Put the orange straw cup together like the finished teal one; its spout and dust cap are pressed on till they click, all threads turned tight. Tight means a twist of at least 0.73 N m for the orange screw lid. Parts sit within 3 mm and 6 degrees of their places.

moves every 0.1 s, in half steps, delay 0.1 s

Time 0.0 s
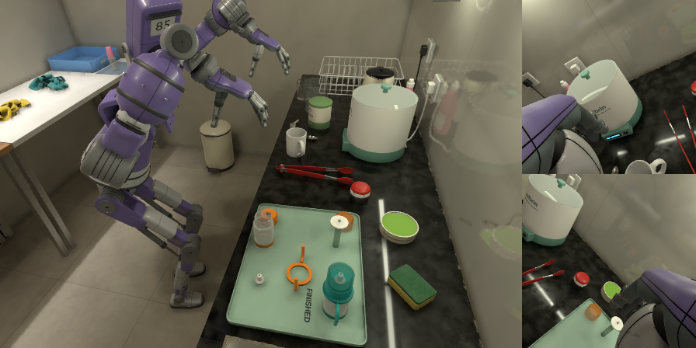C537 R481591424500600500599500510096t515488623i521606624m504606625r487607622e413595390 L501593511500600500401500490096t515512623i521394624m504394625r487393622e456565578

hold
Lm500502500
Li498500500m500519499r500511501
Li496500500m500544485r500542494
Li495500500m501555462r502563467
Lm502540457r503550448
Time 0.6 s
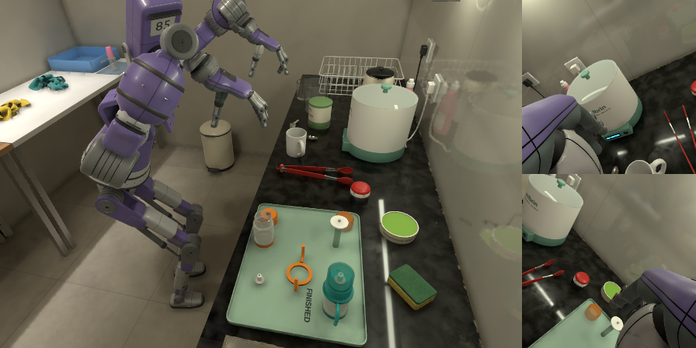C537 R481591424500600500599500510096t515488623i521606624m504606625r487607622e413595390 L501593511500600500401500490085t515512623i518395624m504429617r487424620e456565578

Li498500500m502517470r502522456
Lm501504488r501502478
Lm500501494r500500492
Lm500500495
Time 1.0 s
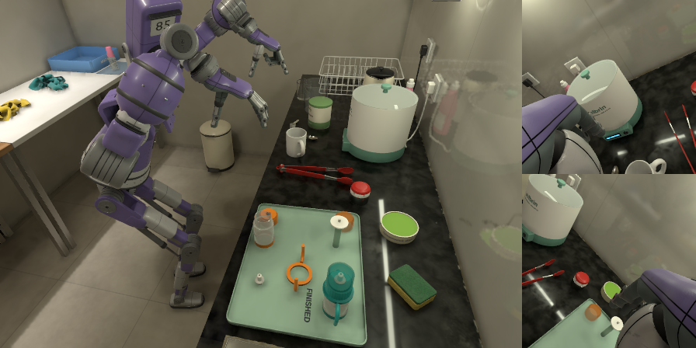C537 R481591424500600500599500510096t515488623i521606624m504606625r487607622e413595390 L501593511500600500401500490072t515512623i515395624m506456579r490460569e456565578

R500494500 L500494500e507506498
R497480500e493478499 L498480499e515510495
R497464500e487460500 L497462500501500498500e519504490
R497450500500500497500e483444501 L497448500e516494487
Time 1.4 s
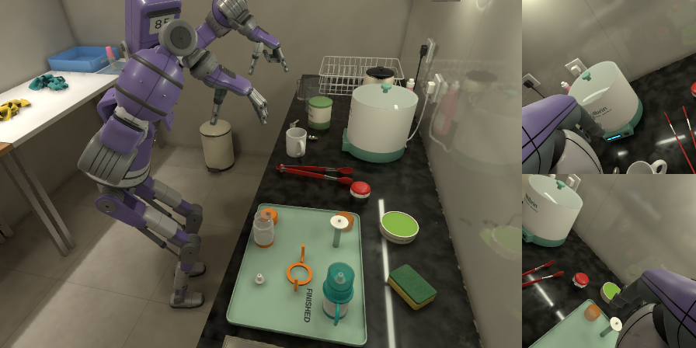C537 R480588424500600500599500510096t515488623i521606624m504606625r487607622e413593390 L500590510500600500400500490072t515512623i515394624m506456574r490460566e457566578

R497442500e479432503 L497440500500500497500e513486485
R498446499e480434502 L498446499e507482485
R498450499e480438502 L498450499e503476487
R500456500e482442500 L498456499e500476487
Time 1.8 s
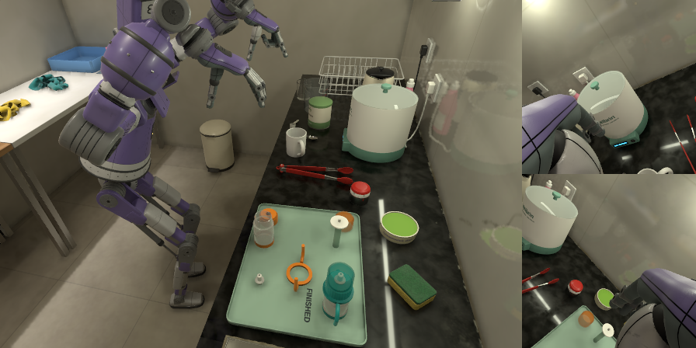C537 R480577424501600500599499510096t515488623i521606624m504606625r487607622e409580391 L500578510502600500401502490072t515512623i515394624m506456574r490460566e460563575

R500458500e480442502 L500458500e499478489
R500462500e479444500 L502462501e499482489
R503472500e480446499 L502474501e499490489
R506480500500500500500e480450499 L506484500500500503500e499498489
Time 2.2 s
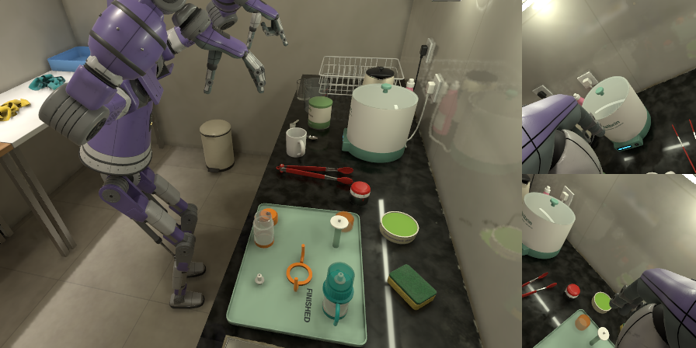C537 R480568424501600500599499510096t515488623i521606624m504606625r487607622e405567391 L500569511502600500401502490072t515512623i515394624m506456574r490460566e460559572

R507496501500500503500 L507502501e505514488
R504506501 Le506518492
hold
hold
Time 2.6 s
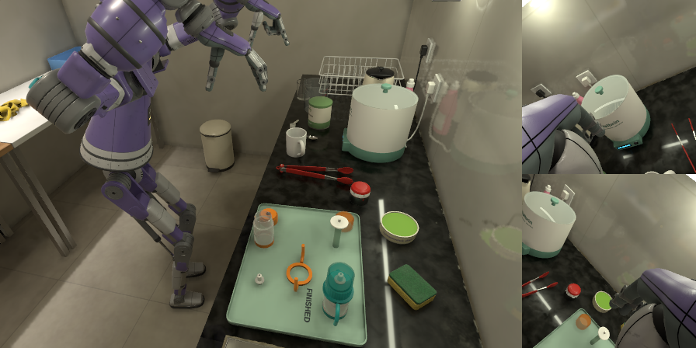C537 R481568424499600500599501510096t515488623i521606624m504606625r487607622e402560391 L501569511500600500401500490072t515512623i515394624m506456574r490460566e460561570

hold
R500498500
R507504501504502498500
R522518505512506495500e504516495
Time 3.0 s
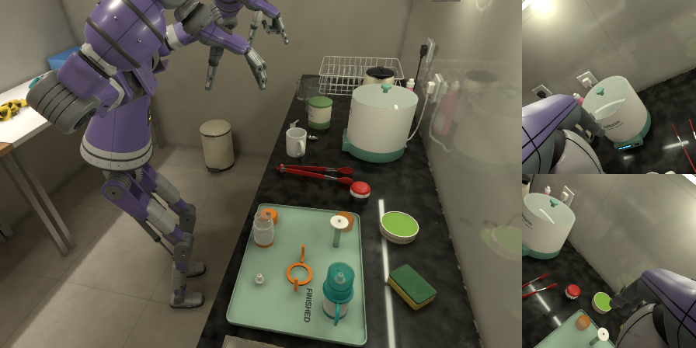C537 R481567424500600500599500510096t515488623i521606624m504606625r487607622e402561391 L501569511500600500401500490072t515512623i515394624m506456574r490460566e460560570

R541534511525512492500e506530492
R556550521536516491500e513546490
R571566534549520489500e523562491
R582572552557520488500e528574492
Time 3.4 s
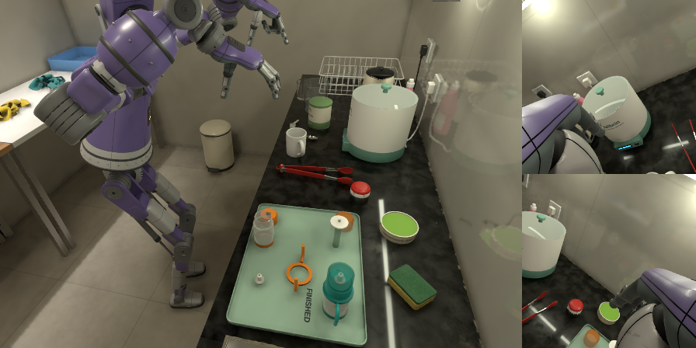C537 R490575428506598520600494500096t515488623i521606624m504606625r487607622e404566390 L501569511500600500401500490072t515512623i515394624m506456574r490460566e460560570

R584574571563518488500e534578497 Le498500499
R575570590566514490500e540580502 L500500500
R565560605568510495500e543578508
R555552618568504497500e546572513
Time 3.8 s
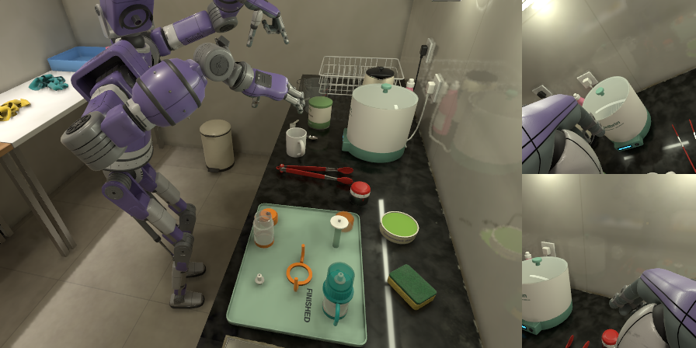C537 R506590444516579559598491485096t515488623i521606624m504606625r487607622e410581389 L501569511500600500400500490072t515512623i515394624m506456574r490460566e460560570

R541540616561500499500e544558516
R522524603551498499500e534544516
R509516582538498501500e525534514
R503508552526498501500e516520509
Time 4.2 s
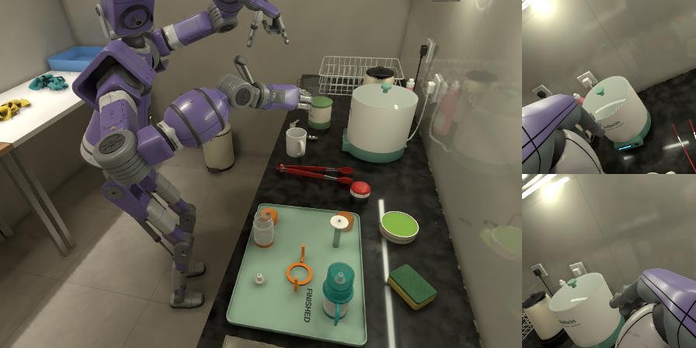C537 R514596468516550585598498483096t515488623i521606624m504606625r487607622e420594392 L501569511500600500401500490072t515512623i515394624m506456574r490460566e460560570

R502504525514498502500
hold
hold
hold
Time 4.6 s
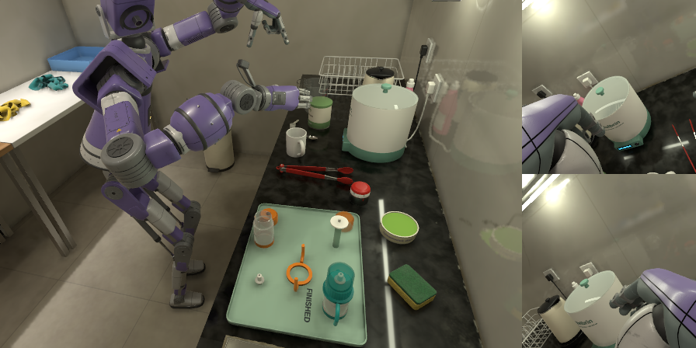C537 R514596473515542590599500484096t515488623i521606624m504606625r487607622e422597394 L501569511500600500401500490072t515512623i515394624m506456574r490460566e460560570

R500500500
hold
B500497499
B500494498
B500491496
R500500497 B500488495
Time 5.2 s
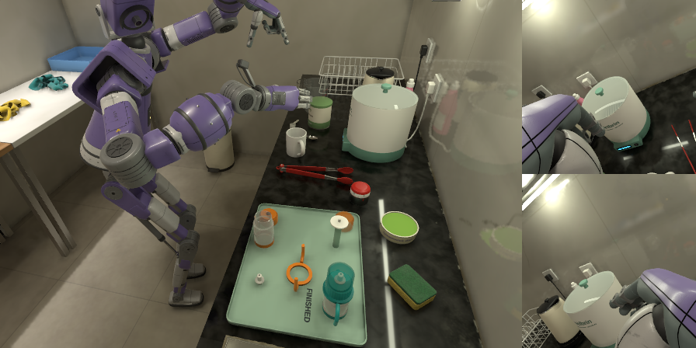C537 R514596472515542589599500483096t515488623i521606624m504606625r487607622e422597392 L501569510500600500400500490072t515512623i515394624m506456574r490460566e460560569

B500485494
B500482494
B500479492
B500477491
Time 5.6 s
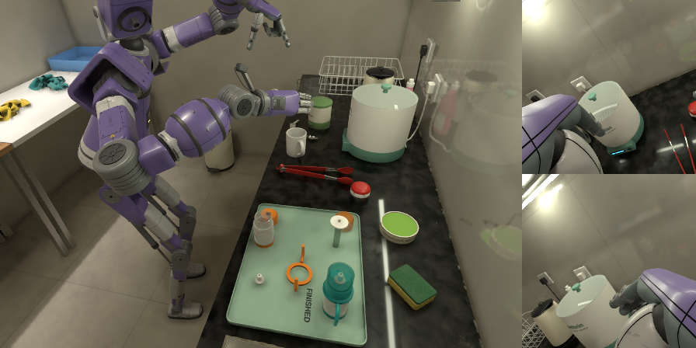C537 R514596464516542589598500482096t515488623i521606624m504606625r487607622e421597386 L501569502500600500400500492072t515512623i515394624m506456574r490460566e462560562

B500475490
B499472489
B499470488
B500467488
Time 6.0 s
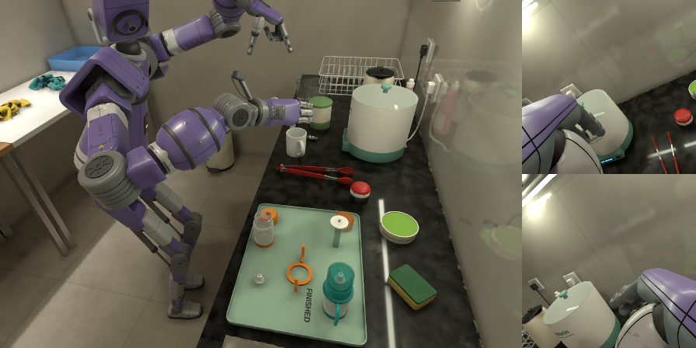C537 R513596450519542589598500479096t515488623i521606624m504606625r487607622e418597374 L502569488500600500400500495072t515512623i515394624m506456574r490460566e464560549

B500466487
B500465486
B499464486
B499462486
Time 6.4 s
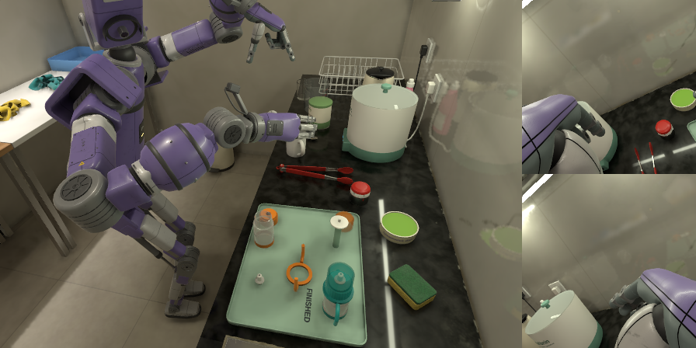C537 R512597430522542588597500475096t515488623i521606624m504606625r487607622e414597359 L502569469500600500400500498072t515512623i515394624m506456574r490460566e467560532

B499461485
B500459484
B500458484
B500458484
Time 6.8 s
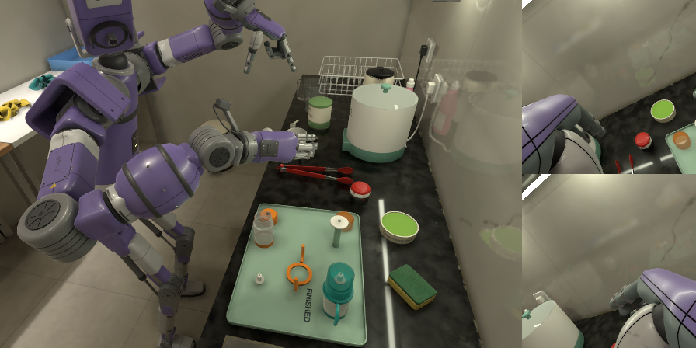C537 R509596409526542587596500471096t515488623i521606624m504606625r487607622e408597342 L501569448500600500400500503072t515512623i515394624m506456574r490460566e469560512

B499459484
B499459484
B499458484
B500459484
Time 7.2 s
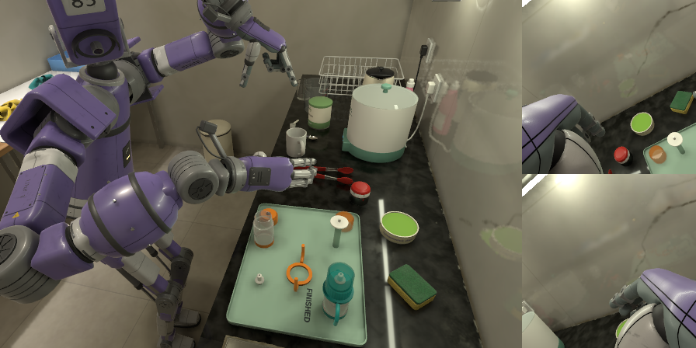C537 R506596385530542585594500467096t515488623i521606624m504606625r487607622e402597323 L499569425500600500400500507072t515512623i515394624m506456574r490460566e470560490

B500460484
B499460485
B499462486
B499463486
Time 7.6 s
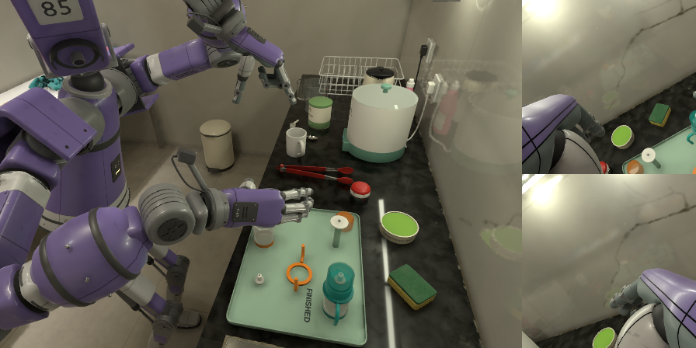C537 R501597363534542584593500462096t515488623i521606624m504606625r487607622e394597305 L497569402500600500401500512072t515512623i515394624m506456574r490460566e470560469

B500465486
B500467487
B500469488
B500470488
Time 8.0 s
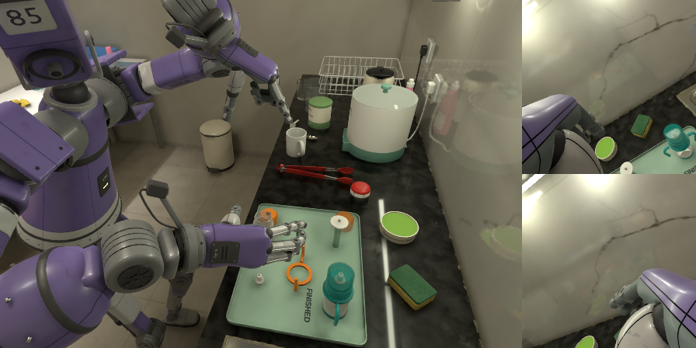C537 R496596343537542583591500459096t515488623i521606624m504606625r487607622e387597290 L493569383500600500401500516072t515512623i515394624m506456574r490460566e470560451

B500472489
B499475490
B499478492
B500480493
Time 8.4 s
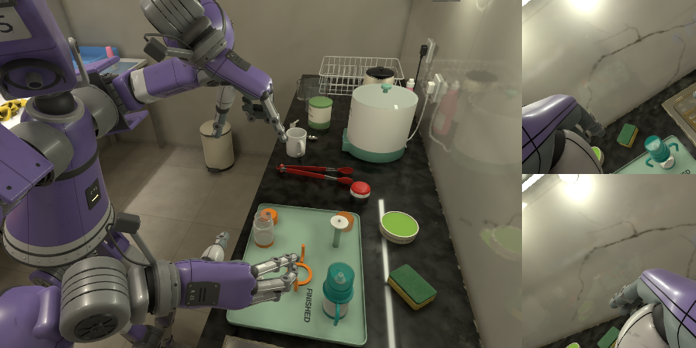C537 R492596328540542581590500456096t515488623i521606624m504606625r487607622e381597278 L490569367500600500402500519072t515512623i515394624m506456574r490460566e469560437

B500483493
B500486494
B500489496
B500491497
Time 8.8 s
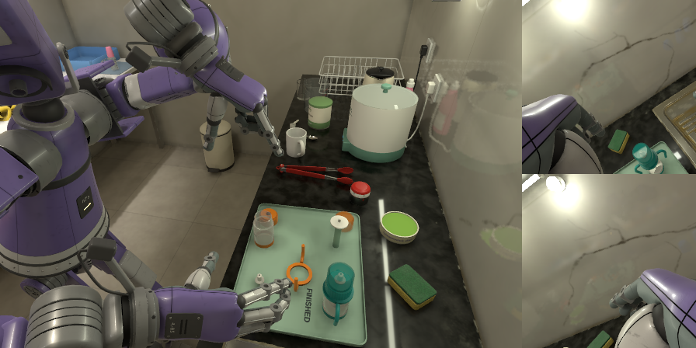C537 R489597318542542581589500454096t515488623i521606624m504606625r487607622e377597271 L488569358500600500402500521072t515512623i515394624m506456574r490460566e468560428

B500494498
hold
hold
hold
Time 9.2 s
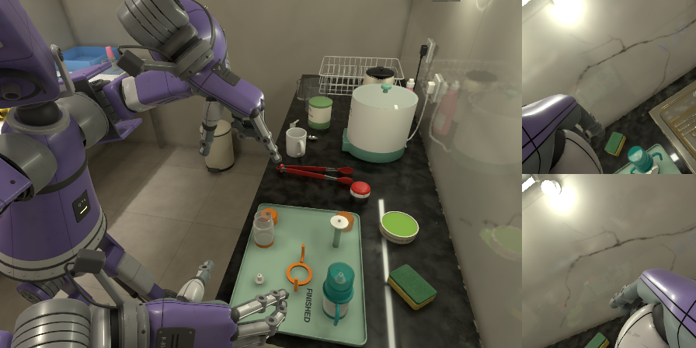C537 R488596315542542580589500454096t515488623i521606624m504606625r487607622e376597269 L487569355500600500402500522072t515512623i515394624m506456574r490460566e467560424

hold
hold
hold
hold
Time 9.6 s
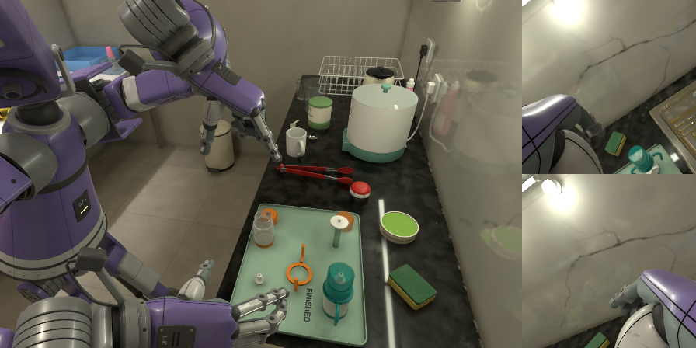C537 R488596315542542580589500454096t515488623i521606624m504606625r487607622e376597269 L487569355500600500402500522072t515512623i515394624m506456574r490460566e467560425

hold
E505500
E523501
E552503
E585506
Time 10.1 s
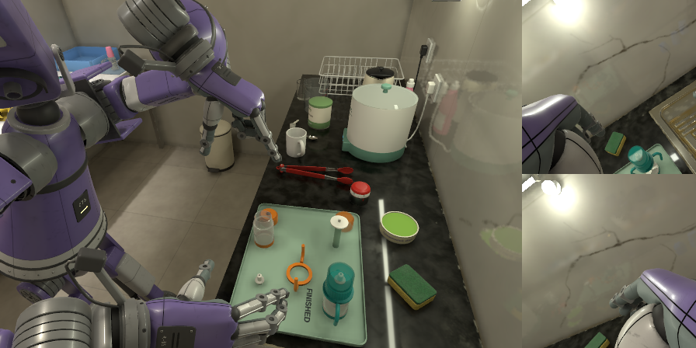C537 R488596315542542580589500454096t515488623i521606624m504606625r487607622e376597269 L487569355500600500402500522072t515512623i515394624m506456574r490460566e467560425

E616508
E640509
E657510
E663510
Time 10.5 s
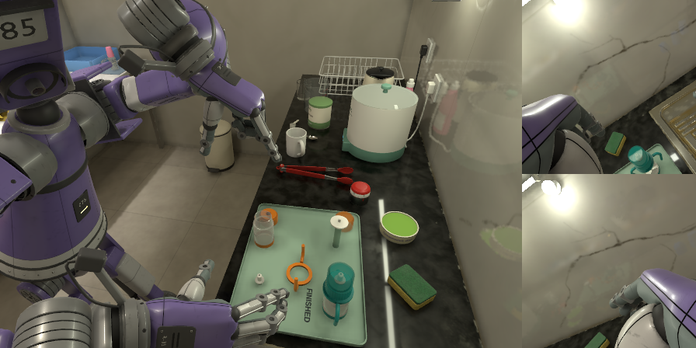C537 R488596315542542580589500454096t515488623i521606624m504606625r487607622e376597269 L487569355500600500402500522072t515512623i515394624m506456574r490460566e467560424

E659510
E642509
E617508
E585506
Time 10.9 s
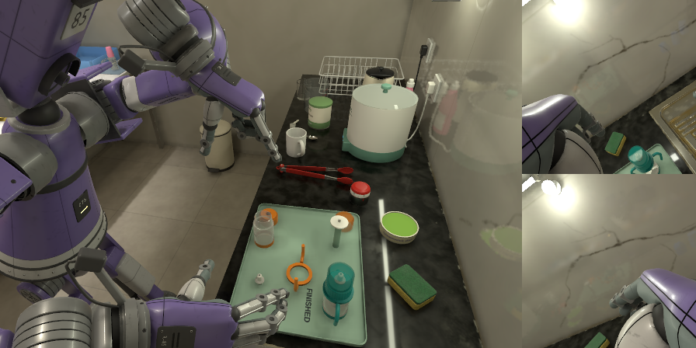C537 R488596315542542580589500454096t515488623i521606624m504606625r487607622e376597269 L487569355500600500402500522072t515512623i515394624m506456574r490460566e467560424

E550503
hold
hold
hold
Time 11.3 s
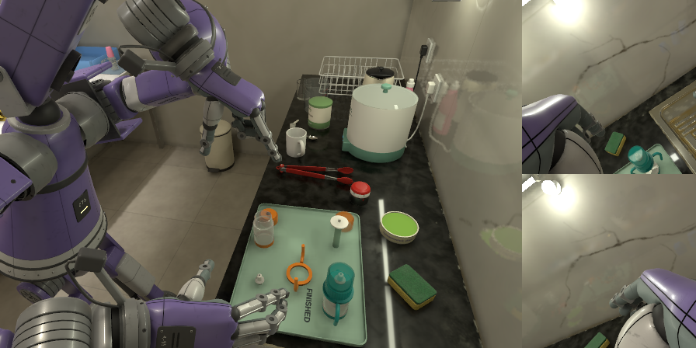C537 R488596315542542580589500454096t515488623i521606624m504606625r487607622e376597269 L487569355500600500402500522072t515512623i515394624m506456574r490460566e467560424

hold
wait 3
Le495476513
Le490456528
Le486448528
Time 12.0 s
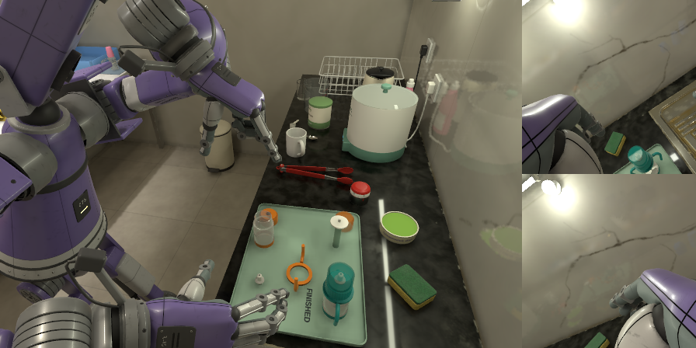C537 R488596315542542580589500454096t515488623i521606624m504606625r487607622e376597269 L487569355500600500402500522072t515512623i515394624m506456574r490460566e467559425

Le484450527
Re500496500 Le480450524
hold
hold
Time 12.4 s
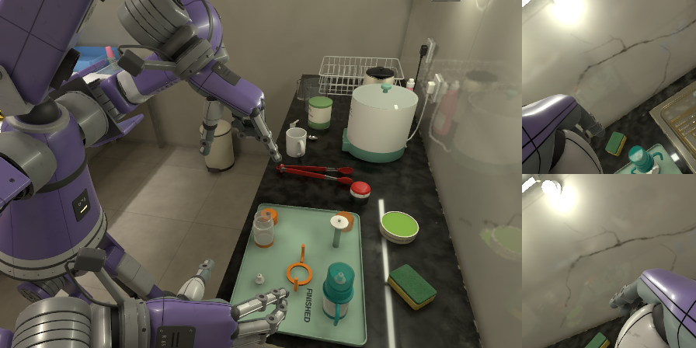C537 R488596315542542580589500454096t515488623i521606624m504606625r487607622e376597269 L487569355501600500402501522072t515512623i515394624m506456574r490460566e463548431

hold
hold
hold
Rt500505501i500495501m500495500r500495500 L507528504t500495501i500505501e498494518
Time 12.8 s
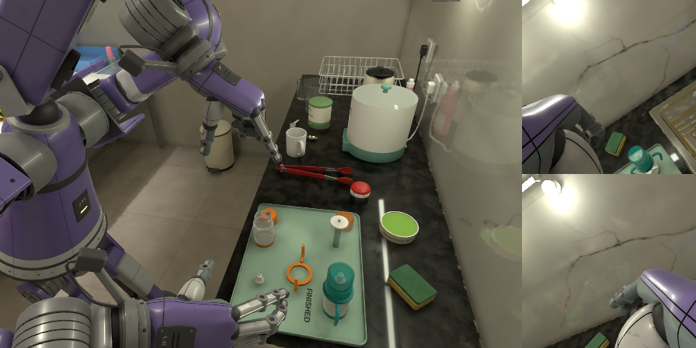C537 R488596315542542580589500454096t515488623i521606624m504606625r487607622e376597269 L487569355500600500402500522072t515512623i515394624m506456574r490460566e463547432

L517558506t500489502i500510502e505506524
Rt500504501m500495500r500496500 L526586510500502500500t500488501i500512501e516528528
Ri500499500 L529598508t500487500i500513500
Rr500499500 L531608509t500490500i500511500
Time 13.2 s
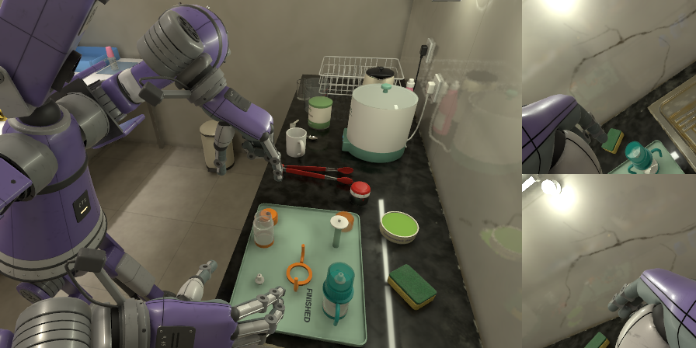C537 R488596315542542580589500454093t515493624i521601625m504601625r488602622e376597269 L491582357500600500403500522054t515501625i515407626m506456574r490460566e464549435

L531614509500502500500t500489500i500512500
L532610511t500487500i500512500
L530606511500502500500t500489500i500512500
L532610511t500491500i500511500
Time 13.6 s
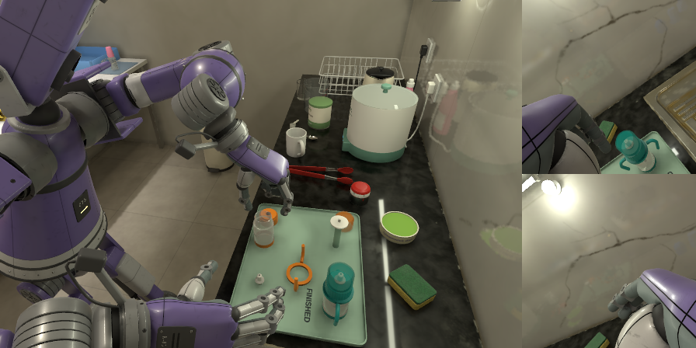C537 R488596315542542580589500454092t515493624i521600625m504600625r488601622e376597269 L498604359500600500403500523032t515486625i515422625m506456574r490460566e469562440

L530610511500502500500t500492500i500505500
L532610511t500498499i500505499
L532606511498502500500t502479494i503523493m500500498r500499498
L530610511t500498500i500501500m500501500r500499500e503556507
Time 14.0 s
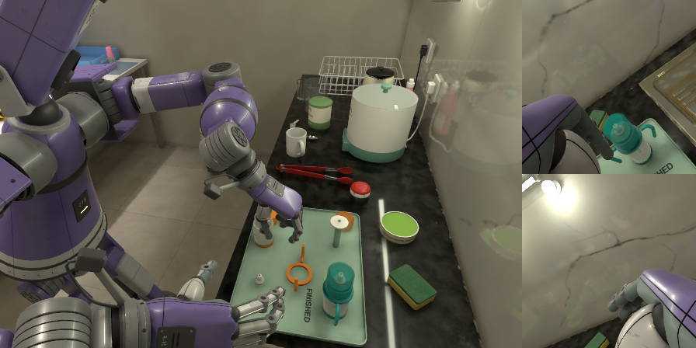C537 R488596315542542580589500454092t515493624i521600625m504600625r488601622e376597269 L504627361500600500403500524019t515478624i516431625m506456574r490460566e472575442

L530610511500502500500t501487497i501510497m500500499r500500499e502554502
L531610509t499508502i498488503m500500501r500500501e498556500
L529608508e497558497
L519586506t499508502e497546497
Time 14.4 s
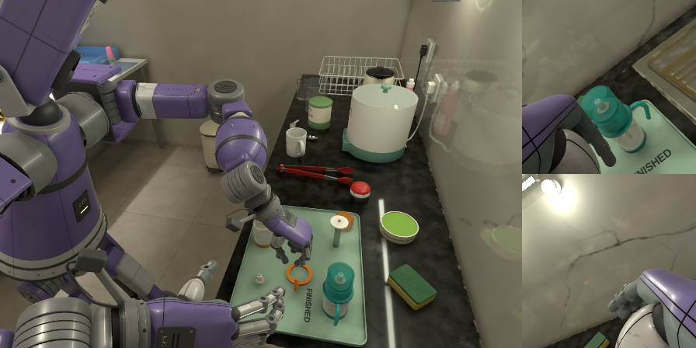C537 R488596315542542580589500454092t515493624i521600625m504600625r488601622e376597269 L510650363500600500403499526008t516470623i516437624m506457574r490460566e472587443

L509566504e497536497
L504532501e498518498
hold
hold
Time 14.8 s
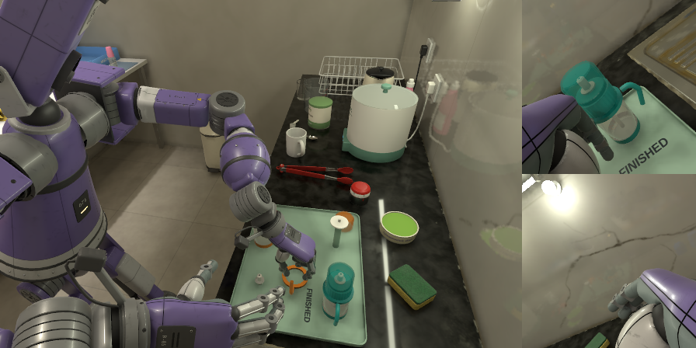C537 R488596315542542580589500454092t515493624i521600625m504600625r488601622e376597269 L512661363500600500403500526017t515476624i515431625m506457574r490459566e471595442

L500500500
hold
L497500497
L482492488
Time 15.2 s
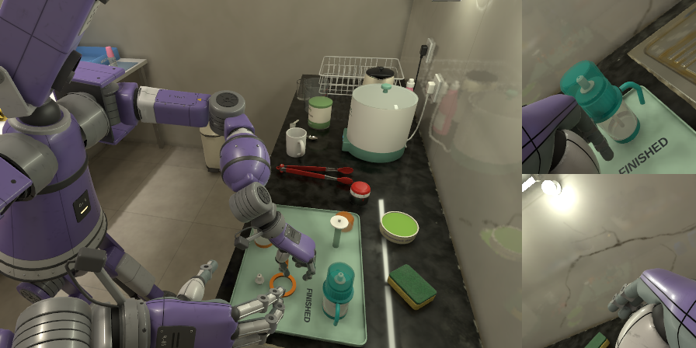C537 R488596315542542580589500454092t515493624i521600625m504600625r488601622e376597269 L512661364500600500403500526017t515476624i515431625m506457574r490459566e471595442

L466484476
L452482465498498500500
L449488462
L463506473500498500500
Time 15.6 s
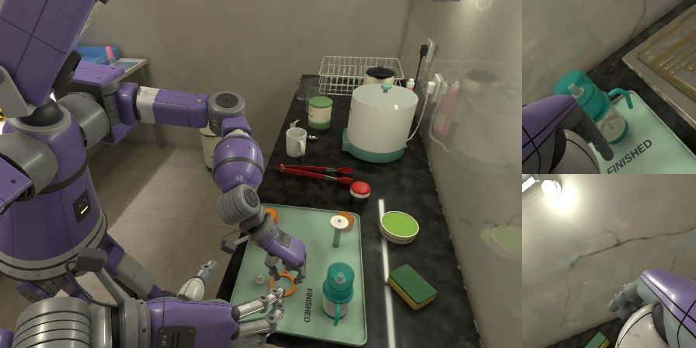C537 R488596315542542580589500454092t515493624i521600625m504600625r488601622e376597269 L505659358500600499403500525017t515476624i515431625m506457574r490459566e472594439

L482520488
L497520497
L500508500
hold
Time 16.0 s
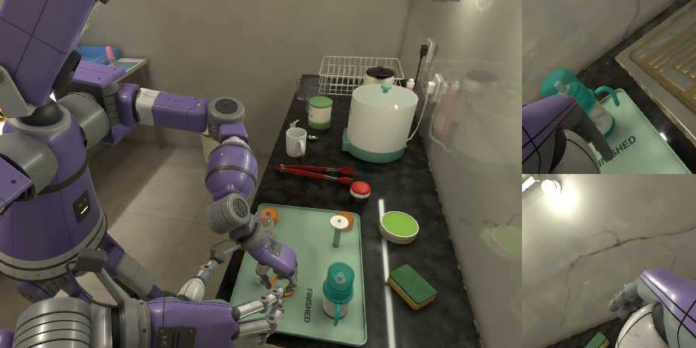C537 R488596315542542580589500454092t515493624i521600625m504600625r488601622e376597268 L501661356500600500403500524017t515476624i515431625m506457574r490459566e471597436

hold
L500516500t500496500i500503500e499502496
L500532500t500494500i500504500
L500536500i500505500
L500530500t500495500i500505500
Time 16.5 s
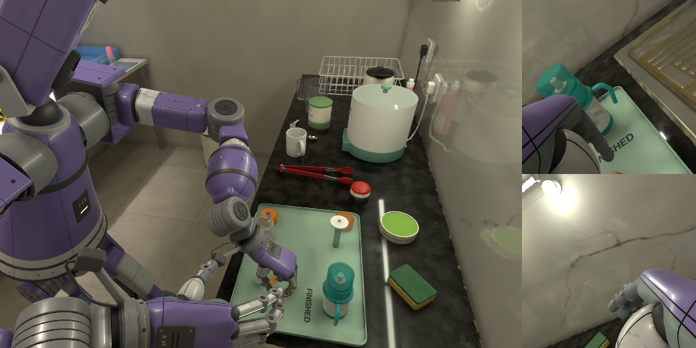C537 R488596315542542580589500454092t515493624i521600625m504600625r488601622e376597269 L501664356500600500403500524013t515473624i516433625m506457574r490459566e471597436

L500518500t500496500i500505500
Lt500496500i500505500
Lt500496500i500505500
Lt500496500i501505500
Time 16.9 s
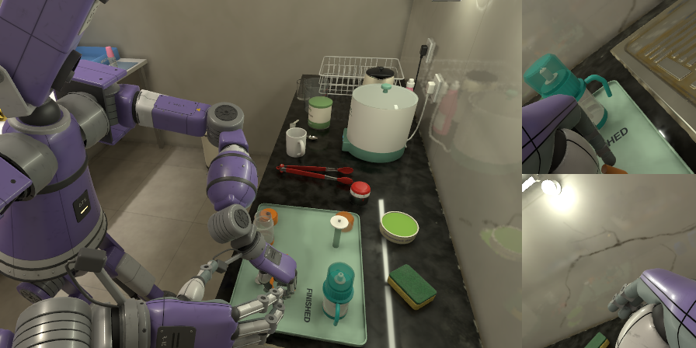C537 R488596315542542580589500454092t515493624i521600625m504600625r488601622e376597269 L501669356500600500403500524004t515467624i516439626m506457574r490459566e470600435

Lt500496500i501505500
Lt500496500i501506500
Lt500497499i500504499
Lt500493497i501507497m500500497r500500497
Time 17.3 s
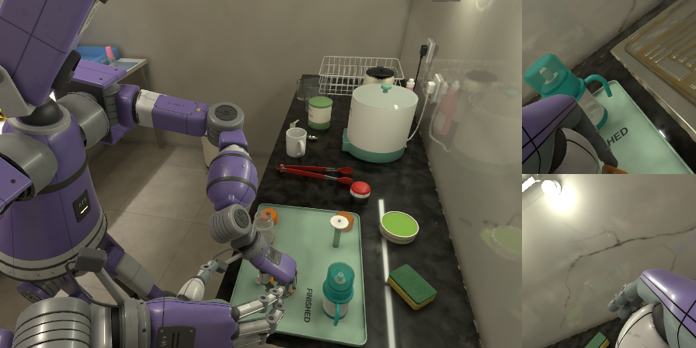C537 R488596315542542580589500454092t515493624i521600625m504600625r488601622e376597269 L501669356500600500403500524000t515464625i516443626m506457574r490459566e470600435

Lt501491496i501508496
Lt501489497i501509497m500500497r500500497
Lm500500497r500500497
Lm500500497
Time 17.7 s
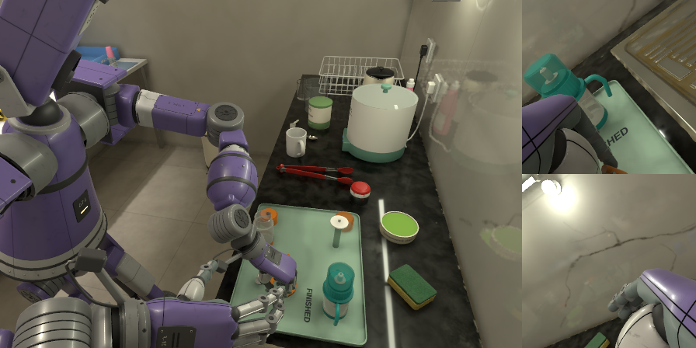C537 R488596315542542580589500454092t515493624i521600625m504600625r488601622e376597269 L501669356500600500403500524000t515463624i516444625m506456571r490459563e470600435

Lt501491498i502510497m500500497r500500497
hold
L500496500t501489496i502511496m500500497r500499497
L500476500t502483493i503516493m500500497
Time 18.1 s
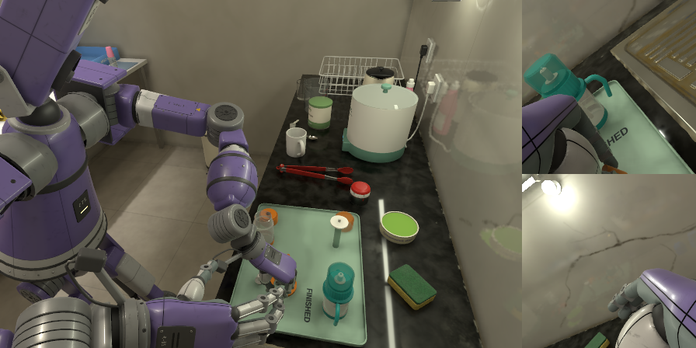C537 R488596315542542580589500454092t515493624i521600625m504600625r488601622e376597269 L501669356500600500403500524000t515463625i516444626m506456568r490459560e470600435

L500452500t502482493i503517493m500500497r500499498
L502436500498498500500i502518493m500499497r500499498e507462508
L502434502493496503500
L503436505478492505500
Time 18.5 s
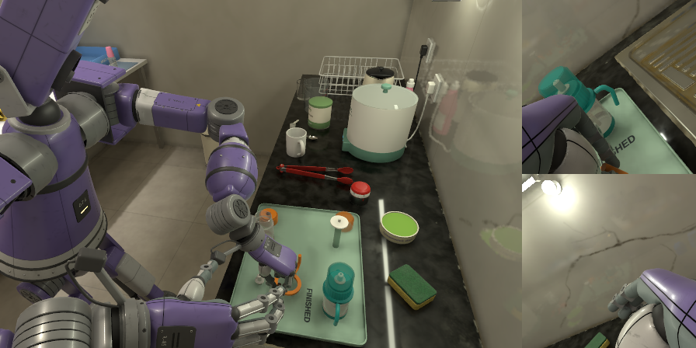C537 R488596315542542580589500454092t515493624i521600625m504600625r488601622e376597269 L501660356500600499403500524000t514462624i518444626m506456564r490458557e471596436

L504442509463490508500
L506440511453486510500t505483494r500499499
L506434511449486509500e492502574
L504434509451486508500
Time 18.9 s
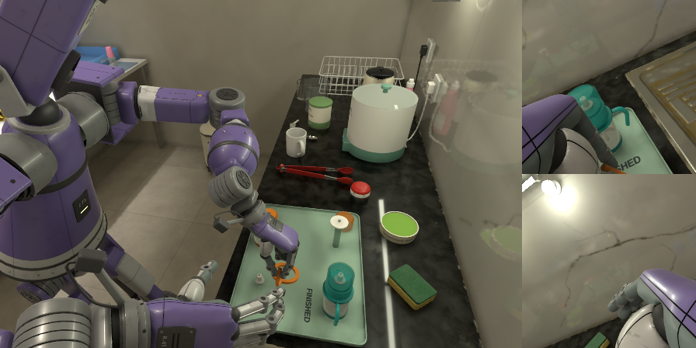C537 R488596315542542580589500454092t515493624i521600625m504600625r488601622e376597269 L502647356496597476401500517000t514462624i516444626m506455563r490457556e471594448

R502500500500498500500 L504434509450486505500
R510506508503490495500 L504436509450484503500
R523512517508480490500 L506434511448484503500
R535520526512470484500 L504436509448486503500e479522549
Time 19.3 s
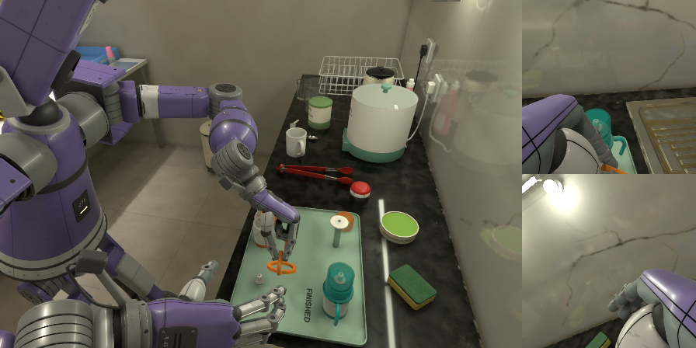C537 R489597316540541582590499456092t515493624i521600625m504600625r488601622e377598269 L503633357497582443400500506000t515462624i516444626m506455563r490457555e468596461

R544524532516462481500 L504438509449486501500e478524542
R547526537519460480500 L503438507451486499500
R549526539521458480500 L503438507449486497500
R548526541523458480500 L503436507448484495500
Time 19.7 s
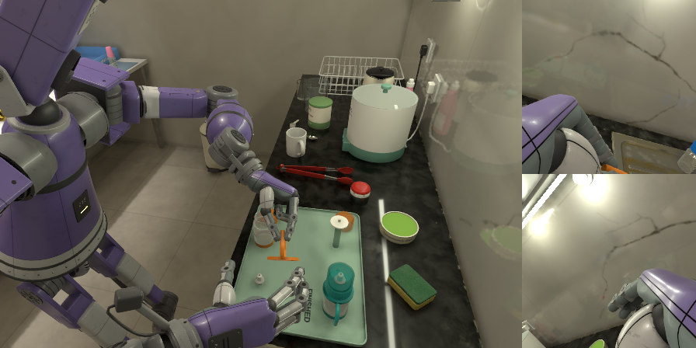C537 R496601323522527594597492479092t515493624i521600625m504600625r488601622e391615276 L504618358504557418400500495000t515462624i516444626m506455563r490457555e464601470

R550524542522458482500 L503438507448484495500
R549524539524460485500 L503438503450486493500e480554496
R547524539523462487500 L502442502453486492500e482554488
R538522533518468492500 L502450502459488493500e483552482
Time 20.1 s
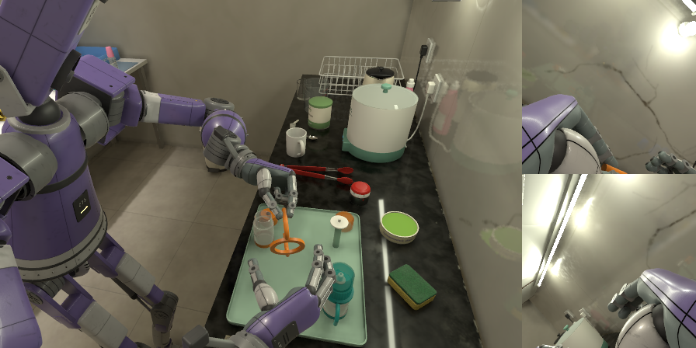C537 R505605331495510599598480507092t515493624i521600625m504600625r488601622e413625293 L505604359515524404401500485000t515462624i516444626m506455563r490457555e459612472

R525514524511478494500 L502464502468492495500e482552478
R512508511507490497500 L500480500482494496500
hold
hold
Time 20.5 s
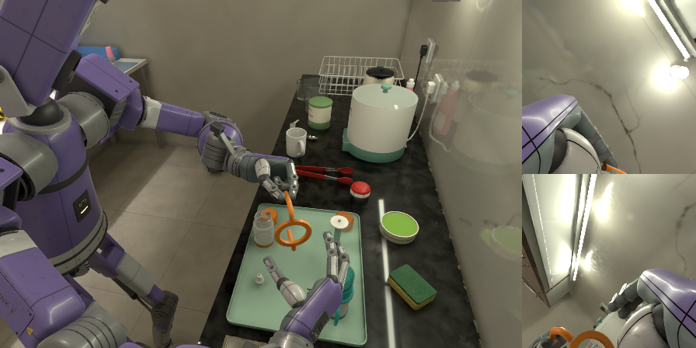C537 R510608337478500598594474521092t515493624i521600625m504600625r488601622e428621304 L506595359522501402402500478000t515462624i516444626m506455563r490457555e456622468

L500500500
hold
hold
R495502513503506495500t500505500i500495500m500495500r500495500
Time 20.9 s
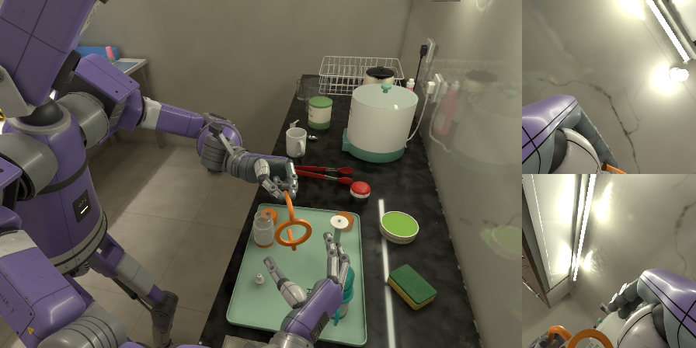C537 R510608337478500598594474521092t515493624i521600625m504600625r488601622e427621303 L506595359522500403403500478000t515462624i516444626m506455563r490457555e456622468

R490504526505512487500
R488504534505512489500t500504500i500495500m500495500r500495500
R491502533504508493500t500504500i500495500m500495500r500495500
R495500532t500504500i500495500m500495500r500495500
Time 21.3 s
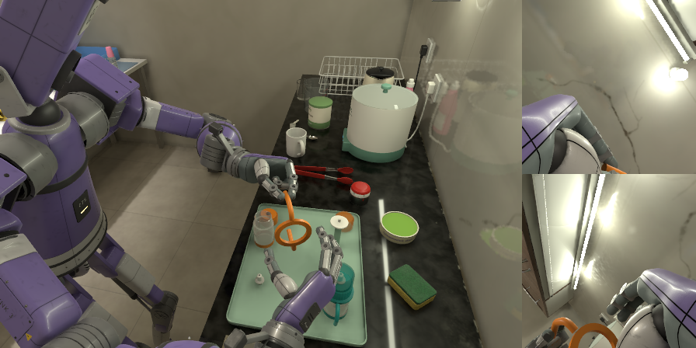C537 R509608342485499599594467514081t515498625i521594625m504595625r488595622e423627304 L505595359522500403403500478000t515462624i516444626m506455563r490457555e456622468

R496500528t500504500i500495500m500495500r500495500
R498500518t500504500i500495500m500495500r500495500
Rt500504500i500495500m500495500r500495500
R500500502t500504500i500495500m500495500r500495500
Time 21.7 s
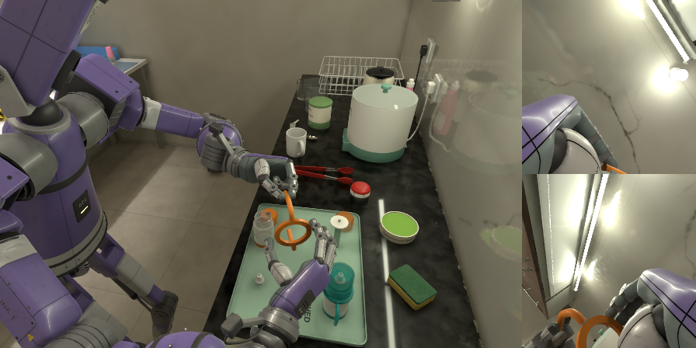C537 R508608347486498599593467513068t515504625i521587625m504588625r488588622e421631306 L505595359522500403403500478000t515462624i516444626m506455563r490457555e456622468

Rt500504500i500495500m500495500r500495500
Rt500504500i500495500m500495500r500495500
Rt500499500i501500500m500495500r500495500
Rt500503500i500499500m500499500r500496500
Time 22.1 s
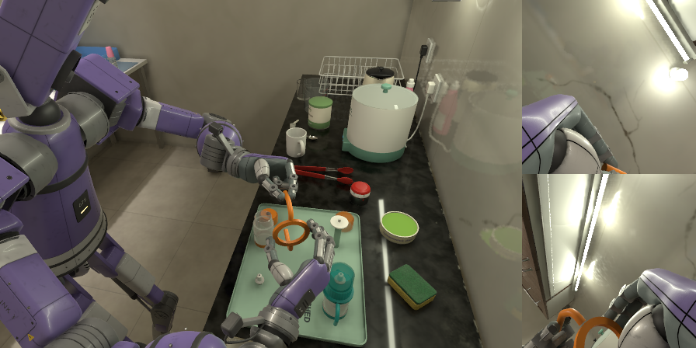C537 R508608347486498599593467513063t515506625i521584625m504583625r488582622e421631306 L505595359522500403403500478000t515463624i516444626m506455563r490457555e456622468

Rt500508500i500496500
Rt500512500i500494500m500499500
hold
Rt500511500i500493500m500496500r500498500
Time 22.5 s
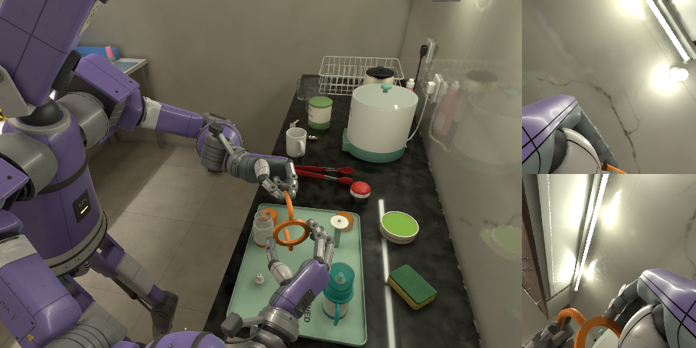C537 R508608347486498599593467513062t515507625i521584625m504584626r488579622e421631306 L506595359522500403403500478000t515462624i516444626m506455563r490457555e456622468

Rt500510500m500495499
hold
Rm500496499
Rt500513499i499492499m500496499 Lt503487496i503514495
Rt501518499i499490499m500494499 L500500500500500502500t501496499i501505499
Ri499489499 L500500500497500503500t500501500i499500500e495510495
Rt501518498 Li499499500e493512494
L499500504t500502499i499498499
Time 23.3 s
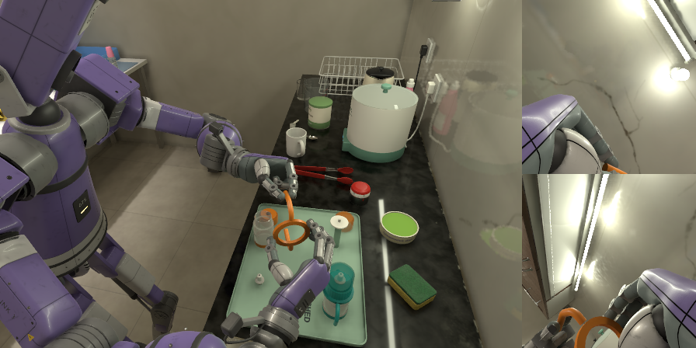C537 R508608347486498599593466513061t515507625i521583625m504583625r488578622e421631306 L506595359522500403403498478000t516464625i516443627m506455563r490457555e456622468

L494500525502500498500t500502499i500498499e487506524
L490502553505500497500t500505500i499494499m500500502r500501502
L497508577514500501500t500510501i499489500m500501505r500501505
R499498504498500500500 L509512588525500506500i499491500m500501504r500501505
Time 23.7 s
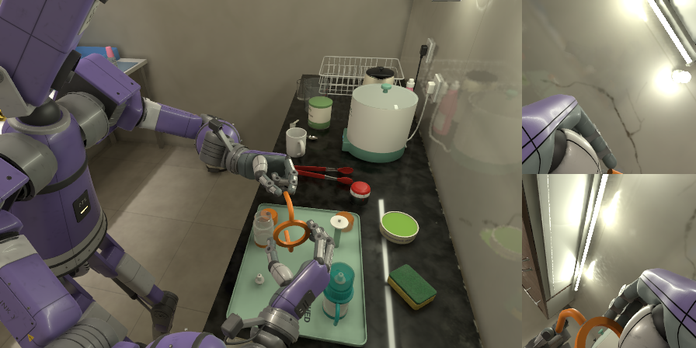C537 R508609346486498599593467513061t515508624i521583625m504583625r488578622e421631306 L505595364522501403403499478004t515467624i516440625m506455563r490457556e453623472

R496506518487506501500 L522520593537498508500t500505500m500501507r500501505e482410592
R491514533473514502500 L534528598549498511500i500499500r500501505
R483520549460522504500 L538530596553498512500m500500505r500501504
R480522561452528506500 L540530597554498514500r500501503
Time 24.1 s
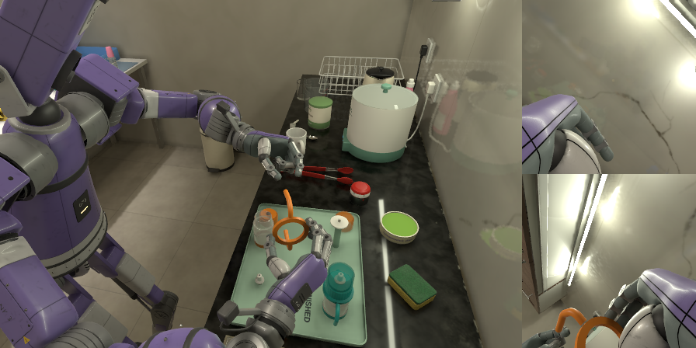C537 R507610350490507599594468512061t515508624i521583625m504583625r488578622e418632303 L508600383523526406403500477015t515474624i515431626m507457571r490459563e449608490

R479524569449530507500 L539532595554496514500m500500502r500501502
R479522569449528507500 L537532590552498514500
R479522567453524510500e505430450 L536532586550498515500
R482520562457524511500e523450480 L536530580546498514500
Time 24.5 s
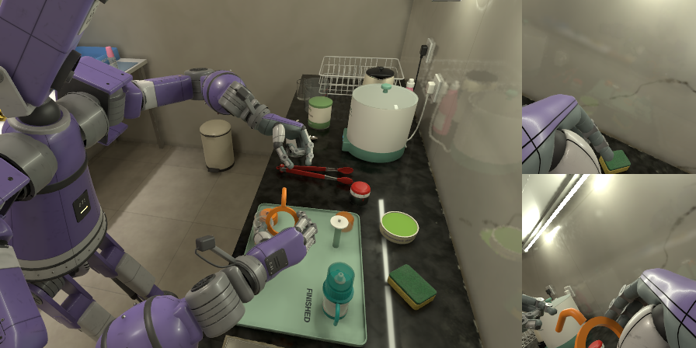C537 R504616363508541591597476503061t515508624i521583625m504583625r488578622e411626292 L516608403520560423403500474015t515474624i515431626m507457574r490460566e445595498

R484522562456526513500 L536530580546498512500
R485524566454528514500 L537532582550498513500
R487522569451530516500t500518499i500488499m501493499 L540534587552496514500e518480485
R486524571451530518500 L542536589552496514500
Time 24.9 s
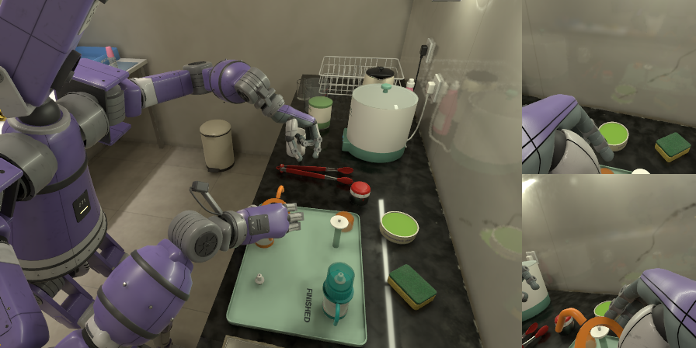C537 R500622376517569571598484492061t515508624i521583625m504583625r488578622e418620293 L524615422514584448404499473015t515474624i515431626m507457574r490460566e446590498

R486526571451528520500 L540536589552498516500
R486528575452528522500e594464613 L540538589552498516500
R488528575452530524500e589448624 L537532576546498512500
R488528573453530527500e576432629 L528526559537498510500
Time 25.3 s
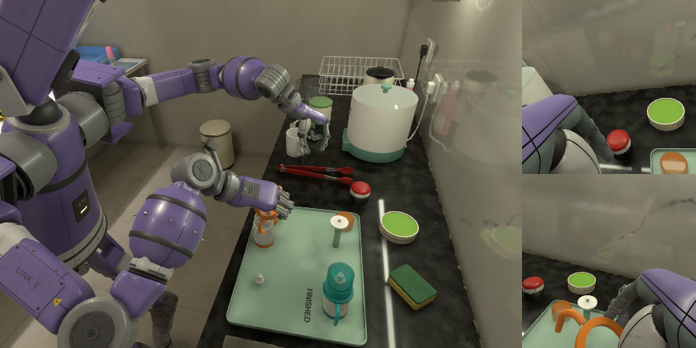C537 R497628390517590540597492476061t515508624i522583625m504583625r488578622e436616312 L532623441505598482404499471015t515474624i515431626m507457574r490460566e450588494

R488526565455528527500e561420624 L517512536523498505500
R490524553459526528500e544418616 L507506516510498502500
R491524539471518520500e524438587
R493524531483510511500e510462556
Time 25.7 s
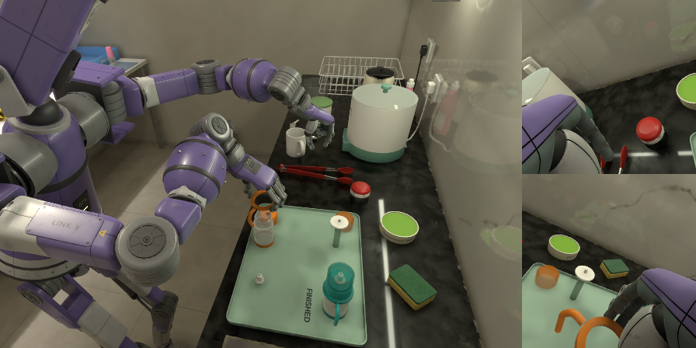C537 R495635402504600507591499458061t515508624i522583625m504583625r488578622e449601337 L536627451499600500405499469015t515474624i515431626m507457574r490460566e453588491

R496522520e503484525
R498512508e501496506
R500502502
hold
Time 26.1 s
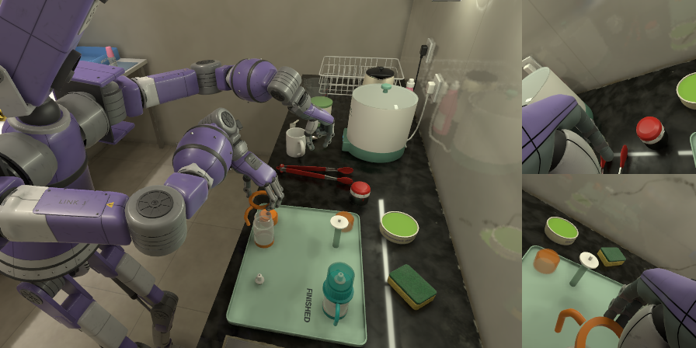C537 R493638406500600500589500454061t515508624i522583625m504583625r488578622e450596345 L536627451500600500405500469015t515474624i515431626m507457574r490460566e453588490

hold
R500512500e501498496
R502528498e501496496
R502540498500498502500e500502498
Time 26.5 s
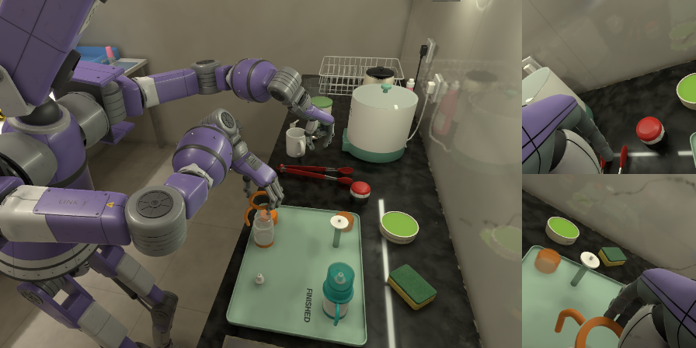C537 R493639406500600500589500454061t515508624i522583625m504583625r488578622e450596345 L536627451500600500405500469015t515474624i515431626m507457574r490460566e453588491

R502546498e498510500
R500544500t502518499i499489499
R500536500
R500526500
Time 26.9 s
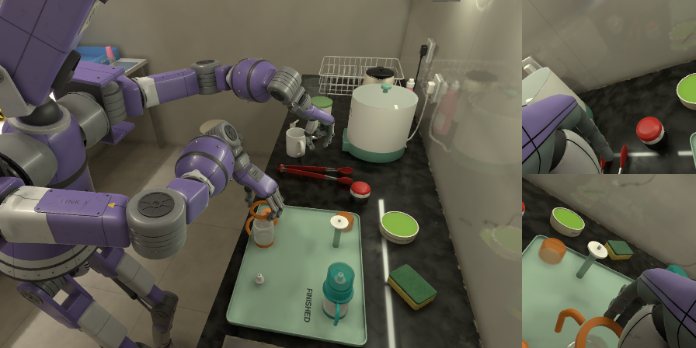C537 R494648406499600499589501455061t515508624i521583625m504583625r488578622e450597345 L536627451500600500405500469015t515474624i515431626m507457574r490460566e453588491

hold
hold
hold
R500500500
R500504498502502502500
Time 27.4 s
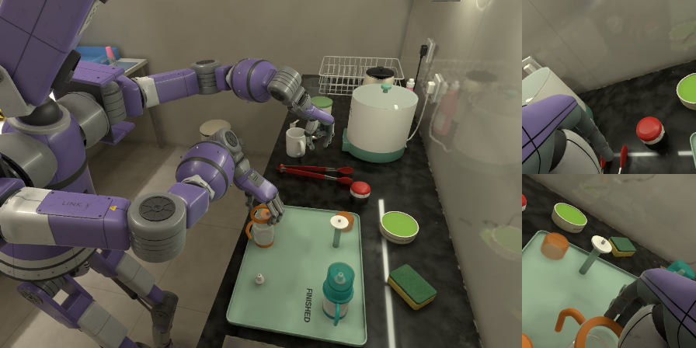C537 R494651406499600500589501455061t516507624i521583625m504583625r488578622e450599345 L536627451500600500405500469015t515474624i515431626m507457574r490460566e453588491

R500508498503502503500
R502510498
R502510500
R500510500
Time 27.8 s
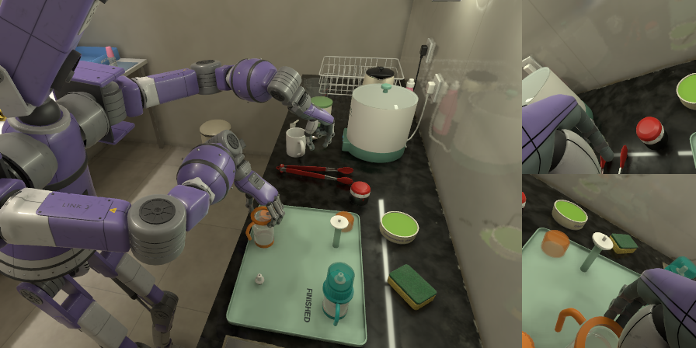C537 R494653406498600501589503454061t516507624i521583625m504583625r488578622e450600345 L536627451500600500405500469015t515474624i515431626m507457574r490460566e453588491

R498510500
R500510500
R500512500
R500512500
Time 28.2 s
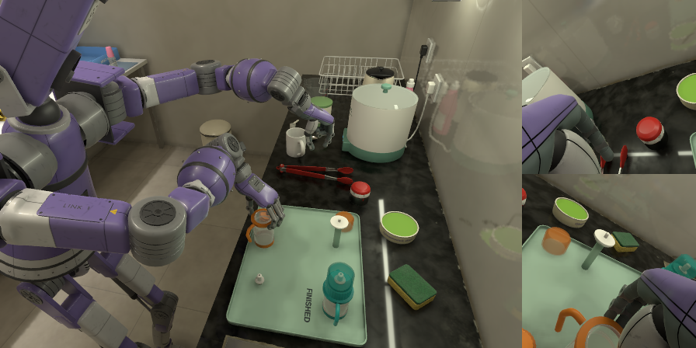C537 R494655406498600501589503454061t516507624i521583625m504583625r488578622e449601345 L536627451500600500405500469015t515474624i515431626m507457574r490460566e453588491

R500510500
R500510500
R500510500
R500510500
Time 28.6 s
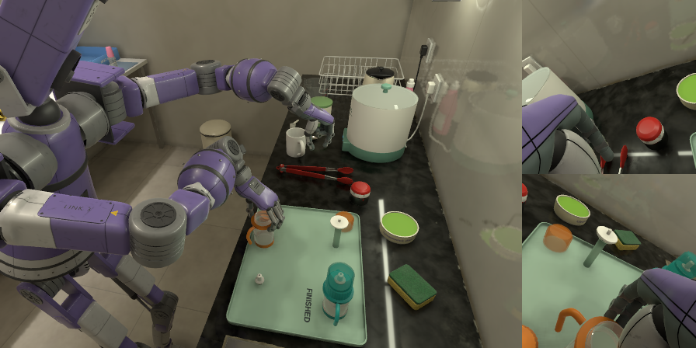C537 R494658406498600501589503454061t516507624i521583625m504583625r488578622e449603345 L536627451500600500405500469015t515474624i515431626m507457574r490460566e453588491

R500508500
R500506500
hold
hold
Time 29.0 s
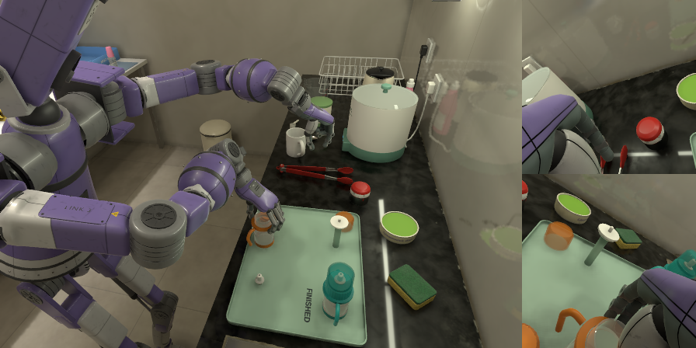C537 R494659406498600501589503454061t516507624i521583625m504583625r488578622e449603345 L536627451500600500405500469015t515474624i515431626m507457574r490460566e453588491

R500502500500498502500t500513500i500492500m500496500
R500502500500496502500t500504500i500498500m500499500
Rt500499500i500501500m500501500r500501500
R498502500502500498500t500499500i500501500m500501500r500502500
R497500495511504494500t500498500i500502500m500502500r500503500
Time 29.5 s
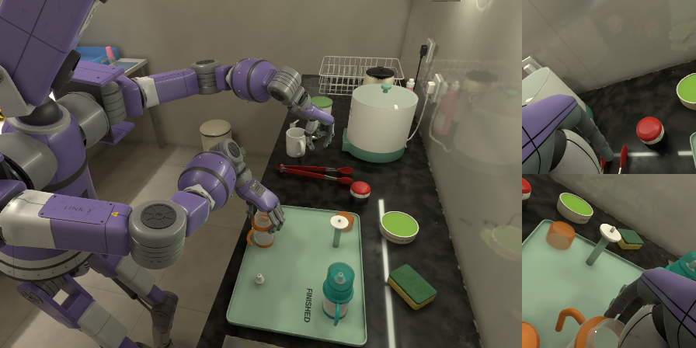C537 R494659406497600501590503456063t516506624i521584625m504584625r488578622e449603345 L536627451500600500405500469015t515474624i515431626m507457574r490460566e453588491

R494498490523510487500t500498500i500502500m500503500r500503500
R491496486535512479500t500495500i500507500m500507500r500508500e489520436
R489498483541514474500t500491500i500510500m500511500r500517500e482526424
R487500483543514473500t500494500e473536427
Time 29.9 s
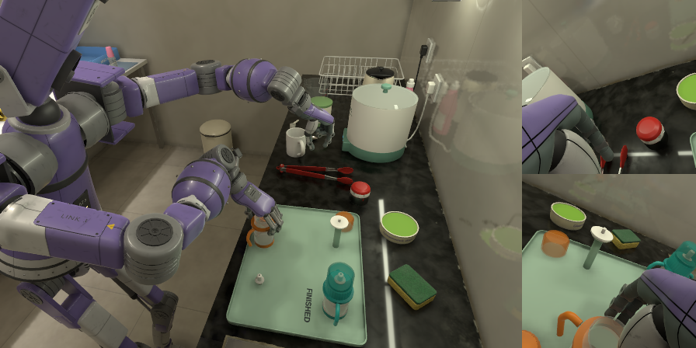C537 R493659405506599516587502451070t516503624i521588625m504588625r488582622e447606337 L536627451500600500405500469015t515474624i515431626m507457574r490460566e453588491

R489502485545514471500e466544433
R490508488546514469500r500502500e460550440
R492516490544512469500e457554452
R493524494542512468500e454560465
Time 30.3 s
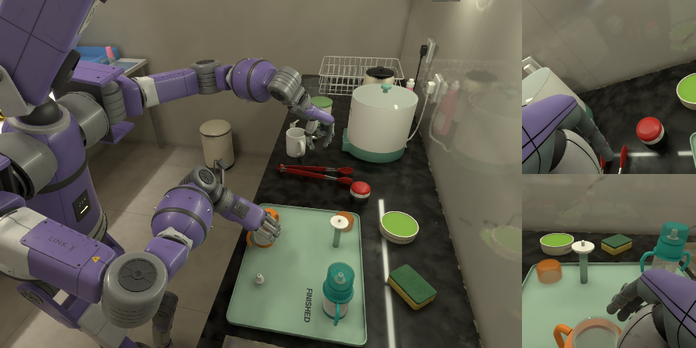C537 R492658403529586543582501443084t516497624i521596625m504596625r488597622e441615323 L536627451500600500405500469015t515474624i515431626m507457574r490460566e453587491

R496530499542514466500
R501534506540514466500e438586494
R503536507536512467500e426594508
R501532506529510472500e429582515
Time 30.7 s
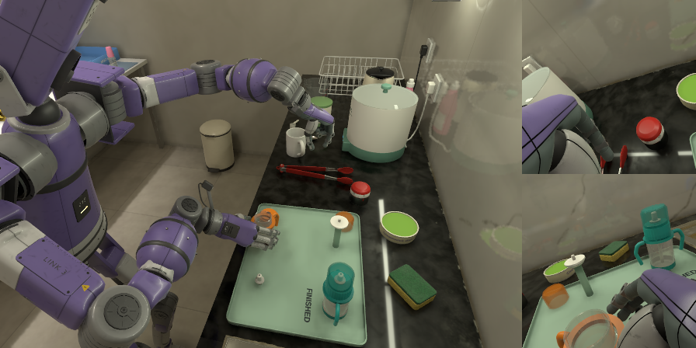C537 R492663403551560562577501436084t516497624i521596625m504596625r488597622e430629318 L536627451500600500405500469015t515474624i515431626m507457574r490460566e453588491

R501522504521508478500e443558516
R502512502513506488500e467532511
hold
hold
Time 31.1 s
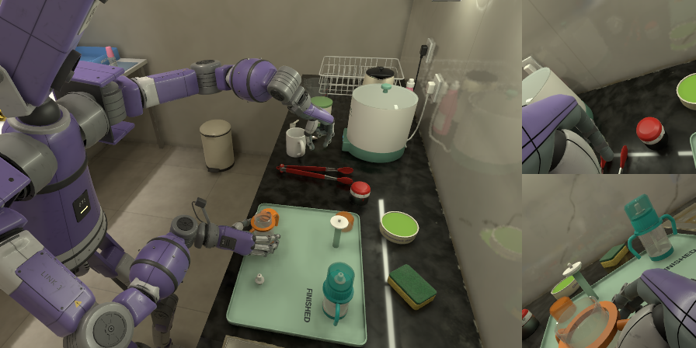C537 R492668405562541567573500432084t516497624i521596625m504596625r488597622e419642321 L535627451500600500405500469015t515474624i515431626m507457574r490460566e453588491

Rt499503500i500497500m500497500r500498500
Rt499505500i500495500m500495500r500496500
R500500500i500495500r500496500
Rt500504500i500495500m500495500r500496500
Rt500504500i500495500m500495500r500496500
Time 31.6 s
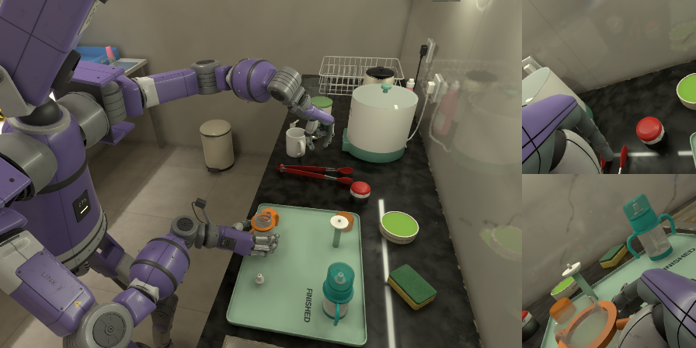C537 R493668404562541567573500431075t515501624i521591625m504592625r488593622e419642321 L536627451500600500405500469015t515474624i515431626m507457574r490460566e453588491

Rt500504500i500495500m500495500r500496500
Rt500504500i500495500m500495500r500496500
Rt500504500i500495500m500495500r500495500
Rt500504500i500495500m500495500r500495500
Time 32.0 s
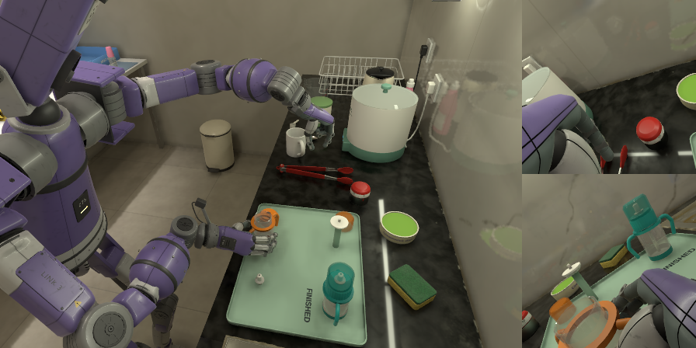C537 R493668404562541566573500431065t515506624i521585625m504586625r488589622e419642321 L536627451500600500405500469015t515474624i515431626m507457574r490460566e453588491

Rt500504500i500495500m500495500r500495500
Rt500504500i500495500m500495500r500495500
Rt500499500i500499500m500495500r500495500
R500502500t500499500m500495500r500495500
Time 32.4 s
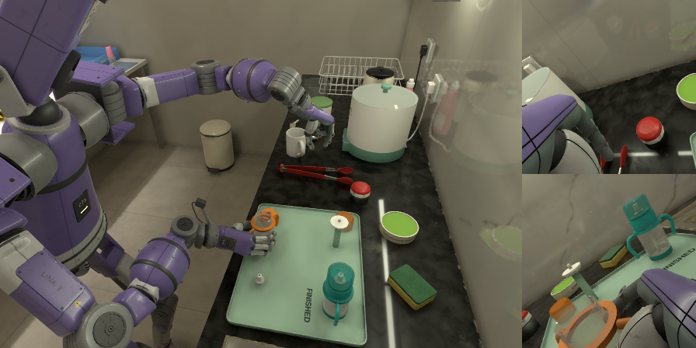C537 R493668404562541566573500431056t515509624i521580625m504580625r488582622e419642321 L536627451500600500405500469015t515474624i515431626m507457574r490460566e453588491

R500506500t501521498i499489499m500495499r500494500
R500508500t503543489i499477495m500491497
R500508500t505557478i499469491m500485495
R500508498500500500500t505554479m500484495r500491498
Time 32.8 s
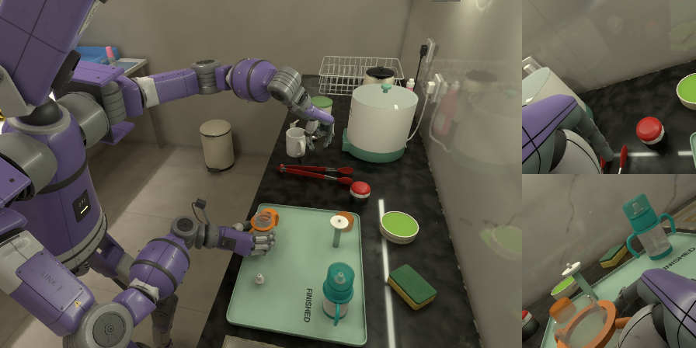C537 R493668405563541567573500432052t516511624i521578625m504578625r488577622e418642321 L535627451500600500405500469015t515474624i515431626m507457574r490460566e453588491

Rt504555478i499466490m500481495
R500506498
hold
hold
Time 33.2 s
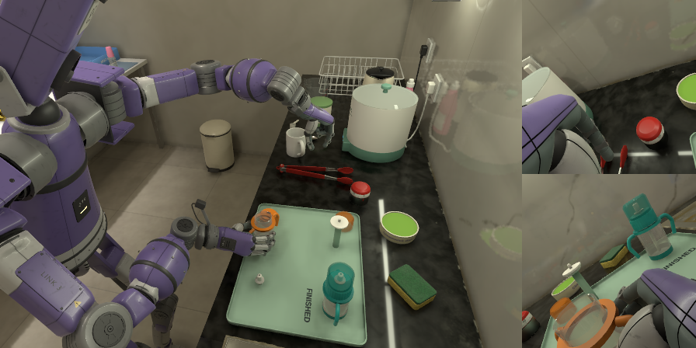C537 R493668405563540567573500432050t517512625i522578625m504578625r488575621e418642321 L535627451500600500405500469015t515474624i515431626m507457574r490460566e453588491

hold
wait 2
L506508475500496500500t500498499i500504499
L510518447500492500500t500493499i501508498m500499498r500500498
L514528419500490500500t500498500i500503500m500499500r500500499
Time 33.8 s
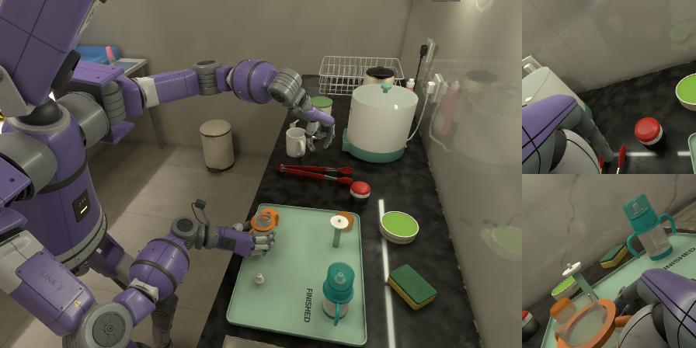C537 R493668405563540566573499431050t517512625i522578625m504578625r487575621e418642321 L536628447500600500405500468013t515473624i515433625m507457574r490460566e454588490

R500506498t502555477 L518530408500486500500t500494499i501506499m500500499r500500499e547508428
L518532400500486500500t499504501i499496501m500500502r500500501
L518530398502486498500
L517534395500484500500i499495501
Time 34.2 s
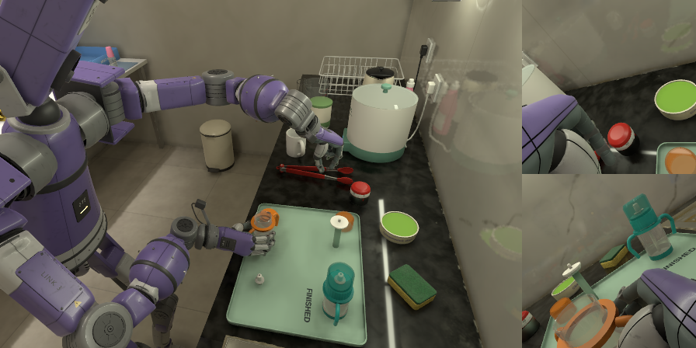C537 R493668405563540567573500432050t516512625i522578625m504578625r487575621e418642321 L540635426499600500409500458011t515472624i515434625m507456574r490460565e465591471

L518532398500484500500t500502500
L518534400500484498500
L516536409500484498500e517508395
L510538435
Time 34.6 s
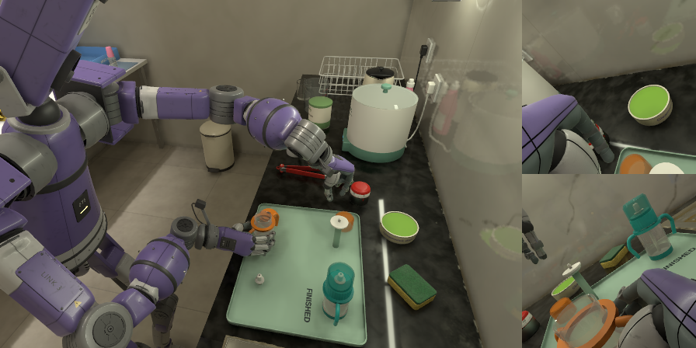C537 R493668405563540567573500432050t516512625i522578625m504578625r487575621e418642321 L543641407500600500414500449014t515474624i515433625m507456575r490460566e470594454

L508532465
Rt501555477r501492499 L503524486
hold
hold
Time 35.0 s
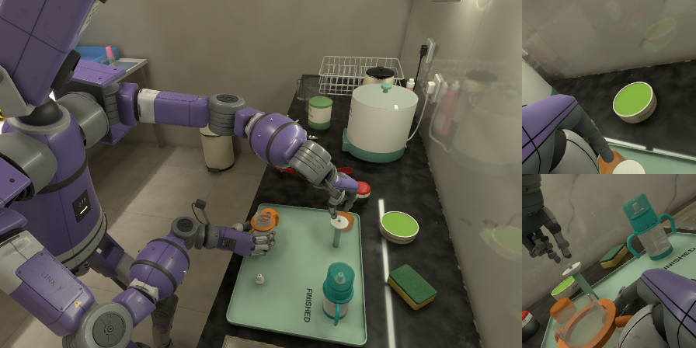C537 R493668405563540567573500432050t516512624i522577625m504578625r488575622e418642321 L544647400500600500416500446014t515474624i515433625m507456575r490460566e471596442

hold
L502514498t500497500i500503500
L502526498t500495500i500505500
L500530498i500506500
L500522500t500496500i500506500
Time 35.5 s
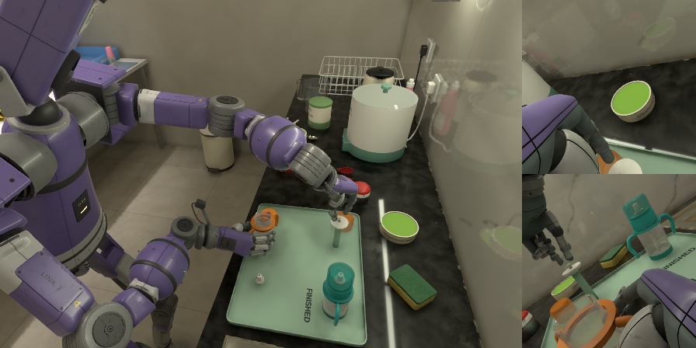C537 R493668405563540567573500432050t516512624i522577625m504578625r488576622e418642321 L544649400500600500416500446011t515472624i515435626m507456575r490460566e471597442

L500514500t500496500i501506500
Li501506500
Lt500496500i501506500
Lt500496500i501506500
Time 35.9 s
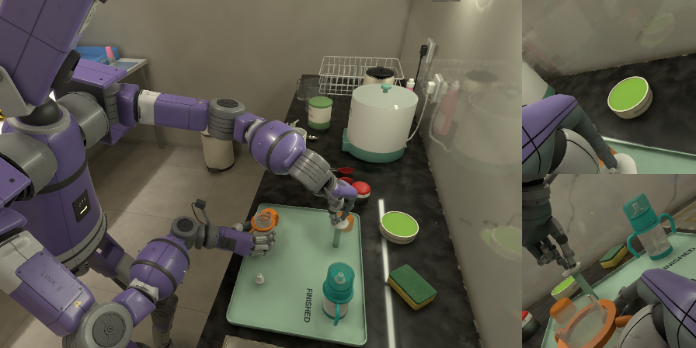C537 R493668405563540567573500432050t515512624i522577625m504578625r488576622e418642321 L544652400500600500416500446001t515466624i516443626m507456575r490460566e471599441

Lt500496500i500503499
Lt500499500
Lt500496499i501508498m500500499
Lt501492497i501509497m500500497r500500497
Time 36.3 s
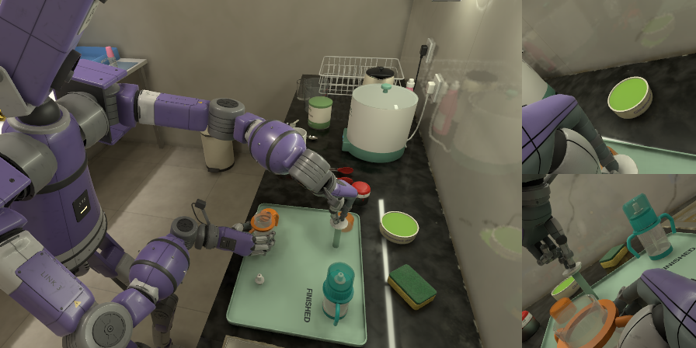C537 R493668405563540567573500432050t516512624i522577625m504578625r488576622e418642321 L544652400500600500416500446000t515465625i516446626m507456575r490460566e471599442

L500502500i501508497
L500494500m500500497r500500497
L500452500t501494498m500500497r500500497
L500406500m500500497
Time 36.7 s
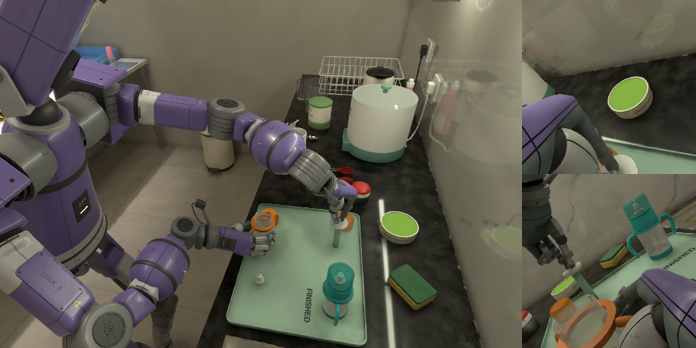C537 R493668405563540567573500432050t516512624i522577625m504578625r488576622e418642321 L544652400500600500416500446000t515464624i516446626m507456572r490460563e471599442

L500388500m500500497r500500497e507442506
L496402499e505446503
L479418502500506500500t501492498m500500497r500499498
L456440505500512500500
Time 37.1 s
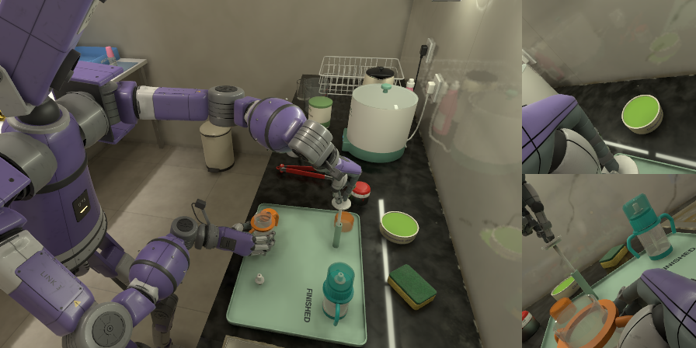C537 R493668405563540567573500432050t515512624i522577625m504578625r488576622e418642321 L544632400500600500416500446000t515465624i516447626m507456568r490460559e472589443

L426466510500522500500
L401490513500530502500t501493498m500499498r500499499
Rt501555477i498467489m501482495 L386502516502534502500e477510593
L384504513502534502500e476506583
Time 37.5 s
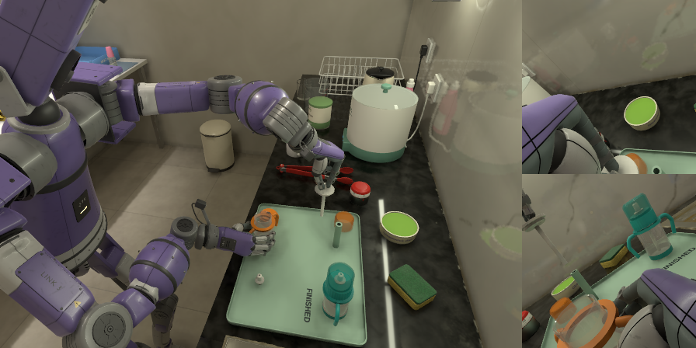C537 R493668405563540567573500432050t515512624i522577625m504578625r488576622e418642321 L530624402501600500409501459000t515464624i516447626m507456565r490459558e470587457

L387504512500534502500e473504574
L386508514500534502500e471508567
L397514512500532502500e471508557
L412526509501528504500
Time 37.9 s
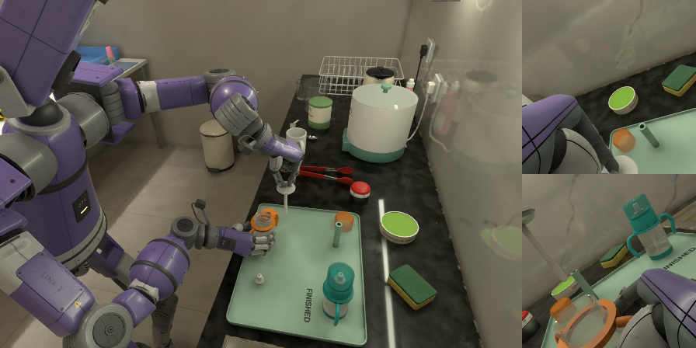C537 R493668405563540567573500432051t515512624i521577625m505578625r488576622e418643321 L506624404502600500402502482000t515464624i516447626m507455564r490458557e465589473

L443546506501518504500
L475564503500506502500
L492574500
L500572500
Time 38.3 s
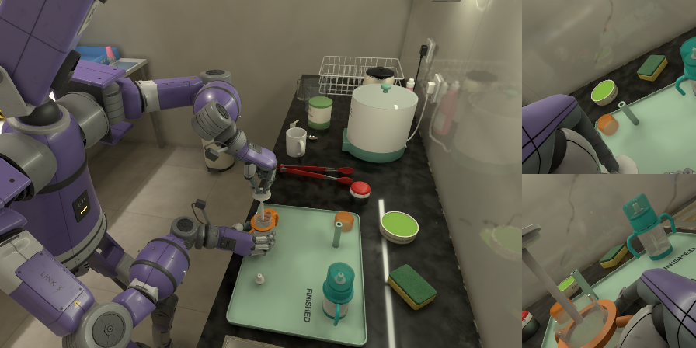C537 R493668405563540567573500432051t515512624i521577625m505578625r488576622e418642321 L493633406501600500400501495000t515464624i516447626m507455564r490458557e460593480

L500564500
L500554500e496518501
L500532498
R500506498
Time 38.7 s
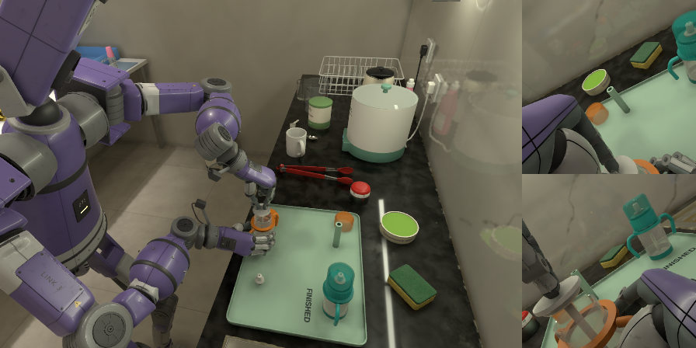C537 R493668405563540567573500432051t515512624i521577625m505578625r488576622e418642321 L493646406500600500400500495000t515464624i516447626m507455564r490458557e459599480

hold
hold
L502502500
L506506501
L506510501
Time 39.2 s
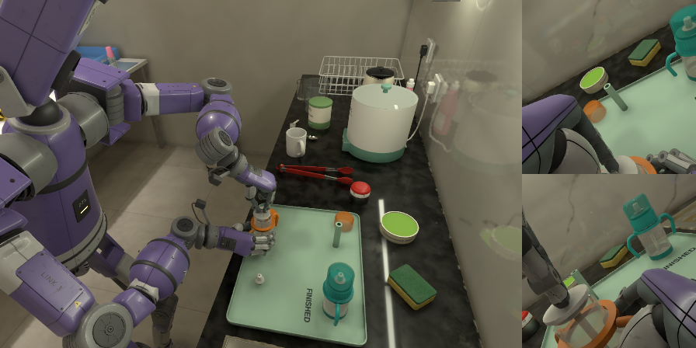C537 R493668405563540567573500432051t515512624i520577625m505578625r488576622e418642321 L493648406500600500400500495000t515464624i516447626m507455564r490458557e459599480

L504510501
L502512500
L500512500
L500510500
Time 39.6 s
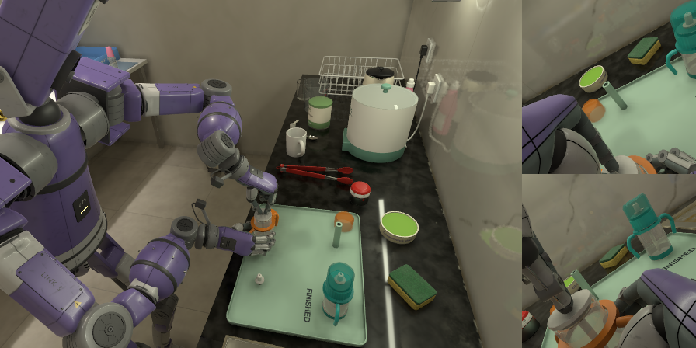C537 R493668405563540567573500432051t515512624i520577625m505578625r488576622e418642321 L494650406500600500400500495000t515464624i516447626m507455564r490458557e459600480

hold
L500500500
hold
hold
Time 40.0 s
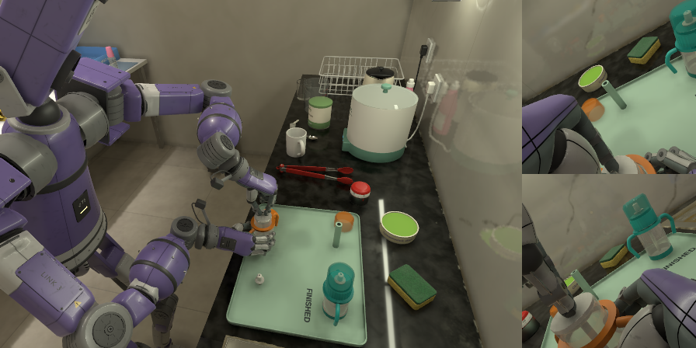C537 R493668405563540567573500432051t515512624i520577625m505578625r488576622e418642321 L494650406501600500400501495000t515465624i516447626m507455564r490458557e459601480

hold
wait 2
L502500500500498502500t501495499i501505499
Lt500499500i500501500
L500500500498498500500t500501500i500499500
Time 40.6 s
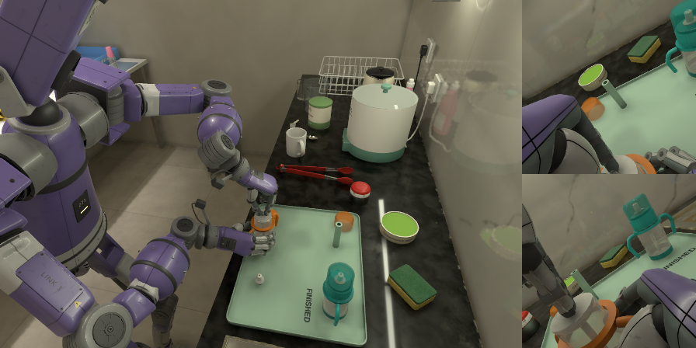C537 R493668405563540567573500432051t515512624i520577625m505578625r488576622e418642321 L494650406500600500400500494000t515465624i516446626m507455564r490458557e459601480

L500498500t500501500
L500482500500502500500t500502500i500498500
L500462500502504500500t500502500i499496500
L500454498t500506499i498486499m500501502r500501502
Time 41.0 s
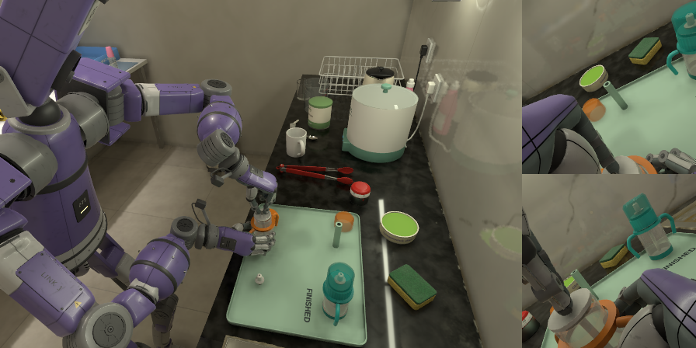C537 R493668405563540567573500432051t515512624i520577625m505578625r488576622e418642321 L494648406500600499400500495002t515468625i517448626m507455564r490458557e459600480

L502460500t501509499i498481497m500501505r500501505
L500476500t501506500i499488498m500500506r500501506
Lt500501500i499495500r500501505
Lt500497500i500501501m499499503r500501504
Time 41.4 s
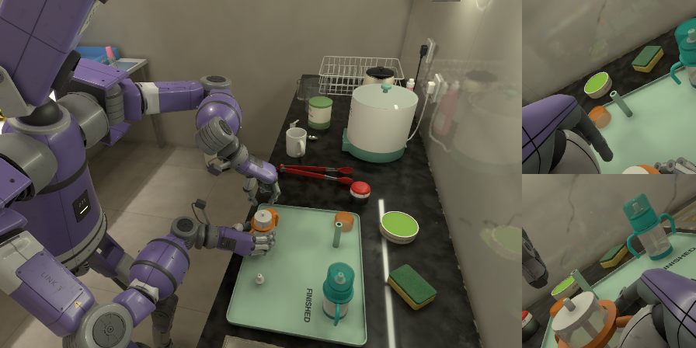C537 R493668405563540567573500432051t515512624i520577625m505578625r488576622e418642321 L494641406500600500400500495017t515476624i515432624m507456570r490459563e459597481

Li500502501
Lt500499500m500501503r500500501
Lt500504502i500495502m500501507
Lt499516502i501483502m499498522
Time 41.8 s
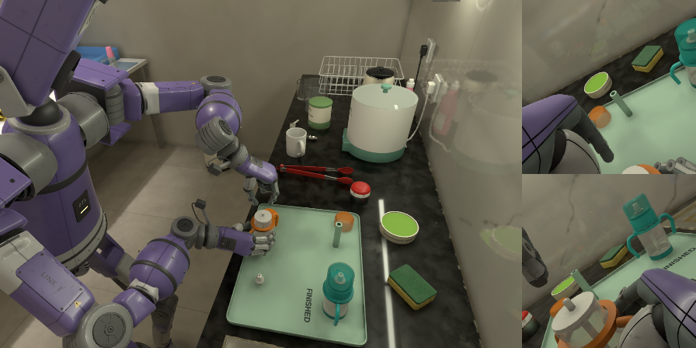C537 R493668405563540567573500432051t515512624i520577625m505578625r488576622e418642321 L494641406500600500400500495014t515473624i515433626m506456573r490460566e459597480

Lt500529501i504471501m498477543
Lt500533498i508470498m500446545
Lt501524496i507479496m500447528
Lt500512497i505490497m502460507
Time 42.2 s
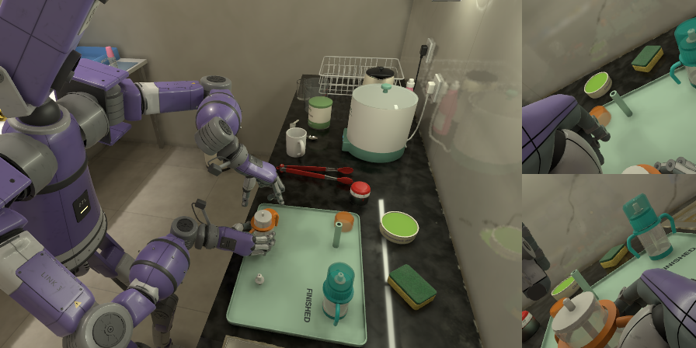C537 R493668405563540567573500432051t515512624i520577625m505578625r488576622e418642321 L494641406500600500400500495079t515505625i521401626m505421624r490460566e459597480

hold
hold
Rt501555478m499482496 Lm500498500
L502500498e504476499
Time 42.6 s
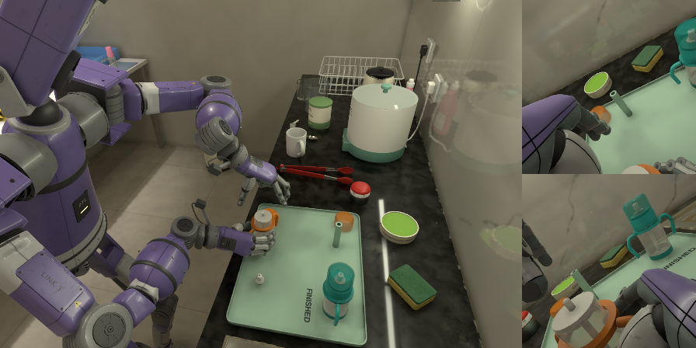C537 R493668405563540567573500432051t515512624i520577625m505578625r488576622e418642321 L494641406500600500400500495096t515512623i524397625m506394625r490460566e459597480

Le508456500
Le508446500
Le504450499
Le503448497
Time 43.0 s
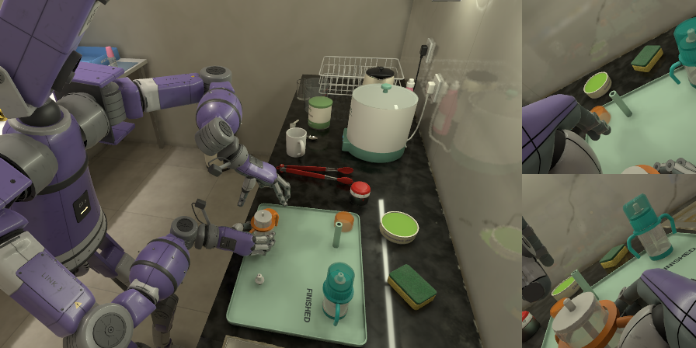C537 R493668405563540567573500432051t514512624i520577625m503578626r487576622e418643321 L494641406500600500400500495096t515512623i524397625m506394625r490460566e461590480

Le503454495
R498506500
L500500500
hold
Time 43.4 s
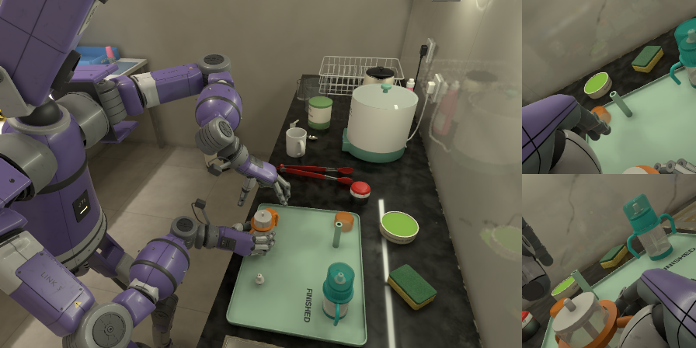C537 R493668405563540567573500432051t514512624i520578625m503578626r487576622e418642321 L494641406500600500400500495096t515512623i524397625m506394625r490460566e461582480

hold
L503514523500492500500t500499500i500501500m500502500
L506532546500484500500t500494501i500506500m500507500
L508556565500476500500t500489501i500510500m500512500
L511570572500474500500t500492501m500512500e477528530
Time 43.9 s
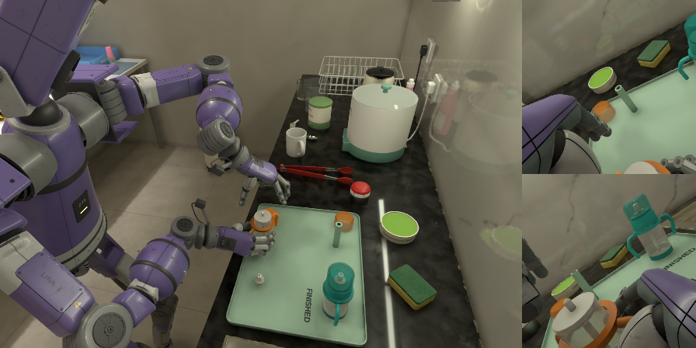C537 R492668405563540567573500432051t514512624i520578625m503578626r487576622e418642321 L494644410500600500400500490096t515510623i523400626m506397625r490460566e460583482

R500508498 L511584570502472500500t500494500i500502499m500505500e480532526
L509586559500476500500t500497500e484534515
R500506498 L505578540500484500500t500494501i500502500m500502500e492530507
L504556521t500497500
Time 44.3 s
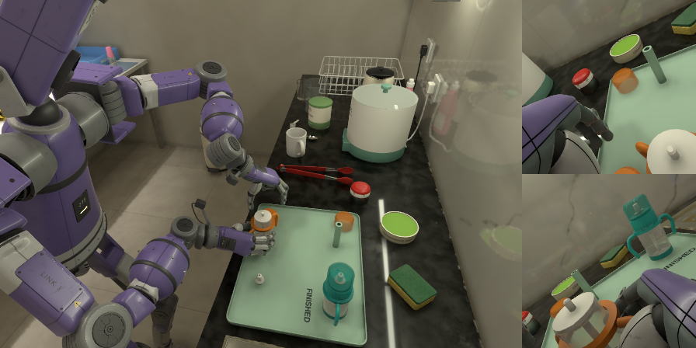C537 R493668405563540567573500432051t514512624i520577625m503578626r487576622e418642321 L496660424500600500404500472079t515500624i523407625m506406625r490460566e455590488

L500532508t500496500m500502500
Lt500493500i500503500m500503500r500499498
Lt500501500i501500500m500501500r500500501
Li500499500r500500501
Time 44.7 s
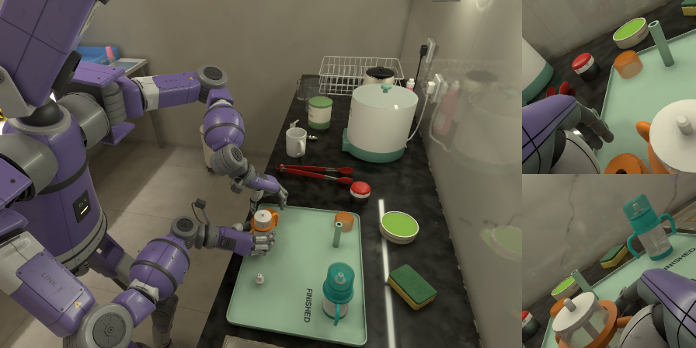C537 R493668405563540567573500432051t514512624i520577625m503578626r487576622e418643321 L497668427500600500405500469068t515494625i523411625m506410625r490459565e455593488

R500508500 L500504498t500499500i500503500m500503500
L500516498i500505500m500505500
L502528498m500505500
L502532498t500496500i500505500m500505500
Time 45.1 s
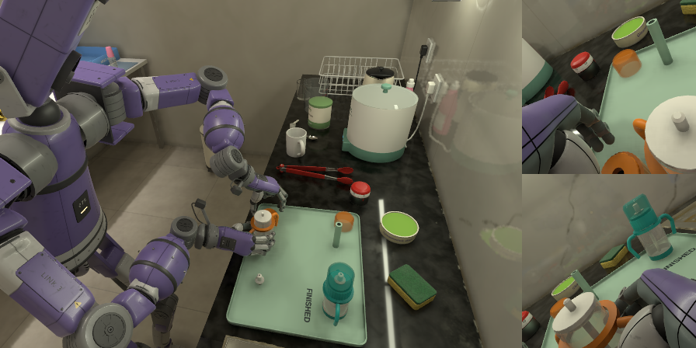C537 R493668405563540567573500432051t514512624i520578625m503578626r487576622e418643321 L496670427500600500405500469065t515493625i524414625m506413625r490460566e455593488

L502528498i500505500m500505500
R500506498 L500518500t500497500i500505500m500505500
L500508500t500496500i500505500m500505500
Li500505500m500505500
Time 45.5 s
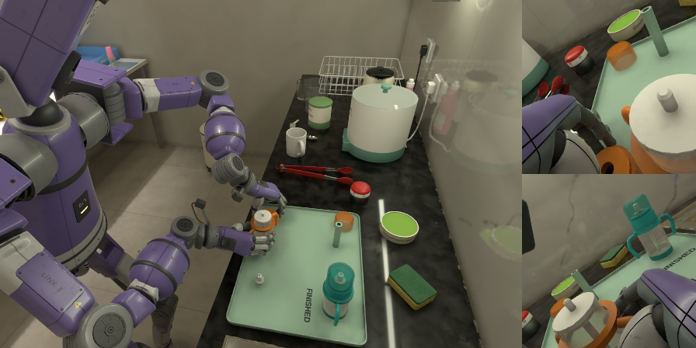C537 R493668405563540567573500432051t514512624i520577625m503578626r487576622e418643321 L497674427500600500405500469056t515490625i524419625m506419625r490460566e456596486

Lt500501500i500505500m501500500
L500500500t500498500i500501500m500501500
Lt500493500i500501500m500502500r500500499
Lt501487499i499503499m500505499r500500497
L502492500i499505499
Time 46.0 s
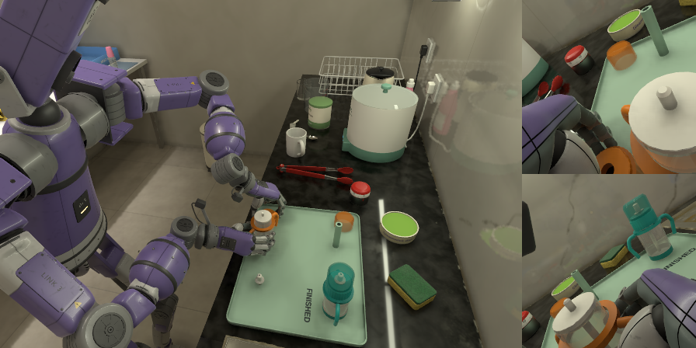C537 R493668405563540567573500432051t514512624i520577625m503578626r487576622e418643321 L497674426500600500405500469053t515490625i524422626m506421625r490460566e455596486

L501448496t501488498i499507499m500507498r500500497
L500398490500498500500t500488499r500500497e500452508
L497376485500496500500m500507499e503442505
L496386481502494500500r500500497e509446496
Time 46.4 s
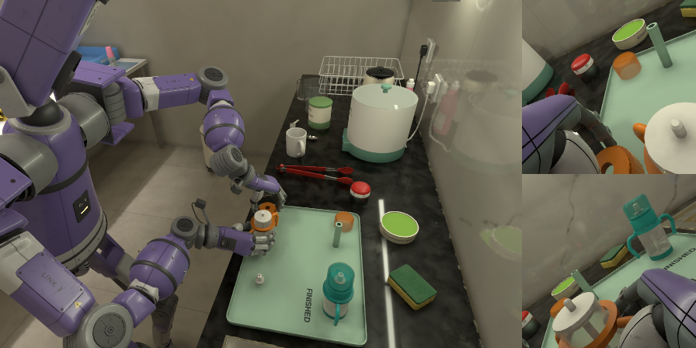C537 R493668405563540567573500432051t514512624i520577625m503578626r487576622e418643321 L497664426500600500405500469051t515488624i524422625m506422625r490460562e455592488

L495406468502492500500
L494430452500490500500r500499497
L490460426500484500500
L487488411500478502500
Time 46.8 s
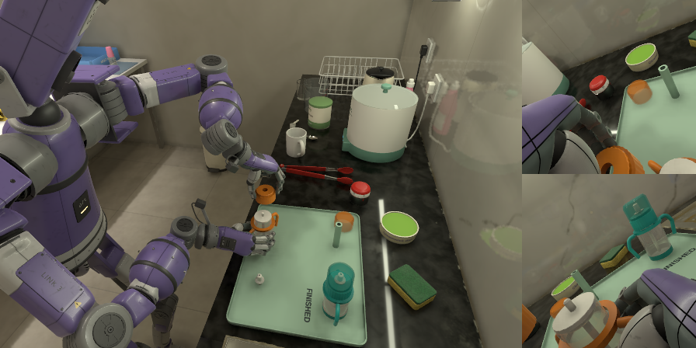C537 R493668405563540567573500432051t514512624i520577625m503578626r487576622e418643321 L495644419501600500407500464051t515489624i524422625m506422625r490459559e459583484

L489516430502484502500r500499498
L494534462500492500500e520516455
L498530491e506510483
hold
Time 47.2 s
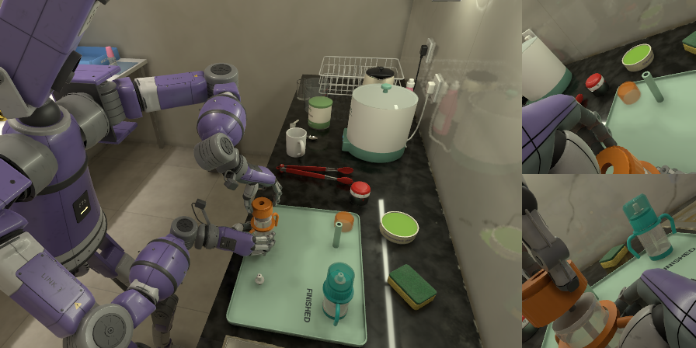C537 R493668404563540567573500432051t514512624i520577625m503578626r487576622e418643321 L493645406500600500411500454051t515489624i524422625m506422625r490458556e467585468

L500502500
hold
hold
L504504501
L506508501
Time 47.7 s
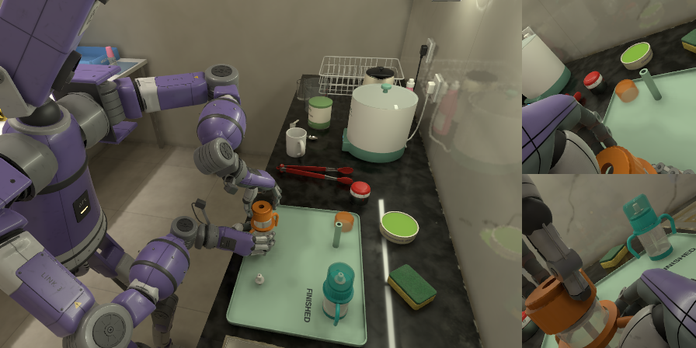C537 R493668404563540567573500432051t514512624i520577625m503578626r487576622e418643321 L493647405500600500411500454051t515489624i524422625m506422625r490458556e467586468

L504510501
L502510500
L502512500
L502512500
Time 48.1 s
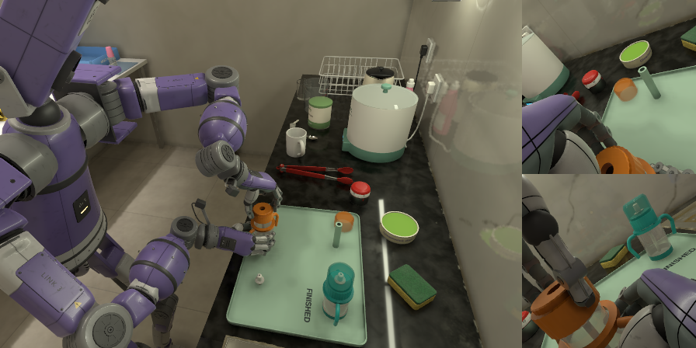C537 R493668404563540567573500432051t514512624i520577625m503578626r487576622e418643321 L494649406500600500411500454051t515489624i524422625m506422625r490458556e467587468

L500510500
L500510500
L500512500
L502512500
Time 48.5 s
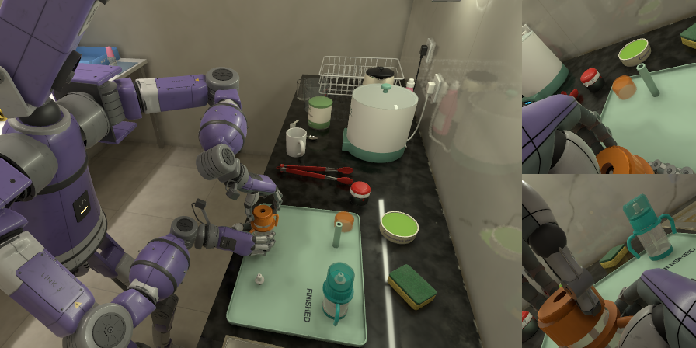C537 R493668404563540567573500432051t514512624i520577625m503578626r487576622e418643321 L494651406500600500411500454051t515489624i524423625m506422625r490458556e467588468

hold
L500506500
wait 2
L500504500500506502500t502484498m500507498r500499500
L502504500500542502500t502474496i499511499m499512497r500499501
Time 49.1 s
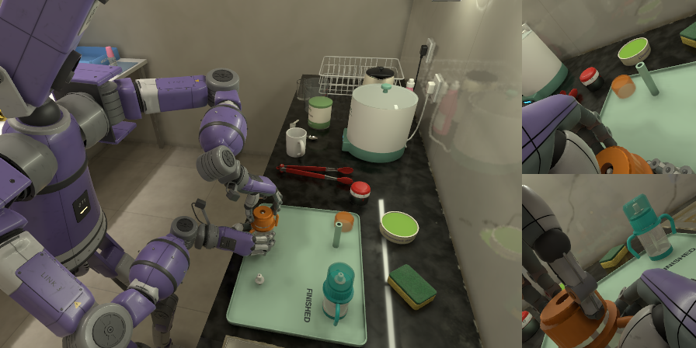C537 R493668404563540567573500432051t514512624i520578625m503578626r487576622e418643321 L494652406500600500411500454051t515489624i524423625m506422625r490458556e467589468

L500504498500582500500t502469494i499514498m499514496
L500504500500606500500m500515496
L498504500500612500500t502469493i499514497r500500499
L498502500500612500500
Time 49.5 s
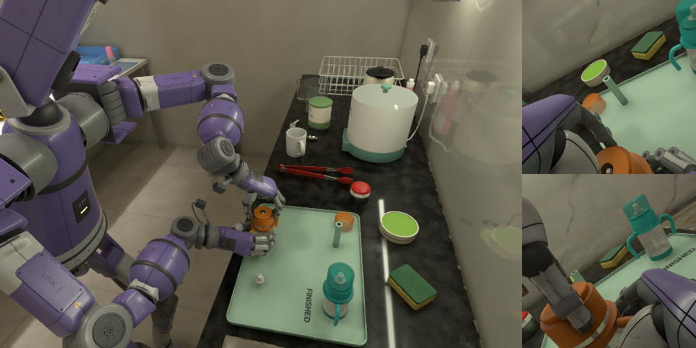C537 R493668404563540567573500431051t514512624i520578625m503578626r487576622e418643321 L494652405499600500400499499050t516488624i524423625m506423625r490457557e462587479

L498504500500614500500
L498504500500612500500
L496504499497602503500
L497502497493592513500
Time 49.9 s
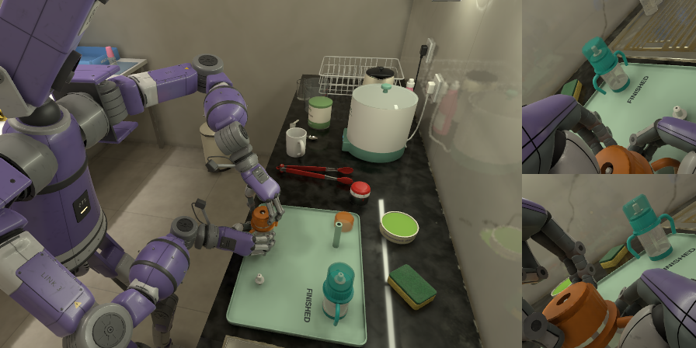C537 R493668404563540567573500431051t514512624i520578625m503578626r487576622e418643321 L493652405500600502429499570050t516488624i524423625m506422625r490457556e453584491

L496502499493594513500t500470494
L498504502498614502500
L500506502498628489500
L500506502496628491500
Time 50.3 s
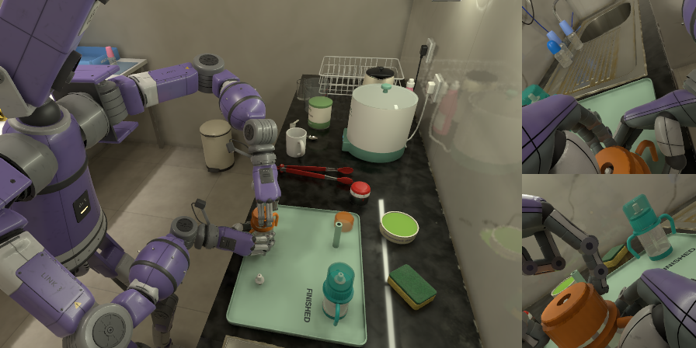C537 R492668404563540567573500432051t514512624i520577625m503578626r487576622e418643321 L493652405496600501491499600050t515488624i524423625m506422625r490457556e456585488

L500504502498610498500
L500504500500568502500
hold
L500504500500506500500
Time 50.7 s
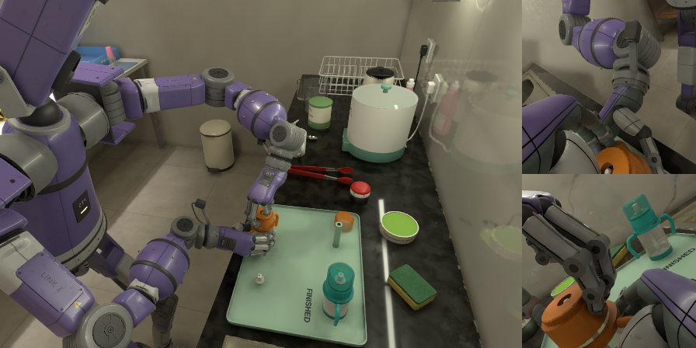C537 R493668404563540567573500431051t514512624i520577625m503578626r487576622e418643321 L493652405500600500561500580050t515488624i524423625m506423625r490457556e463591476

hold
hold
L502500500500500500500
hold
hold
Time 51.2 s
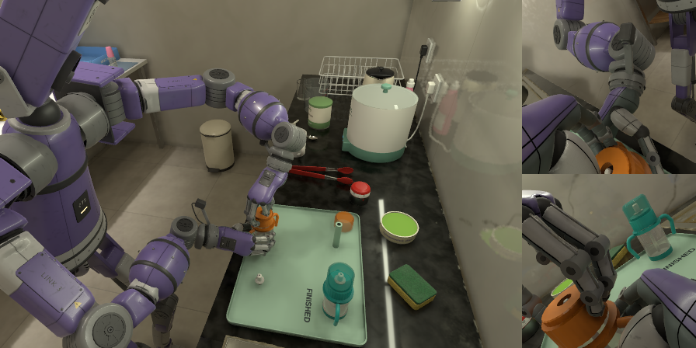C537 R493668404563540567573500431051t514512624i520578625m503578626r487576622e418643321 L493652405501600499563500578050t515488624i524423625m506422625r490457556e463591476

hold
L500502500500502500500t500474495i499512498m500513497
L500504500t500489499i500505500m500505499
L500504500500502500500t500501500i500499500m500499500
L502504500500494500500t500501500
R500508500 L504502501502460502500t500501500i500498500m500498500
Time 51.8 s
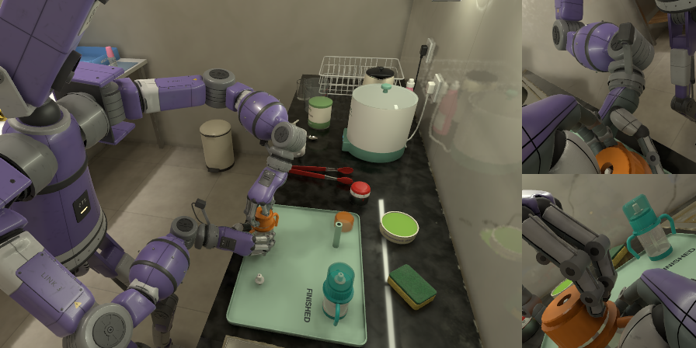C537 R493668404563540567573500431051t514512624i520577625m503578626r487576622e418643321 L492652405501600499563500578052t515489624i524422625m506422625r490457556e463591476

L504500501503420503500t500501500i500498500m500498500
L504500501502398502500t500504500i500496500m500496500e459480567
R500506500 L502498500500398500500i499493500m500494500r500502505
Rm501482494r500492498 L502498500498408500500t500502500i499495500r500503506
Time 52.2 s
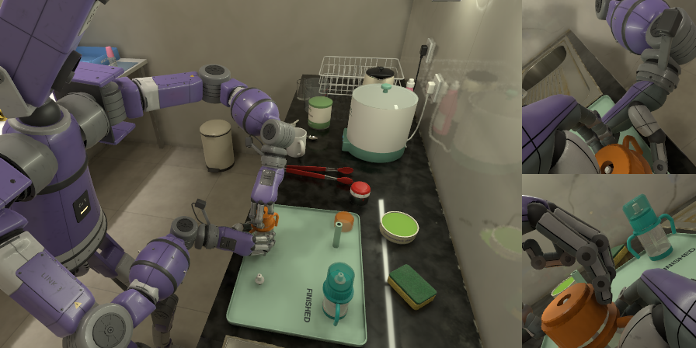C537 R493668404563540567573500431051t514512624i520578625m503578626r487576622e418643321 L493653405499600502522499598058t515491624i524419625m506418625r490457556e458589484

L500500500498416500500m500498500r500503507
L498500500498422500500t500499500r500501505e481496522
L500500498500424500500r500500504
L502500500500420500500e495520505
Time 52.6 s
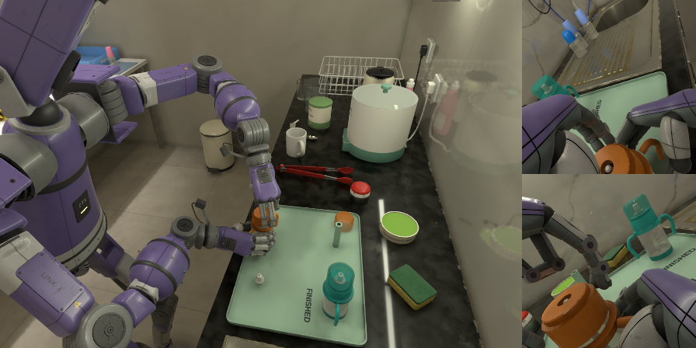C537 R493668404563540567573500432051t514512624i520577625m503578625r487576621e418643321 L493653406499600501461499592064t515493624i523414625m506414625r490460563e452586492

L502500500500414500500
L502500500498404498500
L504498499498400498500
L504500499500396500500e544520440
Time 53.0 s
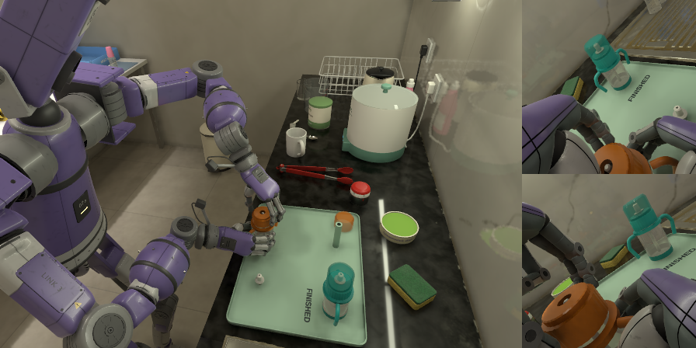C537 R493668404563540567573500432051t514512624i520577625m503578625r487576621e418643321 L493652406499600500416499554063t515493624i523414625m506414625r490460566e453590491

L504502499500398500500
L502500500502396498500
L500502502502400500500e542522411
L500502500502400500500e541506409
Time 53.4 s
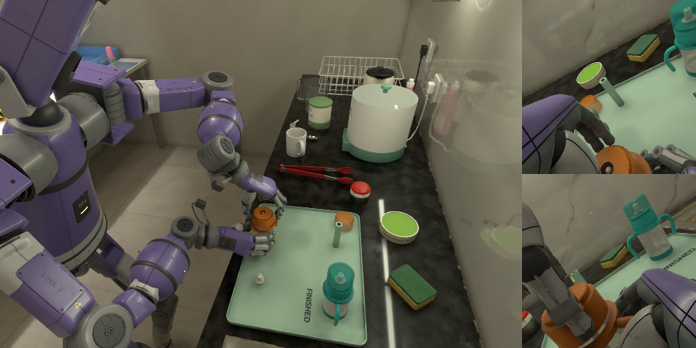C537 R493668404563540567573500432051t514512624i520577625m503578625r487576621e418643321 L493652405500600499401500484063t515493624i523414625m506414625r490460566e462595478

L500500500502430500500e527492434
L500500500502468500500
hold
hold
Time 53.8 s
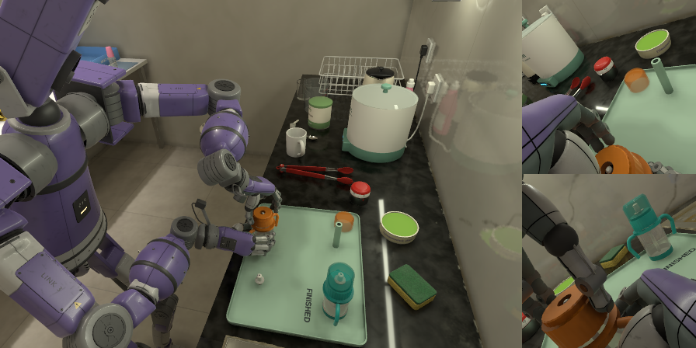C537 R493668404563540567573500432051t514512624i520577625m503578625r487575621e418642321 L493652405501600499421500439063t515493624i523414625m506414625r490460566e467595465

Lt500498500i500502500m500502500
R500508500 Lt500495500i500505500m500505500
Lt500495500i500505500
R498506500 Lt500495500i500505500m500505500
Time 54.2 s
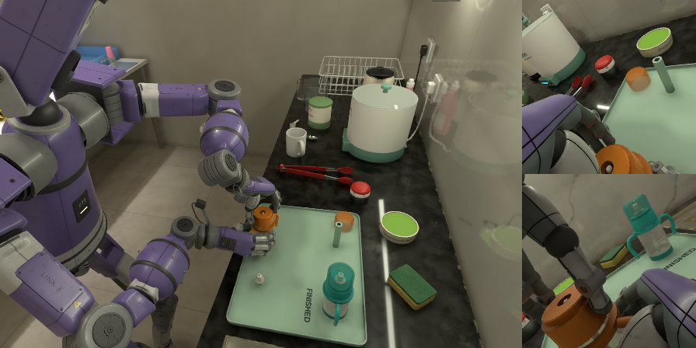C537 R493668404563540567573500432051t514512624i520577625m503578625r487576621e418643321 L493652406500600499421500439057t515490624i523417625m506417625r490460566e467595465

Lt500495500i500505500m500505500
Lt500501500i500505500m500501500
L500504500t500491500i500503500m500503500
L500506500t501480497i499508499m500508498r500500497
L500506500t502469494i499513498m500513497
L500506500r500500497
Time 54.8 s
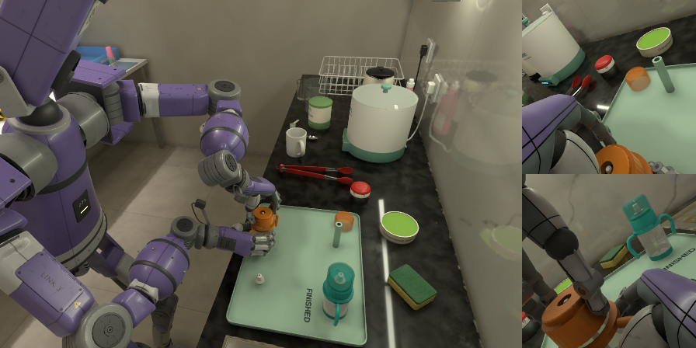C537 R493668404563540567573500431051t514512624i520577625m503578625r486576621e418643321 L493653406501600499421500439052t515487624i524421625m506420625r490460565e467595465

L502506500502502500500t502470493i499515497m500515496r500500497
R500508500 L502504500502532500500
L502504500500572502500r500500497
L500504502500596502500
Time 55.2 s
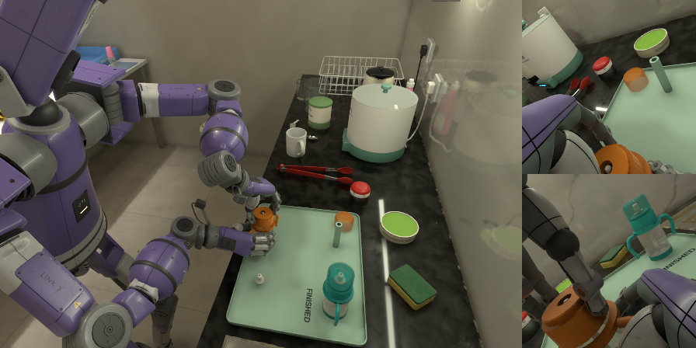C537 R493668404563540567573500431051t514512624i520577625m503578625r487575621e418643321 L493653405500600500416500445050t515486624i524422625m506421625r490460561e467595466

R500506500 L500504500500602500500t503470494i498514498r500499497
R500506500 L500504500500602500500
L500506500500604500500
L500506502500606500500r500499499
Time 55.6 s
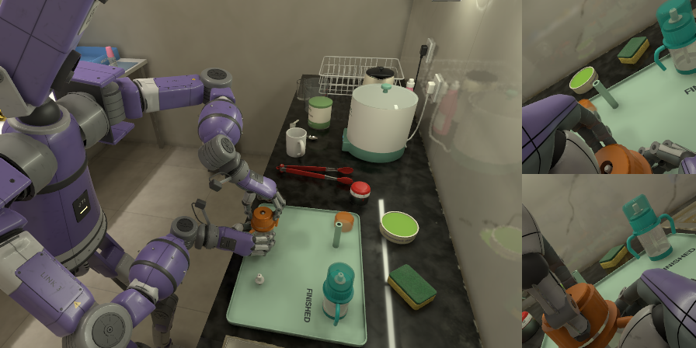C537 R493668404563540567573500431051t514512624i520577625m503578625r486576621e418643321 L493653405499600500401499511050t515486624i524421625m506421625r490459558e459592483

L498504502500604502500
L498504502498604502500
L500504502498604502500i499515498r500499499
R500506500 L500506502498600502500
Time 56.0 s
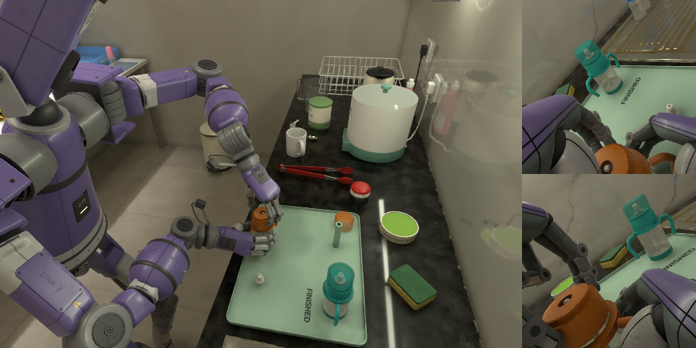C537 R493668404563540567573500431051t514512624i520577625m503578625r486575621e418643321 L493653405499600501434499575050t516486624i523421625m506421625r490458557e452588492

Rt501555477m501482495r501493499 L502506500500600500500
L500506500500602500500
L500506500500606502500
L500506502500606502500
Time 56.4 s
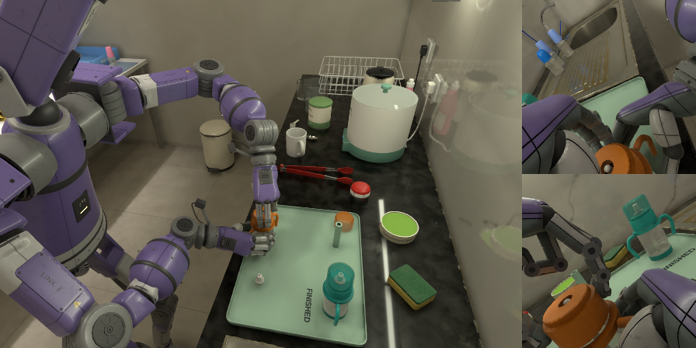C537 R493668404563540567573500431051t514512624i520577625m503578625r487576621e418643321 L493653405500600501498499600050t517486624i524421625m506421625r490457556e455589488

L500504500500604502500t500470493
L500504500500572502500
hold
L500504502500508500500
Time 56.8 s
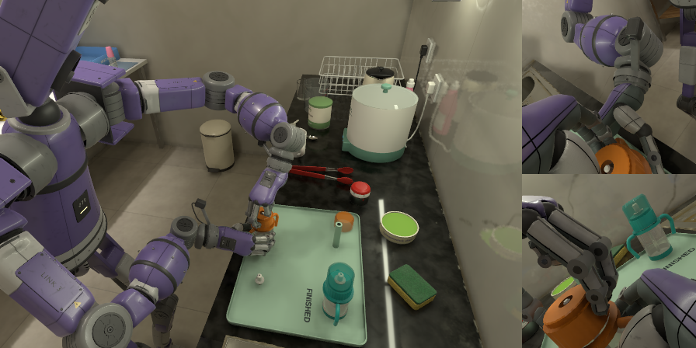C537 R493668404563540567573500431051t513512624i520577625m503578625r487576621e418643321 L493653405500600500560500580050t517486624i524421625m506421625r490457556e463593476

hold
hold
L500504500500502500500t500474495i498513498m500512497
Lt500489499i499505500m500505499
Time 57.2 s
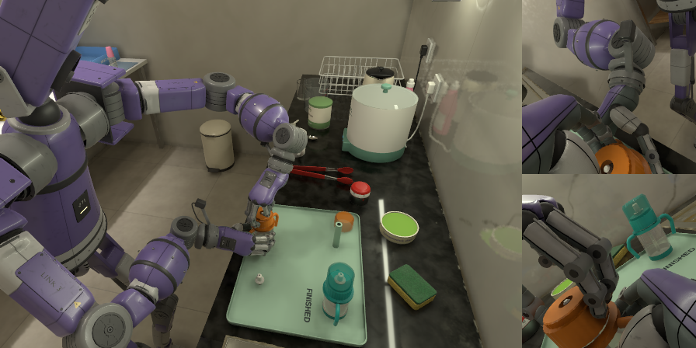C537 R493668404563540567573500431051t513512624i520577625m503578625r487576621e418643321 L493653405500600500562500578050t516486624i524421625m506421625r490457556e463593475

L500504500498504500500t500501500i500499500m500499500
L500504500500496500500t500501500m500499500
L502502500500458500500t500501500i500498500m500498500e482492533
L502500500500420500500t500501500i500498500m500498500
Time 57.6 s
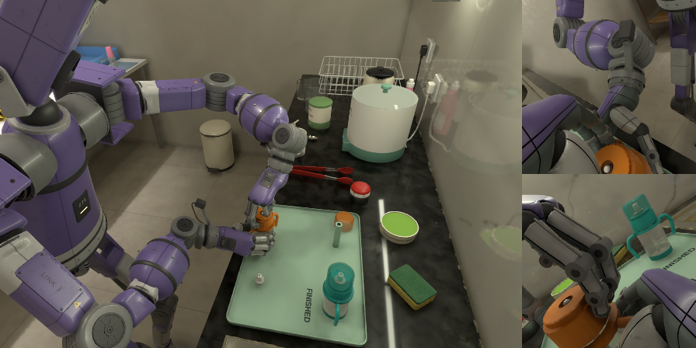C537 R493668404563540567573500431051t513512624i520577625m503578625r487576621e418643321 L493653405500600500560500580054t517489624i524419625m506420625r490457556e463594475

L500496502500400500500t500504500i500496500m500496500
L500498502500400500500t499505500i500495500m500494500r500502505e460476561
L500498500498408500500t499503500i500497500m500497500r500501505
L500500498498418500500r500500506
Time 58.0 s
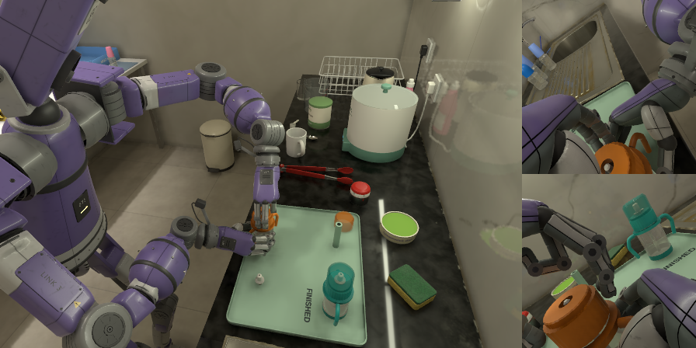C537 R493668405563540567573500432051t513512624i520577625m503578625r487576621e418643321 L493653406500600501496499600063t516493624i524415625m506414625r490459558e456590488

L500498498498424502500r500501505
L500500500498424502500r500501505
L500500500500422500500t499499500r500501503
L500502500500416500500
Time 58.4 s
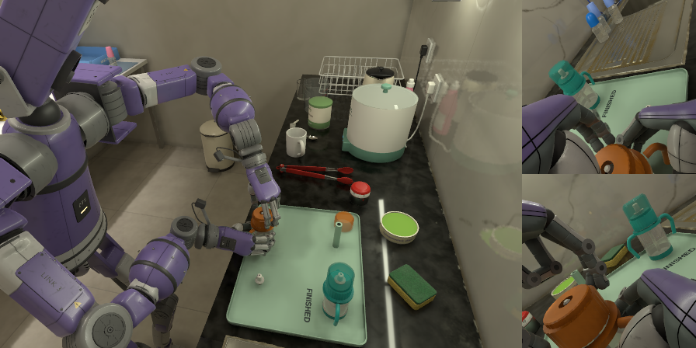C537 R493668405563540567573500432051t513512624i520577625m503578625r487576621e418643321 L493653406499600500444499583064t515493624i524414625m506414625r490460565e452587493

L502500498500406498500
L504500501500400498500
L504498499498398498500
L502500500500398500500e546524430
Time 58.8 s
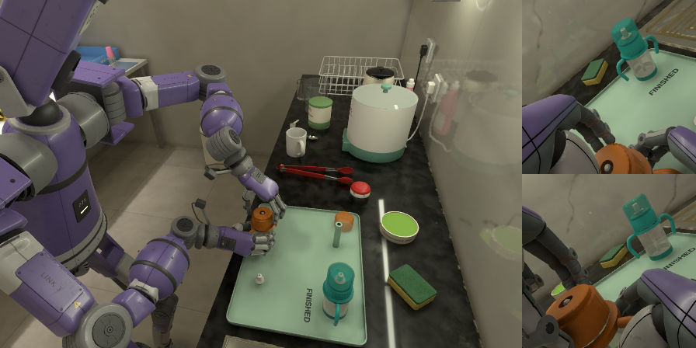C537 R493668405563540567573500432051t513512624i520577625m503578625r487576621e418643321 L493653406500600500405500531063t515492624i524414625m506414625r490460566e455592489

L502502500500396500500
L502502500502396500500e545524409
L500502500502398500500e541512409
L500500500502428500500e529494433
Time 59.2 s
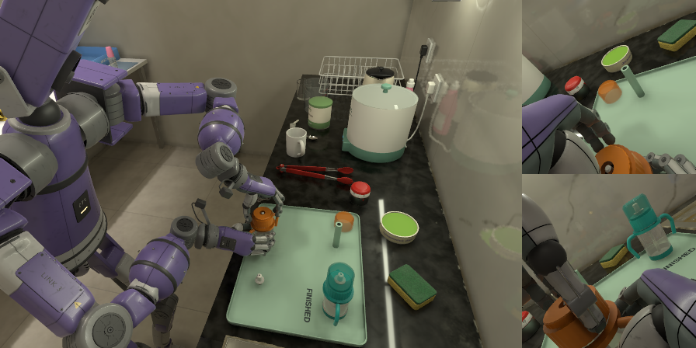C537 R493668405563540567573500432051t513512624i520577625m503578625r487576621e418643321 L493653406500600499409500459063t515492624i524414625m506414625r490460566e463597473

L500500500502468500500
hold
hold
Lt500499500i500501500m500501500
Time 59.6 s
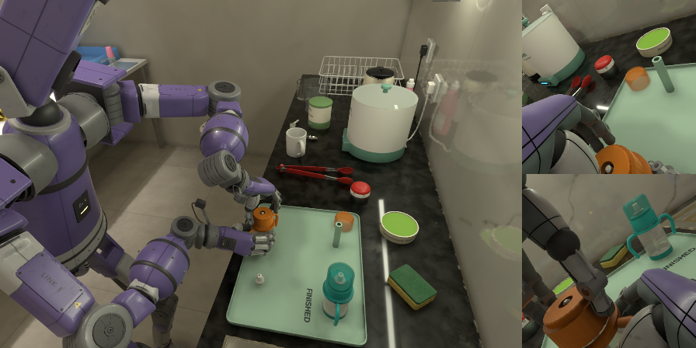C537 R493668405563540567573500432051t513512624i520577625m503578625r487576621e418643321 L493653406501600499420500439063t515492624i524414625m506414625r490460566e467596465

Lt500495500i500505500m500505500
hold
Lt500495500i500505500m500505500
Lt500501500i500505500m500505500
Li500505500
Rt503555478i501467490 L500502500t501493500i499503500m500502500
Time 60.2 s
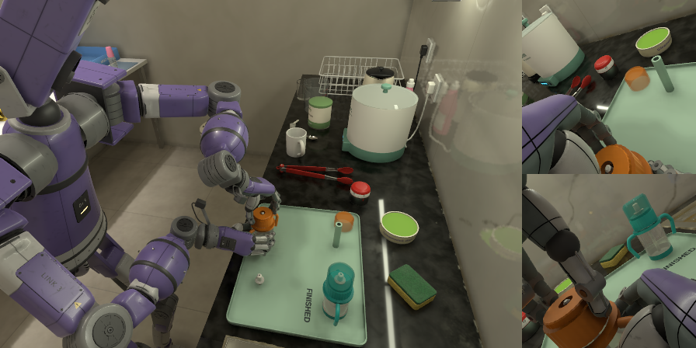C537 R493668405563540567573500432051t513512624i520577625m503578625r487576621e418643321 L493653406500600499420500439054t515489624i524420625m506420625r490460566e467596465

L500504500t501480498i499506499m500506499r500500498
L500506500t502470494i499511498m500511497r500500497
Ri498469490m500482495 L500506500t502470494i499513498m500513497
R500506500 Lt503470493i499516497m500515496r500500497
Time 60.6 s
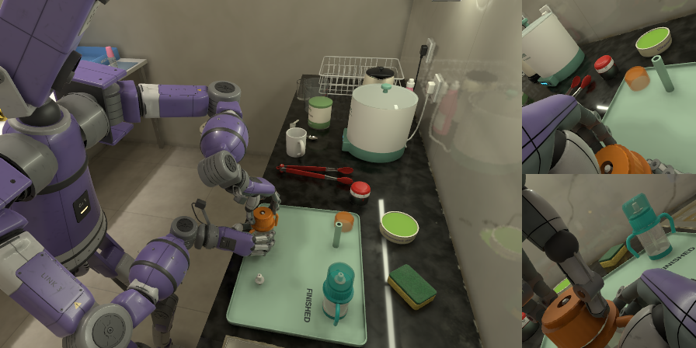C537 R492668404562540567573501431050t514512624i524577625m504578625r487576621e418643321 L493653406500600499420500440051t515487624i524421625m506421625r490460564e467597465

Lr500500497
hold
R500506500 L502506500500528500500r500500497
L502506500500566502500
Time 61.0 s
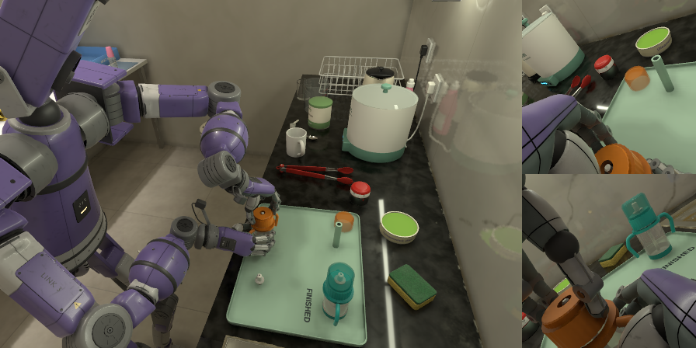C537 R492668404562540567573501431050t514512624i524577625m504578625r487576621e418643321 L493653406501600499420500439050t515487624i524421625m507421625r490460560e467597465

L500504500500594502500
L500504500500602500500i498515498m499514497r500499498
L500504500500604500500
R500508500 L500504500500606500500
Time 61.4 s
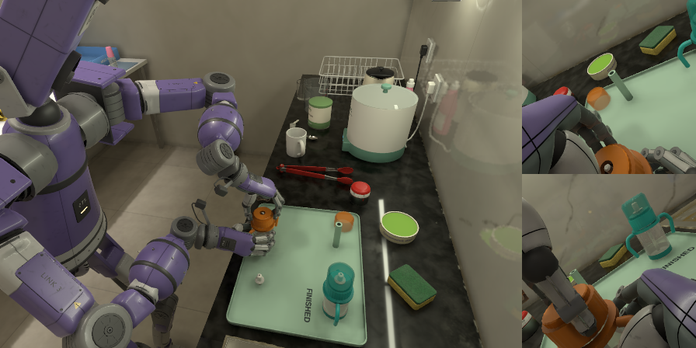C537 R492668404563540567573501431050t514512624i524577625m504578625r487576621e418643321 L493653406500600500400500491050t515487624i524422625m506422625r490459558e461594478

L500504500500604500500r500499499
R500506500 L500506500500602502500
L500506500500602502500
L500504502498602502500
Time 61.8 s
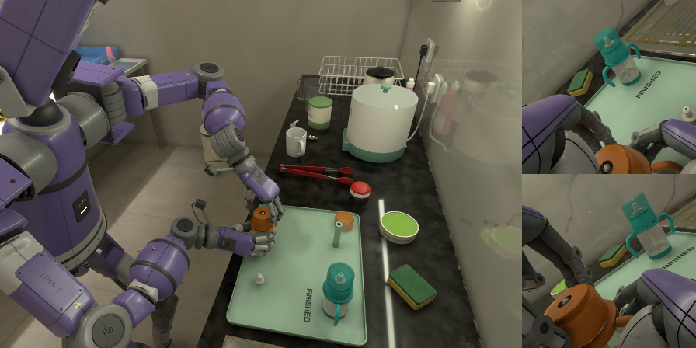C537 R492668404563540567573501431050t514512624i524577625m504578625r487576621e418643321 L493653405499600501420499560050t516487624i523421625m506422625r490458556e453590491

Rt503555478i496468490r501493499 L500504502498600502500t500470494r500499500
L502506500500602500500
L502506500500604500500
L502506500500604502500
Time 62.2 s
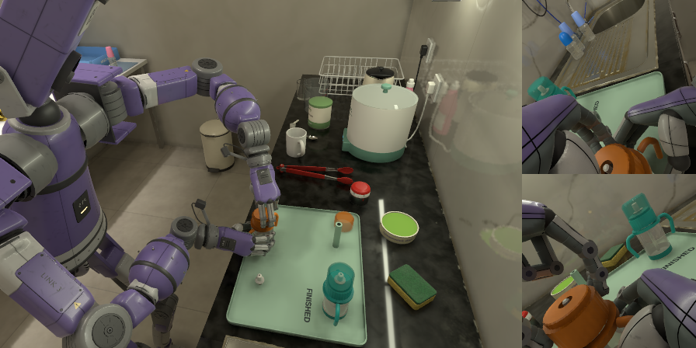C537 R493668404563540567573500431050t514512624i522577625m504578625r487576621e418643321 L493653405500600501489499599050t516487624i524421625m506422625r490457556e455590489

L502504500500602502500
L500504500500604500500
L500504500500574500500
L500504500500536500500
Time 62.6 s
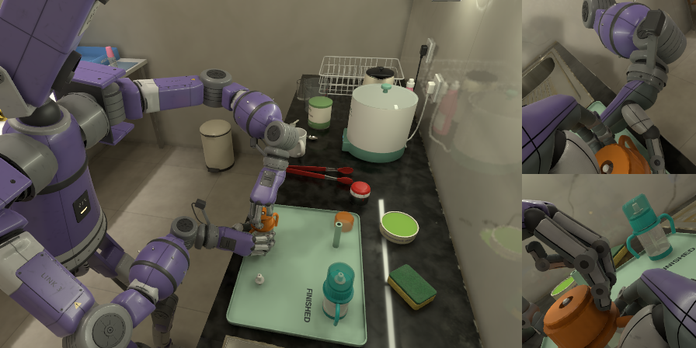C537 R493668404563540567573500431050t514512624i521577625m503578625r487576621e418643321 L493654405500600500549500587050t516487624i524421625m506422625r490457556e461593479

hold
hold
L502504500500504500500t499473495i499514498m500512497
Lt500488499i500506500m500506499
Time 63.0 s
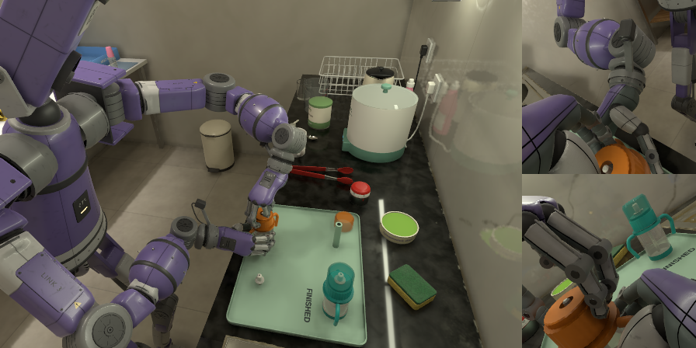C537 R493668404563540567573500431050t514512624i521577625m503578625r487576621e418643321 L493654405500600500562500579050t515487624i524421625m506422625r490457556e463594476

L502504500500504500500t500501500i500499500m500500501
L502504500500496500500m500499500
L502502500500460500500t500501500i500498500m500498500e485492531
L502500500502420502500t500501500i500498500m500498500
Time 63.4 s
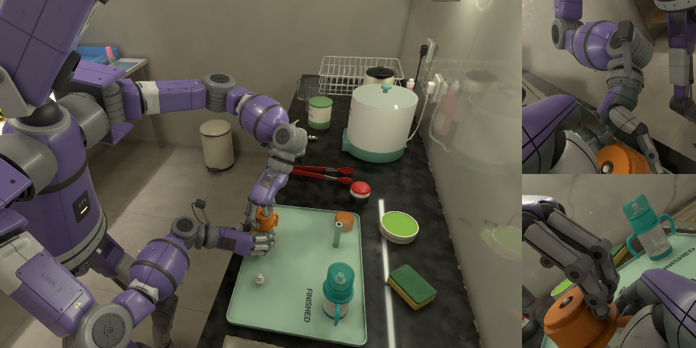C537 R493668404563540567573500431050t514512624i521577625m503578625r487576621e418643321 L493654405500600500563500578054t516489624i524420625m506421626r490457556e463594475

L502498502502402502500t500503500i500496500m500496500
L502498500500402500500t500505500i500495500m500494500r500502504e460478559
L500498498498410500500t500503500m500496500r500501505
R500506500 L500498498498418500500t500501500r500501505
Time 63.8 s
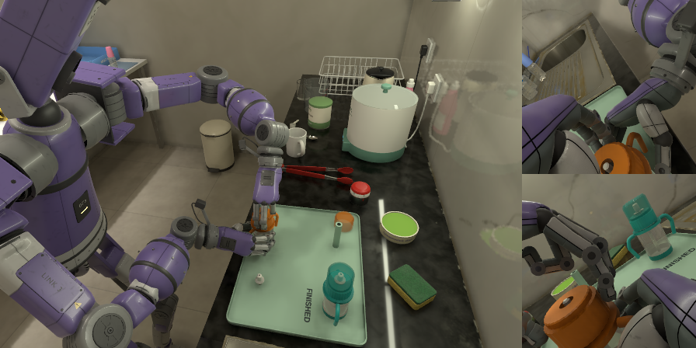C537 R493668404563540567573500431050t514512624i521577625m503578625r487576621e418643321 L493654406499600501505499600061t515492624i524416625m506416625r490457557e456591487

L500502500498420500500r500501505
R500508500 L498500500498422500500t500499500r500501505e482512518
L498500500500422500500m501500500e486540509
R500506500 L502500500500414500500e495550497
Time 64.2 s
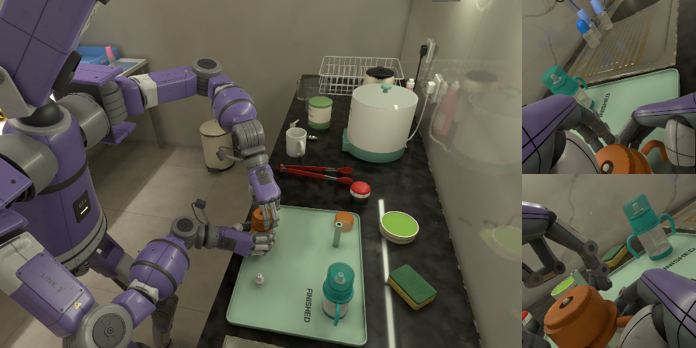C537 R493668404563540567573500432050t514512624i521577625m503578625r487576621e418643321 L493654405499600500451500587064t515493624i524414625m506414625r490459564e451589493

L506502501500404500500
R500508500 L504500501500400500500
L502500498500402498500
R500506500 L502500498500434498500
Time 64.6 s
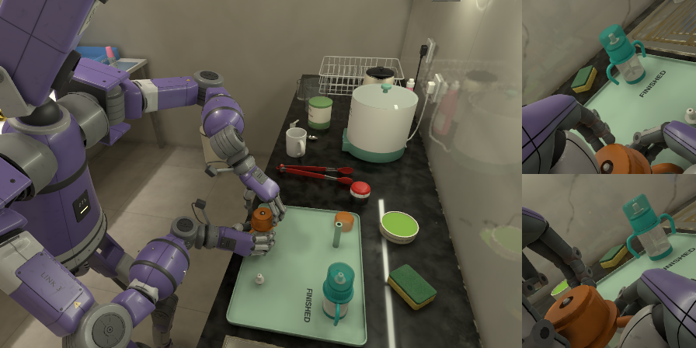C537 R493668404563540567573500431050t514512624i521577625m503578625r487576621e418643321 L493654406499600499409499541063t515492624i524414625m507414625r490459566e453598489

L502502500500472498500
hold
hold
L502500500
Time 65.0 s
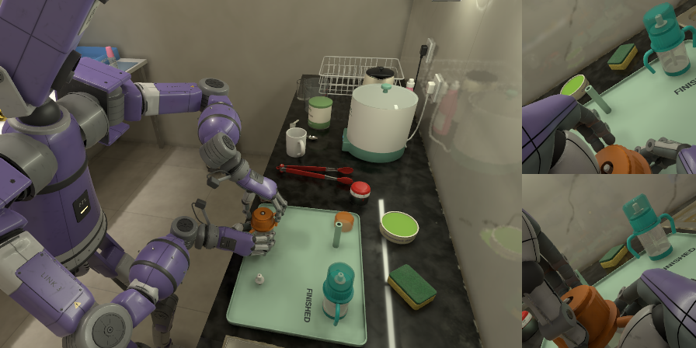C537 R493668404563540567573500431050t514512624i521577625m503578625r487576621e418643321 L493653406500600499401501512063t515492624i524414625m507414625r490459566e456601484

hold
Lt500495500i500505500m500505500
hold
Lt500495500i500505500m500505500
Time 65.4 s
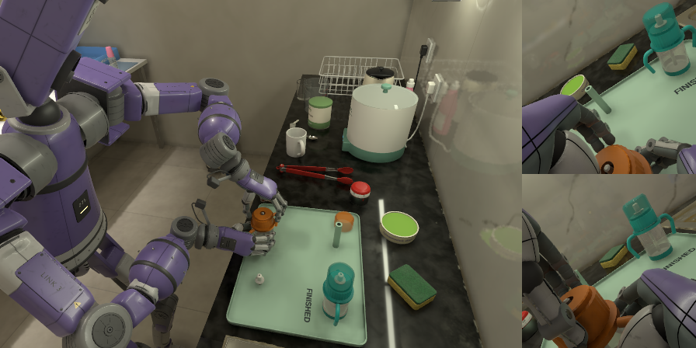C537 R493668404563540567573500431050t514512624i521577625m503578625r487576621e418643321 L493653406500600499401500512061t515491624i524415625m507415625r490459566e456601484

Lt500501500i500505500m500505500
Li500505500m500505500
Li500505500m499500500
L500504500t500494500i499502500m500502500
L500506500t501482498i499506499m500507498r500500498
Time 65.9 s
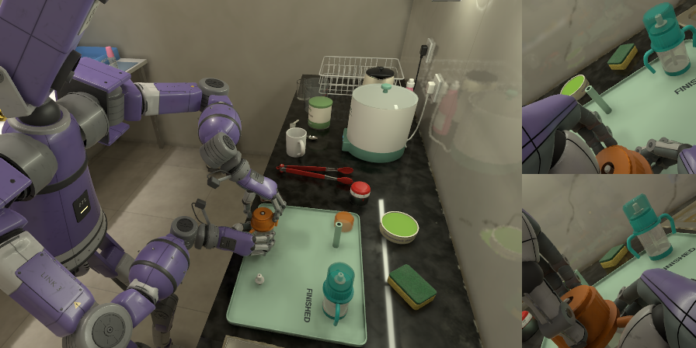C537 R493668405563540567573500432050t514512624i521577625m503578625r487576621e418643321 L493653406500600499401500512054t515491624i524422626m506421626r490459566e456601484

L500506500t502472495i499511498m500513496r500500497
L500506500t502470494i499513497m499514496
Lt502469494i499515497m499515496r500500497
Lr500500497
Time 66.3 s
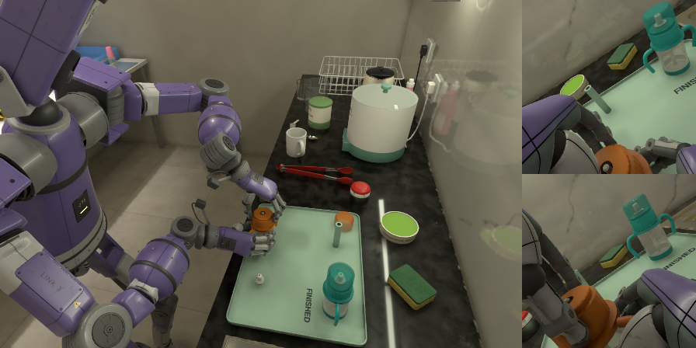C537 R493668404563540567573500432050t514512624i521577625m503578625r487576621e418643321 L493654405501600499401501512050t515487624i524423625m506422625r490459563e456601484

L500506500500518502500m500515496
L500506500502556502500r500500497
L500506500502586502500
L500506502500598500500
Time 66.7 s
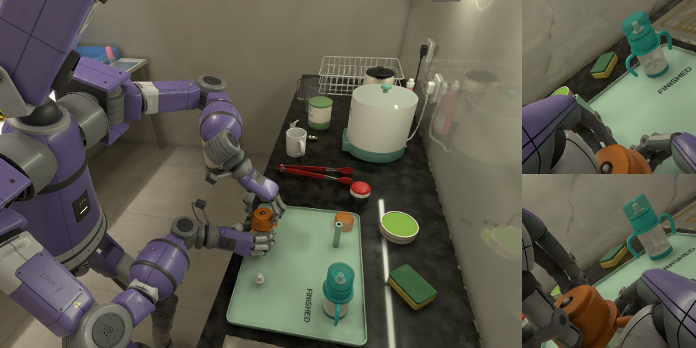C537 R493668404563540567573500431050t514512624i521577625m503578625r487576621e418643321 L493654405499600500407499536050t515488624i524423625m506422625r490459559e454600487

L500506502498600500500r500499498
L500506502498600502500
L502506502500600502500
L502504502500600500500r500499499
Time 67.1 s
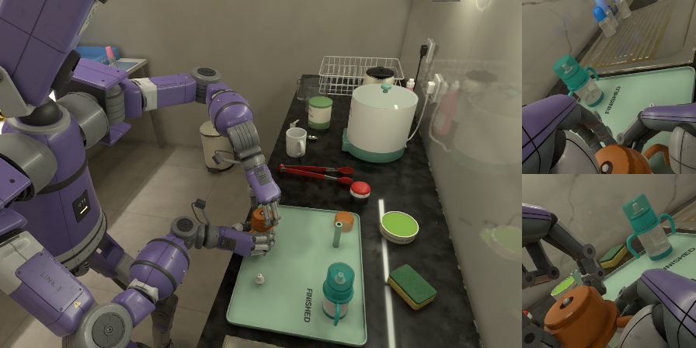C537 R493668405563540567573500431050t514512624i521577625m503578625r487576621e418643321 L493654405499600500452499588050t516488624i524423625m506422625r490458557e450595493

L502506502500600500500
L500506500500600502500t497470494
L498506500498584502500
Rt503556477i499467489 L500500500500474500500t489470493i500517497m501513497
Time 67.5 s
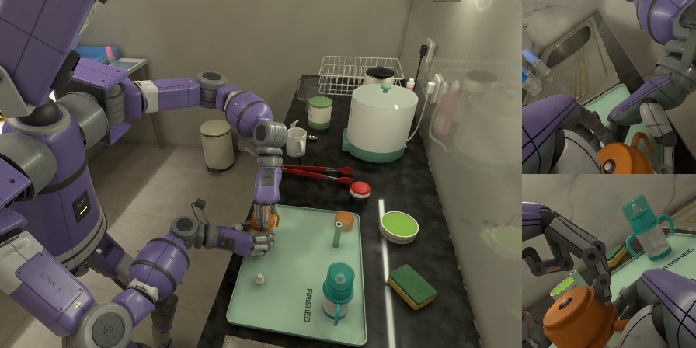C537 R492668404563541566572500431050t515512624i521577625m503577625r487574621e418643321 L494654405500600501518499598049t525487624i523422625m505424625r490457556e455597487

Lt485470493m502511497
L498500502498468500500
Lt494470493i498515498m500515496
hold
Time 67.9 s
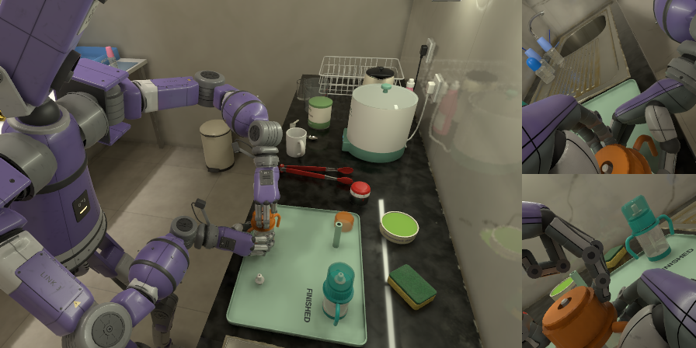C537 R493668404563541566572500431050t515512624i521577625m503577625r487574621e418643321 L493654406500600501497499600050t515487624i525423625m507422625r490457556e454596489

L502504500t499458488i498520496m499521494
L502506500t503442475i497530492m499529489
L502508500500506500500t503441473i497530491m499530488
L502510500500520500500t504440472i496532490m499531488
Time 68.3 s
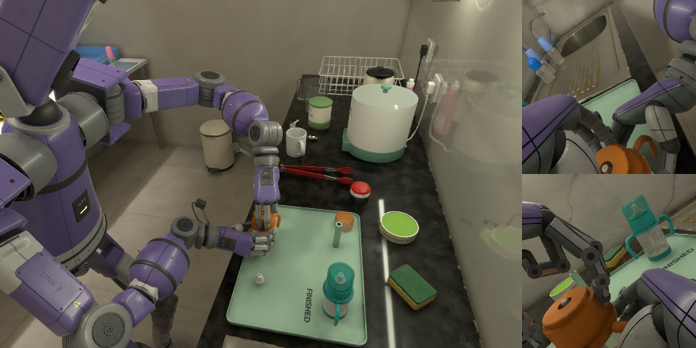C537 R493668404563541566572500431050t515512624i521577625m503577625r487574621e418643321 L493654405500600501498499600049t516487624i525424625m506423625r490457556e454596489

R500508502 L502512500500530500500
L502512498500536500500
L502512500500536500500
L500512500500538500500t497440471m502529488
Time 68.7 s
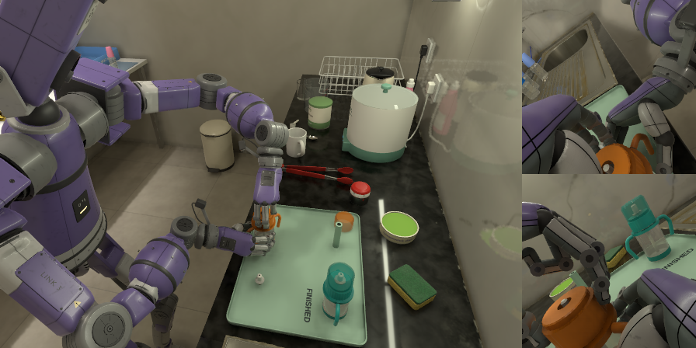C537 R493668404564540566572500430050t515512624i521577625m503577625r487574621e418643322 L494654405500600500516500599048t522487625i524423625m503425625r490457556e455597486

L498512500502532500500
L498512500502522500500t491440471i498533489
hold
Lt489440471m502527489
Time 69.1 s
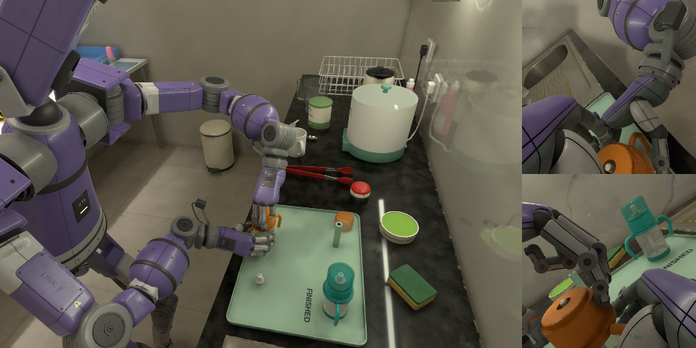C537 R493668404564540565572499430050t515512624i521577625m503576624r488573621e418643322 L494654405501600501530499595047t526487624i523423625m504426625r490457556e458598483

Rm501484496r501495500
L496510501t492458487i499521495m501517494
L496504501502506502500t498493500i499504500m499503500
L496500501501504504500t500501500i500499500m499500500
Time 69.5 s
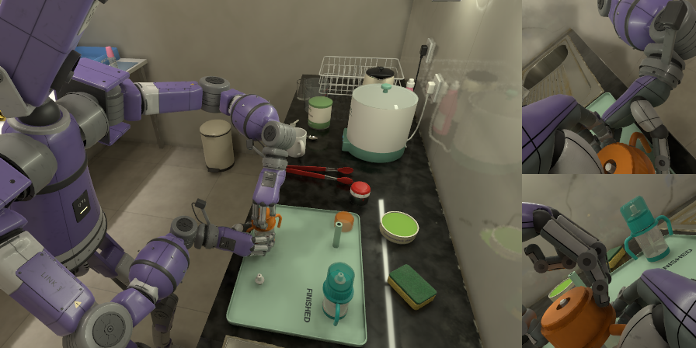C537 R493668404564540565571499430050t515512624i521577625m504576624r488573621e418643322 L494654405501600501530499595048t527487624i524423625m504426625r490457556e458598483

Lt499501500i500499500m500499500
L498502502t499501500i500498500m500498500
R500506500 Lt499501500i500497500m500497500
L500494500t495506499i500493500m501492500r500501503
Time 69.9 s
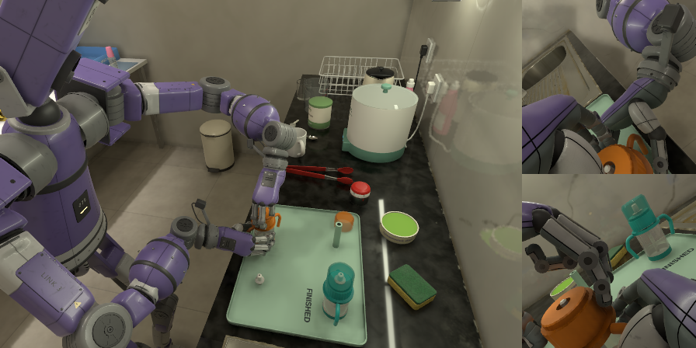C537 R493668404563540566572500431050t514512624i522577625m504577625r488574622e418643322 L494654405499600501531499595053t527490624i523420625m503424625r490457556e458599482

L500478500500504498500t492508500i500489500m502486500r500501505
L500464500498504498500t491504500i500492500m502491500r500501505
L500462500t493500500i500497500m502497500r500501505
L502470500t496498500i500502500r500501505
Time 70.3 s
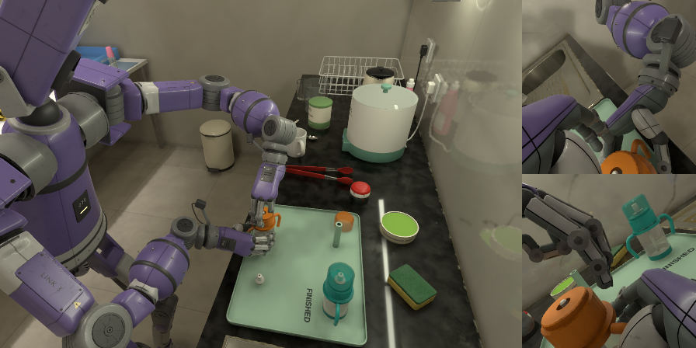C537 R493668404563540566573500431050t514512624i522577625m504576625r488574622e418643321 L493649405500600501533499594070t518496624i523410625m505412625r490459561e458597483

Lt498498500
hold
Lt499499500
L500500500
L500500490500502500500t499495500i500504500m500505500
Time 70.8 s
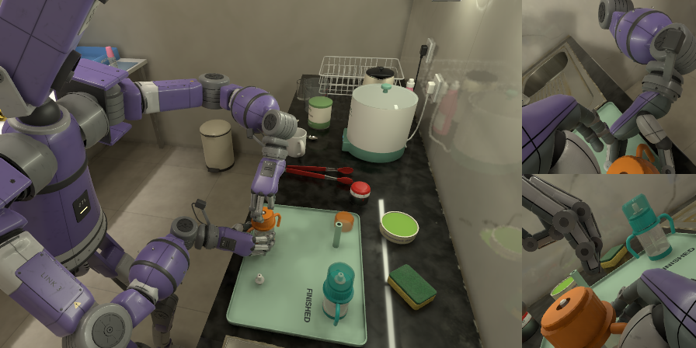C537 R493668404563540566573500431050t514512624i522577625m504577625r488574622e418643321 L494646405500600501533500594067t516494624i523412625m506413625r490459566e458596483

L498498465500504500500t500489500i500510500m500510500
L495500438500508500500t500488500i500511500m500512500e528498455
L493504412500510500500t500489500i500512500m500512500e535500436
L490514397500512500500t500490500i500511500m500505500e538508420
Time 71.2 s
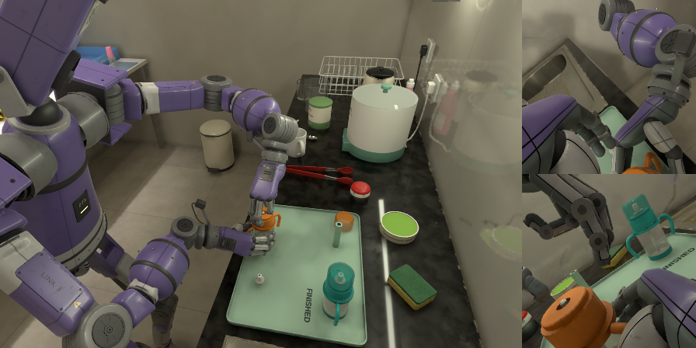C537 R493668404563540566573500431050t514512624i522577625m504577625r488574622e418643321 L493646399500600501536500593048t515485624i523421626m506422626r490459566e461596478

L490534397500512500500i500505500m500506500e531520415
L492556408498510500500t500498500i500504500e522530419
L495574429498508500500m500502500e511538431
L496580452t501490498i500507499m500505498r500500499e503540447
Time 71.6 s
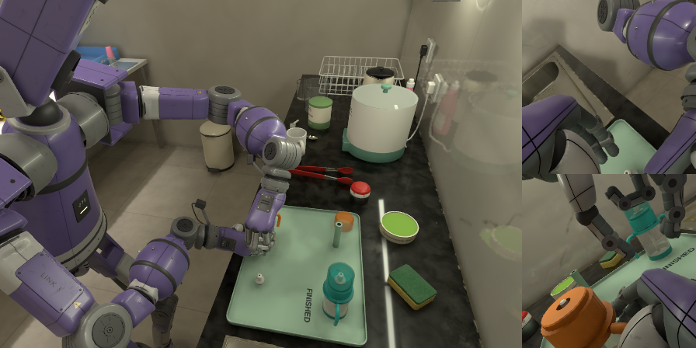C537 R493668404563540566573500431050t514512624i522577625m504576625r488574622e418643321 L491652378500600500544500590031t515476624i523430626m506430626r490459566e468599461

Rt505556477m501484497r500494499 L498572473500502500500t500499500i500501500m500501500r500500501
R500508500 L500550490t500500501i500499500
L500526498t499503501r500500501
R500506500 L500508500t500501500
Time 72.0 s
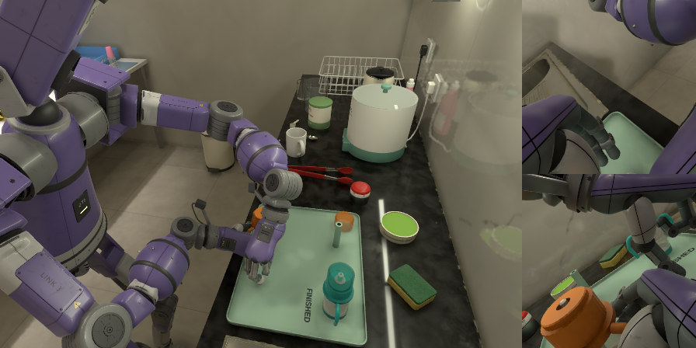C537 R493668404563540567573500431050t514512624i522577625m505577625r488573622e418643321 L490667371499600501546500589027t515474625i523433625m506432625r490460566e467607453

hold
hold
hold
L500514500498502500500t500498500i500502500m500502500
L502528500t500495500i500505500m500505500
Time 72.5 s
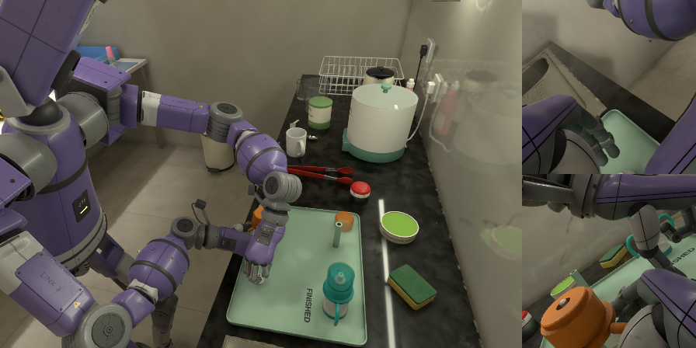C537 R493668404563541566573500431050t514512624i522577625m505577625r488573622e418643321 L490667371500600500545500589027t515474624i523432625m506432625r490459566e467607453

L500534500m500505500
L500528498t500496500i500505500m500506500
L500518500t500496500i500505500m500506500
Li500505500m500506500
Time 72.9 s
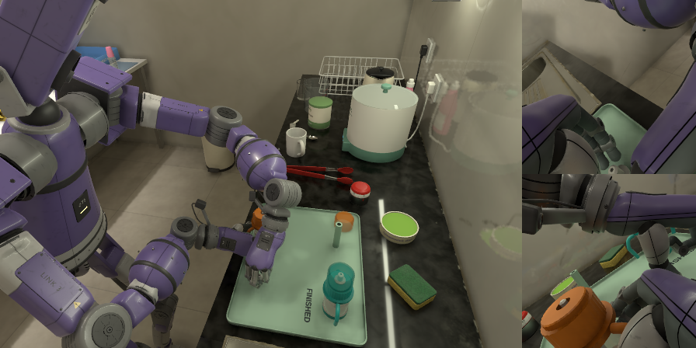C537 R493668404563541566573500431050t514512624i522577625m505577625r488573622e418643321 L490673371500600499546501589017t515470624i523437625m506438626r490459566e466610452

Lt500496500i500506500m500506500
Lt500496500i500506500m500506500
Lt499500500i500506500m500501499
Lt500498499i500502499m500503498
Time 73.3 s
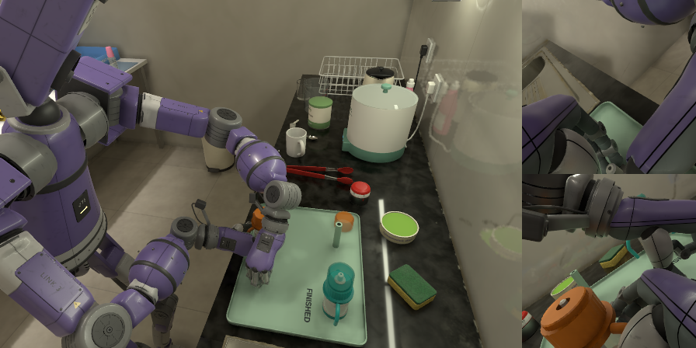C537 R493668404563541567573500431050t514512624i522577625m505577625r488573622e418643321 L490674371500600499546501589008t515466625i524444626m506443627r490459566e466611452

Lt500493498i499503498m500505497r500500498
L502494502t501493498i499501499m500505498r500500497
L503450513500496500500r500500497
L505404526500490498500i500503499m499506497r500500497e508446547
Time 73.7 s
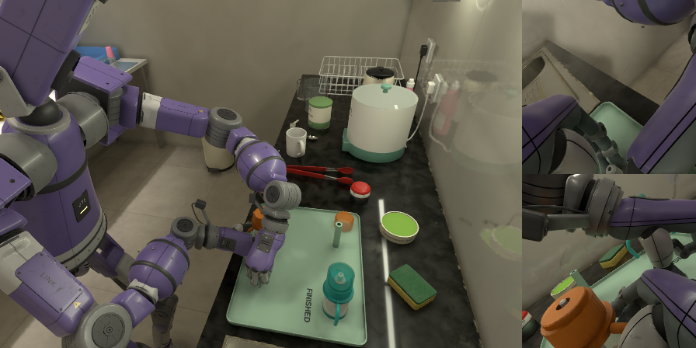C537 R493668404563540567573500431050t514512624i522577625m505577625r488573622e418643321 L490673371500600499546501589007t515466624i524445625m507442626r490459565e466611452

L505390542500482498500t501494498i499505498r500500497e504438564
Rt506556477m500484496r501494499 L505404550500478500500m500502499r500500497e495446571
L506432559500476502500m500501500r500500497
L509448563500474502500
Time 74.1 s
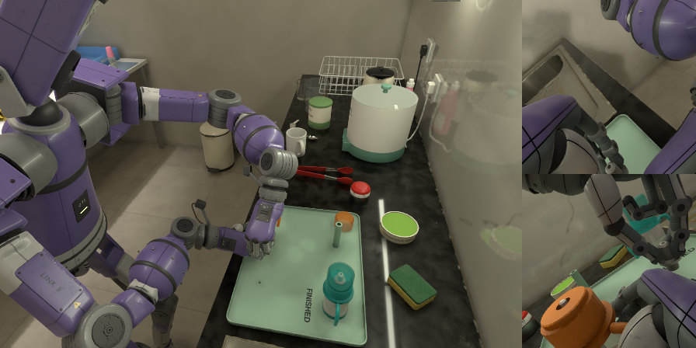C537 R493668404563540567573500431050t514512624i522577625m505577626r488573622e418643321 L491654379501600500536500593003t514464624i524444626m506447624r490459561e467600464

L507458577500466502500r500499498
L509458590500460502500
R500506502 L509462590500458500500
L508474575500462500500e454474568
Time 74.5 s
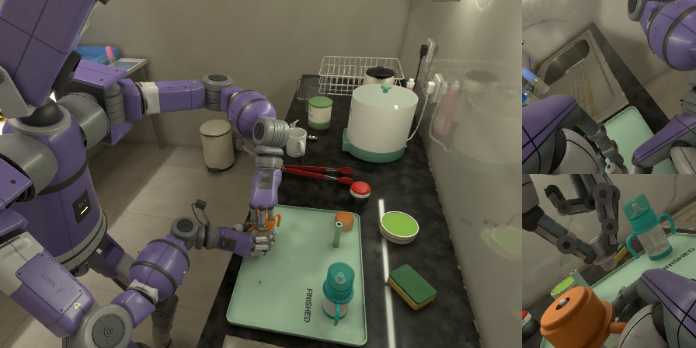C537 R493668404563541567573500432050t515512624i522577625m505576625r488573622e418643321 L493644394501600499513501599003t514464623i524444626m506447624r490459558e460595481

L505498550502476500500
L504518528
L502520511t502496500m500499501r500499500
R500508500
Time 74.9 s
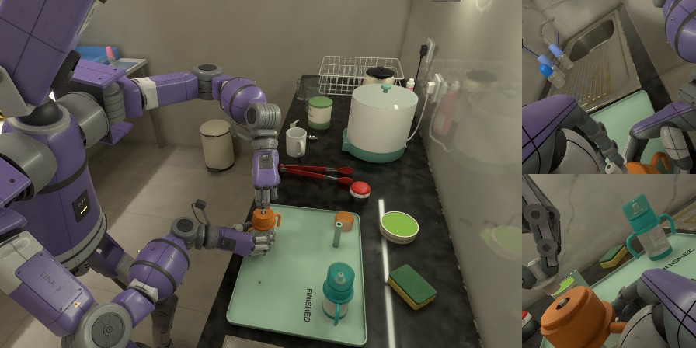C537 R493668404563541566573500431050t515512624i522577625m505577625r488573622e418643321 L494642406501600500495500600003t514464623i524444626m506447624r490458558e453592490

L500502500r500500501
R500506500
hold
hold
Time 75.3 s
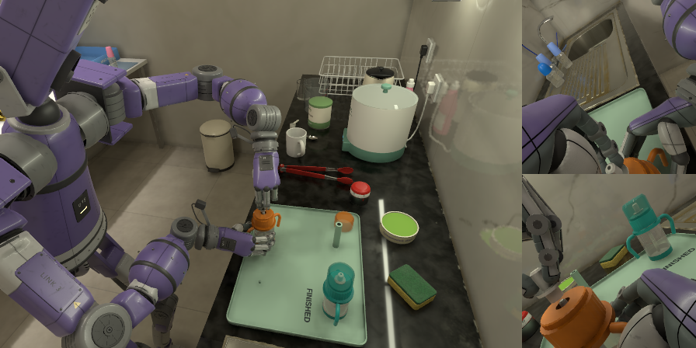C537 R493668404563541566573500431050t515512624i522577625m505576625r488573622e418643321 L494643406501600500496500600004t514465624i524444625m506447625r490458559e453592490

L502504500
L502508500498500502500
L502510500
L502510500
L502512498
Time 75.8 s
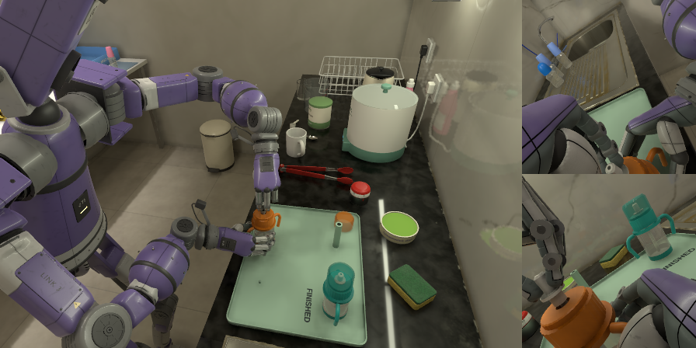C537 R493668404563541566573500431050t515512624i522577625m505576625r488573622e418643321 L494644406500600499496501600004t514465624i524444625m506447625r490458559e453593490

L500514500
L500514500
L500512500
L502510500
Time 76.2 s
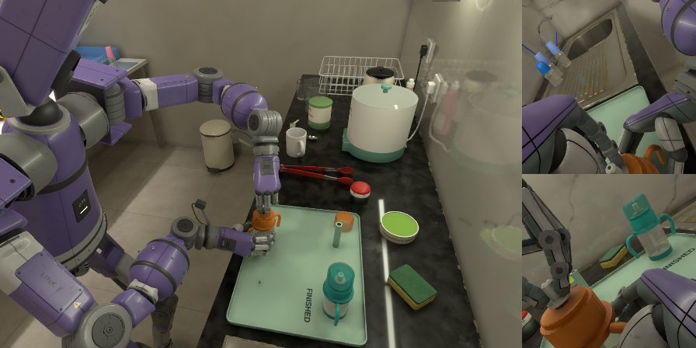C537 R493668404563541566573500431050t515512624i522577625m505576625r488573622e418643321 L494647406500600499496501600004t514465624i524444625m506447625r490458559e453594490

L500500500t502495498
Lt502494498
hold
hold
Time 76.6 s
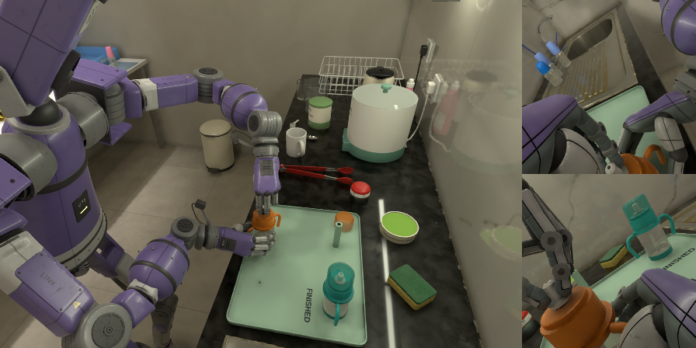C537 R493668404563541566573500431050t515512624i522577625m505576625r488573622e418643321 L494647406500600499496501600004t514465624i524444625m506447625r490458559e453594490

hold
hold
L502510500t501496499
L502518502
L502524502t502495499
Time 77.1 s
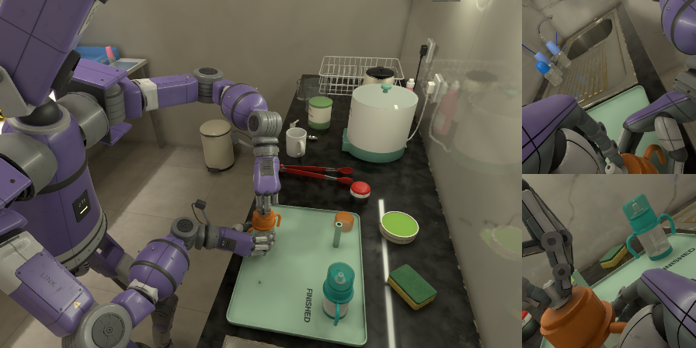C537 R493668404563541566573500431050t515512624i522577625m505576625r488573622e418643321 L494647406500600499496501600004t514465624i524444625m506447625r490458559e453594490

L501532504
Lt501494498i500503499m500501499
R500508502 Lm500501500r500500499
hold
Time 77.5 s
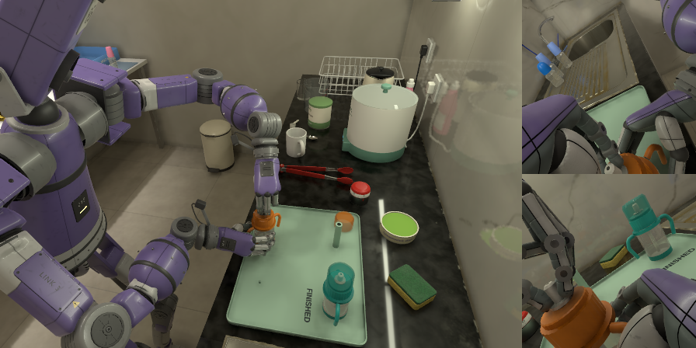C537 R493668404563540566573499431050t515512624i522577625m505577626r488573622e418643321 L494648406501600498495502600004t514465624i524445625m506448624r490458559e453595490

L499530506
L499528506
L499518504
L499508504
R500506500 L500500502
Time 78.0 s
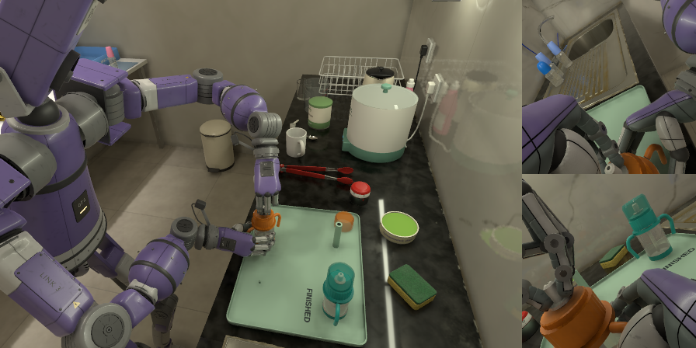C537 R493668404563540566573499431050t515512624i522577625m505577625r488573622e418643321 L494648406500600499495501600004t514466624i524445625m506448624r490458558e453595490

L500494502i499503499r500499499
Li499504499
L500494500t501496499i499504499
R500504500 Lr500501501
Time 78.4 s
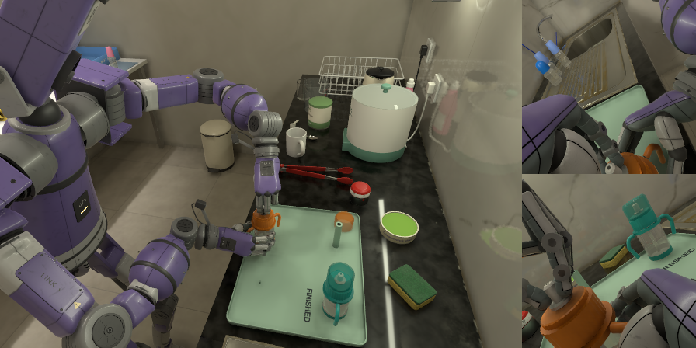C537 R493668404563541566573499432050t515512624i522577625m505576625r488573622e418643321 L494647406500600499496501600004t514465624i524444626m506447625r490457557e453595490

R500506500 Lt501495499i499505498m500502499
Lt501496499i499504499r500500501
L502498500500498502500t500499500i500501500m500501500r500499499
L502496500500496502500t500501500i500499500m500499500
R500508500 L506482501500498500500t500502500i500499500m500498500
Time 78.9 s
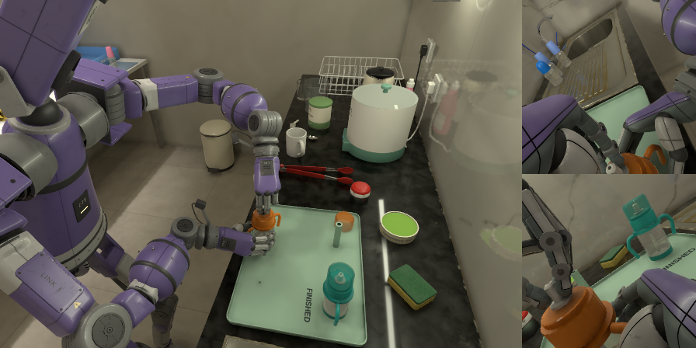C537 R493668404563541567573500432050t515512624i522577625m505576626r488573622e418643321 L494647406500600499495501600004t514465624i524444626m506447625r490458558e453594490

L514470503t500502500i500498500m500498500
L535478508500492500500t500503500i500497500m500497500
L557500512502478500500t500506500i500492500m500492500r500501502
L582516518502468500500t501511500i499488499m500486500r500501505e514498485
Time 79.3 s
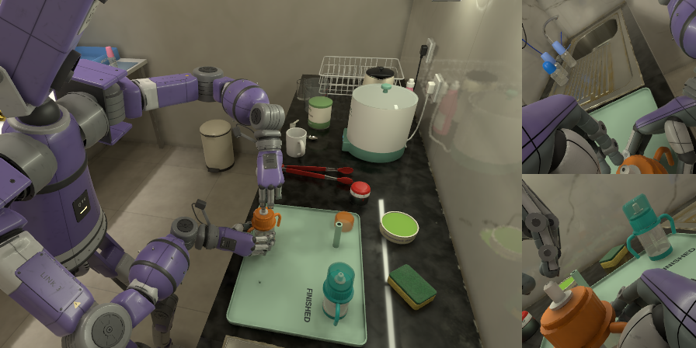C537 R493668404563540566573499431050t515512624i522577625m505576626r488573622e418643321 L497642407500600499492501600009t514467624i524442626m506445625r490457557e453593490

L594524521500462500500t501515500i499485499m500482500r500502506e517502477
L600528522500462500500t501518501i500484500m500481501r500501505e521506472
L604530523500460498500t500518500i500483500m500482500r500501504
L602530522500462498500t500517500i500484500m500484500
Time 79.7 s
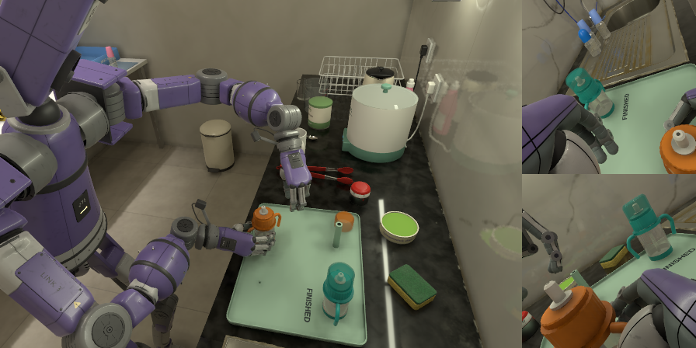C537 R493668404563540566573499431050t515512624i522577625m505576625r488573622e418643321 L516646411499600499468500595042t515483624i524425625m506426625r490459563e457593485

L604530523500460498500t500509500
L602536522500460500500t500503500r500500501
L598542522502462500500
L592548520502464498500
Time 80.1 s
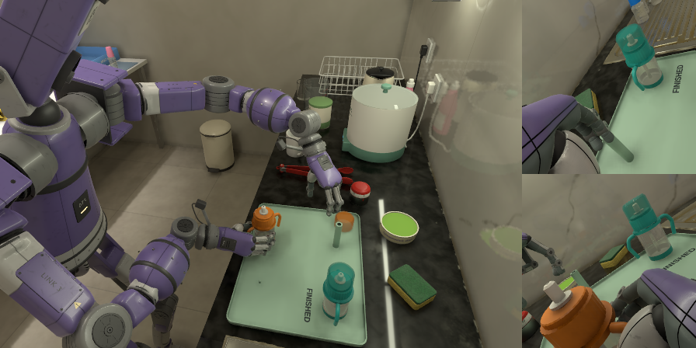C537 R493668404563540566573499431050t515512624i522577625m505576625r488573622e418643321 L536652416499600499443500582073t515498625i524409625m506410625r490460565e463596475

L581550516500466498500
L557548511500478498500
L533544507
L514528503
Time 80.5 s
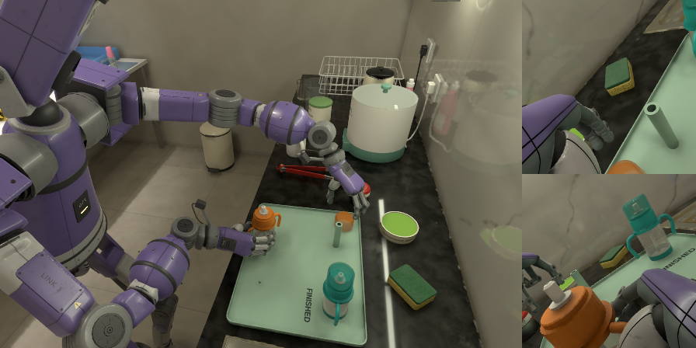C537 R493668404563540566573499431050t515512624i522577625m505576625r488573622e418643321 L552662419499600499426500568072t515497625i524409625m506410625r490460566e468601460

hold
hold
L500502500
hold
hold
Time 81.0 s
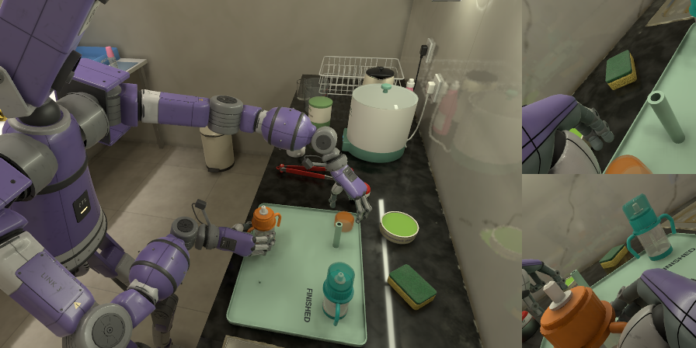C537 R493668404563540566573499431050t515512624i522577625m505576625r488573622e418643321 L554665419500600500426500568072t515497625i524409625m506410625r490460566e468603456

L500520500500498500500t500495500i500505500m500505500
L500536500
L500542498i500505500m500505500
L500534498t500496500i500505500m500505500
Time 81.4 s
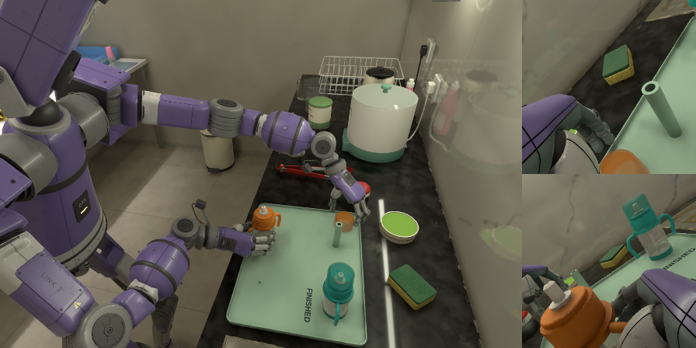C537 R493668404563540566573499431050t515512624i522577625m505576625r488573622e418643321 L554670419500600500426500567064t515493625i524414625m506414625r490460566e468605454

R498506500 L500524500t500496500i500505500m500505500
Lt500496500i500505500m500505500
Lt500496500i500505500m500505500
Lt500496500i500505500m500505500
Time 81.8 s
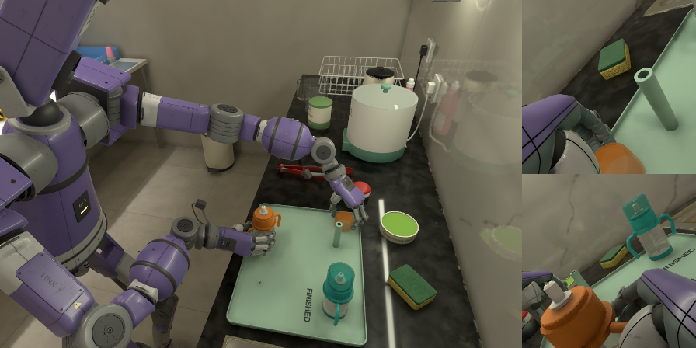C537 R493668404563541566573499431050t515512624i522577625m505577626r488573622e418643321 L554674419500600499426500567054t515489625i524419625m506420625r490460566e468607451

Lt500501500i500505500m500501500
L500500500t500497500i500501500
Lt500492499i500501499m500502499r500500498
Lt501486499i499503500m500505499r500500497
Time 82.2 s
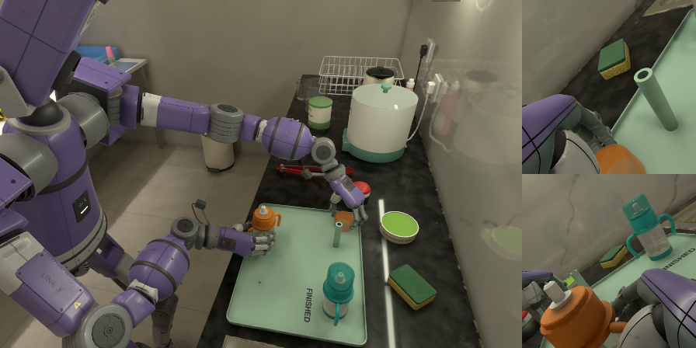C537 R493668404563540566573500432050t515512624i522577625m505577626r488573622e418643321 L554674419500600500426500567052t515489625i524422625m506421625r490460566e468607451

Lt501488499i499505500
L498494500t501489499i499507500m500507499r500500497
Rt506556477i498467489m500484495 L489466495500506498500i500508499r500500497e496478546
L471438494500512498500t500489499
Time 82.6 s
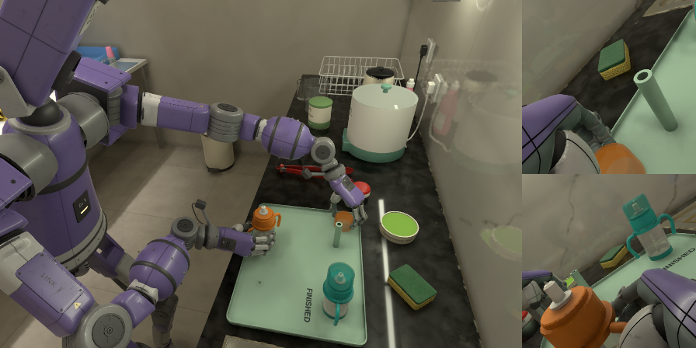C537 R493668404563540567573500432050t515512624i522577625m505576625r488573622e418643321 L553673419500600500426500567049t515486624i523422626m506422625r490460562e468607452

L443430489500526500500i500506499r500500497
R498508502 L419440484500540502500
L410442480500548502500r500499497
L406440479500550502500
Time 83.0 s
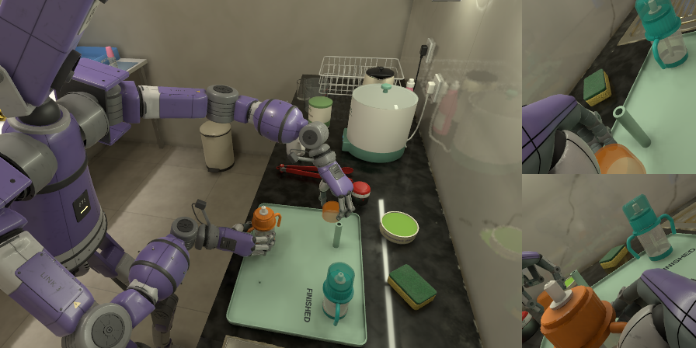C537 R493668404563540566573499431050t516512624i521577625m505576625r488573622e418643321 L541659416501600500442500581049t515487624i524423625m506423625r490459559e465600469

L406440479500550502500e479474551
L406442479500548502500t501488499r499499499e480474543
L404440479500550502500e482476535
L404440479500550502500
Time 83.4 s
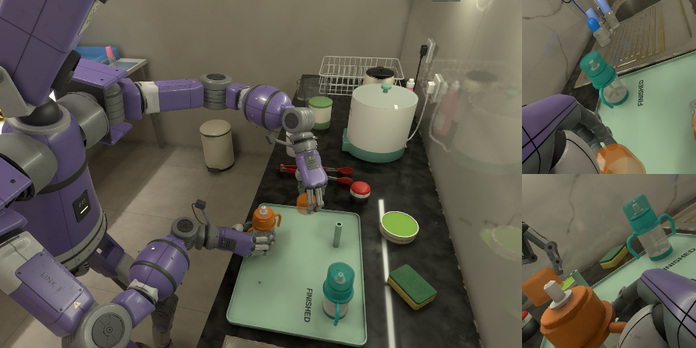C537 R493668404563540566573499432050t516512624i521577625m505576625r488573622e418643321 L522647412501600500472500596049t515487624i524423625m506423625r490458557e460595480

L402444478500552502500
L404454479500550502500
L412476481500546502500
L430502484500538502500
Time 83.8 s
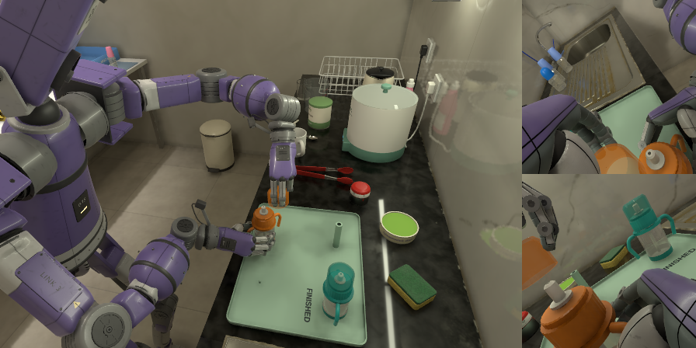C537 R493668404563540566573499431050t516512624i521577625m505576625r488573622e418643321 L502637408501600500507500600049t515487625i524423625m506423625r489458556e457592485

L457528491500524502500
L482538496e498510502
L496530499
hold
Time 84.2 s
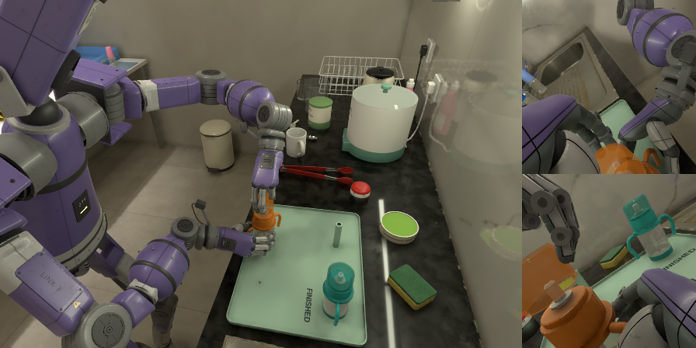C537 R493668404563540566573499431050t516512624i521577625m505576625r488573622e418643321 L494642406500600500521500598049t515487625i524423625m506423625r489458556e456594486

hold
hold
L500502498
L501506496500500502500
L500508498
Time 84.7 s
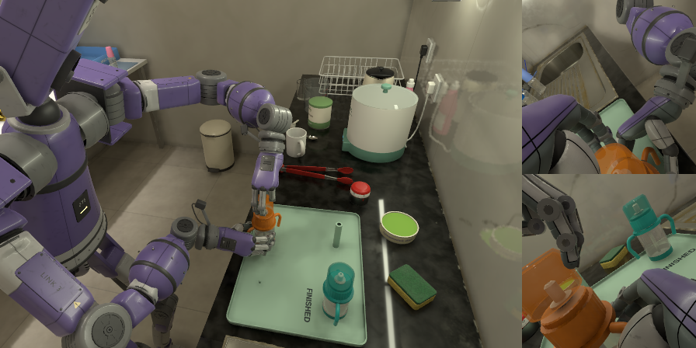C537 R493668404563540566573499431050t516512624i521577625m505576625r488573622e418643321 L494643406500600500521500598050t515487625i524422625m506423625r489458556e456594486

L502510500
L502510500
L502512500
L500512500
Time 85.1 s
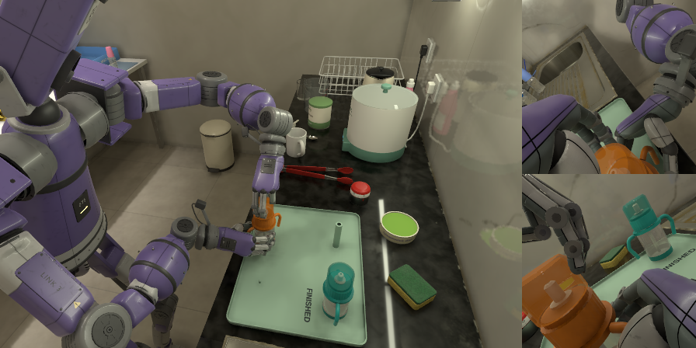C537 R493668404563540566573499431050t516512624i521577625m505576625r488573622e418643321 L494645406500600500521500598050t515487625i524422625m506423625r489458556e456595486

Rt504556476 L500512500
L500508500
L500500500
hold
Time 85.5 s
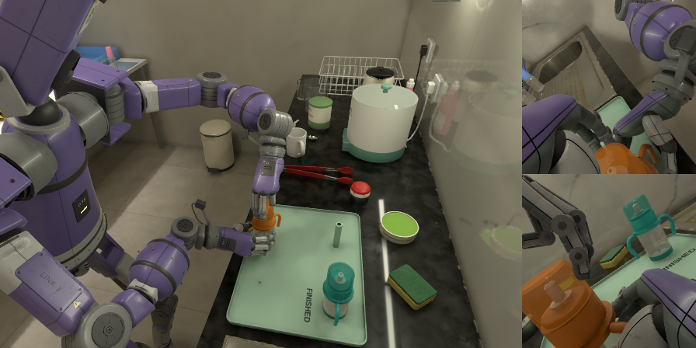C537 R493668404563540566573499431050t515512624i521577625m505576625r488573622e418643321 L494646406500600500521500598050t515487625i524422625m506423625r489458556e456596486

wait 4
L502504500
L502506500t502476495i498512498m500511497
L502510500t503460489i498520496m500519494r500500501
L500514500t504452483i497524494m500523492
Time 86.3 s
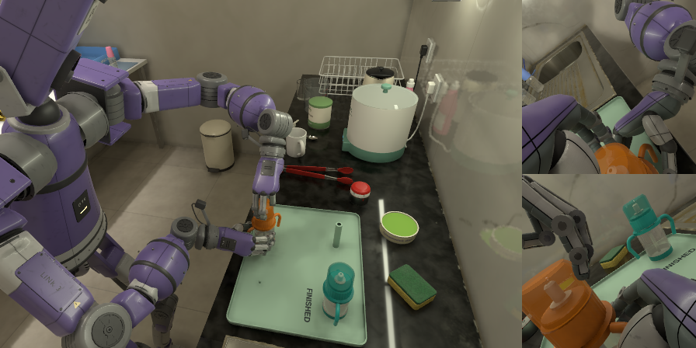C537 R493668404563540566573499431050t515512624i521577625m505576625r488573622e418643321 L494646406500600500521500598049t515487624i524422625m506423625r489458556e456596486

L500518500i497525494r500499500
L500522502t505452482i497526493m499524492r500499499
L502526502
L502530502i498525494
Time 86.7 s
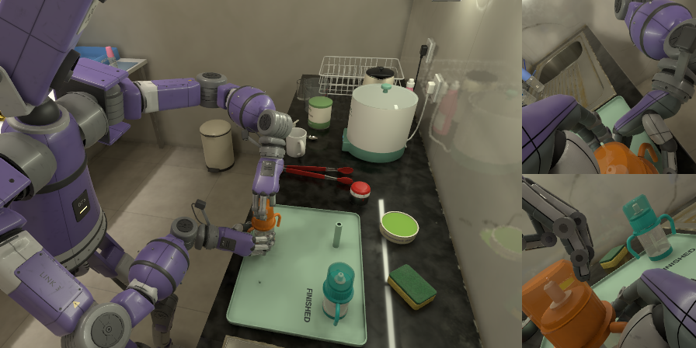C537 R493668404563540566573499431050t515512624i521577625m505577625r488573622e418643321 L494647406500600499521501598047t515485624i523423625m506424625r489457557e456596486

hold
hold
L500516502t504455485i497523495m500521494r500500499
L500506500t503462489i498519496m500518495
L500500500t502470494i498515498m500514497
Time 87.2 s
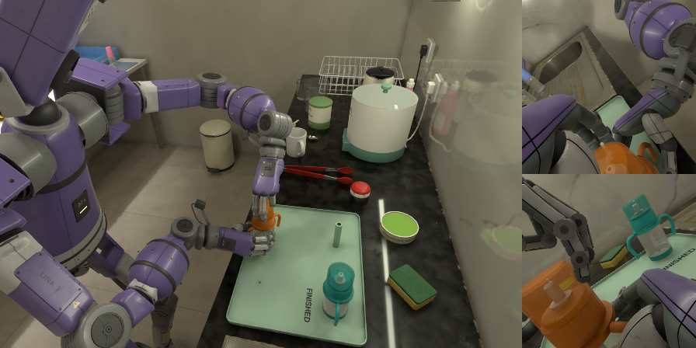C537 R493668404563540566573499432050t515512624i521577625m505577625r488573622e418643321 L494647406500600499521501598047t515486624i524423625m506424625r489457556e456596486

R500506500 L500494500t502475495i499513498m500512497
L500494500t501478497i499511499m500510498
Lt501480497i499510499m500509498
R500506500 Lt501482498i499509499
Lt501483498m500509498
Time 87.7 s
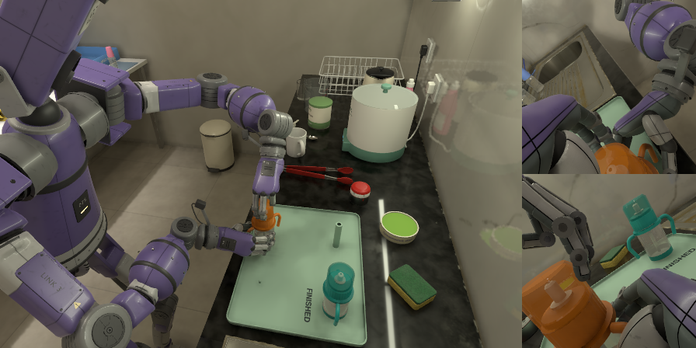C537 R493668404563540566573499432050t515512624i521577625m505577625r488573622e418643321 L494646406499600500521500598049t515487624i524422626m506423625r489457555e456596486

L500500500t501484498i499509499m500508498
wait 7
Rt504554479i499468490m500485496 Lt502484498i499508499
R500506500498500502500t501528495i499484497m500492499r500497500 L500498500500498500500t501493499i500504499m500504499
R500506500496498501500t500499500i499500500m500500501r500501500e491508502 L500496500502496502500t500501500i500499500m500499500
Ri499501500m500501500
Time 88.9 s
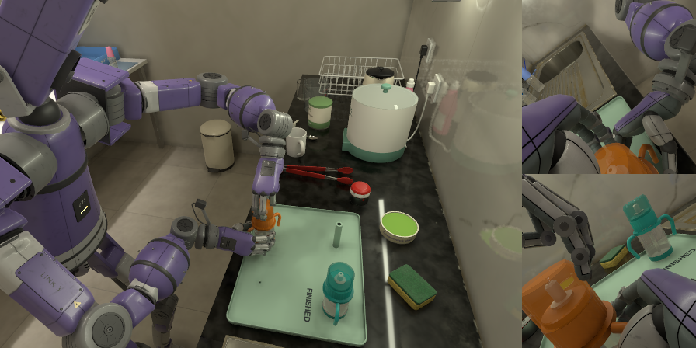C537 R493668405563541566573499432051t515511624i522577625m504577625r488573622e418643321 L494646406499600500520500598050t515488624i524422625m506423625r489457555e456596486

Rt500499500i500502500m500502500r500502500 L502494500t500501500i500498500m500498500
Rt499499499i500502500m500502499r500503500 L500480500500502498500t500501500i500498500m500498500
Rt499498500i500503500m500503500r500504500 L500462502t500503500i500496500m500497500
Rt499494499i500508500m500508500r500510500 L497450505500502498500t500507500i500491500m500491500r500502504
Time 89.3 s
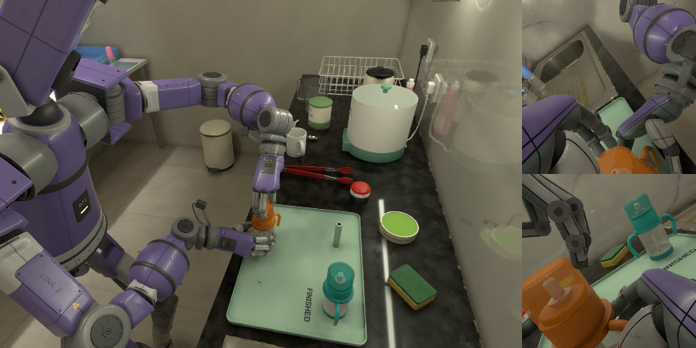C537 R493669405562542566573498432056t516508624i521580625m504579625r488576622e417644322 L494643406499600500520500598055t515490624i524420626m506420625r489457555e456596486

R497498497t500492500i500513500m500513500r500514500 L491448512500502500500t500508500i500489500m500489500r500501505
R485490484502500500500t500490500i500516500m500516500r500517500e479508485 L479448530m500491500r500501505
R472482469504502501500t500490501i500515500m500515500r500515500e457516472 L466450550t500502500r501501506
R460476458i500508500m500508500e449514462 L460454563
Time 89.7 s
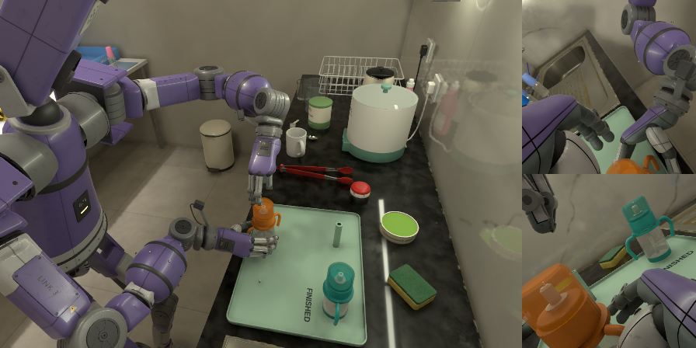C537 R491667402562542567573499432082t515498624i521596626m504595626r488593622e415644320 L491632410500600500521500598074t515498625i524409626m506409626r489458561e455592489

R455472455i500501500m500502500 L457458564r500501504
R453466451i500497500 L466470552
R450460446t500501500 L477478538
R455464451e471482446 L490490518
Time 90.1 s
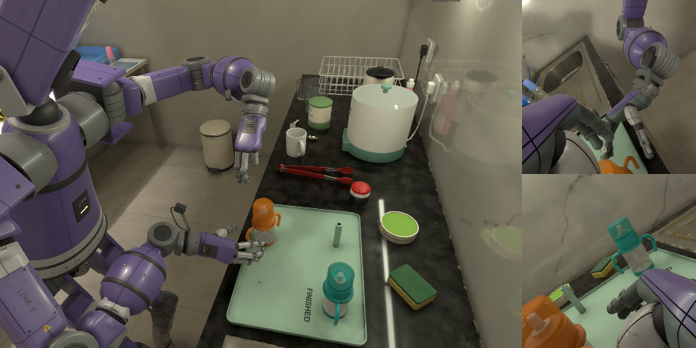C537 R481661393562541566573500432090t515493625i521596627m504600626r488600622e406645311 L483624422500600500521500598074t515498625i524408626m506409625r490460565e445588499

R465470464e480482459 L497496505
R482484480i500504498 L500500500
Ri500504498
Ri500504498
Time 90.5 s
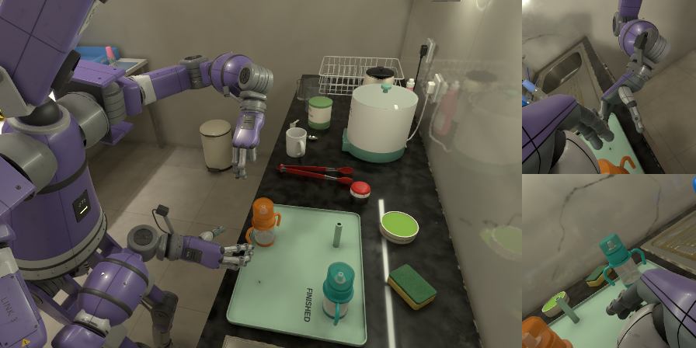C537 R475656386562541566573500432088t515494625i521595627m504599626r488600622e401642302 L482623424500600500521500598074t515498625i524408626m506409625r490460566e443587501

Ri500504498
Ri500504498
Ri500504498
Ri500504498
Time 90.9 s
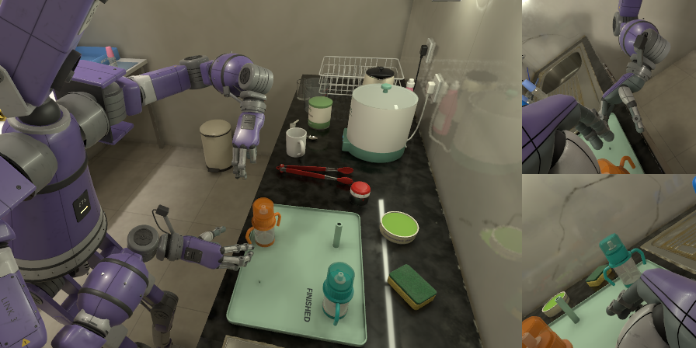C537 R475656386562541566573500432088t515494625i521595627m504599626r488600622e401642302 L482623424500600500521500598074t515498625i524408626m506409625r490460566e443587501

Ri500504498
Ri500504498
hold
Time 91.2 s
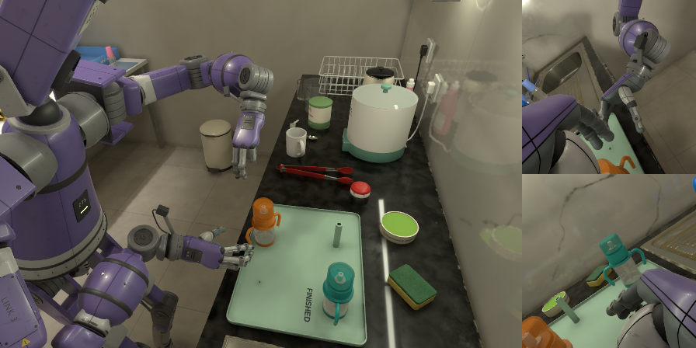C537 R475656386562541566573500432088t515494625i521595627m504599626r488600622e401642302 L482623424500600500521500598074t515498625i524408626m506409625r490460566e443587501

hold
hold
hold
hold
hold
hold
hold
hold
hold
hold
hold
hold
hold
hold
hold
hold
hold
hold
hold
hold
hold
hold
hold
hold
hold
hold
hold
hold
Ri501504498
Ri501504498
Ri500504498
Ri500505498
Ri500505498
hold
Ri500504498
Ri500504498
Ri500504498
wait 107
done
